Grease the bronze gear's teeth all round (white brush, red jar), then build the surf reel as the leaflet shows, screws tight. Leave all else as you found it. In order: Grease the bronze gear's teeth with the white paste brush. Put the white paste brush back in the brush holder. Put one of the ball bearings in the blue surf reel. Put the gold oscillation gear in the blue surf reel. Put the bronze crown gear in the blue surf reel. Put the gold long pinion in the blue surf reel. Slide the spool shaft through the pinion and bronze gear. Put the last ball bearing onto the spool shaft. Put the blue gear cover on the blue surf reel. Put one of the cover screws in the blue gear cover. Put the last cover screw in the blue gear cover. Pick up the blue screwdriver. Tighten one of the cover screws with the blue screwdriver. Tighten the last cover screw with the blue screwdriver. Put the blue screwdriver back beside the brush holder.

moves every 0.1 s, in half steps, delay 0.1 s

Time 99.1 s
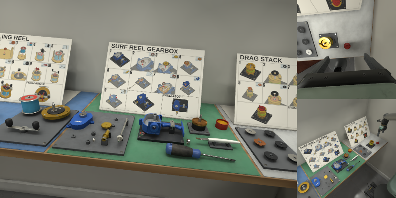C523 R674549353500600500600500493110e630459281

hold
B501500503
B503500512
B506500524
B510500535
B512499545
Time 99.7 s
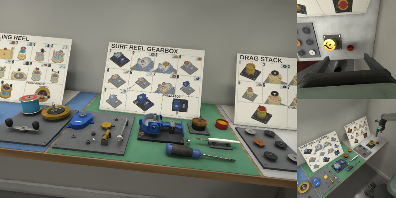C523 R665549360500600500600500500110e626459285

B514499554
B516499562
B518497568
B519496572
B518495575
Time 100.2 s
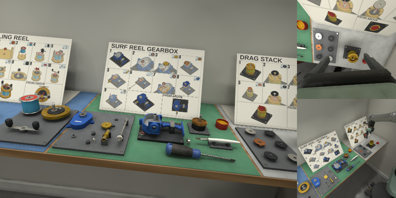C523 R632549380500600500597500524110e612459297

B517494575
B517494574
B515493571
B513492566
B511493559
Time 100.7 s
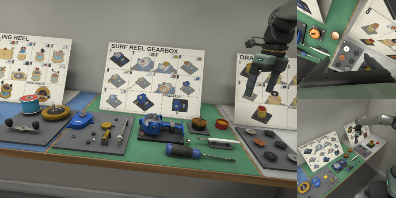C523 R591549391500600500586500550110e596459306

B509494552
B507495543
B505496532
B503498520
B501499509
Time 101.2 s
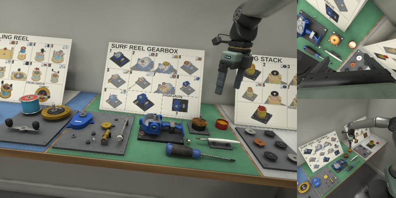C523 R570549392500600500578500563110e587459308

hold
hold
hold
hold
R498506496499512504460
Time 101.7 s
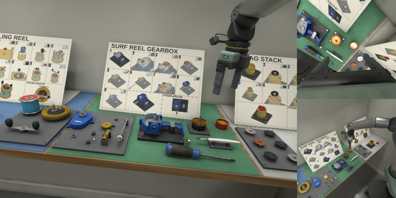C523 R569549391500600500578500563110e587459308

R496512490500526508460
R494516486499538513460
R491520483498546517460
R491522483498548517460
R491522483495550517489
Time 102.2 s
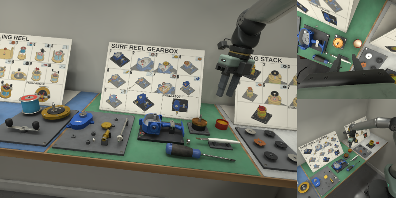C523 R567554388487599501594512531025e588458306

R490522482492550517500
R491522483491550519500
R491522480489548517500
R493522482488548519500
R491522483486548517500
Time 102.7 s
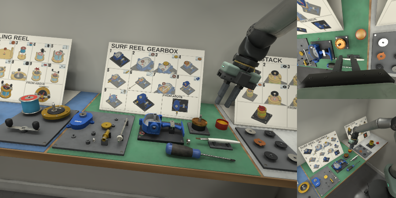C523 R565560383471596502594529481024e590457305

R493522482483546517500
R490522482482546519500
R493520482482546519500
R493520482481546517500
R493522482478546517500
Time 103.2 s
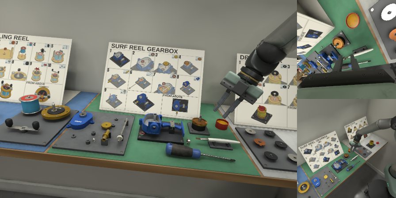C523 R562566378456590503569536437024e592457306

R490522482476544519500
R491520483476542519500
R493520482474542519500
R491522480472542518500
R493522482471540519500
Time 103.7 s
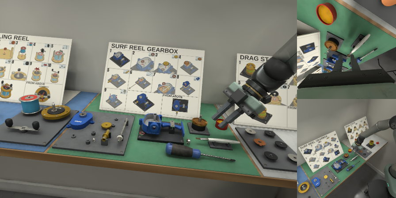C523 R560573373441581504530526408024e594459309

R493520482471538519500
R494520483469538518500
R491518483471534516500
R486520489479522513500
R484522496490512507500
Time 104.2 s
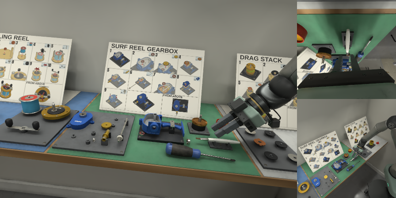C523 R557578368430571504496502400024e596462314

R489514497496506502500
hold
R500500500
hold
R499502501
R490512502
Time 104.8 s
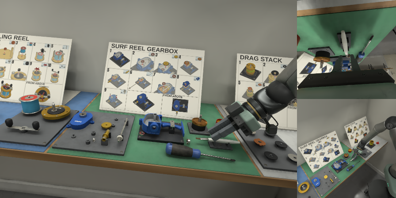C523 R556580368430571505493500400024e596463316

R480522500
R477522501
R483518500
R489510500
hold
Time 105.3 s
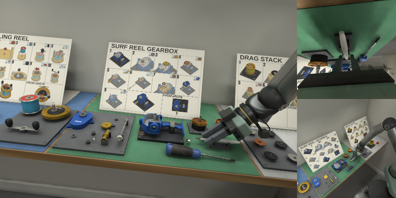C523 R551585369430571505493500400024e594466319

hold
R500500500499500501476
hold
R500500500500500500500
hold
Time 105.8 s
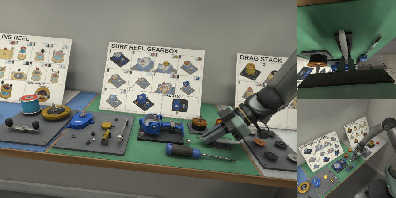C523 R551585369429571505493500400008e594466319

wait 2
R503478503503500497500
R507458507508498491500
R516458518518492478500
R526466531526488467500
R529472533530484460500
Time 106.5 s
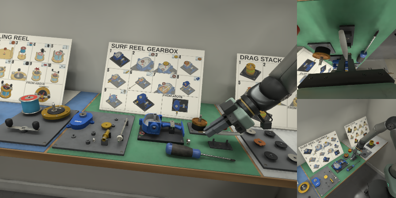C523 R554577372438578509498510401008e592459310

R529480533530484457500
R528488532527484457500
R526494531526482456500
R526496531524482454500
R526496531522482454500
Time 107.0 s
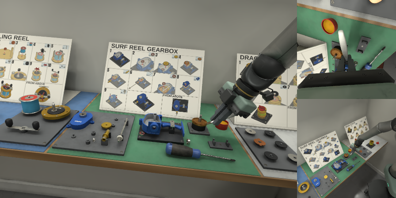C523 R562573380471593524524531408008e583456301

R528496529520482453500
R528496529520482453500
R526494528519482451500
R529494528514482450500
R529498530513482449500
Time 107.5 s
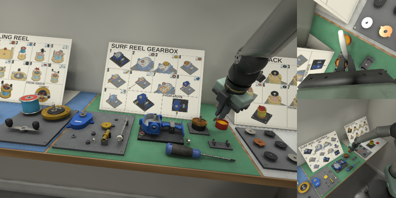C523 R569571388507592539554530421008e564460296

R530500532513484449500
R531506535510486449500
R531512535507486452500
R526514528506490462500
R520512519504494473500
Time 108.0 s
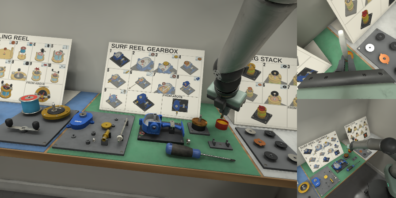C523 R577573398540577550573506432008e539477296

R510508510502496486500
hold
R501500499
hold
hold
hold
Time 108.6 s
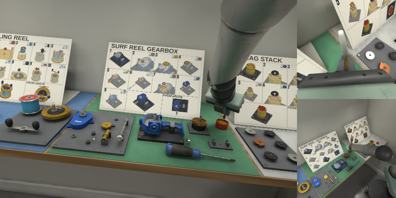C523 R579574399546572552575500434008e535481296

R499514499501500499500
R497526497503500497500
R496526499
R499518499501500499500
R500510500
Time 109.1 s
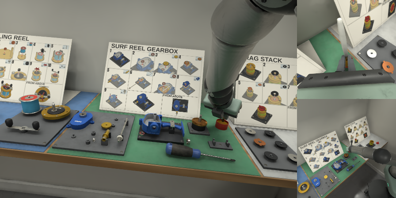C523 R579579399547570553575500434007e531486296

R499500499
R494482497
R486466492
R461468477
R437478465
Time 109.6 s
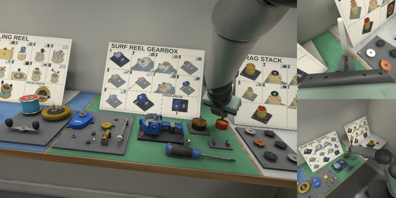C523 R574574396547571554575500434007e531483291

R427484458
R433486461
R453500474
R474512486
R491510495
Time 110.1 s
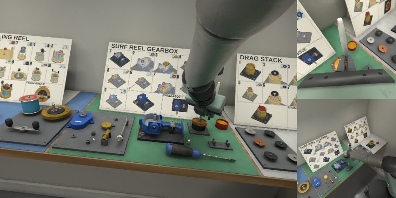C523 R559572388547570553575500434007e526484280

R497502497
hold
hold
R509490505
R520482514
R543488524
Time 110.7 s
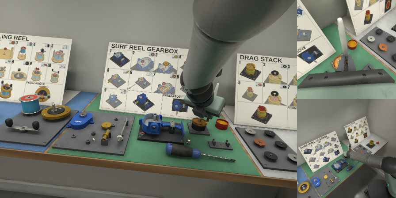C523 R560571389547570553575500434007e527483280

R559498534
R565506537
R559512534
R543516524
R526514514
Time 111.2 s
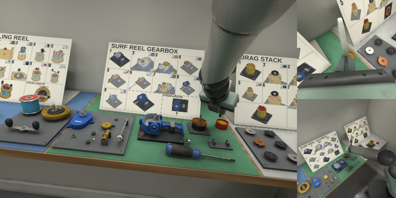C523 R576572397547570553575500434007e532482292

R511508505
hold
hold
R500500500
R500500500497500500500
R501500499487496502500
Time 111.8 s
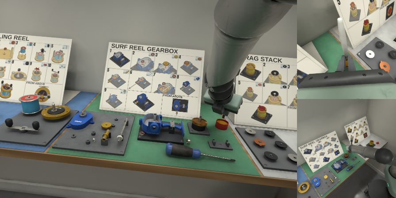C523 R578574399547570553575500434007e533482294

R500500497477488503500
R500498497469480506500
R498498496462472511500
R499496499462466514500
R499496499465462514500
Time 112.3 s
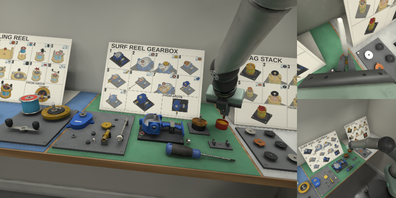C523 R578574398534585540586489450007e556468303

R496496499472460515500
R496498499478458517500
R496500499483456517500
R496500499491454519500
R496502499495454520500
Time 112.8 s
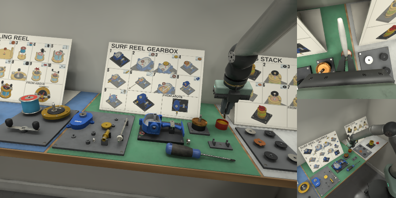C523 R577573398507596528600495491007e581461310

R497500500498454520500
R496502502500454520500
R496500502505454518500
R496502502509454520500
R496502502516456521500
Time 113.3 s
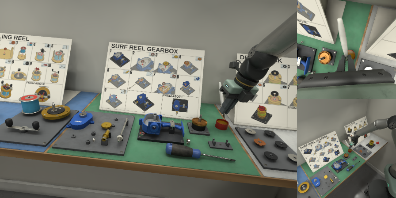C523 R576573398478594526593512536007e602461313

R499504504523458519500
R499504504530462518500
R499506507539468515500
R500506508541474512500
R500504506533482509500
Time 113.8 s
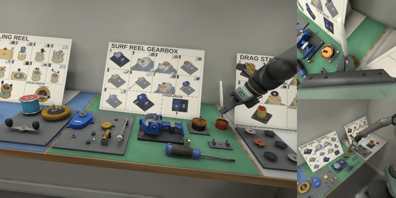C523 R575574399453580538572509569007e631468314

R500504503524490507500
R499502501514494502500
hold
hold
hold
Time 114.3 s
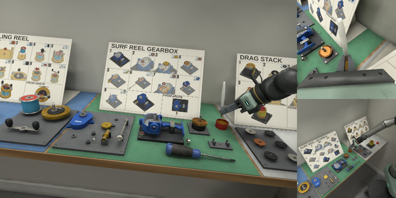C523 R575574400448572546566500575007e642474314

R501506499500496500500
R503512497500492503500
R507516496500488503500
R507516496501486501500
R506514497501488501500
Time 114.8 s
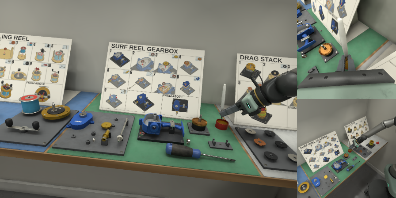C523 R576577399444571543560500580007e647478315

R504514498501492501500
R501512499
R501510499
R500506500
R500506500
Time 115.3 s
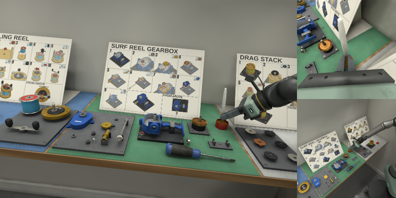C523 R577579399441570541556500583007e650481316

hold
hold
R496488499
R489470497500500500500
R457466493503498506500
R429476490506498511500
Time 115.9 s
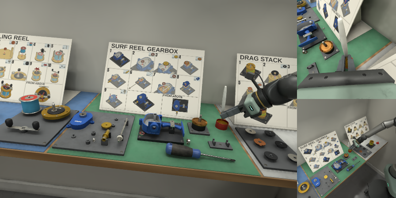C523 R574575399441569541556500583007e648479315

R418482491507500513500
R423484490507500510500
R449500493504500507500
R473512496503500506500
R490512499
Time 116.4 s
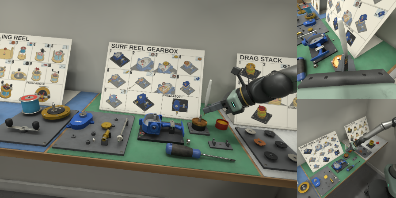C523 R556573397435562544556500583007e649486320

hold
hold
hold
R497506500493500487500
R499508501487500479500
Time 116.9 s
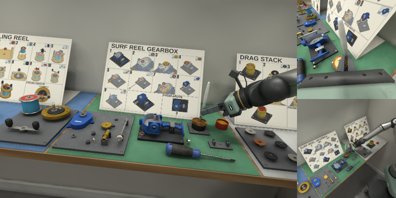C523 R555574396436564543556500583007e645483321

R497504503490500485500
R501504501496502493500
R494506506497502494500
R485504507496500493500
R478506506496500493500
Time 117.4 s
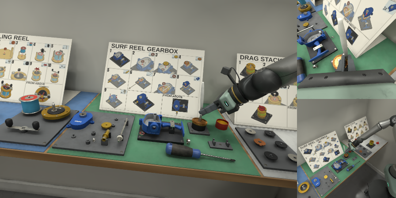C523 R554575398443572539556500583007e631474321

R477506503496500493500
R476504499496500493500
R474504495496500496500
R479504491497500497500
R481504488497500497500
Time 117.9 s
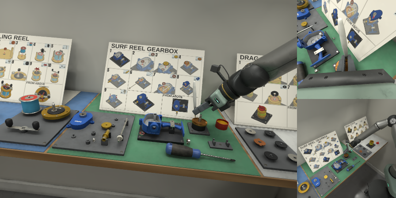C523 R548575397447576537556500583007e620470321

R483504483
R487504482
R491504480
R495504479500498503500
R499504477502498504500
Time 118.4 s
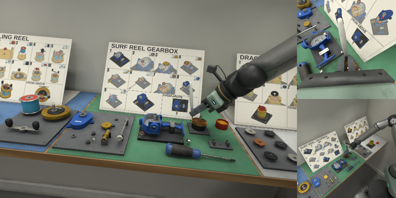C523 R545575393446576537556499583007e620469320

R502504477502500504500
R505506477502500504500
R509504479503498506500
R514504480502498507500
R515504484502500507500
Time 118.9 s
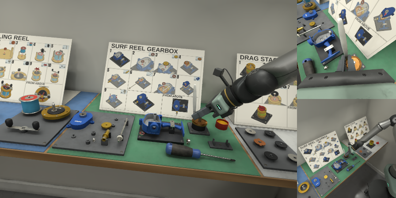C523 R547575387442571539556500583007e631473319

R511504491
R506504497500500500500
hold
hold
R510504496500500503500
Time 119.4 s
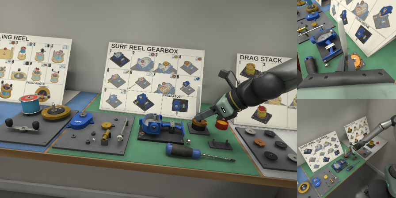C523 R548575386441570540556500583007e636475319

R520504494503500506500
R525504494504500507500
R524502498503500506500
R526502502504502504500
R523502505504502504500
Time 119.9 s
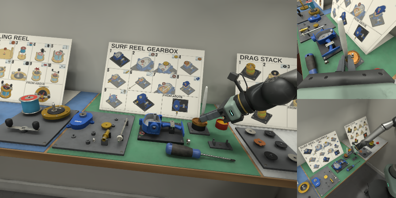C523 R553575385436564543556500583007e649482318

R521502509
R519502512501500501500
R516502515
R513502518
R508502521
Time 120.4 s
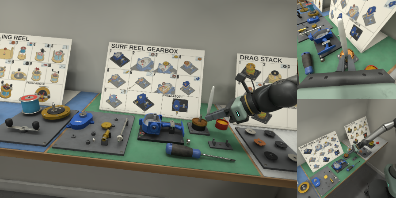C523 R558575388435562544556500583007e653485317

R505502521497500497500
R501502523497500494500
R498504523497500494500
R493504521497500494500
R491504521496502493500
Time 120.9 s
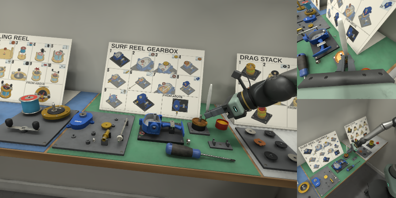C523 R558575394437566542556500583007e646481319

R486504520496500493500
R483504517496500493500
R481504515494500492500
R476504510496500490500
R475504506496500493500
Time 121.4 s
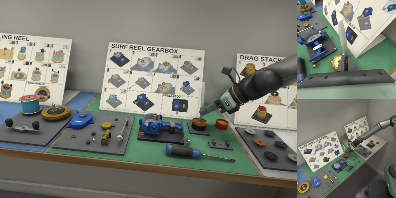C523 R554575398443572539556500583007e632474321

R476504502496500493500
R476504499496500493500e446482501
R474504495496500496500e452484501
R479504491497500497500e465490499
R481504488497500497500e477492498
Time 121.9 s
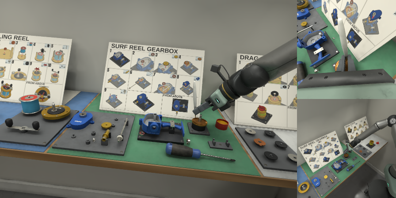C523 R548575398447576537556500583007e619470321

R483504483
R487504482
R490504479
R492504479500500503500
R498504476502498504500
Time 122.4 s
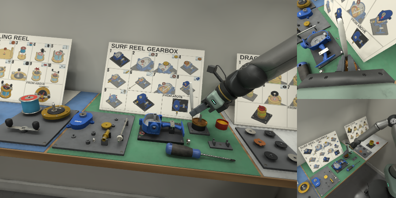C523 R545575393447576537557500582007e619469320

R502504477502498504500
R505504477502500504500
R509504479502500507500
R514504480502500507500
R515504484503500506500
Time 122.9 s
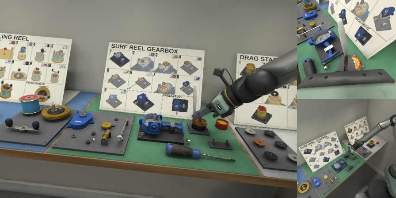C523 R547575388442571539556500583007e631473319

R510502490
hold
R500502500500500500500
hold
hold
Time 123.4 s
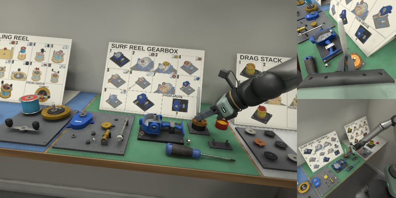C523 R548575386441570540556500583007e635474319

R501478501
R501448501
R501420501
R503404503
R506396503
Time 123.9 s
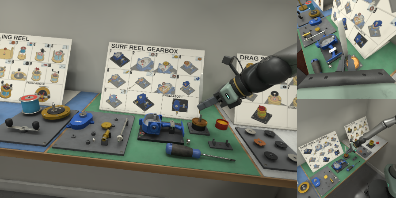C523 R549558387441570540556500583007e629462308

R507396504
R517402508
R531410516
R559436528
R580472538
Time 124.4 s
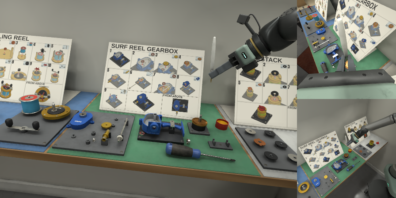C523 R557533390441570540556500583007e623452292

R589508540
R581538536
R557568527
R534590516
R517602508
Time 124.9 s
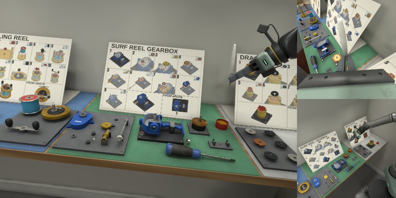C523 R575546398441570540556500583007e636461300

R507604504
R504604501
R504600501
R503582500
R501562499
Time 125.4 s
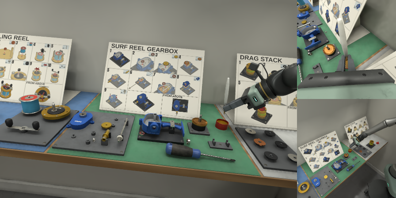C523 R577574399441570540556500583007e648477314

R501540499
R500524500
hold
hold
R496486499
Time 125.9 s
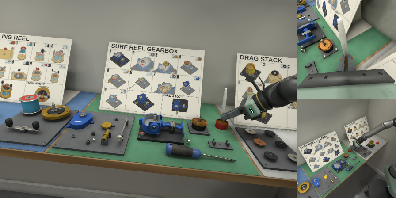C523 R577579399441570541556500583007e650481316

R487468499
R456466497
R426476493
R416484492
R425488492
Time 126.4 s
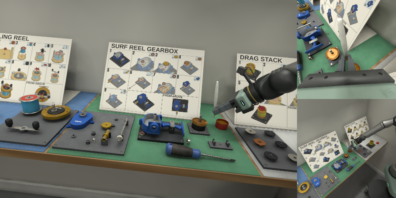C523 R563572398441570540556500583007e640475317

R448500494
R473512496
R490512499
hold
hold
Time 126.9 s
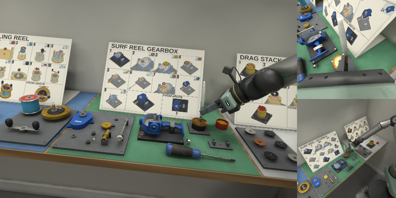C523 R555574397441570540556500583007e636476320

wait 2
R500502500
R500504500
R500506500
R503506500
R508504494502500504500
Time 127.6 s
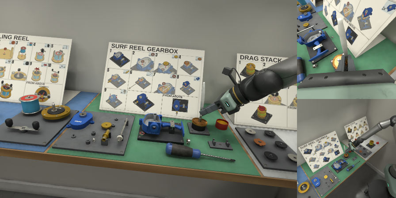C523 R555575397441570540556500583007e636476321

R514504488503500506500
R517504483503500506500
R511502480503500506500
R508502477502500507500
R504502479502500504500
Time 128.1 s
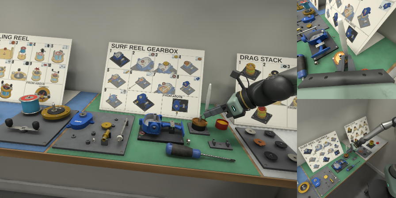C523 R558575393437564543557500582007e649483318

R501502479503498503500
R497502480
R493502482499500501500
R487502482
R485502483
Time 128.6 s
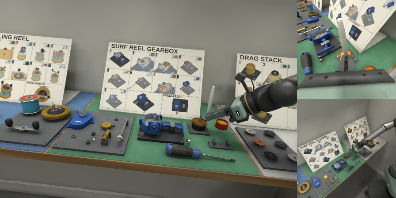C523 R557575387435562544556500583007e653485317

R484502488497500497500
R481502491497500494500
R479502493497500494500
R477502498496500496500
R479504502494500494500
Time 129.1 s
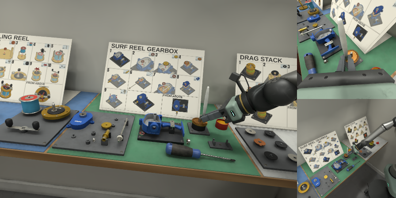C523 R552575385438566542556500583007e646480318

R479504505494498492500
R478504509494500492500
R478504512494500492500
R481504515494500492500
R483506517496500493500
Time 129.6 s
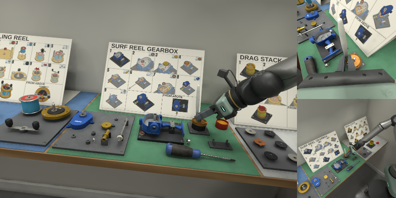C523 R547575387443572538556500583007e630472319

R488504522496500493500
R492504523496500493500
R493504524497500494500e455490504
R499504524498502496500e465494505
R503504523e476500505
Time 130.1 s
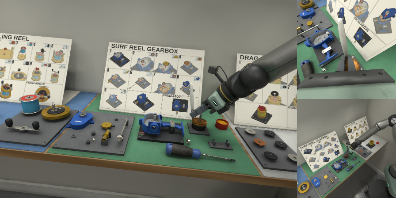C523 R545575393446577535556501583007e618468320

R509504522e489504506
R513504521e499506507
R516504518e510508507
R519504515501500501500e520510505
R522504512503500503500e527512504
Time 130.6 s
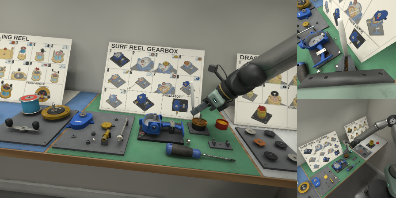C523 R548575397446576536556501583007e619470321

R521504507503500503500e534512502
R524504504504500504500e542514502
R524504501504500504500
R524504495503500506500
R522504491504500507500
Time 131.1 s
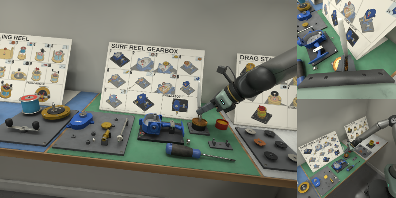C523 R553575398442572539556500583007e631474321

R521504487504502507500
R518504484504500507500
R515504484503500506500
R512502481503500506500
R508502477503500506500
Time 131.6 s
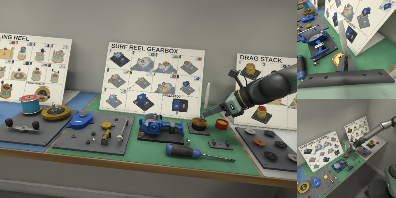C523 R558574394437565543556500583007e646481319

R505502477502500504500
R501502479502500504500
R495502479
R493502482
R487502482500498500500
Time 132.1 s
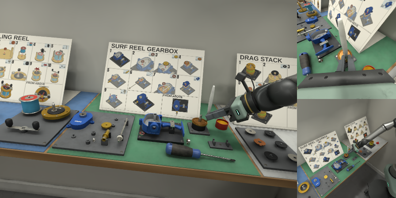C523 R558575388436562544557500582007e653485317

R485502483
R484502488497500497500
R481502491496500496500
R477502492497500494500
R479504496496500493500
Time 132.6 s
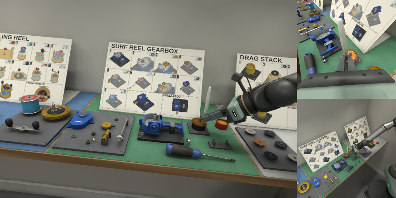C523 R553575385437565543556500583007e648482318

R475504501494498494500
R476504505494498494500
R479504508496500493500
R483504506497500494500
hold
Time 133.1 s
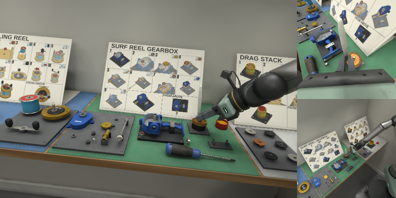C523 R548575386441570540556500583007e636474319

hold
hold
R499478501
R499448501
R501420501
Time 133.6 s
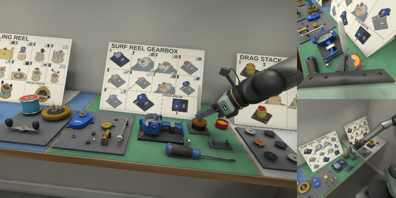C523 R548569386441570540556500583007e633470315

R504404504
R504396504
R506396503e446442423
R517400508
R531410516
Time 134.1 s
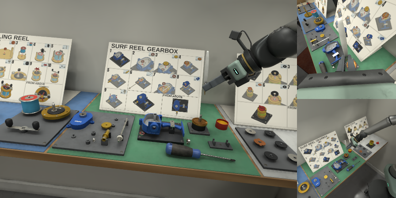C523 R551541387441570540556500583007e619453295

R559438528
R580470538
R589508540
R583538538
R557568527
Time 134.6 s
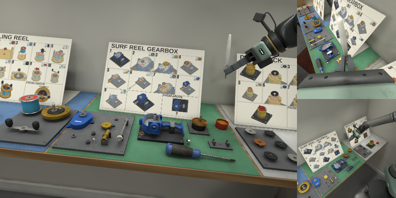C523 R571536396441570540556500583007e626454295

R534590516
R517602508
R509604503
R503604500
R501598501
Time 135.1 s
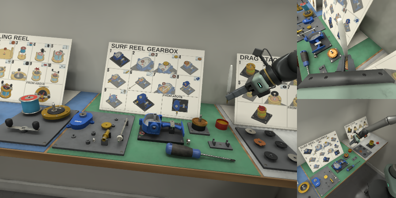C523 R577564399441570540556500583007e640468309

R503582500
R503564500
R500542500
R500524500
R500510500
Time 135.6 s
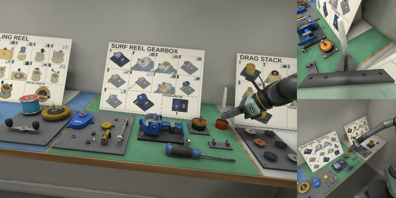C523 R577579399441570540556500583007e647479317

hold
hold
R497486500
R487468499
R456466494
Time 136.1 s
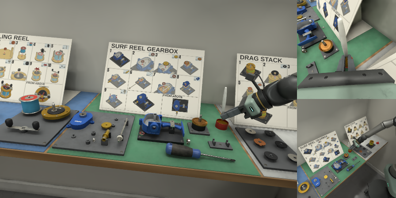C523 R575576399441570540556500583007e645477315

R429476493
R419482492
R423488490
R448500494
R472512498
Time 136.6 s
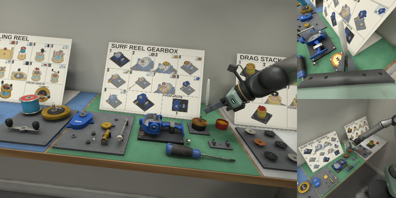C523 R557572397441570540556500583007e634473319

R490512499
hold
hold
hold
R500502500
R500506500
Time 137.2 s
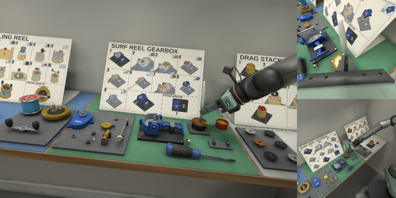C523 R555574397441570540556500583007e634475320

R500506500
R499504501
R492504503497500497500
R483504506496500493500
R478504506494500492500
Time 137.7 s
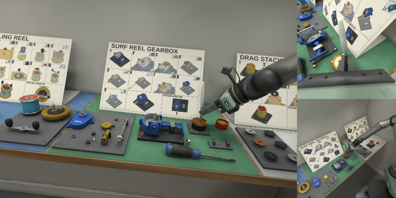C523 R554575398442572539556500583007e630473321

R476504505496500493500
R476504499496500493500
R477504495497500494500
R479504491497500497500
R481504488497500497500
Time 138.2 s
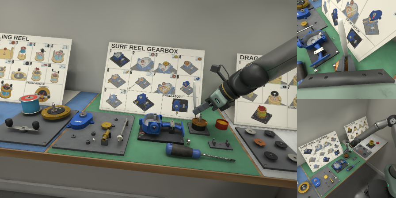C523 R548575398446576537556500583007e618469321

R483504483
R485504481
R492504479
R495504479500500503500
R499504477502500504500
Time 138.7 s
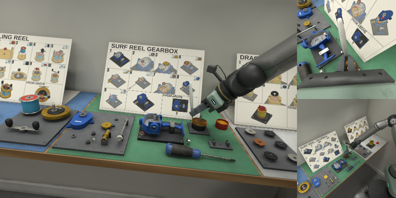C523 R545575393447576537556499583007e618468320

R502504477502500504500
R505504477500500506500
R509504479502498507500
R515504481503498506500
R518504484503500506500
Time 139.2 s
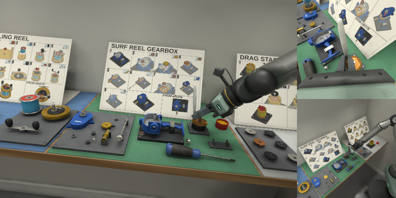C523 R547575388442571539556500583007e631473319

R518504487504500507500
R521504490504500507500
R522504494503500506500
R524502498503500506500
R526502502503500506500
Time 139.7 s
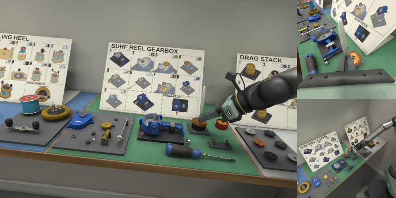C523 R552574385437565542556500583007e647481318

R523502505503500503500
R520502511503502503500
R519502512
R516502515500500500500
R512502517
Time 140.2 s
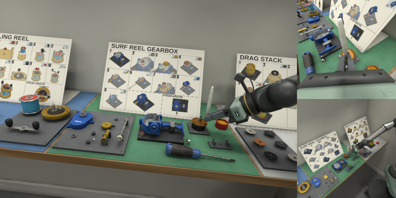C523 R557574387435563544556500583007e653485317

R509502520
R506502522500500497500
R501504523497500494500
R498504523497500494500
R493504521497500494500
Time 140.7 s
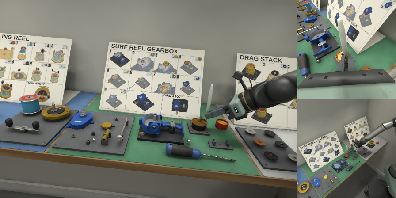C523 R558574392437565542555500583007e648482318

R492504523496502493500
R486504520494502492500
R485504516496500493500
R489504512498500496500
hold
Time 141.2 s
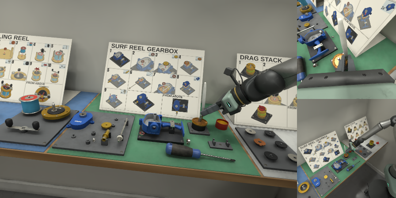C523 R556575397441570540556500583007e636476320

hold
hold
R504504496500500503500
R511502488503500506500
R515504481504500507500
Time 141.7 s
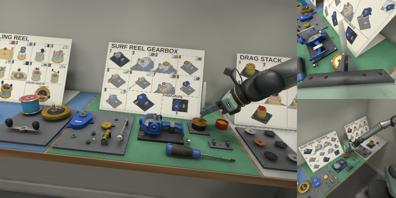C523 R557574396439568541556500583007e641478320

R511502480504500507500
R507502479503500506500
R505502477502498504500
R499502477502498504500
R497502480
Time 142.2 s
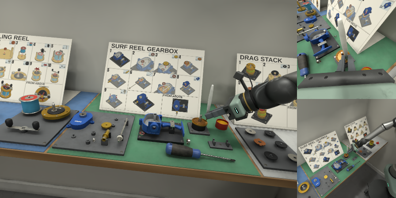C523 R558574390436563544556500583007e652484317

R493502482
R488502483500500500500
R484502485
R483502486499500499500
R480502489496500496500
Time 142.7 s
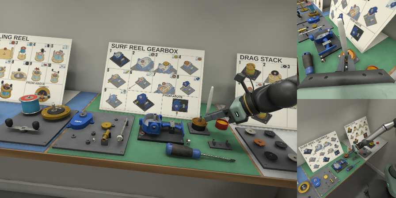C523 R555574386436563544556500583007e652484317

R479502493494500494500
R479502499496500493500
R477504501496500493500
R477504503496500493500
R478504509494500492500
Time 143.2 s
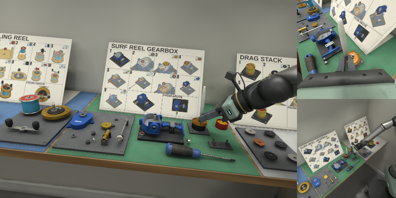C523 R550574386440568541556500583007e640476318

R476506513493500493500
R479504516496500493500
R485506519496500493500
R486504520496500493500e435480502
R489506523496500493500e439482503
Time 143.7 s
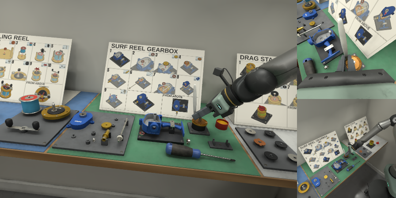C523 R546574389444574537556500583007e623469319

R492504526497500494500e451490505
R501504525498500496500
R505504524498500496500
R509504522
R512504520
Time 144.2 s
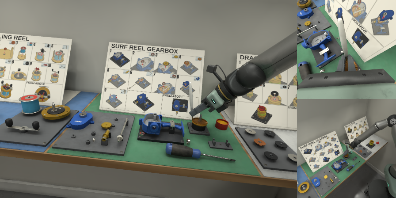C523 R546575395447577535556500583007e614467320

R516504515501502501500
R517504514
R522504512503500503500
R523504508504500504500
R527504504504502504500
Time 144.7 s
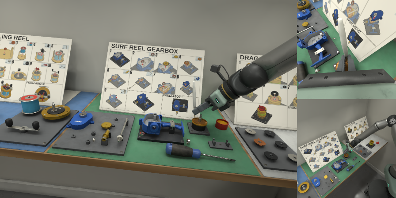C523 R550575398444574537556500583007e621470321

R523504499504500504500
R521504495503500506500
R521504492503500506500
R514502494503500503500
hold
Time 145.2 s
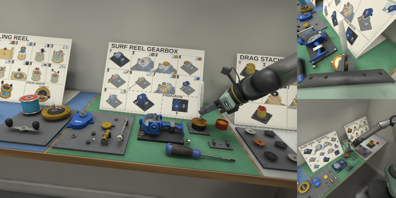C523 R555574397441570540556500583007e634475321

hold
R501478499496502502500
R500450497493506504500
R497420497485514507500
R498406496475522512500
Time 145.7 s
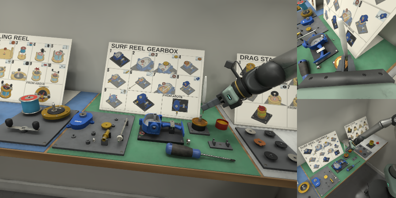C523 R555564397441571539561507579007e627466314

R498398493471526513500
R498398493469528515500
R496408490465530516500
R497422486462534516500
R497442483461536515500
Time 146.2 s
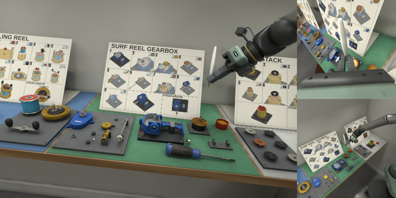C523 R555538394441573533577539551007e610452297

R497462480461536515500
R495484479461536515500
R495498476461536515500
R494504475462538514500
R495506473461538512500
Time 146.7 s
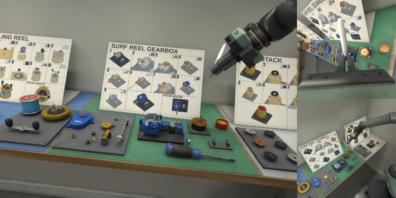C523 R554533388441576527579561503007e606450292

R495506473461536512500
R497508475462536511500
R495508473462538511500
R495506473461538509500
R497504475462538508500
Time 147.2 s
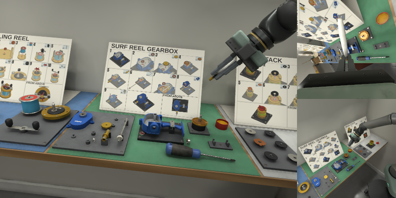C523 R552535380440578519564561452007e604449290

R495506473462538508500
R495510473461538507500
R495514476461538507500
R495526476461540507500
R497544477462540505500
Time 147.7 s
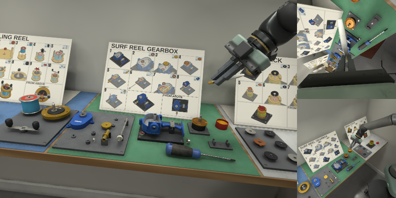C523 R551539373440579512534538414007e602448288

R497568480463536504500
R498588484466534504500
R498600490472530503500
R498602493476526502500
R500600494479522499500e509536566
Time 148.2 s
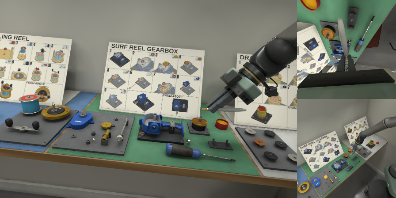C523 R550563369440580506503510401007e602454302

R500594494482520499500
R501572496489514500500
R499548499494506500500
R500524500
hold
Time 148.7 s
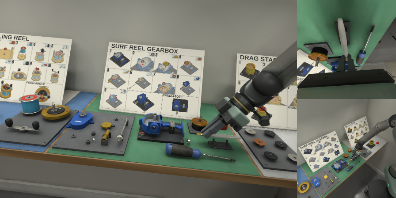C523 R550581368441580504493500400007e604462314

hold
hold
R501510501
R501520501
R500520503
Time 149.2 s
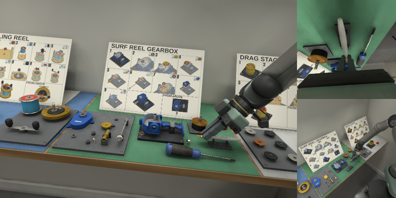C523 R550583368441580504493500400007e604463316

R501514501
R501506501500502500500
hold
hold
R500504500500500500511
hold
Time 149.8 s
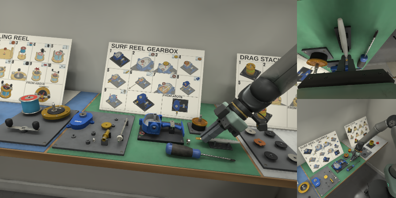C523 R550584369441581505492500400007e605464317

hold
hold
hold
hold
R514482500
R524464498501498499510
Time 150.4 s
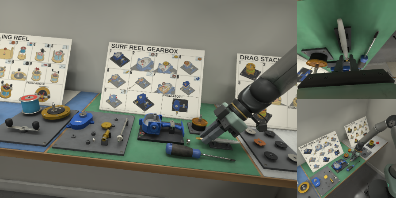C523 R550584369441581504492500400018e605463316

R511450500507488487500
R484446502511478477500
R451456503512474473500
R424472505512474473500
R408482506511476474500
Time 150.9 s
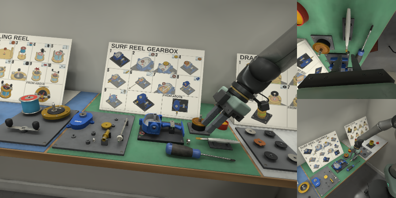C523 R546572369455589503510508401028e592457306

R408484506509478476500
R408484506508478477500
R407486505505476477500
R407486505505476477500
R408488506505476477500
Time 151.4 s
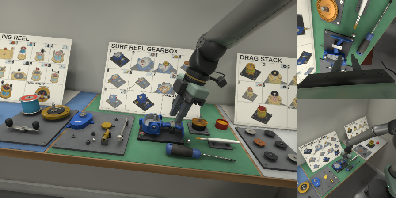C523 R520567371476597501534509406028e572462306

R412496505504474476500
R421510505502472474500
R446534504501476479500
R475554501501482484500
R493554502
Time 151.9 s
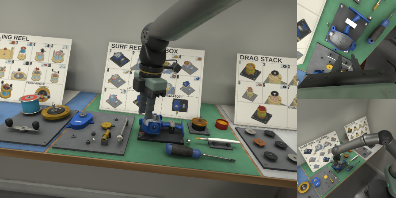C523 R500571373498600500556501417028e554475311

R497542500501498499500
R503522500
R500506500500500500500
R500500500
hold
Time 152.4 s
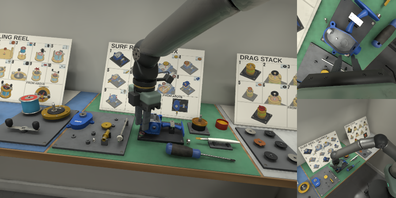C523 R500579373500600500558500419028e552477313

R500502500
R500514500
R500528500
R499532499
R499528499
R501516499
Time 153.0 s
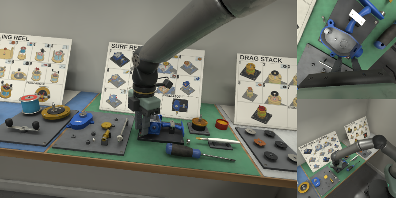C523 R500584372500600500558500419028e551480314

hold
hold
R500500500500500500472
hold
hold
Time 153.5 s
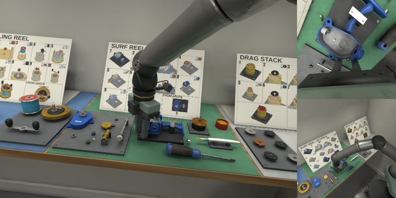C523 R500586372500600500558500419018e551480314

hold
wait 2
R500480500
R500458500e515484495
R500446500
R502442504500498500500
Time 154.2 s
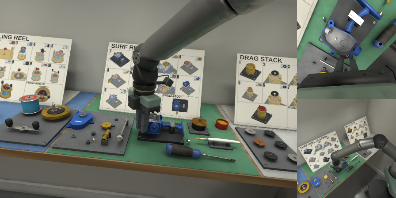C523 R500578372500600500558500419018e553477313

R512444511500490500500
R522452521500482500500
R529466528499476499500
R530482529499474499500
R523524522500482500500
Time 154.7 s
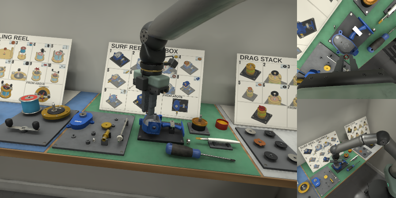C523 R506567378500600500572500430018e559474314

R512562511500492500500
R504564504
R503542503
R501520501501500501500
hold
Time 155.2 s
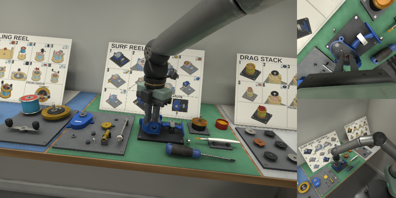C523 R508579380500600500574500433018e557478317

hold
hold
R499502499503500497500
R499504499507500496500
R500506500508500494500
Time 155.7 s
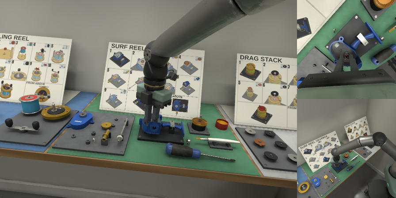C523 R507580380502600502574500433018e556478316

R500506500506500494500
R500508500503500497500
R500508500
hold
hold
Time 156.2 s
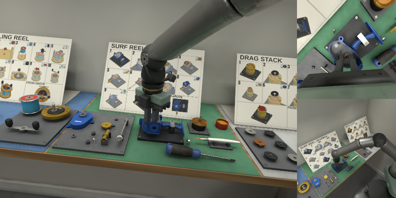C523 R508582380504600505574500433018e555478315

hold
R500500500500500500510
R500500500500500500505
hold
hold
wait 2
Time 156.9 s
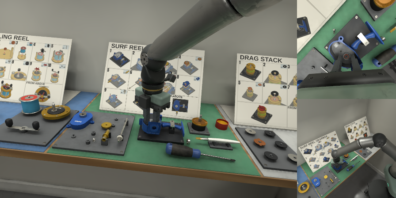C523 R508582380504600505574500433028e555478315

hold
hold
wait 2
R500476500
R499450499500500500521
R493426499500504500500
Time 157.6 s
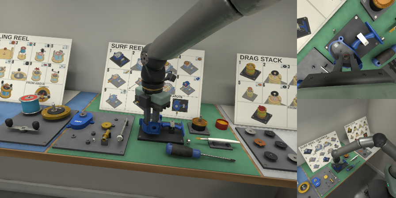C523 R508578380504600505574500433023e556476314

R482416502499510501500
R453428502497516503500
R425450503497520503500
R405478506497522503500
R398498505497522503500
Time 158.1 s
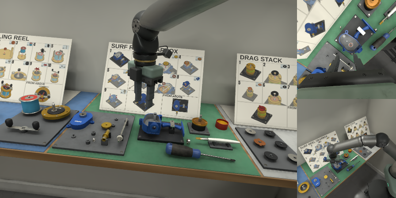C523 R495560380503600503565501424044e549481313

R397514504497522503500
R404528505497520503500
R434558503497516503500
R462584502499512501500
R484572502500508503500
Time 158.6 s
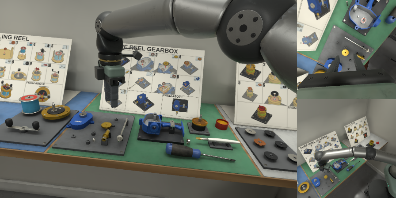C523 R472569381501600500550499413044e535506319

R496550502
R500524500
hold
hold
hold
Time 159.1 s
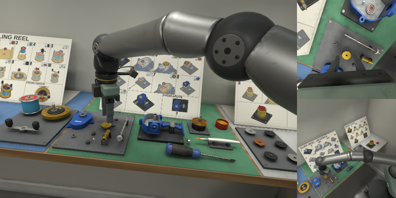C523 R470578382500600500547500412044e535507319

R499516501
R500530500
R500532500
R500526500
R500516500
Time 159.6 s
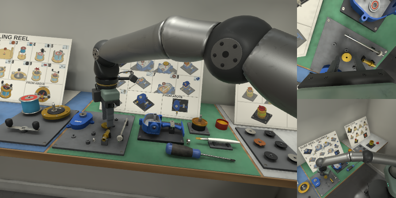C523 R470584382500600500547500412044e534510320

hold
hold
R500500500500500500460
R500500500499500499460
R500500500500500500465
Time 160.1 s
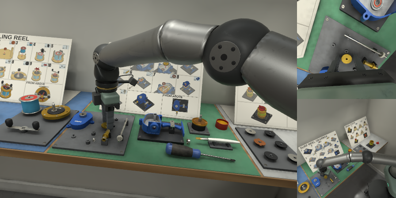C523 R470585382500600500547500412032e534510320

hold
hold
hold
R507480501
R518460504
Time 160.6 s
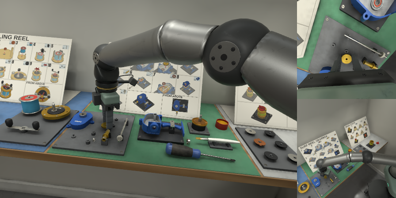C523 R470585382500600500547500412032e535508320

R545454507
R571458510e547420500
R584458511
R585462512
R587470514
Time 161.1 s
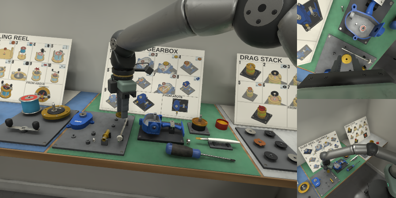C523 R487573384499600500547501412032e547488318

R589476513
R584500511
R571524510
R543536507
R514534502
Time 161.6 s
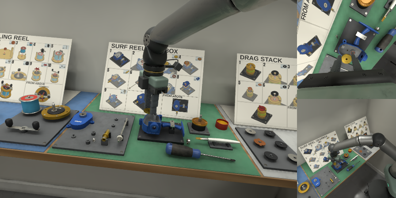C523 R509573387500600500547500412032e557480318

R500522500
hold
hold
R501506499499500499500
R503512500500500497500
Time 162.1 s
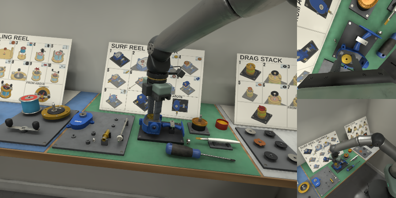C523 R509576387500600500548500412032e556481319

R501516501
R501514501
R503514500
R503520500
hold
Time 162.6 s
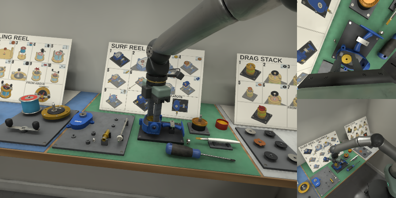C523 R509580387501600500548500412032e555482320

hold
hold
R503506500500502500510
R503506500500502500504
hold
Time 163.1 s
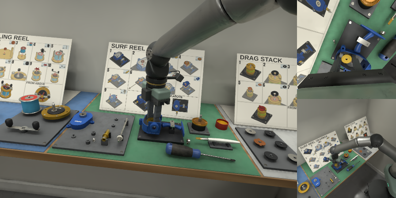C523 R510581387501600500548500412037e555482320

hold
R500500500
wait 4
R500478500
R503456500500500500486
R513440501
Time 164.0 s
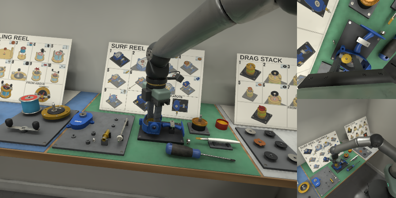C523 R510578387501600500547500412036e556481319

R527434504
R548434505499500501500
R565448507
R582474509499500501500
R588502509e551474502
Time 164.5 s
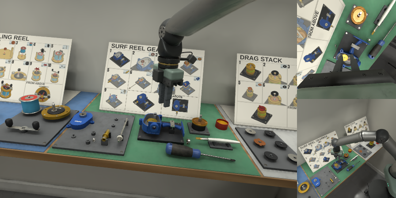C523 R522562388501600500547500412022e565471315

R589518511499500501500
R592518511499500501500
R588510509499500501500
R581502508
R555508506
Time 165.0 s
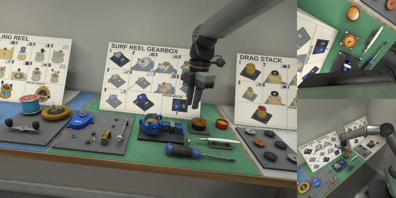C523 R547566391499600499548500412022e578466315

R528518502
R510514501
hold
R500500500
hold
R500502500
R500516500
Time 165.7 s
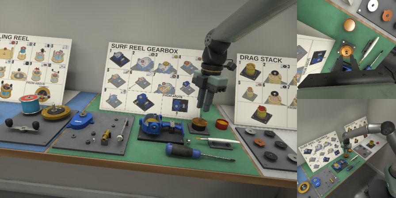C523 R553568391499600499547499412022e579466316

R499532499
R499534499
R500528500
R501516499
hold
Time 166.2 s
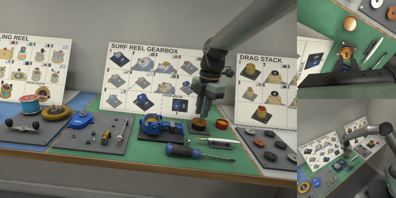C523 R553575391499600499547499412022e578469319

R500500500
R500500500500500500478
hold
hold
R500500500
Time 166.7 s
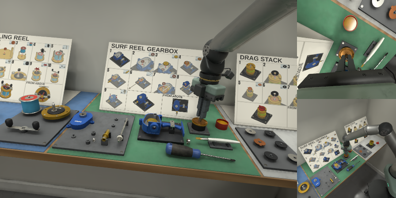C523 R553576391499600499547499412007e578469319

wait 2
R493478499
R480456495
R447452486500496500500
R419460481500492500500
R403466477501490499500
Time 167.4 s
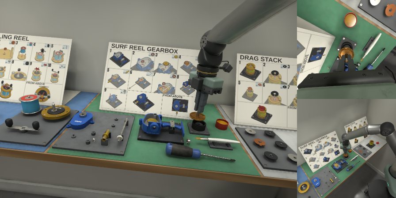C523 R545567389499600499549499413007e574467315

R402470475501492499500
R400476474500492500500
R402486475500490500500
R409508477500492500500
R419530478500494500500
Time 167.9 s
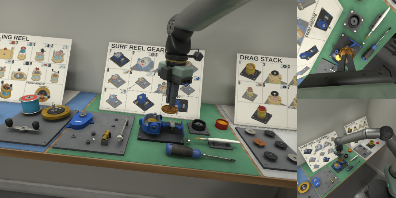C523 R517561382500600499557499418007e562471313

R450540488
R483540498
R500524500501500501500
hold
hold
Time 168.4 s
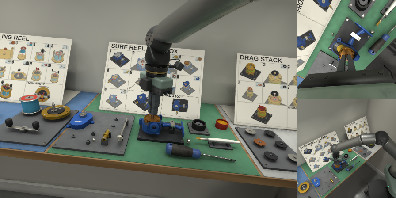C523 R508570380500600500559500419007e558475314

hold
R501506501e506504508
R501512501497500500500
R500512500
R500510500
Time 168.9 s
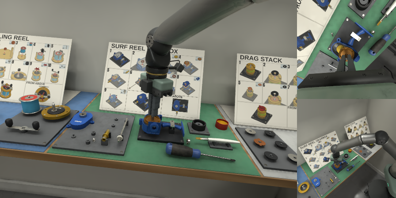C523 R508572380500600499558499419007e558476316

R500510500
R501512501
R500506500
hold
hold
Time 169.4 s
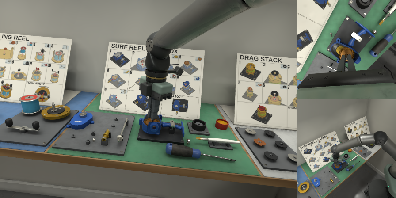C523 R508574380500600499559499419007e558476316

R500502500500500500510
hold
hold
hold
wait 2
R496478499500498500500
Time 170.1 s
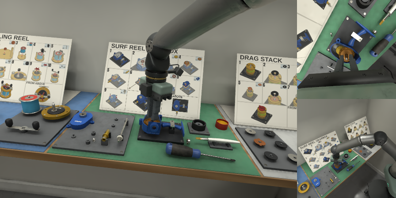C523 R508574380500600499559499419017e558477316

R486458492500492500511
R461464477501472501500
R437484465500454500500
R427500461500448500500
R433512463500448500500
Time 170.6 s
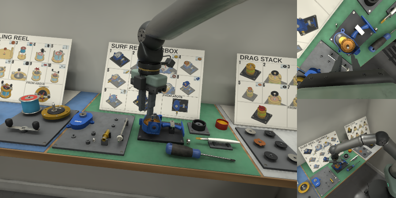C523 R498567375500600499577499436028e555477314

R435516463500446500500
R435518463501446501500
R430514461501450501500
R430514461500456500500
R447520472500470500500
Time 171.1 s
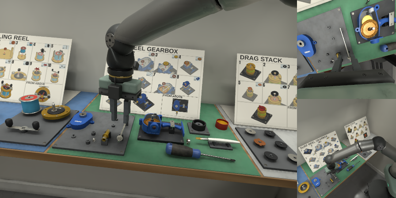C523 R479571364500600500598500481028e545484313

R473524485500484500500
R489516495
hold
hold
hold
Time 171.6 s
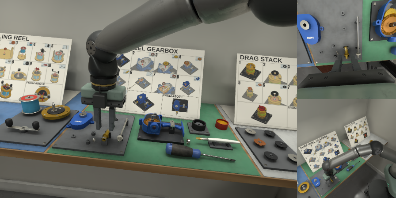C523 R473575361501600500600499493028e543487313

hold
R501514499
R501530499501498501500
R500536500
R500530500
R500518500
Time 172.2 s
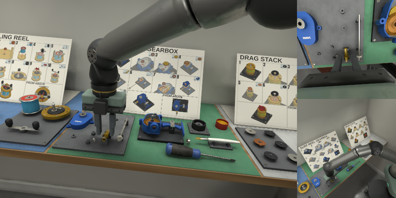C523 R473581361500600500600500493028e542489314

hold
hold
R500500500500500500472
hold
hold
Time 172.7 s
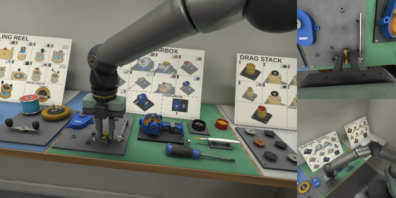C523 R473583361500600500600500493017e542489314

hold
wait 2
R506478500
R514460500
R545460499
R576474498
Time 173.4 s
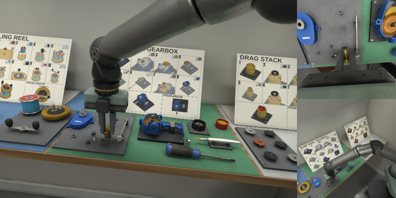C523 R478577361500600500600500493017e546483312

R593486498e562442496
R595496496e561450497
R592506496499500499500
R585510498
R565514498
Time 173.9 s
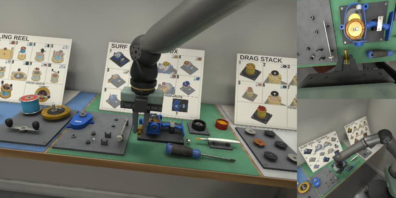C523 R503576360500600500600500493017e562469310

R542512499
R521506501
hold
R500500500
hold
hold
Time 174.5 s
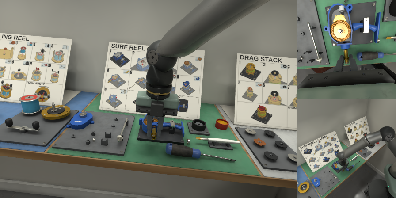C523 R509578360500600500600500493017e564468310

R500500506497502500500
R499500513
R499502516
R500502517
R502500524500500500500
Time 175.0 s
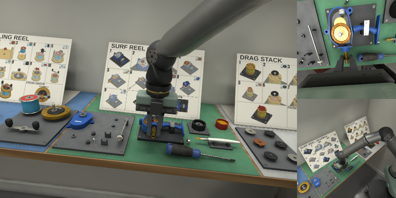C523 R509578363500600499600500492017e564469312

R501502523
R500500511
hold
hold
hold
R500500500500500500510
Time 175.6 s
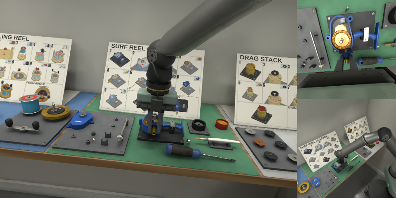C523 R509578366500600498600500492017e564471314

R500500500500500500506
hold
hold
R500500492
R498500479
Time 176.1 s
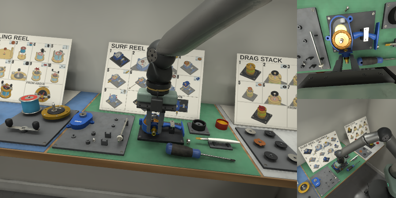C523 R509578366500600498600500492023e564470313

R498500479
hold
hold
R500500500500500500492
hold
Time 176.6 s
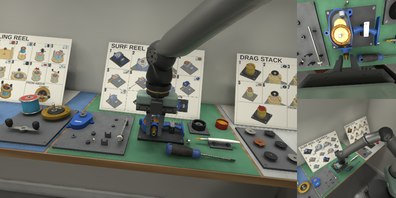C523 R509578363500600498600500492022e564469312

hold
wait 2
R500500506
R500500511
R500500514
R502500513
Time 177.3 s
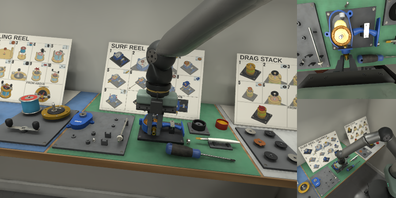C523 R509578364500600498600500492015e564470313

R502500507
hold
hold
R497476497
R490456490500500500512
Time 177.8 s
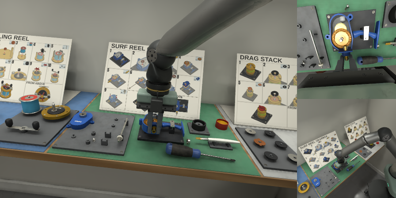C523 R509576365500600498600500492015e565470313

R454468481
R417492476503500500500
R402504475
R406504477
R433514483
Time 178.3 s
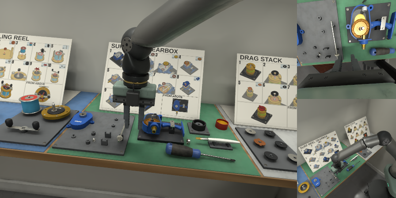C523 R489572359500600499600500492027e554475310

R463522490
R486514498501500501500
hold
hold
hold
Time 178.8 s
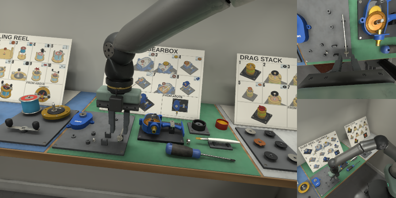C523 R484575358500600500600500492027e550478311

R500518500500498500500
R501534499
R500536500
R500526500
R500516500
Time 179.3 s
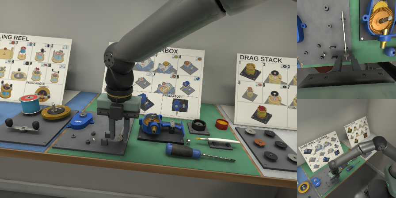C523 R484582358500600500600500493027e548480312

hold
hold
R500500500500500500473
hold
hold
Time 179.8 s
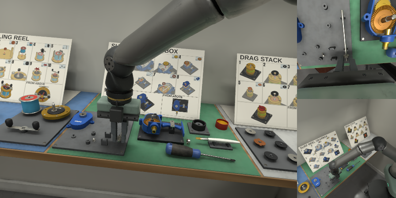C523 R484583358500600500600500493014e548480312

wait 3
R501474499
R501446499e518478493
R504420496e525468485
R511408488e529458475
R528414468
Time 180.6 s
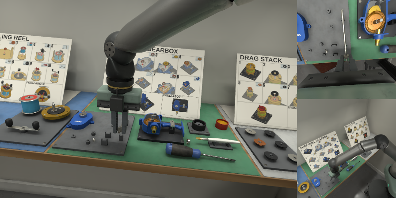C523 R484569357500600500600500493014e553473308

R544432451
R556462435
R563492425
R563520425
R558542434
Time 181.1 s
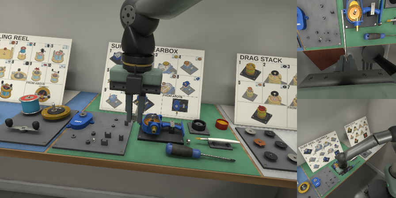C523 R498558341500600500600500493014e567458294

R541566451
R526580470
R514572486
R506548494
R503524497
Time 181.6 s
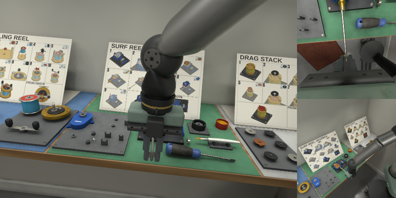C523 R507576331500600500600500493014e565459295

R500506500
hold
hold
R500500506
R500498511
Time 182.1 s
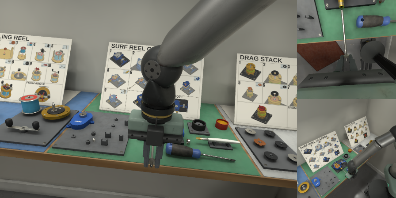C523 R507578331500600500600500493014e564459295

R500498511501500499500
R500500508
R500502506
hold
hold
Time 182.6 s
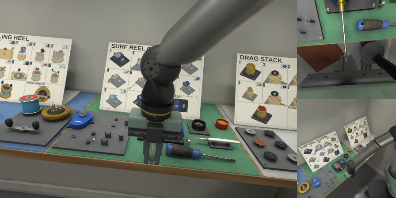C523 R507578333501600501600499493014e564460296

hold
R502498516
R502498532
R502500544
R501500545
R502500547
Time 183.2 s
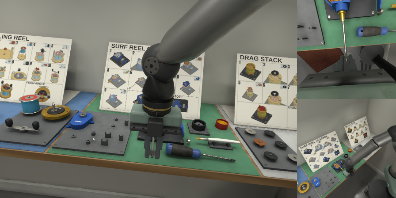C523 R508578340501600500600499493014e564462300

R502500547
R502500547
R502500547e505514530
R502500544501500501500e505514527
R502500541
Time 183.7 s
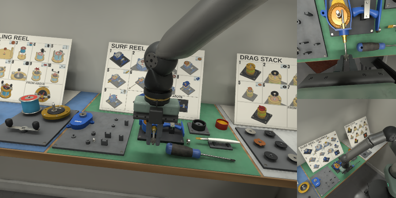C523 R509578353501600500600499493014e564466307

R501500531
R502500521
R502500516
R500500514
R500500508
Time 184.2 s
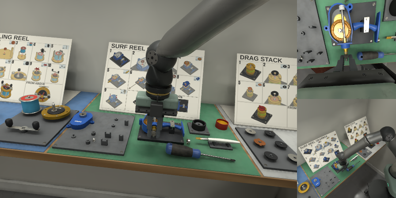C523 R509578360500600501600500493014e564468310

hold
hold
R500500503500500500511
hold
hold
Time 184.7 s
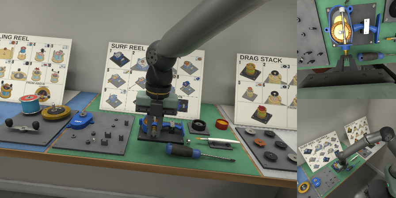C523 R509578361500600500600500493025e564468311

hold
hold
hold
R503478500501502501500
R507456501500508503503
R521458504497522511500
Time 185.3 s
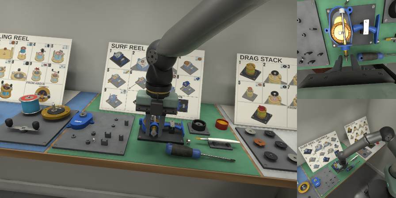C523 R509574361500600501600501492025e566466309

R533474509498538520500
R538482509495544523500
R536488506492546523500
R536498506489546523500
R534504508489544523500
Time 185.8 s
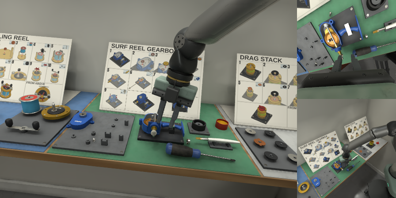C523 R519568363481598500588517455028e578459305

R531506508486544523500
R530506506486544523500
R533506506484544523500
R533504506481542523500
R533506509478540523500
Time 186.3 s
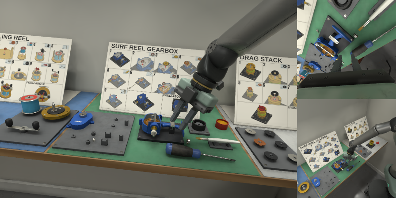C523 R528570365459591500555525420028e590458307

R533506506476540522500
R534510508476540522500
R537516508475538523500
R544528509472534523500e556524537
R544538509472530520500e556532543
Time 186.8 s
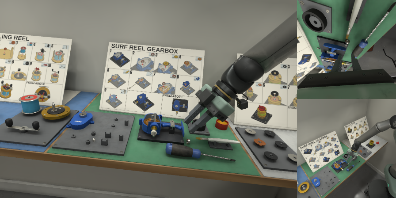C523 R538573367440580499516512402028e603461313

R527538506482522513500
R506532503490512507500
R497518500
R499506501
hold
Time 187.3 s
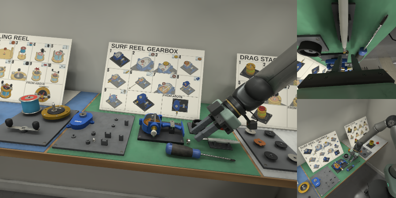C523 R542581368432574499502500400028e608466320

hold
R490512499500502500500
R480524498
R479524499
R483518500
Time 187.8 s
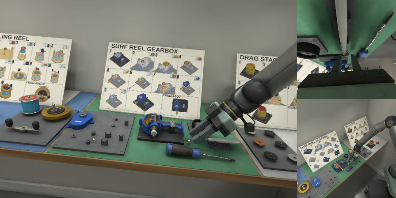C523 R539585368432574499501500400028e607469323

R492512500
R497504500
hold
R500500500499500499472
hold
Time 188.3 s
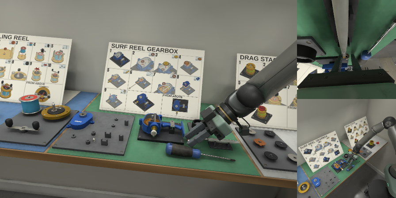C523 R538586368432574499501500400028e607470324

R500500500
hold
hold
hold
R500476500
R500454500501500499500
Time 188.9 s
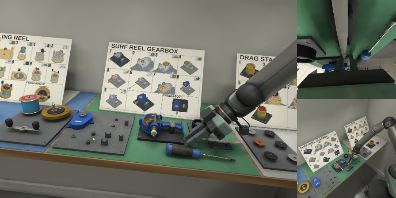C523 R538584368433574499501499400017e606469322

R500446500502500483500
R496448502502498469500
R490454504503498459500
R489460509505498455500
R478468512505498455500
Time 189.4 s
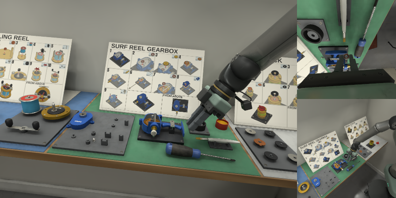C523 R536571369457590500502501400017e589458307

R468476513505498455500
R461484515505500452500
R457488517505500452500
R455488518505498452500
R457486517503498453500
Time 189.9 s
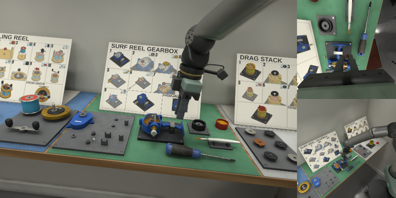C523 R526566373500600503504503400017e567463304

R457484517505498455500
R457484517503498453500
R457482517503498453500
R457484517503498453500
R461492515502498455500
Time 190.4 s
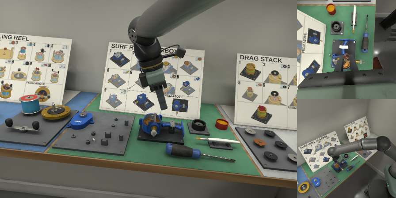C523 R514560378543590505507503400017e543481307

R466504512502498455500
R478524509502498455500
R489542506500498459500
R496546504499498472500
R500540503500498486500
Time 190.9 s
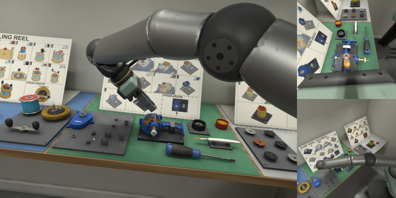C523 R508567380573568507509500400017e528510313

R500524500
hold
R501502499500500500500
hold
hold
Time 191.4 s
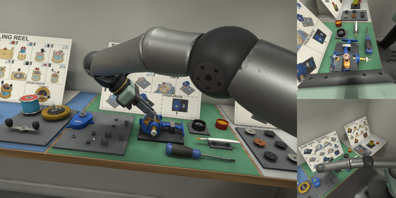C523 R508570380574567507510500400017e527513313

R497506500
R496512502500500503500
R497516500
R500516500
R500516500
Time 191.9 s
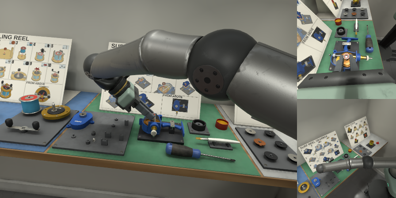C523 R508573380573567507510500400017e527514313

R500514500
hold
R500502500
hold
hold
R500502500500500500510
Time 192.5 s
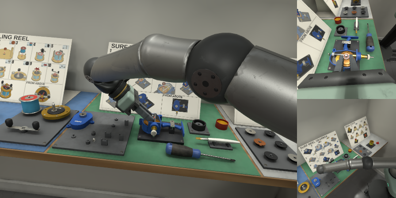C523 R508575380574567507510500400017e527515313

R500502500500500500507
hold
hold
hold
hold
R499478499
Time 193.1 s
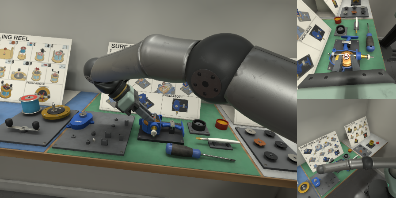C523 R508575380574567507510500400024e527515313

R494458500499500504500
R473470505500502520500
R452496510501504534514
R441506510501504542500
R438508510501502545500
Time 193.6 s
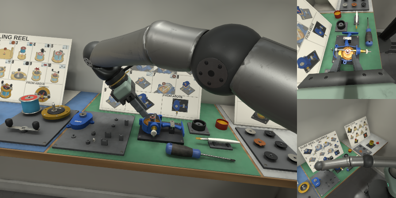C523 R499570382557582506507503400038e529511315

R435510510501502545500
R435510513501504545500
R437506511501504545500
R435506510500504547500
R434506511500504547500
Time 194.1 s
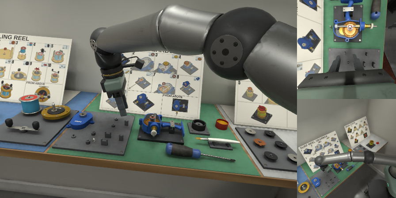C523 R481572385517598506502506400038e534505317

R434506511498504545500
R435502510498504545500
R435502510498504545500
R435502510497504547500e529488522
R435502510497504547500e530492526
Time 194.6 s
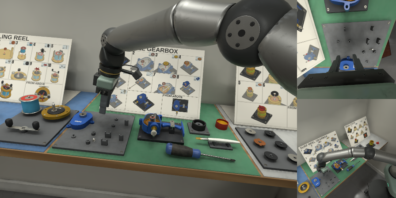C523 R462573388475597505496504400038e540502322

R438500510497504544500
R441502510497504541500
R454510508498502528500
R470518505499502516500
R483514500
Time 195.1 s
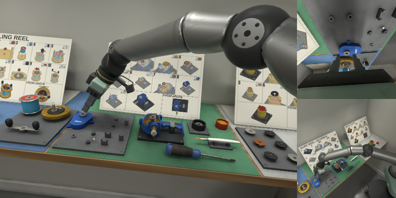C523 R448575390447585505492500400038e543505327

R496504499500500503500
hold
hold
R494514503
R487528502
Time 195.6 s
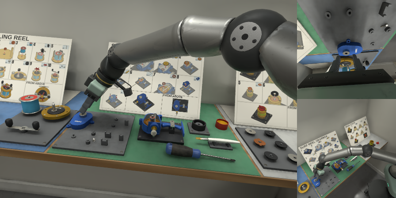C523 R447576390446584505492500400038e543507327

R484530502
R487520502
R492510500
hold
R500500500
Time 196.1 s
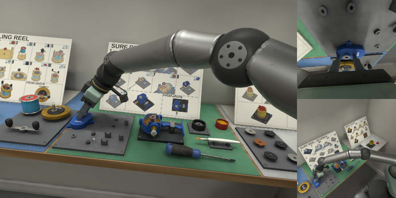C523 R444581390446584504492500400038e540512327

R501500501500500500462
hold
hold
hold
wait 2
R504482498503494497500
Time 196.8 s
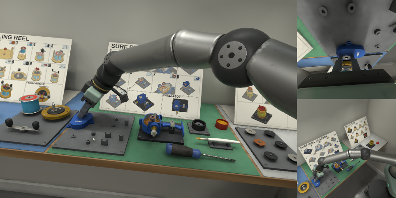C523 R445581391446584505492500400025e541512327

R513466498508486494500
R525468497517472488500
R535480495521460481500
R539484493521454478500
R539484493521452478500
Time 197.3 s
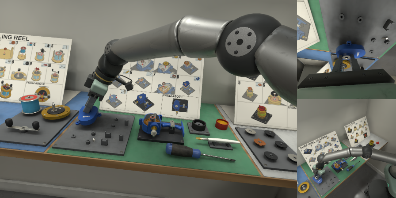C523 R452574389457590503523515404025e542506326

R541484495519452480500
R539486493518452481500
R537486496517450480500
R535488495514450480500
R534492494511450480500
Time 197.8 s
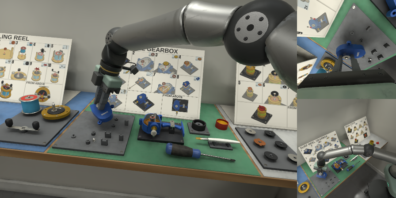C523 R463570388473596502568520429025e543502325

R535490495511450480500
R532490495509448479500
R532488495507448479500
R532490495505448480500
R532490495502448480500
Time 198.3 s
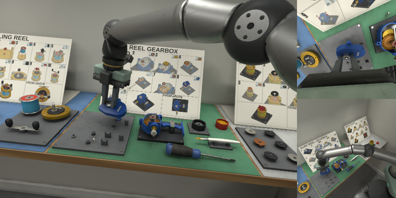C523 R472567386492600502596508473025e543501324

R532488495501448479500
R534490496500448480500
R535490495497448480500
R535490495494448480500
R532490495494448480500
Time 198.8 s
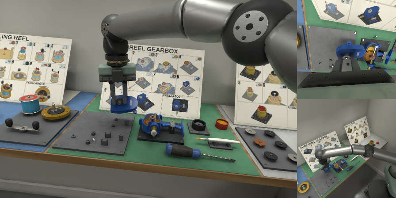C523 R482564385511599500597490524025e542502324

R532488495491448480500
R532488495488450480500
R532490495488450480500
R534488494487450482500
R535486495484450482500
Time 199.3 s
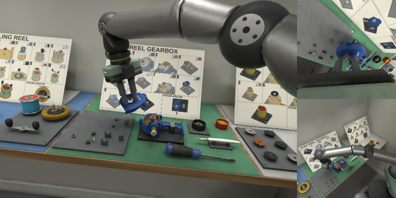C523 R491561383528596499570480568025e541503323

R538490495483450481500
R539496493480452481500
R542498493477452481500
R547502495477452481500e517486505
R549504492476454482500
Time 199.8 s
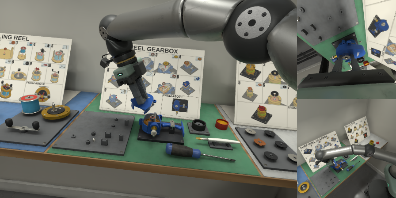C523 R502560382546589498527488596025e543500323

R548508493477460484500
R532518495484472488500
R517524497490486493500
R506518500
R501506501500498500500
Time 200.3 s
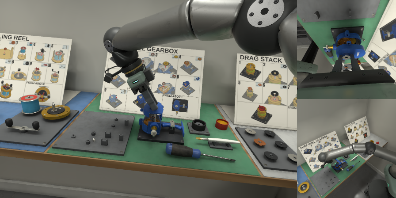C523 R510565381554584497504500600025e546498324

R500500500
hold
R500502500
R499512499
R496522499
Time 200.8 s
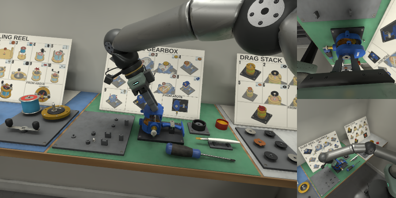C523 R510566381554584498504500600025e546498324

R497524497500500497500
R500520497
R501518499
R500516500
R500510500
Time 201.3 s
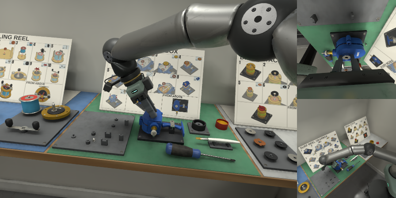C523 R510571380555583498504500600025e545500325

hold
hold
R500502500500500500510
R500502500500500500508
hold
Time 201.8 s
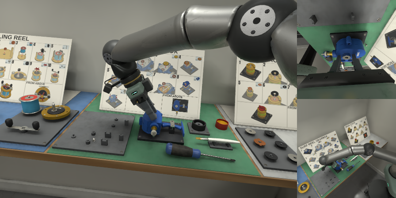C523 R510572380555583498504500600033e545501325

hold
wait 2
R496480499500500503500
R486462495499498507489
R454480481495488517500
R420510468489480529500
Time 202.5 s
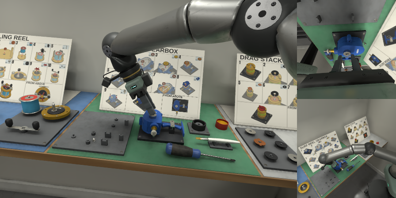C523 R505567378549587499499502600022e545498324

R404520461488474536500
R403518460490472540500
R400516460493470543500
R401518461495470543500
R407526461497474535500
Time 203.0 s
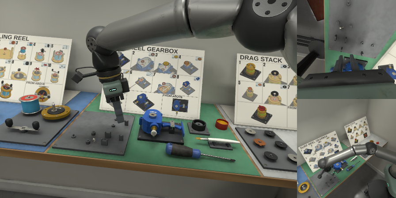C523 R478573368515599500471504596022e545496322

R417534465498480528500
R444538477499488518500
R473534491500494508500
R490520496
hold
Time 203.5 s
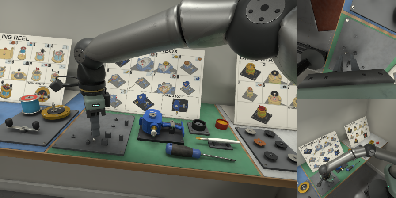C523 R464581362501600500460500592022e542499322

R501500501
hold
hold
hold
R499512501499500501500e504508510
R499526501
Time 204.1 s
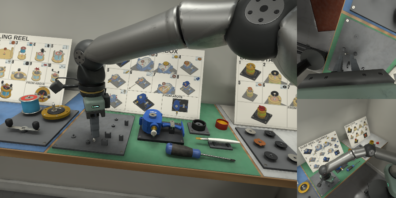C523 R464581362500600500461500592022e542500323

R500528503
R499522499
R500514500
hold
hold
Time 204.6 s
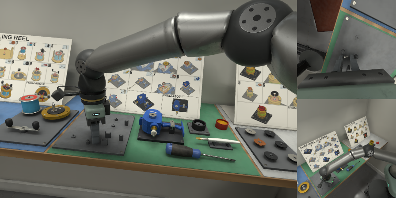C523 R464587363500600500461500592022e542502324

R501498499500500500478
hold
R500500500
hold
hold
hold
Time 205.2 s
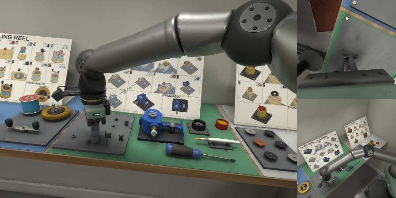C523 R465587363500600500461500592014e542502324

R501478499500502500500
R508458500500504500500
R535450498500514500500
R564454494500524500500
R583464491500534500500
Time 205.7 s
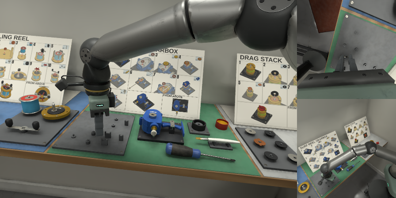C523 R472577362500600500471500596014e549491322

R587482489499540499500
R589506491499538499500
R583526491499534499500
R566546491499526499500
R545558493500514500500
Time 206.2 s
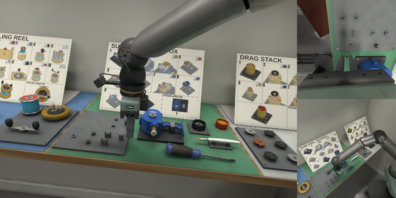C523 R495581359500600500504501600014e562477319

R523552499500506500500
R508536500
R500518500
R499504499
hold
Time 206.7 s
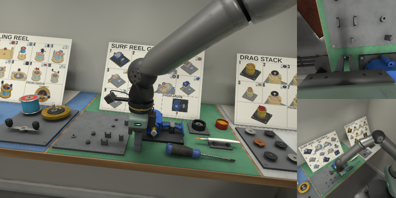C523 R498589358500600500506500600014e562479321

hold
R500500500500500500510
hold
hold
hold
hold
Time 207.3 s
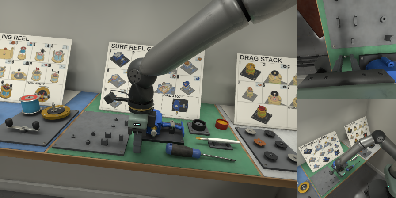C523 R498589358500600500506500600024e562479321

hold
hold
R500484500503508500500
R499472499508516500500
R498478496517528500500
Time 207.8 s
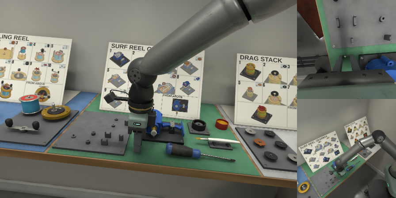C523 R498587358500600501511499599024e562476318

R498492496524542501500
R498496493528548502500
R498496493528548505500e469478443
R497498494528548508500
R498498496529548511495
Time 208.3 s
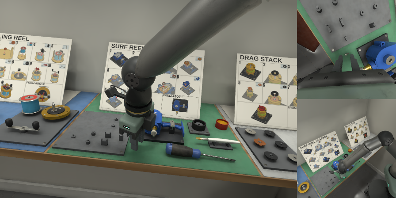C523 R497585357503597525550477584024e553470303

R497496494529546513500
R498494493530546515500
R498496493530544518500
R497496492530542521500
R498496493532542522500
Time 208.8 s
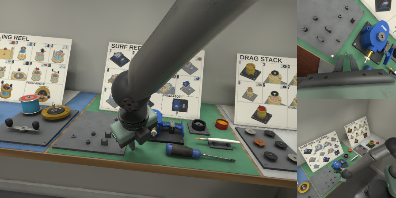C523 R497583355505587549583469546019e541469284

R498494493532542525500
R498494493530540526500
R498494493530538529500
R497496492532534530500e457540415
R497496494530530529500e460544420
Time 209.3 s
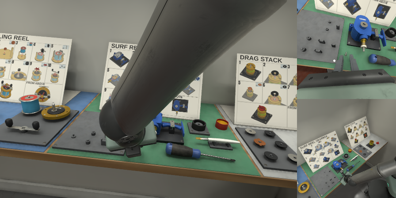C523 R496582353508571570599485503019e529476261

R499502504520522522500
R500510511512512514500
R503510511506506506500
hold
R500500500
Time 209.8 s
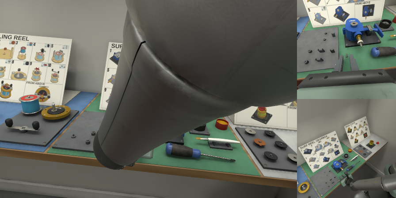C523 R496583355510561578599500488019e523484253

hold
R499502501
R500508508
R502516516503498500500
R502516518
R502512516
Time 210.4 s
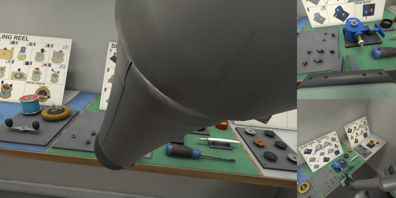C523 R496586357509560579599500489019e520487253

R503506511
hold
R500500500
R500500500500500500481
hold
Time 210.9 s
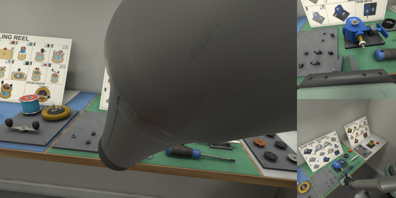C523 R497587359509560579599500489019e520488254

hold
hold
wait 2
R499482504497498494500
R499464510490494488500
R500464517481486476500
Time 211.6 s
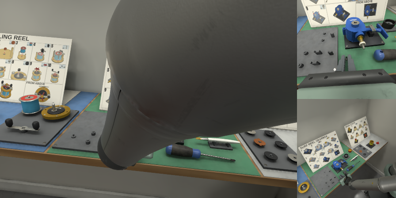C523 R496584359510561578599497490008e523483259

R501472523472480465500
R499474527469476463500
R501474525468474464500
R501476523467472465500
R501478523465470467500
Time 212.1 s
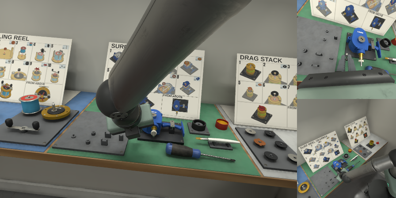C523 R497576365517576562593466516008e537472283

R502480521464468468500
R500480520465468470500
R500480520464468471500
R500480520463468473500
R502480521463466475500
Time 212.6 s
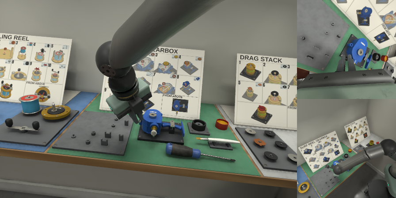C523 R497570371526588539570455556008e544475300

R502480518463466478500
R502478518461466480500
R500480520461466483500
R501488523460466484500
R501500525459464485500
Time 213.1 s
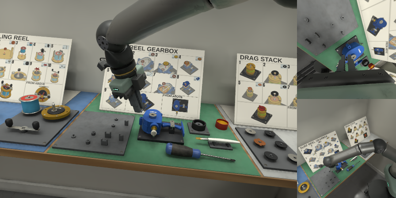C523 R497564377534593515538472588008e544486314

R499518533459464488500
R499534533463468490500
R500542520476480493500
R500542508491492497500
R500524503
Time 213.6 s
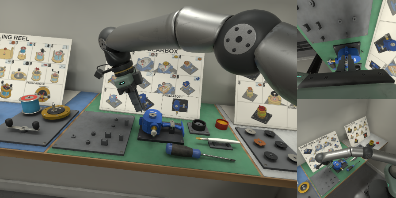C523 R497571383540591495512500599008e539509325

hold
R500500500
hold
hold
R500504500501500499500
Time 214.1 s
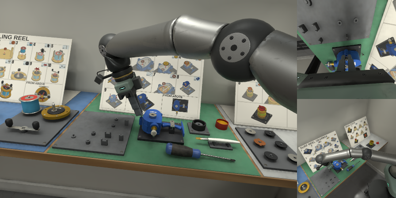C523 R497573384541591496511500599008e539509325

R501508501504500496500
R501512499
R501512499
hold
hold
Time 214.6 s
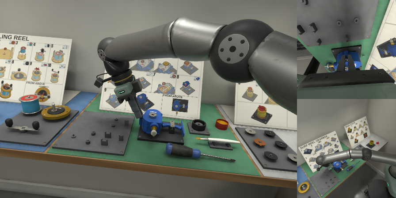C523 R498575384542591497511498599008e539510324

hold
R499500501500500500510
R500500500500500500507
hold
hold
hold
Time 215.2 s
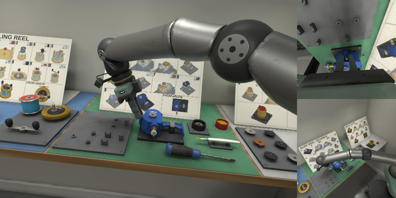C523 R498575384542591497511498599015e539510324

hold
R503482503503506506500
R507466504506512514500
R519462507509524525500
R523468511512534534500
R527474518512542534500
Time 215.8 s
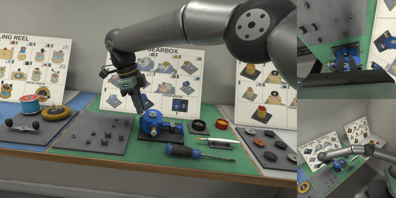C523 R500569385529596498526494597015e549493324

R526482522511546529503
R526492531508550521500
R529500536506554514503
R528506540504556510500
R526504539504556507500
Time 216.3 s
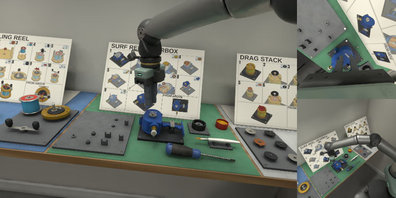C523 R508566393507600499568496573019e559485325

R526506539503556508500
R526514536503554508500
R522544529502548507500
R510574518500540503503
R504572510500524500500
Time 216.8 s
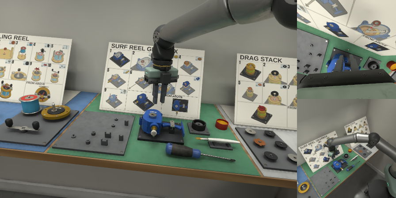C523 R515573402500600500595500530019e561490330

R500550503501508501500
R501526501
R501510501500500500503
R500500500500500500503
hold
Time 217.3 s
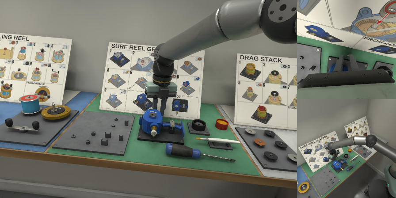C523 R515583403500600500597500523022e560493331

hold
hold
R500512500500498500500
R500526500
R500530500
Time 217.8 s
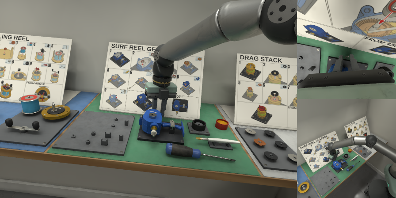C523 R515586403500600500597500524022e560494332

R501522499
R501512499
hold
hold
R500500500501498499478
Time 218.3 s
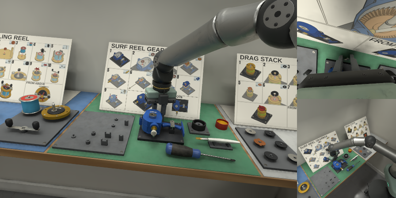C523 R515589403500600500597500524022e559495332

hold
R499500501500500500500
hold
R500500500
hold
hold
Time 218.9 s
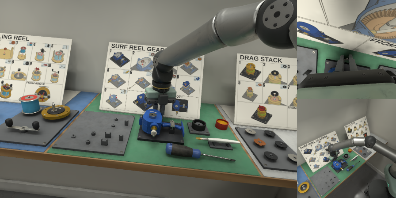C523 R515589403500600500597500524014e559495332

R504478498500502500500
R514458497500506500500
R545460488500520500500
R576474478499534499500
R589472474500542500500
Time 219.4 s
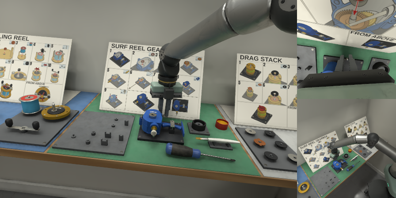C523 R525581400500600500600500509014e564485328

R590470475500546500500e547438471
R590468475499548499500
R590468475497548500500
R590474472500548500500
R591484474500546500500
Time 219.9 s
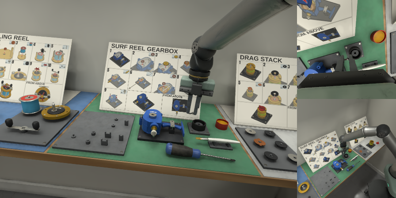C523 R550573393500600501593500464014e576469318

R584512475500540500500
R577540480499532499500
R566558483499524499500
R551564485500518500500
R528554491
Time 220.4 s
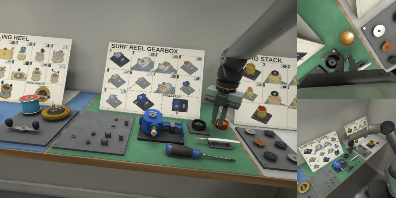C523 R570584387500600500579500438014e581467318

R510536498500502500500
R500518500
R500506500
hold
hold
R500500500500500500510
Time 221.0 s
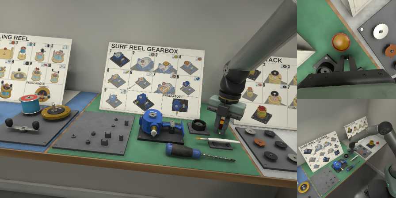C523 R571589386500600500578500438014e581469320

hold
hold
hold
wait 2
R500484500501494501500
R500470500502484504500
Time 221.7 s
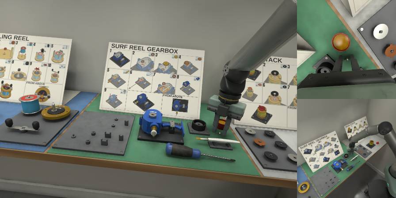C523 R571589386500600500579500438024e581468319

R501476499503468508500
R501490499506456511500
R504496498507450513500
R503496497509448514500
R501496499512448514500
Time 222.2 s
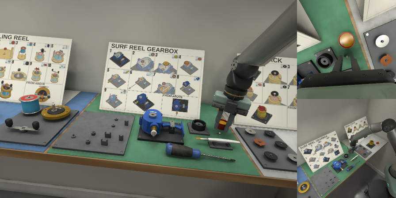C523 R572584386490599504595511471024e592465318

R501496499513450512500
R504496498514450511500
R503494497514448511495
R503494497516450510500
R501496499517450511500
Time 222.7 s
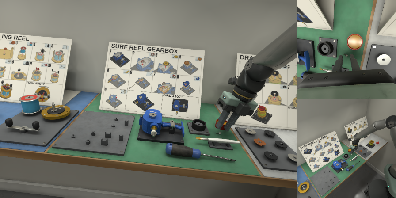C523 R572583385476597509595522522019e605464317

R503496497519450509500
R504494498521452509500
R501494499521452509500
R504496498523452508500
R504496498526452508500
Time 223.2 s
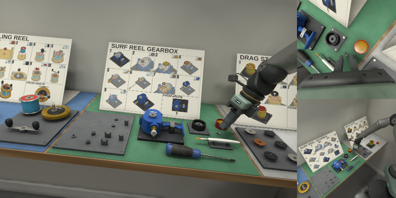C523 R573581385463592513571519567019e620465316

R503494497526454508500
R503494497526456508500
R501496499526460508500
R497506500518472504500
R490516502510484501500
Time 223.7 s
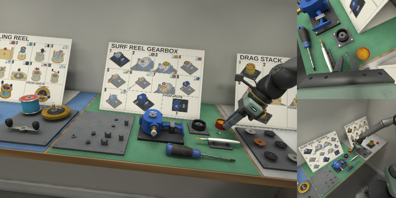C523 R574580384451586517537503593019e635471315

R490512502504492501500
R499504501
hold
hold
R496512502501500501500
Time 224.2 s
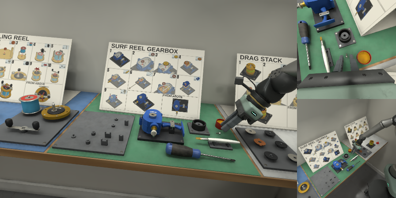C523 R572582385450585517532500595019e636472316

R490524504502500504500
R487526505
R489518503
R493510502
hold
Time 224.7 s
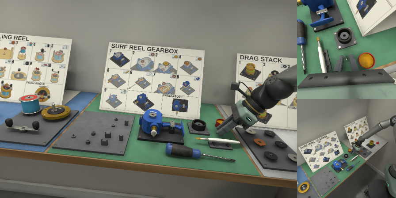C523 R570587386448584517532500595019e637476320

hold
R500500500500500500481
hold
hold
hold
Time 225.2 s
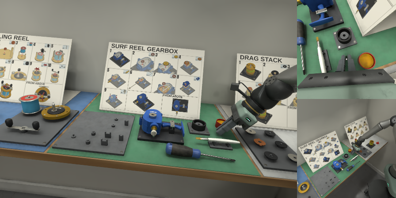C523 R570587386448584517532500595008e637477320

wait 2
R494478500496506502500
R486456500489512503500
R472448503476522505500
R461450507465534508500
R455456507461538509500
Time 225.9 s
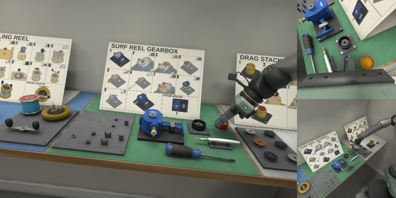C523 R564577386447584512548518586008e629470318

R456464505461538507500
R459476505459538505500e462498511
R460486504459538505500
R465494505460540504500
R463500504460538501500
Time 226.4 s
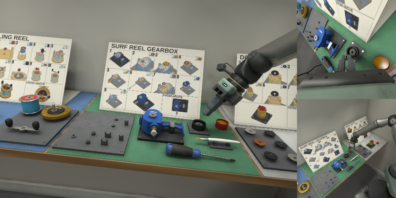C523 R553571388445583500572548549008e618470322

R463502504460538501500
R465502505459538500500
R465502505458538498500
R465504505459538497500
R465502505460538495500
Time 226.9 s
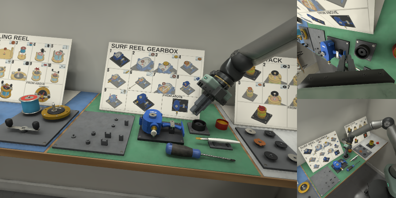C523 R543571389443581487582558498008e608474328

R465502505460538495500
R465502505459536494500
R463502504457536493500
R463502504457536493500
R462500505459536491500
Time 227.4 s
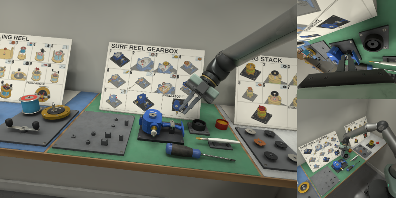C523 R532572390441577475575541448008e598481333

R458496507457534490500
R451492505456534488500
R448490508459534485500
R448490508463530487500
R465508505474520492500
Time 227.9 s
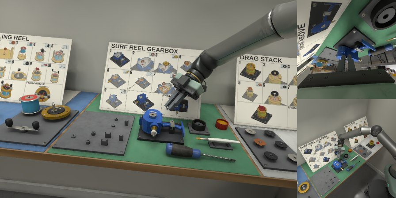C523 R519570393440572464556506417008e587489338

R484526502489510497500
R494520500
hold
R501500501500500500500
hold
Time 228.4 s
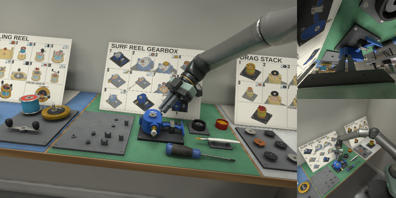C523 R517573393439570463552501415008e585492340

R500500500
R500502500494500503500
R500504500490500507500
R499504501492500509500
R499504499493500507500
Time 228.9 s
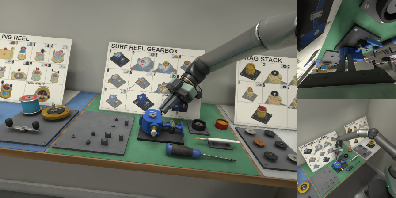C523 R517574393436566460552498415008e586496342

R500508500494500503500
R500512500
hold
hold
hold
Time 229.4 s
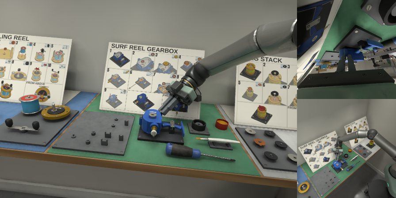C523 R517575393435564458552497415008e587498343

R500500500500500500510
R500500500500500500507
hold
hold
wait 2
R513486504506496500500
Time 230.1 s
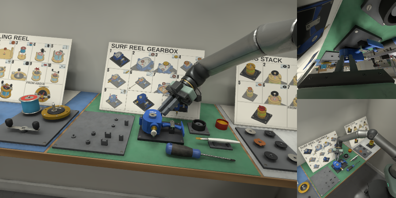C523 R517575393435564458552497415015e587498343

R524472507511492500500
R520472494523480499500
R505480477534468499535
R499484469538462501500
R502486469537460499500
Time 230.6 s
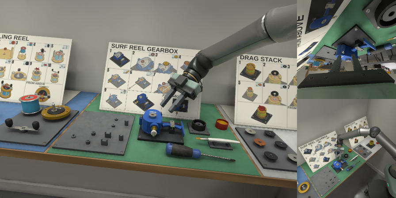C523 R520569389444574462570517430050e587488337

R502490472535458498500
R501492470535456498500
R502496474532456498500
R504500476530456495500
R504502476528454494500e494478480
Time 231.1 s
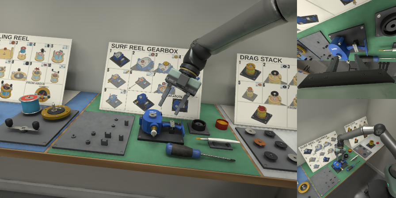C523 R521568382462587468591531473050e584478330

R501502476527452495500
R504502476525452494500
R501502476522452494500
R504500476520450491500
R505502477518450490500
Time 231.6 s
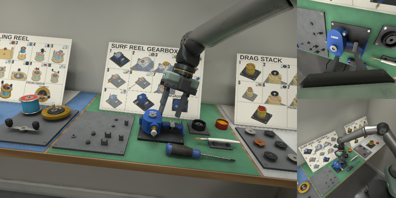C523 R521568375481595476593525525050e581473324

R504500476517450491500
R504500476515450490500
R502500477512448487500
R501500476510448487500
R504502476507448487500
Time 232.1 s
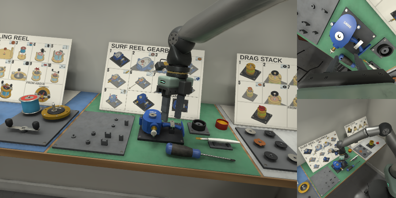C523 R522568368501599485571510570050e577469319

R504502473505448486500
R504508470504448484500
R503514467502450483500
R502522463500450483500
R502526463498454484500
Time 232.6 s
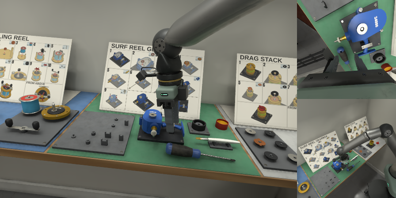C523 R523571360522597493528500596050e571468315

R504528473498468487500
R507528484498482493500
R504518493500492497500
hold
hold
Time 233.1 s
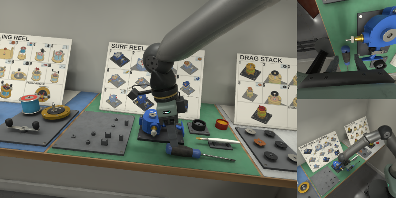C523 R524577355529596497511500599050e568470315

hold
R503514500
R507528498500502500500
R510536498
R510534498e502512516
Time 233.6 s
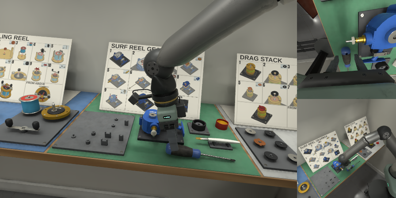C523 R525582355529596497512500599050e568471317

R510530498
R507524498
R503514500
hold
hold
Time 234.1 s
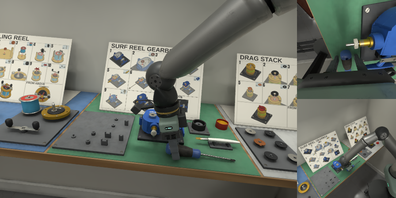C523 R527587355529596497512500599050e568473319

R500498500499500501491
hold
R500500500
R500500500500500500491
R500500500
R500500500500500500491
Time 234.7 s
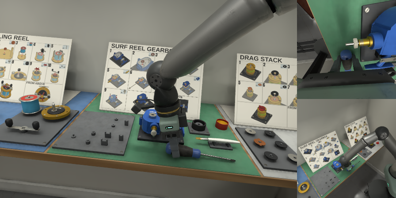C523 R527587355528596496512501599033e568473319

hold
hold
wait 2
R499474504499500504500
R496446510497498509500
R493424519493494521500
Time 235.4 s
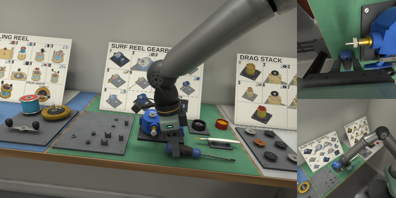C523 R526583356526596496512501599032e571470318

R489412531488492533500
R488406538487490540500
R484412540485488544500
R484426537486486547500
R484438537487488548500
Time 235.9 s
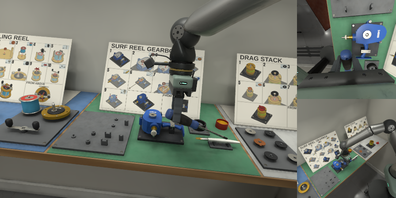C523 R523559365492599486499514599032e590465317

R484442534490488548500
R484444534491488550500
R485444536491490550500
R487444537493490548500
R487442534494490550500e560544538
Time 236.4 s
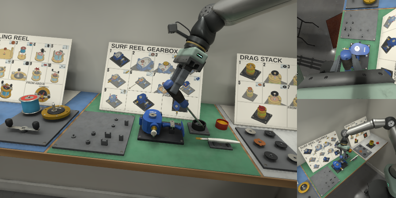C523 R519543375451583475480517596032e606471325

R487442534496492551500
R488444538497492550500
R488448541497492550500
R487460548497494550500
R490474551498496545500
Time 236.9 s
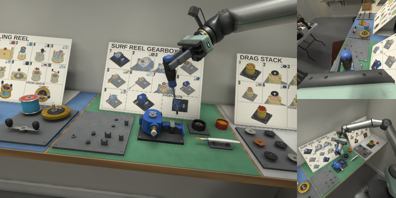C523 R515528386420551468466506594032e619487336

R492502534499498530500
R496524516498500514500
R499518504
hold
hold
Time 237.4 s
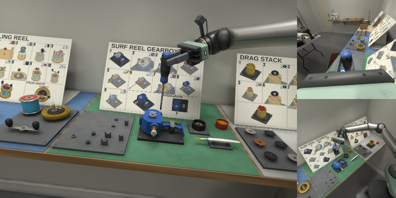C523 R514529392412534466464501593032e621497341

R500502500
hold
hold
R501508499503500500500
R501516499
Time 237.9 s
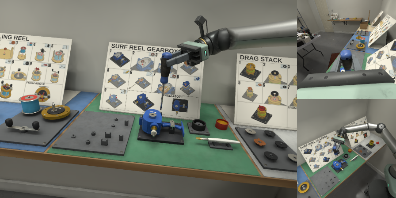C523 R514529392412534466464500593032e621497341

R501516499
R500514500
hold
hold
R500508500504500493506
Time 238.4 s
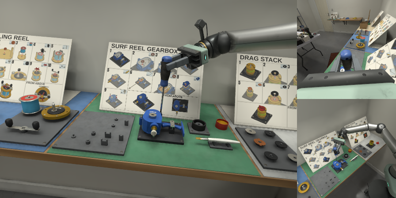C523 R514532392412534466464499593032e621498342

R500508500507500484500
R501508501511500474500
R503510503513500469500
R502510504515502464506
R502510504515502464500
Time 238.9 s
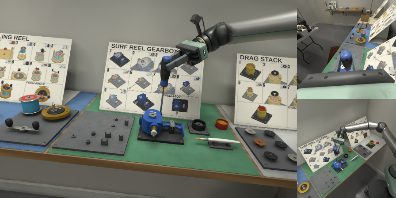C523 R515532391421553469464500593033e614488338

R501508501516500466500
R503508503516500466500
R503508503513500466500
R503506503513500466506
R504506501515500464500
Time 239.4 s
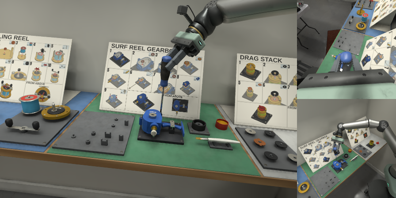C523 R515533392442578478464500593032e602479332

R504506501513500466500
R504506501513500466500
R504506501513502466500
R501506501513502466500
R503506503512500464500
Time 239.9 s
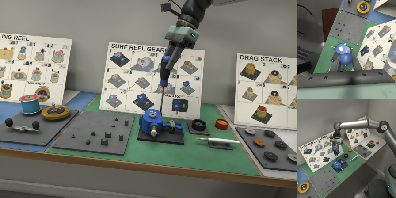C523 R516533392469594489464499593032e589475328

R504506501512500464500
R504506501513500466500
R504506501511500471500
R501504501507500479500
R503506500504500487500
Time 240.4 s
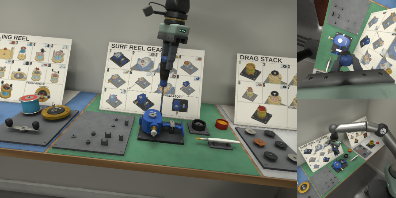C523 R516533392496600499464500593032e578475325

hold
R503506500
hold
hold
R501506501
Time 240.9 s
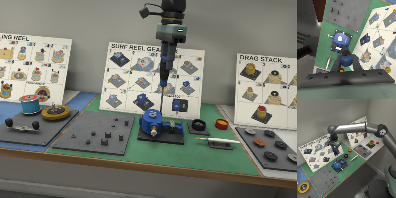C523 R516533392499600500464500593031e577475325

R502506504500508497500
R501506501500542497500
R501506501501580499500
R500506500501598499500
R501506501499600499500
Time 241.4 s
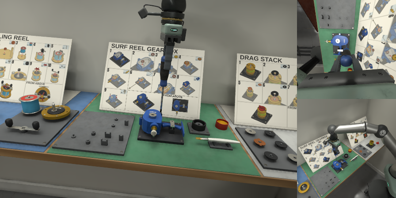C523 R516533393499600500515500599031e575474323

R500506500499600499500
R500506500499600499500
R500506500500600497500e490498493
R500506500500600497500
R500504500500602500500
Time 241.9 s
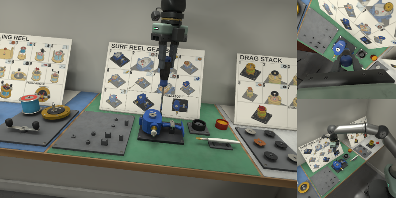C523 R516534393500600500589500545031e571473321

R500504500500602500500
R500504500500600500500
R499504501500598500500
R499504501500600500500
R499504501501600499500
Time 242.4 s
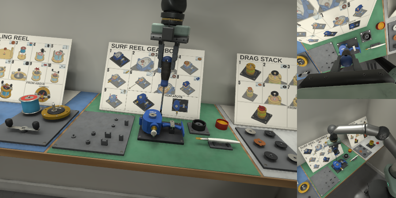C523 R517534393500600500587500451031e567473318

R500504500501600499500
R500504500500600500500
R500504500500600500500
R499504501501600499500
R499504501501600499500e489502495
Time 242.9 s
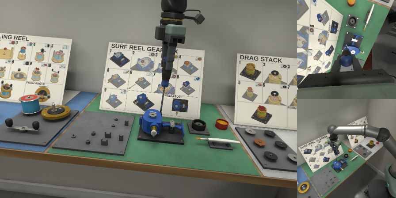C523 R516534393500600500510500400031e563473315

R499504501500592500500
R500504500500556500500
R500504500501520499500
hold
hold
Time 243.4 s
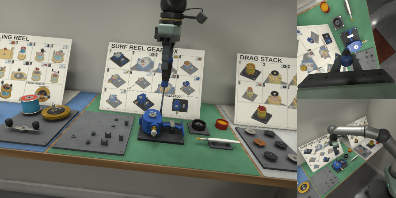C523 R516534393500600500465500406031e562473315

R499496501
R499490501500492500500
R499490501500454500500
R500494500501414501500
R500500500500398500500
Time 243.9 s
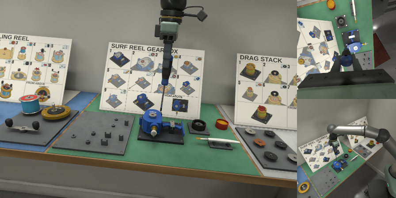C523 R516532393500600500500500400031e563473315

R500498500500394500500
R499500501500394500500
R500500500500396500500
R500500500500396500500
R500500500500396500500
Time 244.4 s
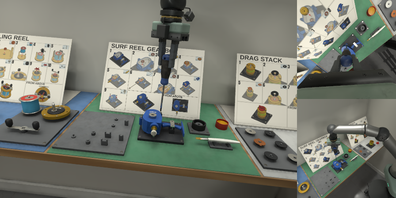C523 R516532393500600500585500448031e566473318

R501500499500394500500
R500500500500394500500
R500498500500394500500e519504515
R500500500500394500500
R500500500500396500500
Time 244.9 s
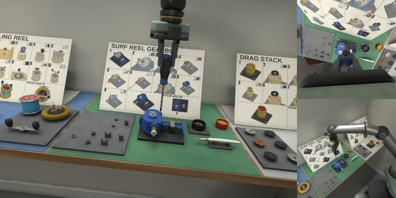C523 R516532393500600500589500546031e571473321

R499498499500396500500
R500498500500394500500
R501500501500394500500
R500502500500394500500
R500500500500396500500
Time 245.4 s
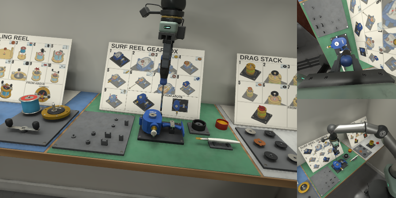C523 R516532393500600500507500600031e575475324

R500500500500396500500
R500500500500394500500
R500498500500394500500e516510515
R500498500500394500500
R500500500500394500500
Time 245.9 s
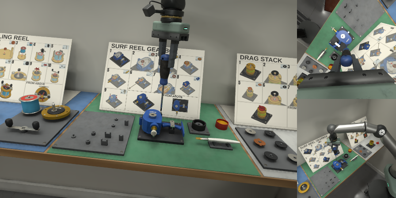C523 R516532393500600500418500558031e578477327

R499502499500402500500
R501508499500442500500
R500512500500480500500
R500510500
R501508501500508500500
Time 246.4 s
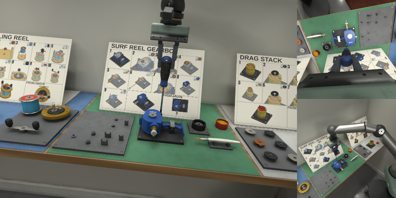C523 R516533393500600500401500514031e580478329

R501508501500546500500
R500508500500584500500
R500506500501600499500
R500506500501604499500
R499506501499604499500
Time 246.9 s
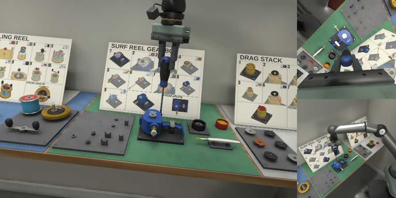C523 R516534393499600500435499576031e578476326

R499506501499604499500e489498495
R500506500500604500500
R500506500500604500500
R500506500499604499500
R499506501499604499500
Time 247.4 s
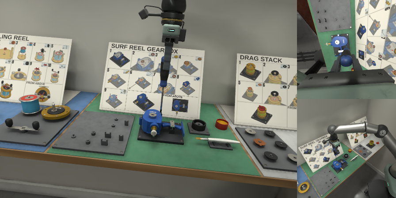C523 R516534393499600500529500596031e574474323

R500506500500604500500
R499506499501604499500
R500506500499606499500
R499506501499604499500
R500506500500604500500
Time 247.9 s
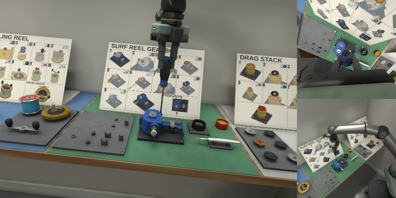C523 R516534393500600500596500528031e570473320

R499506499500604500500
R500506500500604500500e490500493
R499506501500604500500
R500504500500606500500
R499504501500606500500
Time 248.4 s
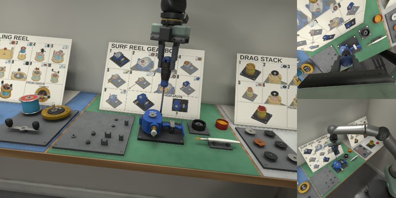C523 R516534393500600500576500435031e566473317

R499504501500604500500
R499504501500604500500
R499504499501604499500
R499504499501604499500
R500504500500604500500
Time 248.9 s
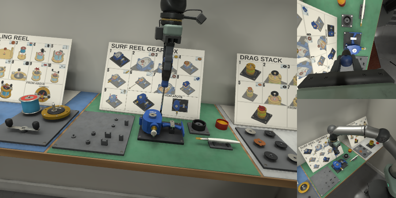C523 R516534393500600500487500401031e562473315

R499504501500598500500
R499504501501562499500
hold
hold
hold
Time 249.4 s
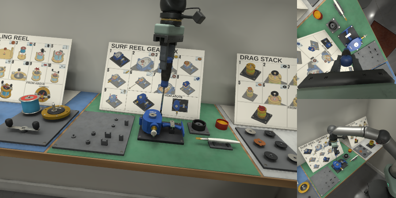C523 R516534393500600500444500417031e560473314

R500496503
R500488503500494500500
R500488503501456501500
R500496500501414501500
R500500500500398500500e520496511
R500500500500396500500
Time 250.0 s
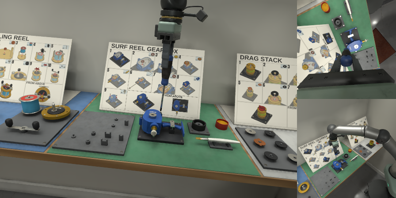C523 R516532393500600500485500401031e562473315

R500498500500396500500
R499500499500394500500
R500500500500394500500
R500500500500394500500
R500500500500394500500
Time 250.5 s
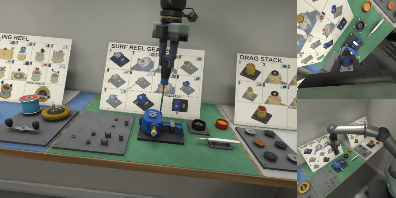C523 R516532393500600500577500436031e566472317

R500500500500396500500
R501498499500396500500
R501500499499394499500
R500500500500394500500
R499500501500396500500e519506515
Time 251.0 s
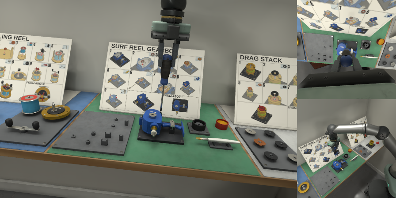C523 R516532393500600500595500532031e570473320

R500498500500394500500
R500500500500394500500
R500500500500394500500
R500500500500396500500
R500500500500396500500
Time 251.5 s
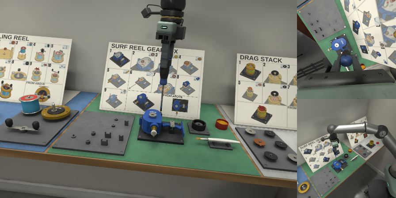C523 R516532393500600500522500598031e574475324

R499500499500394500500
R500500500500394500500
R500498500500394500500
R501498499500394500500
R500502500500402500500
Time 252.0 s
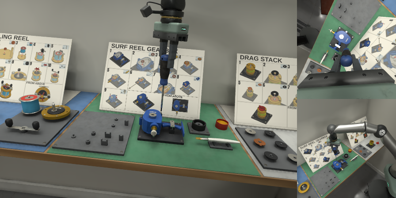C523 R516532393500600500428500569031e577476326

R501508501500442500500
R500512500500482500500e509506508
R499510499e509506505
R500510500499508501500e504502501
R500510500499546501500
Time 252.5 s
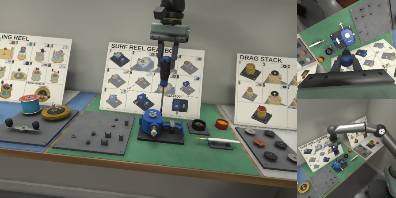C523 R516533393500600500408500539031e579477328

R500510500500586500500
R500506500501604499500
R500506500500608500500
R499506501499608499500
R499506501499608499500
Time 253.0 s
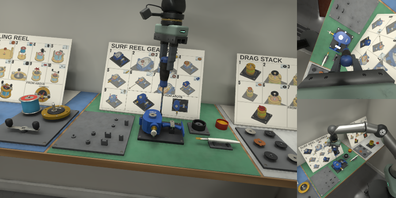C523 R516534393499600500469500595031e576475325

R500506500499608499500
R500506500500608500500
R500506500499610499500
R500506500499610499500
R500506500500608500500e488498492
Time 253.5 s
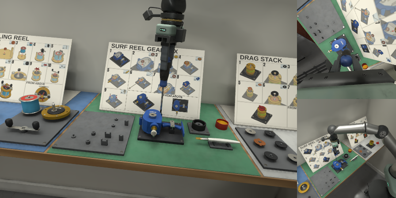C523 R516534393499600500566500576031e571473321

R500506500500608500500
R500504500499608499500
R497504500499608499500
R499504499500608500500
R499504499500608500500
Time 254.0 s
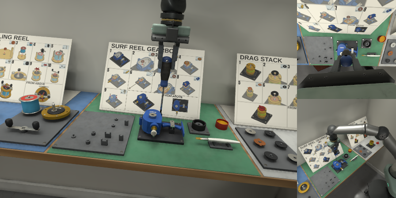C523 R516534393500600500599500483031e567473318

R500504500500610500500
R499504501500608500500
R499504501500608500500
R499504501500608500500
R499504499501608499500e491496492
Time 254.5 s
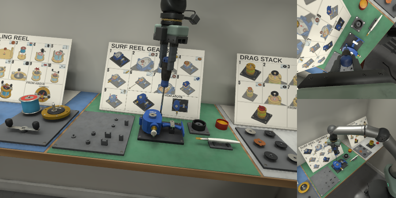C523 R516534393500600499536499407031e563473316

R499504499501608499500
R500504503500608500500
R500504503500602500500
R500504500501562499500
R500504500503522500500
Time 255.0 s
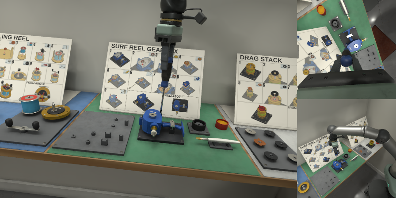C523 R516534393500600499444499417031e560473314

hold
hold
R499496501
R499490501500494500500
R500488503500454500500
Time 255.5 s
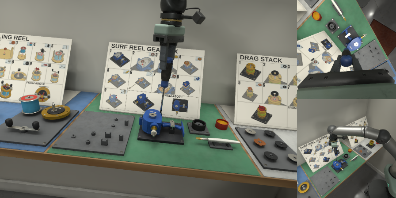C523 R516534393500600500441500419031e560473314

R500494503501414501500
R500500500500398500500
R500500500500396500500
R500500500500396500500
R500498500500394500500
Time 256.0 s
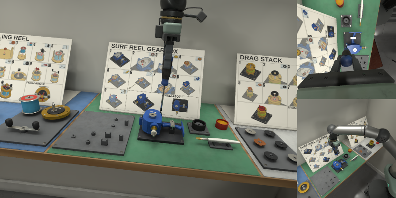C523 R516533393500600500522500402031e564473316

R499498499500394500500
R500500500500396500500
R500500500500396500500
R500500500500394500500
R500500500500394500500
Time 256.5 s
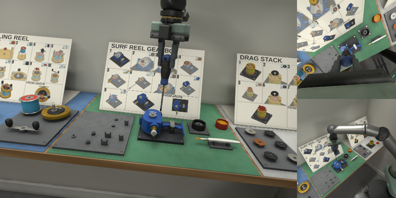C523 R516532393500600500595500468031e567473318

R500500500500394500500
R500500500499394499500
R500500500499396499500e517508517
R500500500500396500500
R503498500500394500500
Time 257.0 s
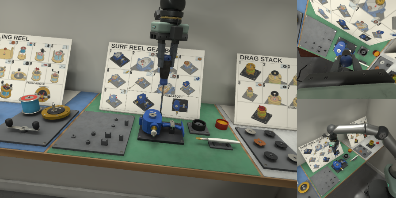C523 R516533393500600500577500564031e572474322

R499500499500394500500
R500500500500396500500
R500500500500396500500
R500500500500394500500
R500500500500394500500
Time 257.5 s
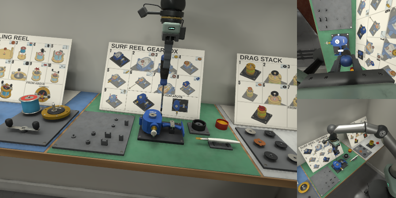C523 R516533393500600500485500599031e575475324

R500498500500394500500
R500498500500396500500
R500502500499402501500
R500508500499440501500
R500512500500480500500e510506507
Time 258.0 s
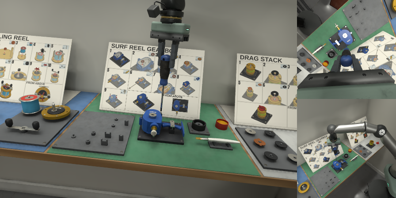C523 R516533393500600500411500545031e578477327

R500510497
R501508501500508500500
R501508501500546500500
R500508500500586500500
R500506500501604499500
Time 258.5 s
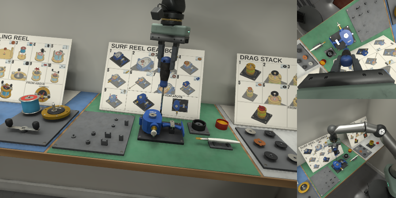C523 R516534393499600500422499562032e578476326

R500506500499608499500
R500506500499606499500
R500506500499606499500
R500506500499608499500
R500506500499608499500
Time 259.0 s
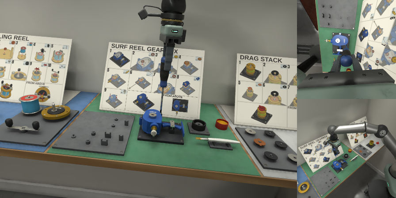C523 R516534393499600500512500599031e574474323

R499506499499608499500
R499506499499606499500
R499506499500606500500e490498493
R500506500500608500500
R499506501500608500500
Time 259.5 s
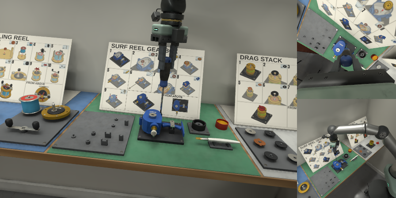C523 R516534393500600500591500542031e570473320

R499506501500608500500
R500506500500606500500
R500504500500606500500
R499504501500608500500
R499504501500608500500
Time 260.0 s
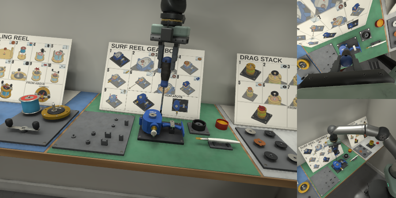C523 R516534393500600500583500444031e566473317

R499504501500608500500
R497504500501608499500
R499504499501606499500
R500504500501606501500
R500504503501608501500
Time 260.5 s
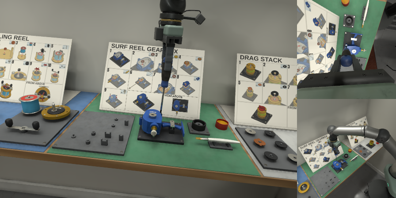C523 R516534393500600500496500400031e561473314

R499504501501600499500
R499504501501562499500
hold
hold
R499504501501502499500
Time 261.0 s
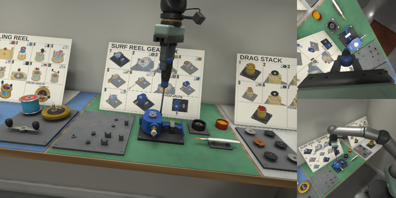C523 R516534393500600499442499419031e559473313

hold
hold
R501496501501500501492
R500490503500494500500
R499488501501456499500e512498508
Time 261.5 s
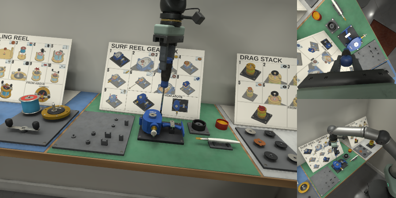C523 R516534393500600499442499419031e559474313

R499496501501414501500
R501498501501396501500
R500500500500394500500
R499498499499396499500
R500498500500396500500
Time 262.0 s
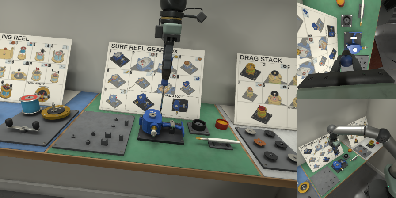C523 R516533393500600500523500403031e563473316

R500500500499394501500
R501500499500394500500
R500500500500396500500
R500500500500396500500
R501500501500394500500
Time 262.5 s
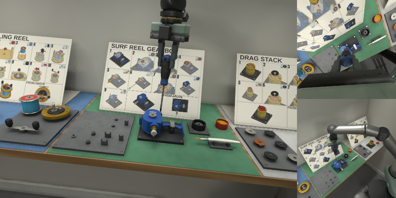C523 R516533393500600500595500468031e567473318

R500500500500394500500
R500500500500396500500
R500500500500394500500
R500498500500394500500
R500500500500394500500e517506514
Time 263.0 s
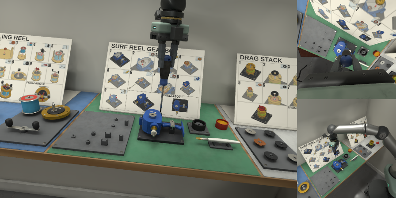C523 R516533393500600500576500565031e571474321

R500500500500396500500
R500500500500396500500
R499500499500394500500
R500500500500394500500
R500498500500396500500
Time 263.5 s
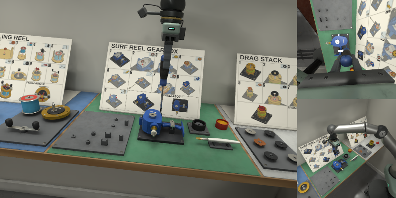C523 R516533393500600500484500599031e575475324

R500498500500394500500
R500500500500394500500
R500502500500402500500
R500508500500440500500e514506511
R500512500e512504508
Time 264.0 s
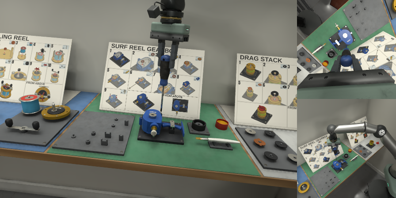C523 R516533393500600500410500544031e578477327

R501510499e506500503
R503508500500508500500e503498497
R501508501500546500500
R500508500500586500500
R500508500500602497500
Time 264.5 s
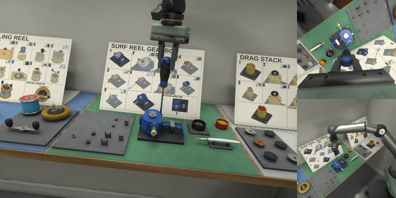C523 R516534393499600500422499562031e578476326

R500506500499606499500
R500506500499608499500
R500506500499608499500
R499506499499608499500
R499506499499608499500
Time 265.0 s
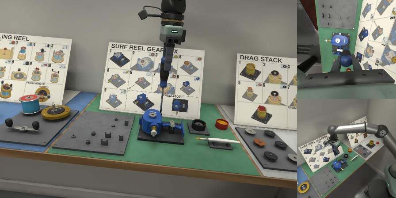C523 R516534393499600500512500599031e573474323

R499506499500608500500
R500506500500608500500
R499506501500608500500e489500495
R497506500500606500500
R500506500500606500500
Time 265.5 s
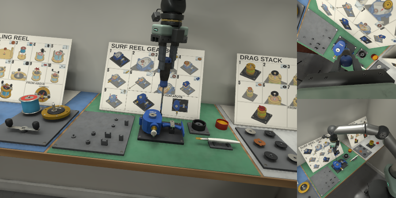C523 R516534393500600500591500541031e570473320

R499506501500608500500
R499506501500608500500
R499506501500608500500
R500506500501608501500
R499506501500608500500
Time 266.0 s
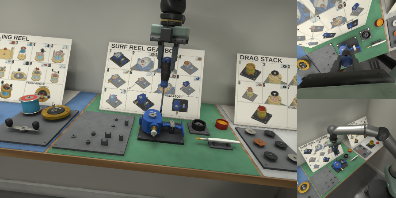C523 R516534393500600499582500443031e565473317

R497506500501608499500
R497506500501608499500
R500506500501608501500
R500506503500606500500
R499506501501608499500
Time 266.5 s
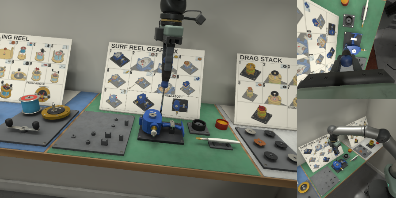C523 R517534393499600499494499400031e561473314

R499506501501600499500
R499506501501562499500
R499504501501522499500
Re506496500
hold
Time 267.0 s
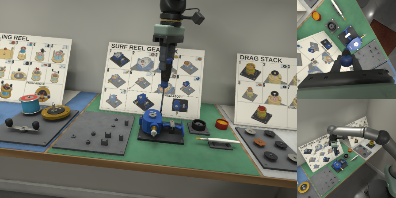C523 R516534393500600500440500420031e559473313

hold
R500496503
R500490503500492500500
R500488503501454501500
R500494500501414501500
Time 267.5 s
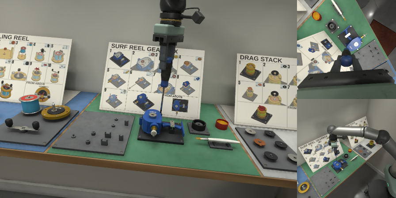C523 R516533393500600499446499416031e560473314

R500498500500398500500
R500500500500396500500
R500500500500396500500
R499498499500396500500
R500500500500396500500
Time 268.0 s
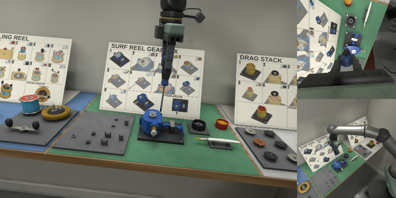C523 R516533393500600500541500409031e564473316

R500500500500394500500
R500500500500394500500
R500500500500394500500
R500500500500394500500
R500500500500396500500
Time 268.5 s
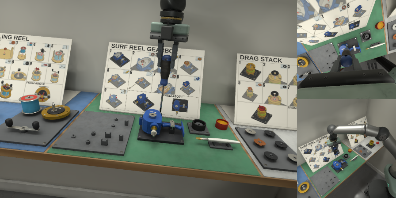C523 R516533393500600500599500487031e567473318

R500500500500394500500
R500500500500394500500
R500500500500396500500e519508515
R500498500500396500500
R501498501500394500500
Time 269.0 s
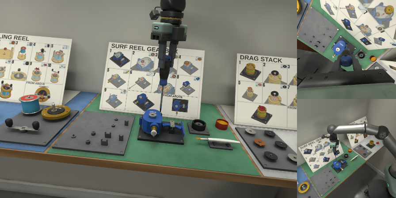C523 R516533393500600500563500578031e572474322

R500500500500394500500
R500500500500396500500
R500500500500394500500
R499500499500394500500
R500500500500396500500
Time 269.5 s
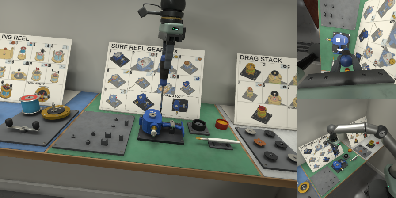C523 R516533393500600500465500594031e575476325

R500500500500394500500
R500500500500402500500
R500506500500440500500
R501512499501480501500
R501512499
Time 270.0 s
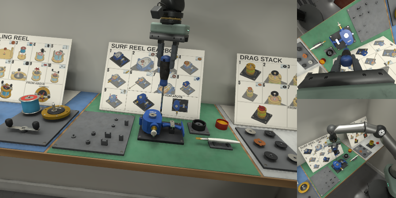C523 R516534393500600500410500543031e578477327

R501508499500508500500
R500508500499542499500
R500508500499580499500e493498496
R500508500499596499500e491496495
R500506500499598499500e488496492
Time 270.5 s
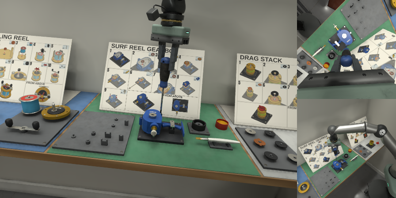C523 R516534393499600500434499575031e577475325

R499506499499598499500
R499506499499598499500
R499506499500598500500
R499506499500598500500
R499506501499598501500
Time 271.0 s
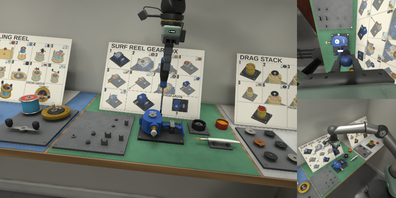C523 R516534393500600501521499598031e573474322

R499506501499598501500
R497506500500600500500
R497506500500600500500
R497506500500598500500
R497506500500598500500
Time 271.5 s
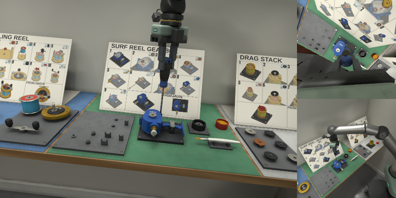C523 R516534393500600500592500540031e569473319

R499506501501598501500
R499506501501598501500
R499506501501600501500
R499506501500600500500e493498493
R499506501500598500500
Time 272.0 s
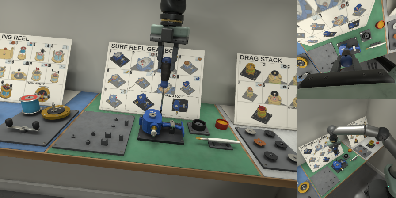C523 R516534393500600499586500449031e565473317

R499506501500592500500
R499506501503558500500
hold
hold
hold
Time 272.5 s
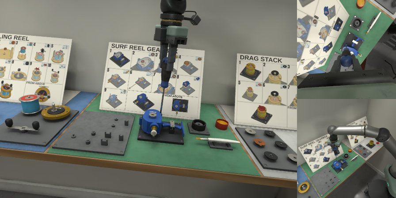C523 R516535392500600499549500413031e564472316

R499504501501536499500
R499504501501572499500
R499504501501584499500
R500504503501584499500
R500504503501584499500
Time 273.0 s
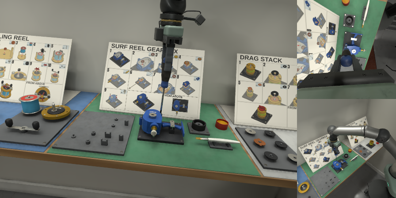C523 R516535393500600499501499400031e561473315

R501504501501580499500
R501504501501552499500
hold
R501504501501508499500
hold
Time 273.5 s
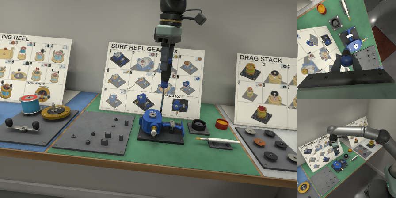C523 R516535393500600499458499409031e559473313

hold
R503496500
R501490499501496499500
R501488499501462499500
R501488499501424499500
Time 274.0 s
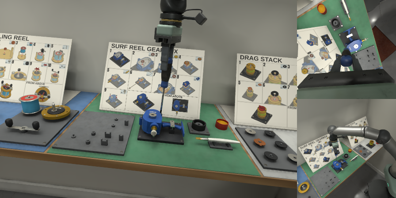C523 R516533392500600500469500405031e560472313

R500498500500408500500
R500500500499406501500
R500500500499406501500
R500500500500404500500
R500500500500404500500
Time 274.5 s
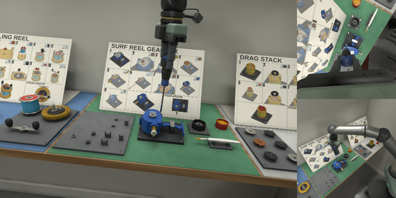C523 R516533392500600500557500418031e564472315

R500500500500406500500
R500500500500406500500e519502512
R499500499500412500500
R500506500500446500500
R500512500500482500500
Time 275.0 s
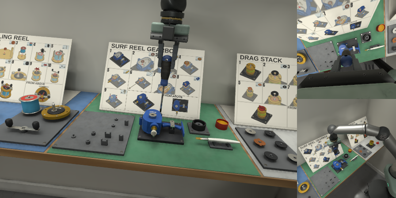C523 R516534392500600500598500481031e567472318

R500512500
R499508501500506500500
R497508503500542500500
R497508503500578500500
R499506501500592500500
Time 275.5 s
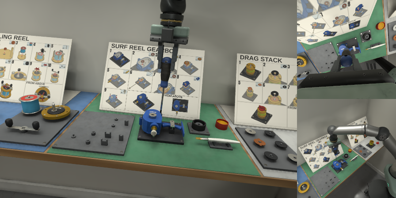C523 R516535393500600500589500454031e566473317

R499506501501596501500
R499506501501600501500
R499506501500600500500
R500506503500600500500
R501506501501594499500
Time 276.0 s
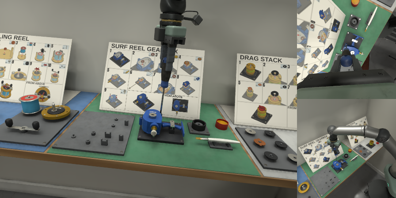C523 R516535393500600499520499402031e562473315

R500506500501562499500
hold
hold
hold
R500482503501502501500
R499462501501488501500
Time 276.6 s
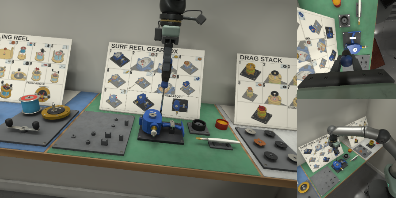C523 R516535392500600500496500400031e561473314

R494458497501452501500
R491482492500414500500
R486502495500398500500
R487500493500396500500
R488500492500396500500
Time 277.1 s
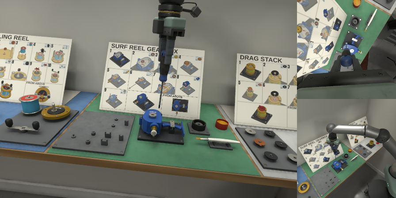C523 R514529391500600500559500419031e563473315

R487502493500396500500
R487498493500396500500
R489498495500396500500e512506514
R489500495499396499500e512508514
R490498493500396500500
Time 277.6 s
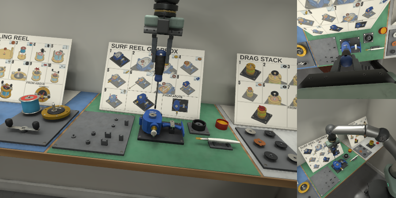C523 R510529390500600500600500507031e565474318

R487498490500394500500
R488498492500394500500
R487498493500396500500
R487498493500396500500
R487500493500396500500
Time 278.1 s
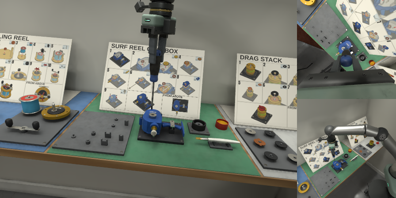C523 R507528388500600500546500589031e567475320

R487500493500396500500
R489498495500396500500
R489498495500396500500
R487500493500394500500
R487500490500394500500
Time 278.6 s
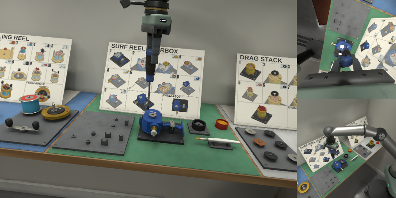C523 R503528386500600500448500586031e567477322

R488498492500396500500
R489498495500396500500
R487498493500398500500e505514515
R487502493499404501500e506512514
R493510496499432501500e506506508
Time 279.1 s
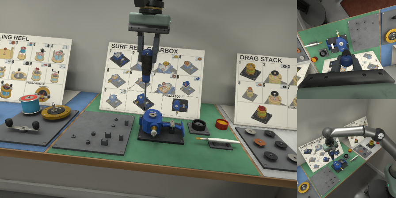C523 R500528384500600500400500502031e568480325

R496520496500462500500e506504506
R499516499500482500500
hold
hold
hold
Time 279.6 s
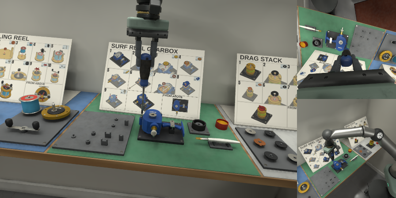C523 R499531383500600500403500476031e569480326

R499506499
R497514500
R499516501
R500512500
hold
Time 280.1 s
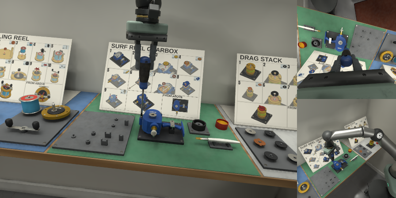C523 R499534383500600500403500476031e569481327

hold
hold
R500506500500544500507
R500506500500588500500
R500506500500600500500
R499506501501602499500
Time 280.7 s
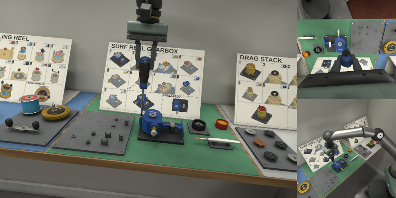C523 R499534383499600500402499518031e568479325

R497506500500602497500
R500506500499602499500
R500506500500604500500
R500504500500604500500
R499504499500602500500
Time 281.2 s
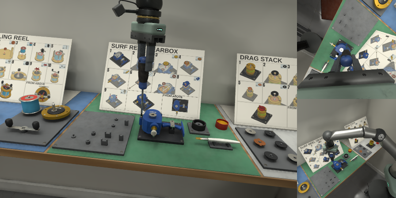C523 R499534383500600500461500592031e565477321

R499504499500602500500
R499504499499602499500
R499504499499602499500
R499502499500602500500
R499502499500602500500e493500493
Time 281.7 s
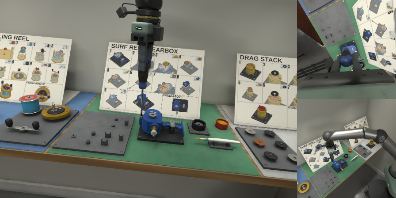C523 R499534383500600501555500584031e561476318

R499502499499602501500
R500502500499602501500
R499502499500602500500
R497502500500602500500
R497502500499602501500
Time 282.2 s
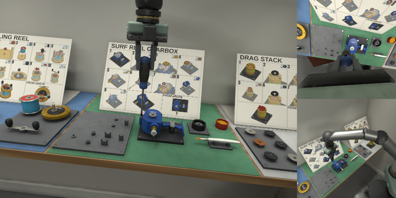C523 R499534383500600500600500500031e558476315

R497502500501600501500
R499502499501600501500
R499502501501602501500
R499502501501602501500
R499502501501602501500
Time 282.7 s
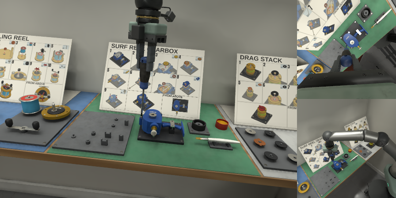C523 R499534383500600500555500416031e554476312

R499502501501602501500
R499502501500594500500
R500502500501556499500
R500502500500518500500
hold
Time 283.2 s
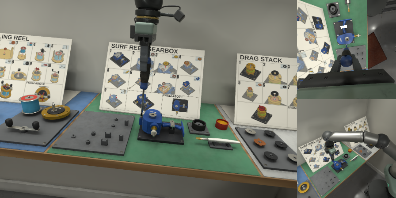C523 R499534383500600500483500401031e552476310

R500502500500500500500
hold
hold
R499494501
R500488503500492500500
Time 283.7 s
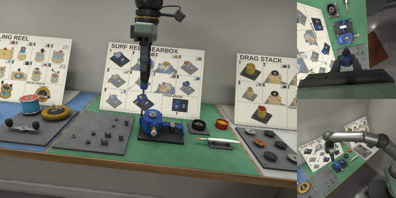C523 R499534383500600500483500402031e552476310

R500490503500454500500
R500496500500414500500
R500500500500398500500
R500498500500396500500
R500498500500394500500
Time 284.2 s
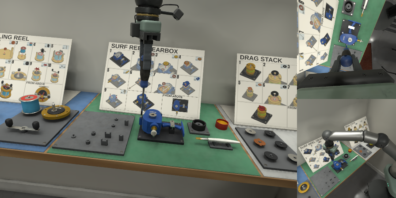C523 R499532384500600500546500411031e554476313

R500500500500394500500
R500500500500394500500e519498515
R500500500499396501500
R500500500499396501500
R500500500500394500500
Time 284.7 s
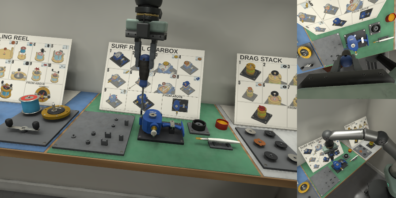C523 R499532384500600500600500493031e559476316

R500500500500394500500
R500498500500394500500
R500498500500396500500
R500500500500396500500
R500500500500394500500
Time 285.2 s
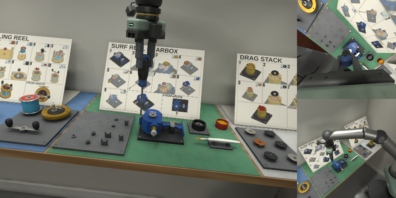C523 R499532384500600500558500582031e562477319

R500500500500394500500
R500500500500396500500
R500500500500394500500
R500500500501394501500
R500500500501396501500
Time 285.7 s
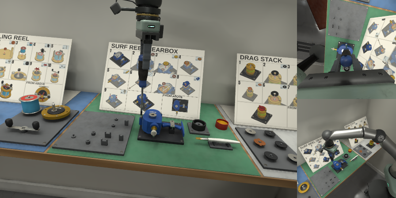C523 R499532384500600500459500591031e564478322

R500498500500396500500
R500500500500394500500
R500500500500394500500e515512517
R501500499500402500500
R500506500500440500500
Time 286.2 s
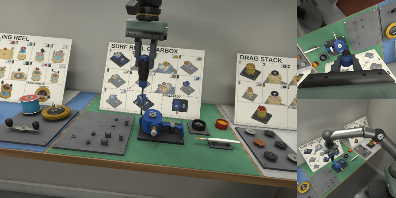C523 R499532384500600500401500514031e568480325

R500512500500480500500
R499512499
R501508499500508500500
R501506499500544500500
R500506500497584500500
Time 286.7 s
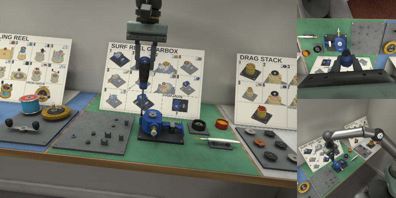C523 R499534383500600501400500503032e568479325

R499506499499602499500
R499506499499606499500
R500506500500606500500
R500504500500606500500
R500504500500606500500
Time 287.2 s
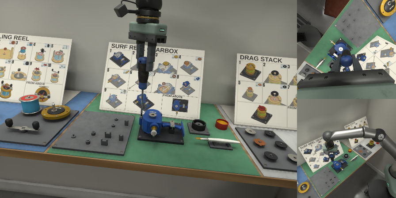C523 R499534383500600500446499584032e565477321

R500504500499606499500
R499504499499606499500
R499504499500606500500
R499504499500604500500
R500504500499606501500
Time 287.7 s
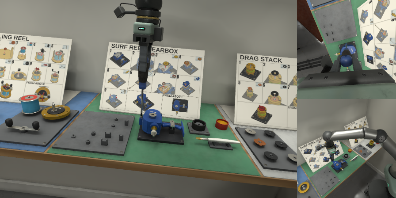C523 R499534383500600501543499590031e561476318

R499504499499606501500
R497504500500606500500
R497504500500606500500
R497504500499606501500e494498494
R500504500499606501500
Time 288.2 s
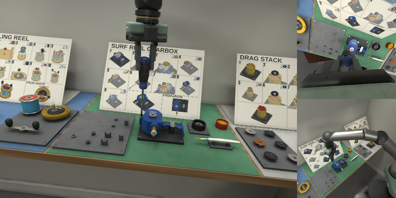C523 R499534383500600500599500512031e558475315

R497504500500606500500
R497504500500606500500
R497504500501604501500
R500504500501606501500
R499504501501606501500
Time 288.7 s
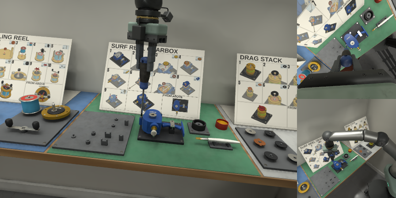C523 R499534383500600500563500422031e555475312

R499504501500606500500
R499504501500606500500
R500504500501606499500
R500504500501598499500
R500504500501560499500
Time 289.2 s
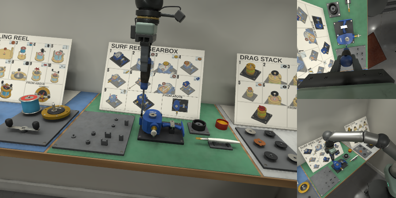C523 R499534383500600500468500405031e551476310

R500504500500522500500
hold
hold
R499496501
R499490501501492499500
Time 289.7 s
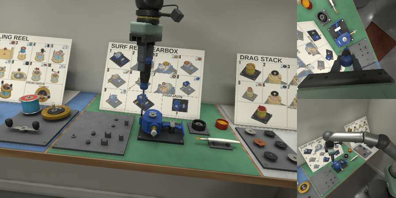C523 R499534383500600500452499412031e551476310

R499488501503454500500
R500494500501414501500
R501498501500398500500
R500500500499396499500
R499500499499396499500
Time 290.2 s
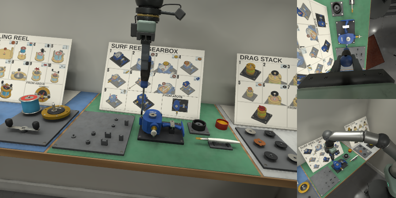C523 R499532384500600500516500401031e553475311

R500500500499396501500
R500498500499394501500
R501498501500394500500
R500500500500396500500
R500500500500396500500e519502512
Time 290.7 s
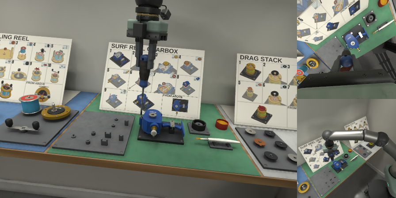C523 R499532384500600500592500462031e556475314

R500500500500394500500
R500500500500394500500
R500500500500394500500
R501500499500396500500
R500500500500396500500
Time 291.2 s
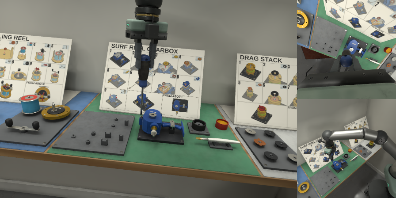C523 R499533384500600500581500559031e560476317

R500498500500394500500
R500500500500394500500
R500500500500396500500
R500500500500394500500
R500500500500394500500
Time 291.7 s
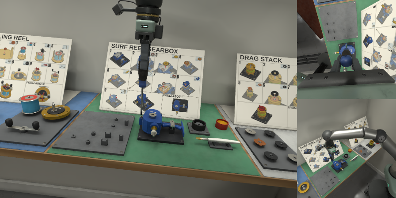C523 R499532384500600500491500600031e563477320

R500500500500396500500
R500500500500396500500
R500500500500394500500
R500500500500402500500
R500506500500440500500e513506512
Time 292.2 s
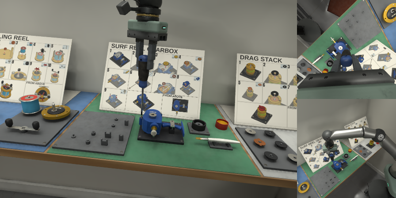C523 R499533384500600500411500545031e566479323

R500512500
R500512500
R499508499500508500500
R500508500500546500500
R500508500500586500500
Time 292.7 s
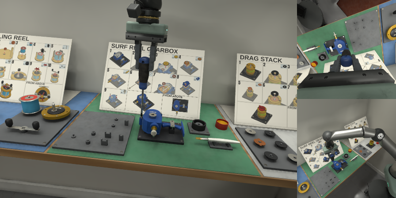C523 R499534383500600500407500536031e567478324

R500506500500604500500
R499506499500606500500
R499506499500606500500
R500506500499608499500
R499506501499610501500
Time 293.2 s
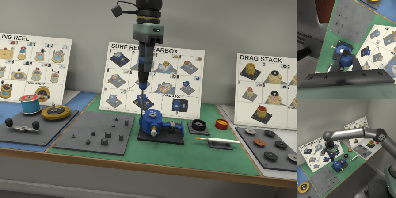C523 R499534383500600501478499598031e564477320

R500506500500608500500
R499506499500608500500
R499506499500608500500
R499506499500608500500
R499506501499608501500
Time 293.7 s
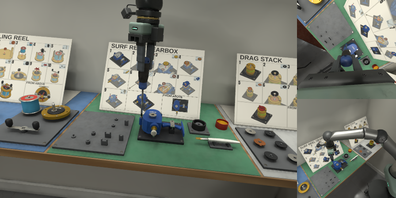C523 R499534383500600501573500569031e560475316

R499506501499608501500
R497506500500608500500
R497504500500608500500
R497504500500608500500
R497504500500608500500
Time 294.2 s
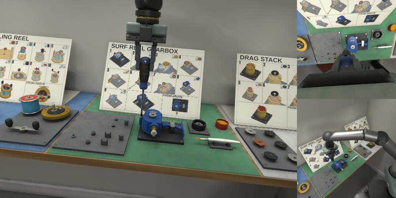C523 R499534383500600500596500473031e556475314

R499504499501608501500e494498492
R500504500501608501500
R499504501501608501500
R499504501500608500500
R499504501500608500500
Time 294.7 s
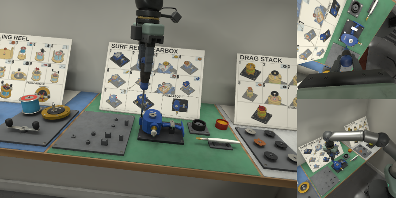C523 R499534383500600500526500404031e553476311

R499504501501608501500
R497504500501600499500
R499504501501564499500
hold
R500504500
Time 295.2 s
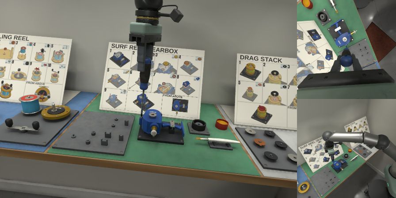C523 R499534383500600499450499413031e551476310

hold
hold
R499496501
R500490503500494500500
R501488501501456501500
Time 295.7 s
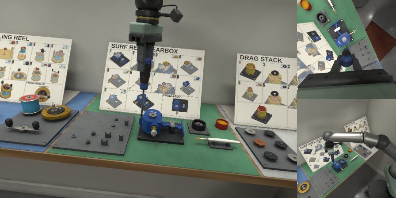C523 R499534383500600499450500413031e551476310

R500494500501414501500
R500498500500398500500
R500500500500396500500
R500500500500394500500
R500498500500394500500
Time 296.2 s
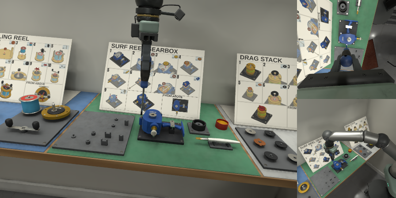C523 R499533384500600500532500405031e554475312

R500500500500394500500
R500500500500396500500
R500500500500396500500
R500500500500394500500
R500500500500394500500
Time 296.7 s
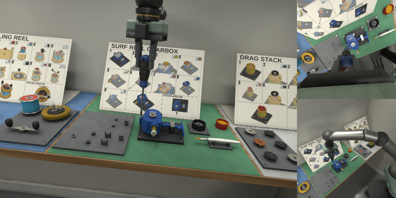C523 R499533384500600500598500479031e557475314

R500500500500396500500
R500500500500396500500
R501498499500394500500
R500500500500394500500
R500500500500396500500e515504517
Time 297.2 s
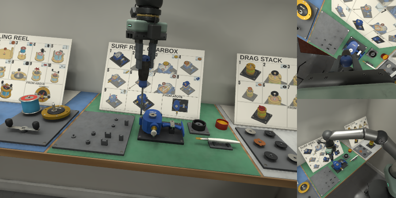C523 R499533384500600500569500573031e560476317

R500500500500396500500
R500498500500394500500
R499500499500394500500
R500500500500396500500
R500500500500394500500
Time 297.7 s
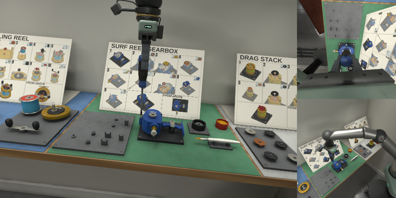C523 R499533383500600500474500597031e564477321

R500500500501394501500
R500500500501394501500
R500500500500402500500
R500506500500440500500
R500512500
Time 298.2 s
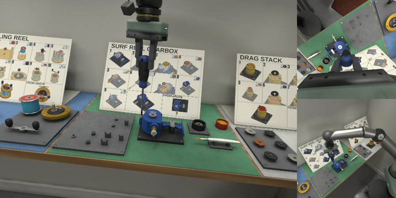C523 R499533384500600500406500535031e566478323

R500510500500498500500
R500508500500508500500
R500508500500546500500
R500508500500586500500
R500506500500602500500
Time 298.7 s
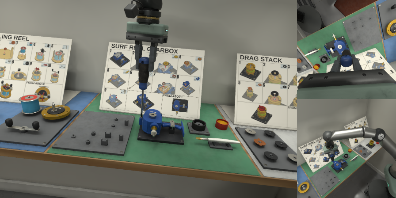C523 R499534383499600500416499553032e566478322

R500506500500606500500
R500506500499608499500e490500493
R497506500499608499500
R499506499500608500500
R499506499500608500500
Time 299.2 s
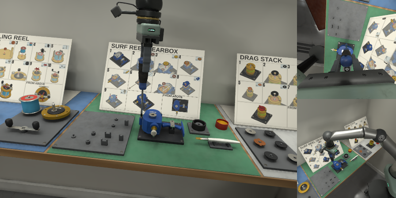C523 R499534383500600500501500600031e563476319

R500506500500606500500
R500506500497606500500
R500506500499608501500
R499506499500608500500
R497506500500608500500
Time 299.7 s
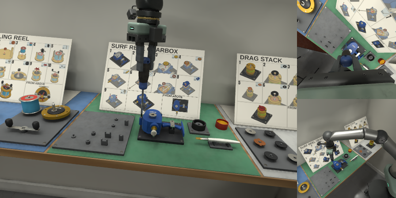C523 R499534383500600500586500551031e559475316

R497506500500608500500
R497506500500608500500
R497506500500608500500
R499504501500606503500
R500504500501606501500
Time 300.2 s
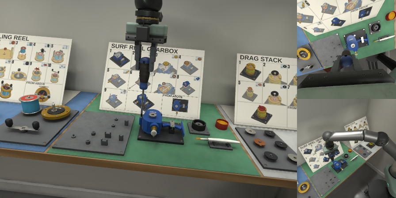C523 R499534383501600500588499452031e555475313

R497504500501608501500
R497504500500608500500
R499504501500608500500
R499504501501608501500e493498493
R500504500503606500500
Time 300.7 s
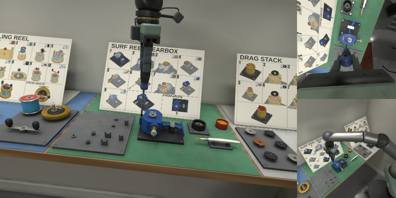C523 R499534383500600500505500400031e552476310

R500504500500598500500
R499504501500562500500
R499504501501522499500
hold
hold
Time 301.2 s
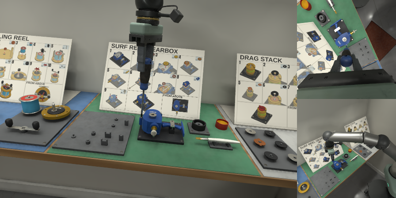C523 R499534383500600500450500414031e550476309

R501496501500502500492
R500488503500494500500
R500488500501456501500
R499496499501414501500
R500498500500398500500
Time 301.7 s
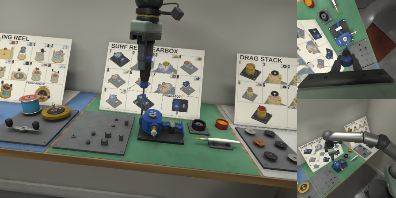C523 R499533383500600500472500404031e552475310

R500498500500396500500
R500500500500394500500
R500500500500394500500
R500500500499394499500
R500500500500396500500
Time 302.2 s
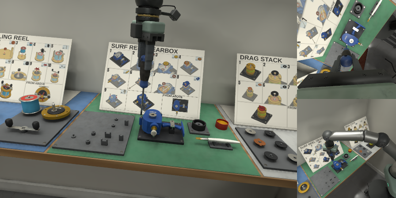C523 R499533384500600500567500426031e555475313

R500500500500396500500
R500500500500394500500
R500500500500394500500
R500500500500396500500
R500498500500396500500
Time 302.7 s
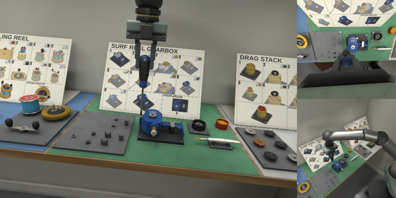C523 R499533384500600500598500519031e558475315

R500500500500394500500
R500500500500394500500
R500500500500394500500
R500500500500396500500
R500500500500396500500
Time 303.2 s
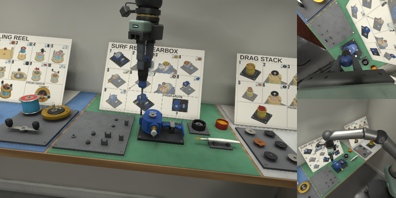C523 R499533384500600500535500594031e561476318

R500500500500394500500
R500500500500394500500e516506515
R500500500500394500500
R500500500500394500500
R500498500500394500500
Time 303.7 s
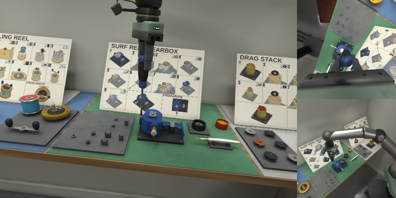C523 R499533384500600500438500578031e565478322

R501500499500404500500
R500508500500442500500
R500512500500480500500
R500510500
R500508500500508500500
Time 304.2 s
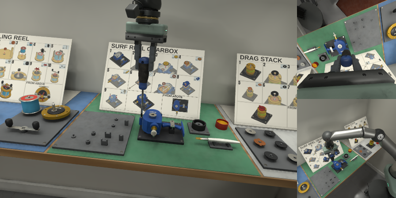C523 R499534383500600500405500532031e566479324

R500508500500546500500
R500508500500586500500
R500506500500604500500
R500506500500608500500
R500506500500608500500
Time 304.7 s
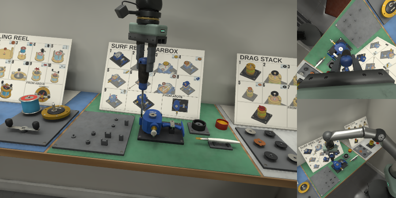C523 R499534383500600500444500583031e564477321

R497506500500608500500
R497506500500608500500
R497506500500606500500
R499506501500606500500
R499506501500608500500
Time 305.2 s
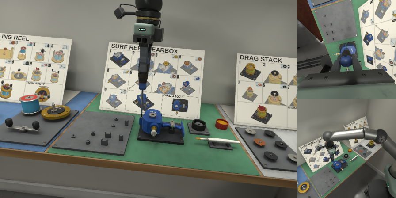C523 R499535383500600500541500591031e560476317

R500506500500608500500e494496492
R500506500500608500500
R499506501500608500500
R497506500500608500500
R499506499500608500500
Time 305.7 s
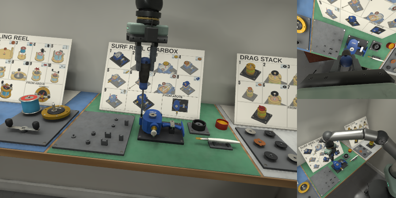C523 R499535383500600500599500511031e557475315

R500506500501608501500
R497504500500606500500
R499504501500608500500
R499504501500608500500
R500504500501608499500
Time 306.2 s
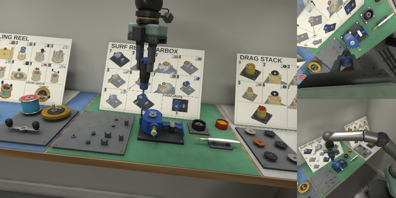C523 R499535383500600500561500421031e554475312

R497504500501608499500
R500504500501606499500
R500504500500606500500
R500504500500600500500
R499504501501562499500
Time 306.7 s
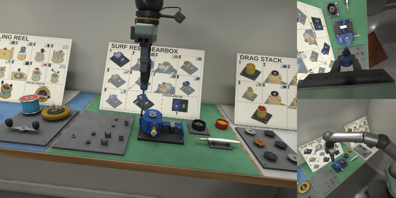C523 R499535383499600500465499406031e550476309

R499504501501522499500
R500504500
hold
hold
R500496503
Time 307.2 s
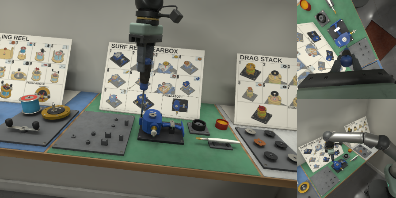C523 R499535383500600500449500414031e549476308

R500490503500494500500
R500488503500456500500
R500494500500414500500
R500500500500398500500
R499498499501396501500
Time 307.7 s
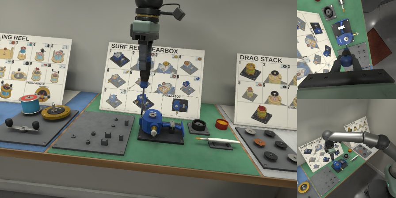C523 R499533384500600500491500400031e551476310

R500498500500394500500
R500500500500394500500
R500500500500396500500
R501498499500394500500
R500500500500394500500e517502517
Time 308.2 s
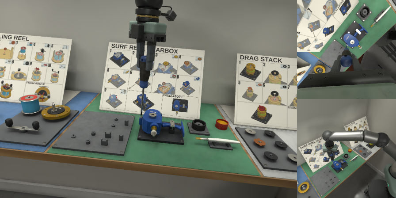C523 R499533384500600501580500440031e555475312

R500500500499396499500
R500500500499396499500
R500500500500394500500
R500500500500394500500
R500498500499394501500
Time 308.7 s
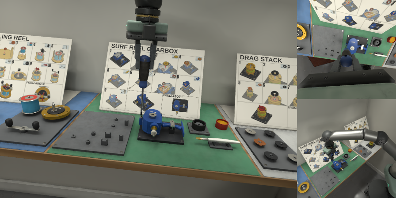C523 R499533384500600500592500538031e559476316

R500500500500396500500
R500500500500396500500
R499500499500394500500
R500500500500394500500
R501500501500396500500
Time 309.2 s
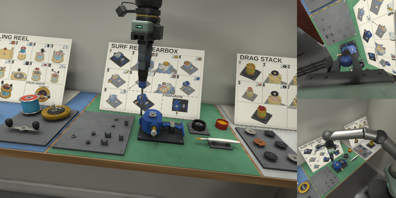C523 R499533384500600500515500599031e562477319

R500500500500396500500
R500500500500394500500
R500500500500394500500
R500500500500394500500
R500500500500402500500
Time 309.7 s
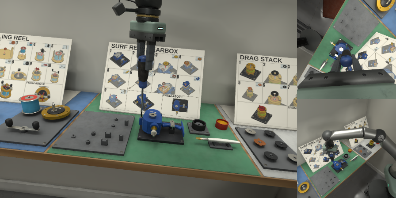C523 R499533384500600500424500565031e565478322

R500506500500440500500
R500512500499480501500
R500510497
R499510499500508500500
R499510499500546500500
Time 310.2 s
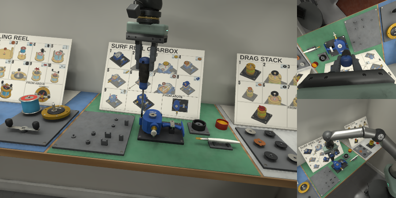C523 R499534383500600500406500533031e566478323

R500508500500586500500e496498496
R500506500500602500500e494498494
R499506501500606500500
R499506501500606500500
R497506500500606500500
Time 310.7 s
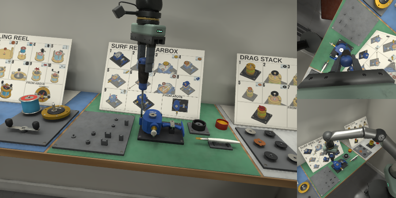C523 R499535383500600500461500592031e564477320

R499506499500606500500
R499506499500606500500
R499506501500606500500
R499506501500606500500
R499506501500606500500
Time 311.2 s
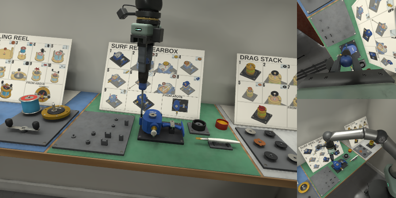C523 R499535383500600500557500582031e560476317

R500506500500600500500
R499506501500562500500
R499506501501522501500
hold
hold
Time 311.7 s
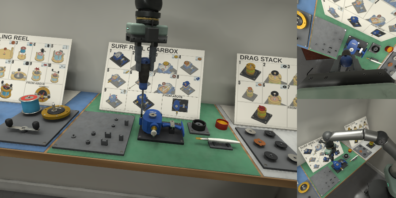C523 R499535383500600500592500539031e558476315

R499506501500550500500
R499506501500596500500
R497506500500610500500
R497506500501612501500
R499506501501612501500
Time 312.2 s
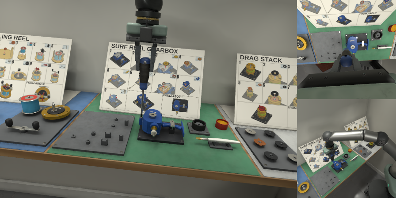C523 R499535383500600500597500474031e556476313

R499506501501604501500
R499506501500566500500
R499506501500528500500
hold
hold
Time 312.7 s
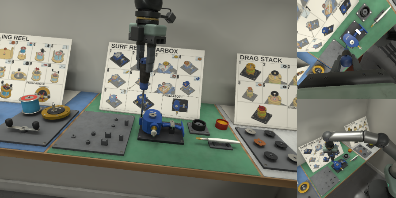C523 R499535383500600500567499426031e554476312

R499506501501544501500
R499506501501576501500
R499506501501558501500
hold
hold
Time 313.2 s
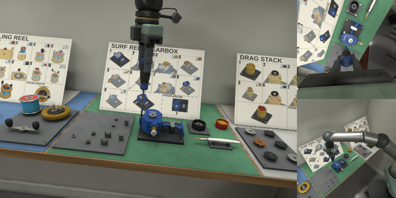C523 R499535383500600500539500408031e553476311

R499506501500508500500
hold
hold
R501482501
R504460498500502500500
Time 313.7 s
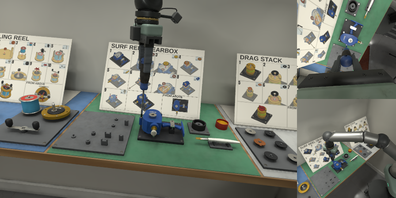C523 R499535383500600500538500407031e552476311

R518440490500480494500
R536424477500454489500
R538466475494440483500
R538480475491438483500
R539490474490438485500
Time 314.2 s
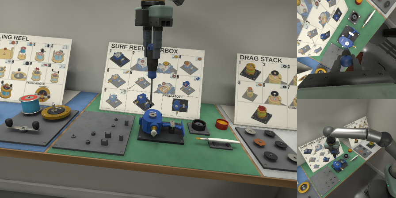C523 R506523379510600499567493427031e556471308

R538504475488438483500
R533520477485438483500
R532530478484438485500e514488497
R532534478483440486500e514488500
R532534478481440485500
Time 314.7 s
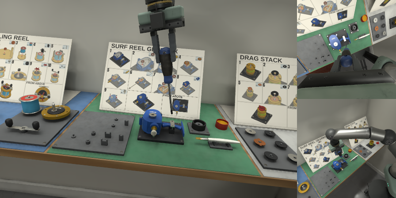C523 R516527372525597497595475480031e560467305

R532536478478440485500
R531536479477442486500
R531534479474442486500
R532532478473442485500
R532532478471444487500
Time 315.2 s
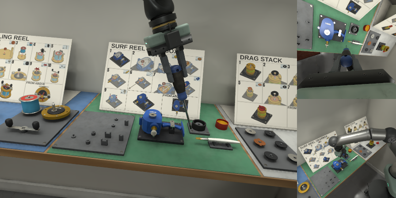C523 R524537366541591495584465541031e561465305

R532532478470446488500
R535534478467446488500
R533534477466446487500
R539530474466448487500
R543530469463450487500
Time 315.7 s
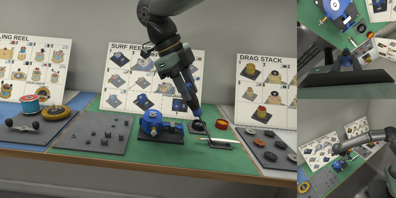C523 R534546359555583493546477586031e564465305

R543530469463454490500
R539534474467460491500
R524536484481476493500
R507536496
R499522499
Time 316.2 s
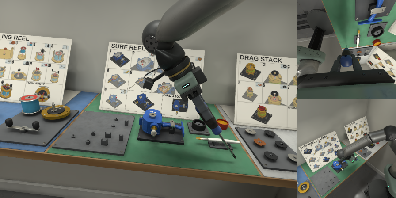C523 R543556353564577492512500599031e564465307

R500506500
R500500500499500501500
hold
hold
R490510499500500508507
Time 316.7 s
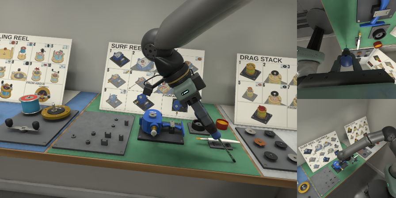C523 R543558353564576492512500599031e564466307

R477524501503500517500
R468538502503502525500
R462548505502502530500
R462556505504500531500
R465558505504500531500
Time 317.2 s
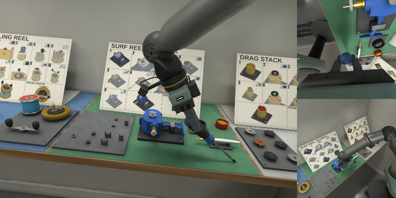C523 R536567354549587494513500599031e565466309

R469560504504500531500
R475562503504500531500
R482556502502500530500
R487546502503500525500
R492534500502500518500
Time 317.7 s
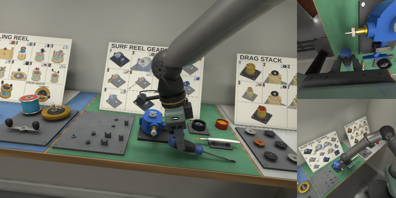C523 R529583355524597497513500599032e568468313

R494524500502500510500e510504512
hold
R500508500500500503500
hold
hold
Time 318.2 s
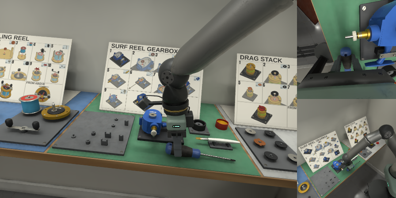C523 R528586355517598498513500599032e570468314

R500508500500498500515
hold
R500508500500500500500
R500500500
hold
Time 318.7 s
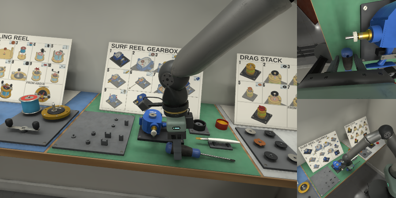C523 R528587355517598498513500599046e569468314

hold
hold
R500478500
R501454499500500500534
R507436493500500503500
R512428484500500506500
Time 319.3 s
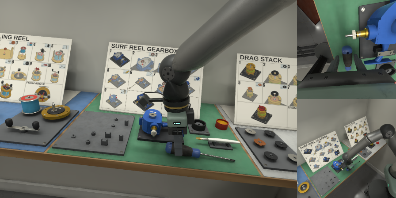C523 R528580354517599498512500599046e573464310

R519422474500500508500
R522424468502500510500
R519440474500500508500
R512460481500500506500
R505480491
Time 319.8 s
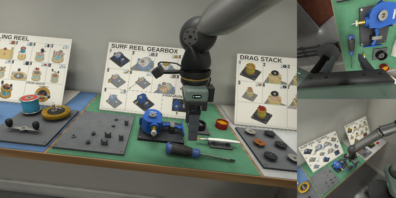C523 R533561348509600499512500599080e583453295

hold
hold
hold
hold
hold
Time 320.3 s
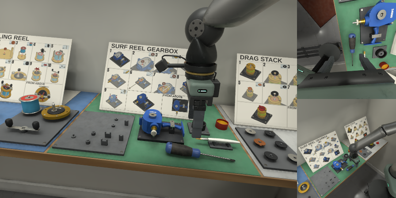C523 R533560347509600499512500599080e583453295

hold
hold
hold
hold
hold
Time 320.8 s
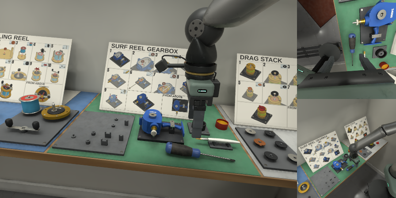C523 R533560347509600499512500599080e583453295

done
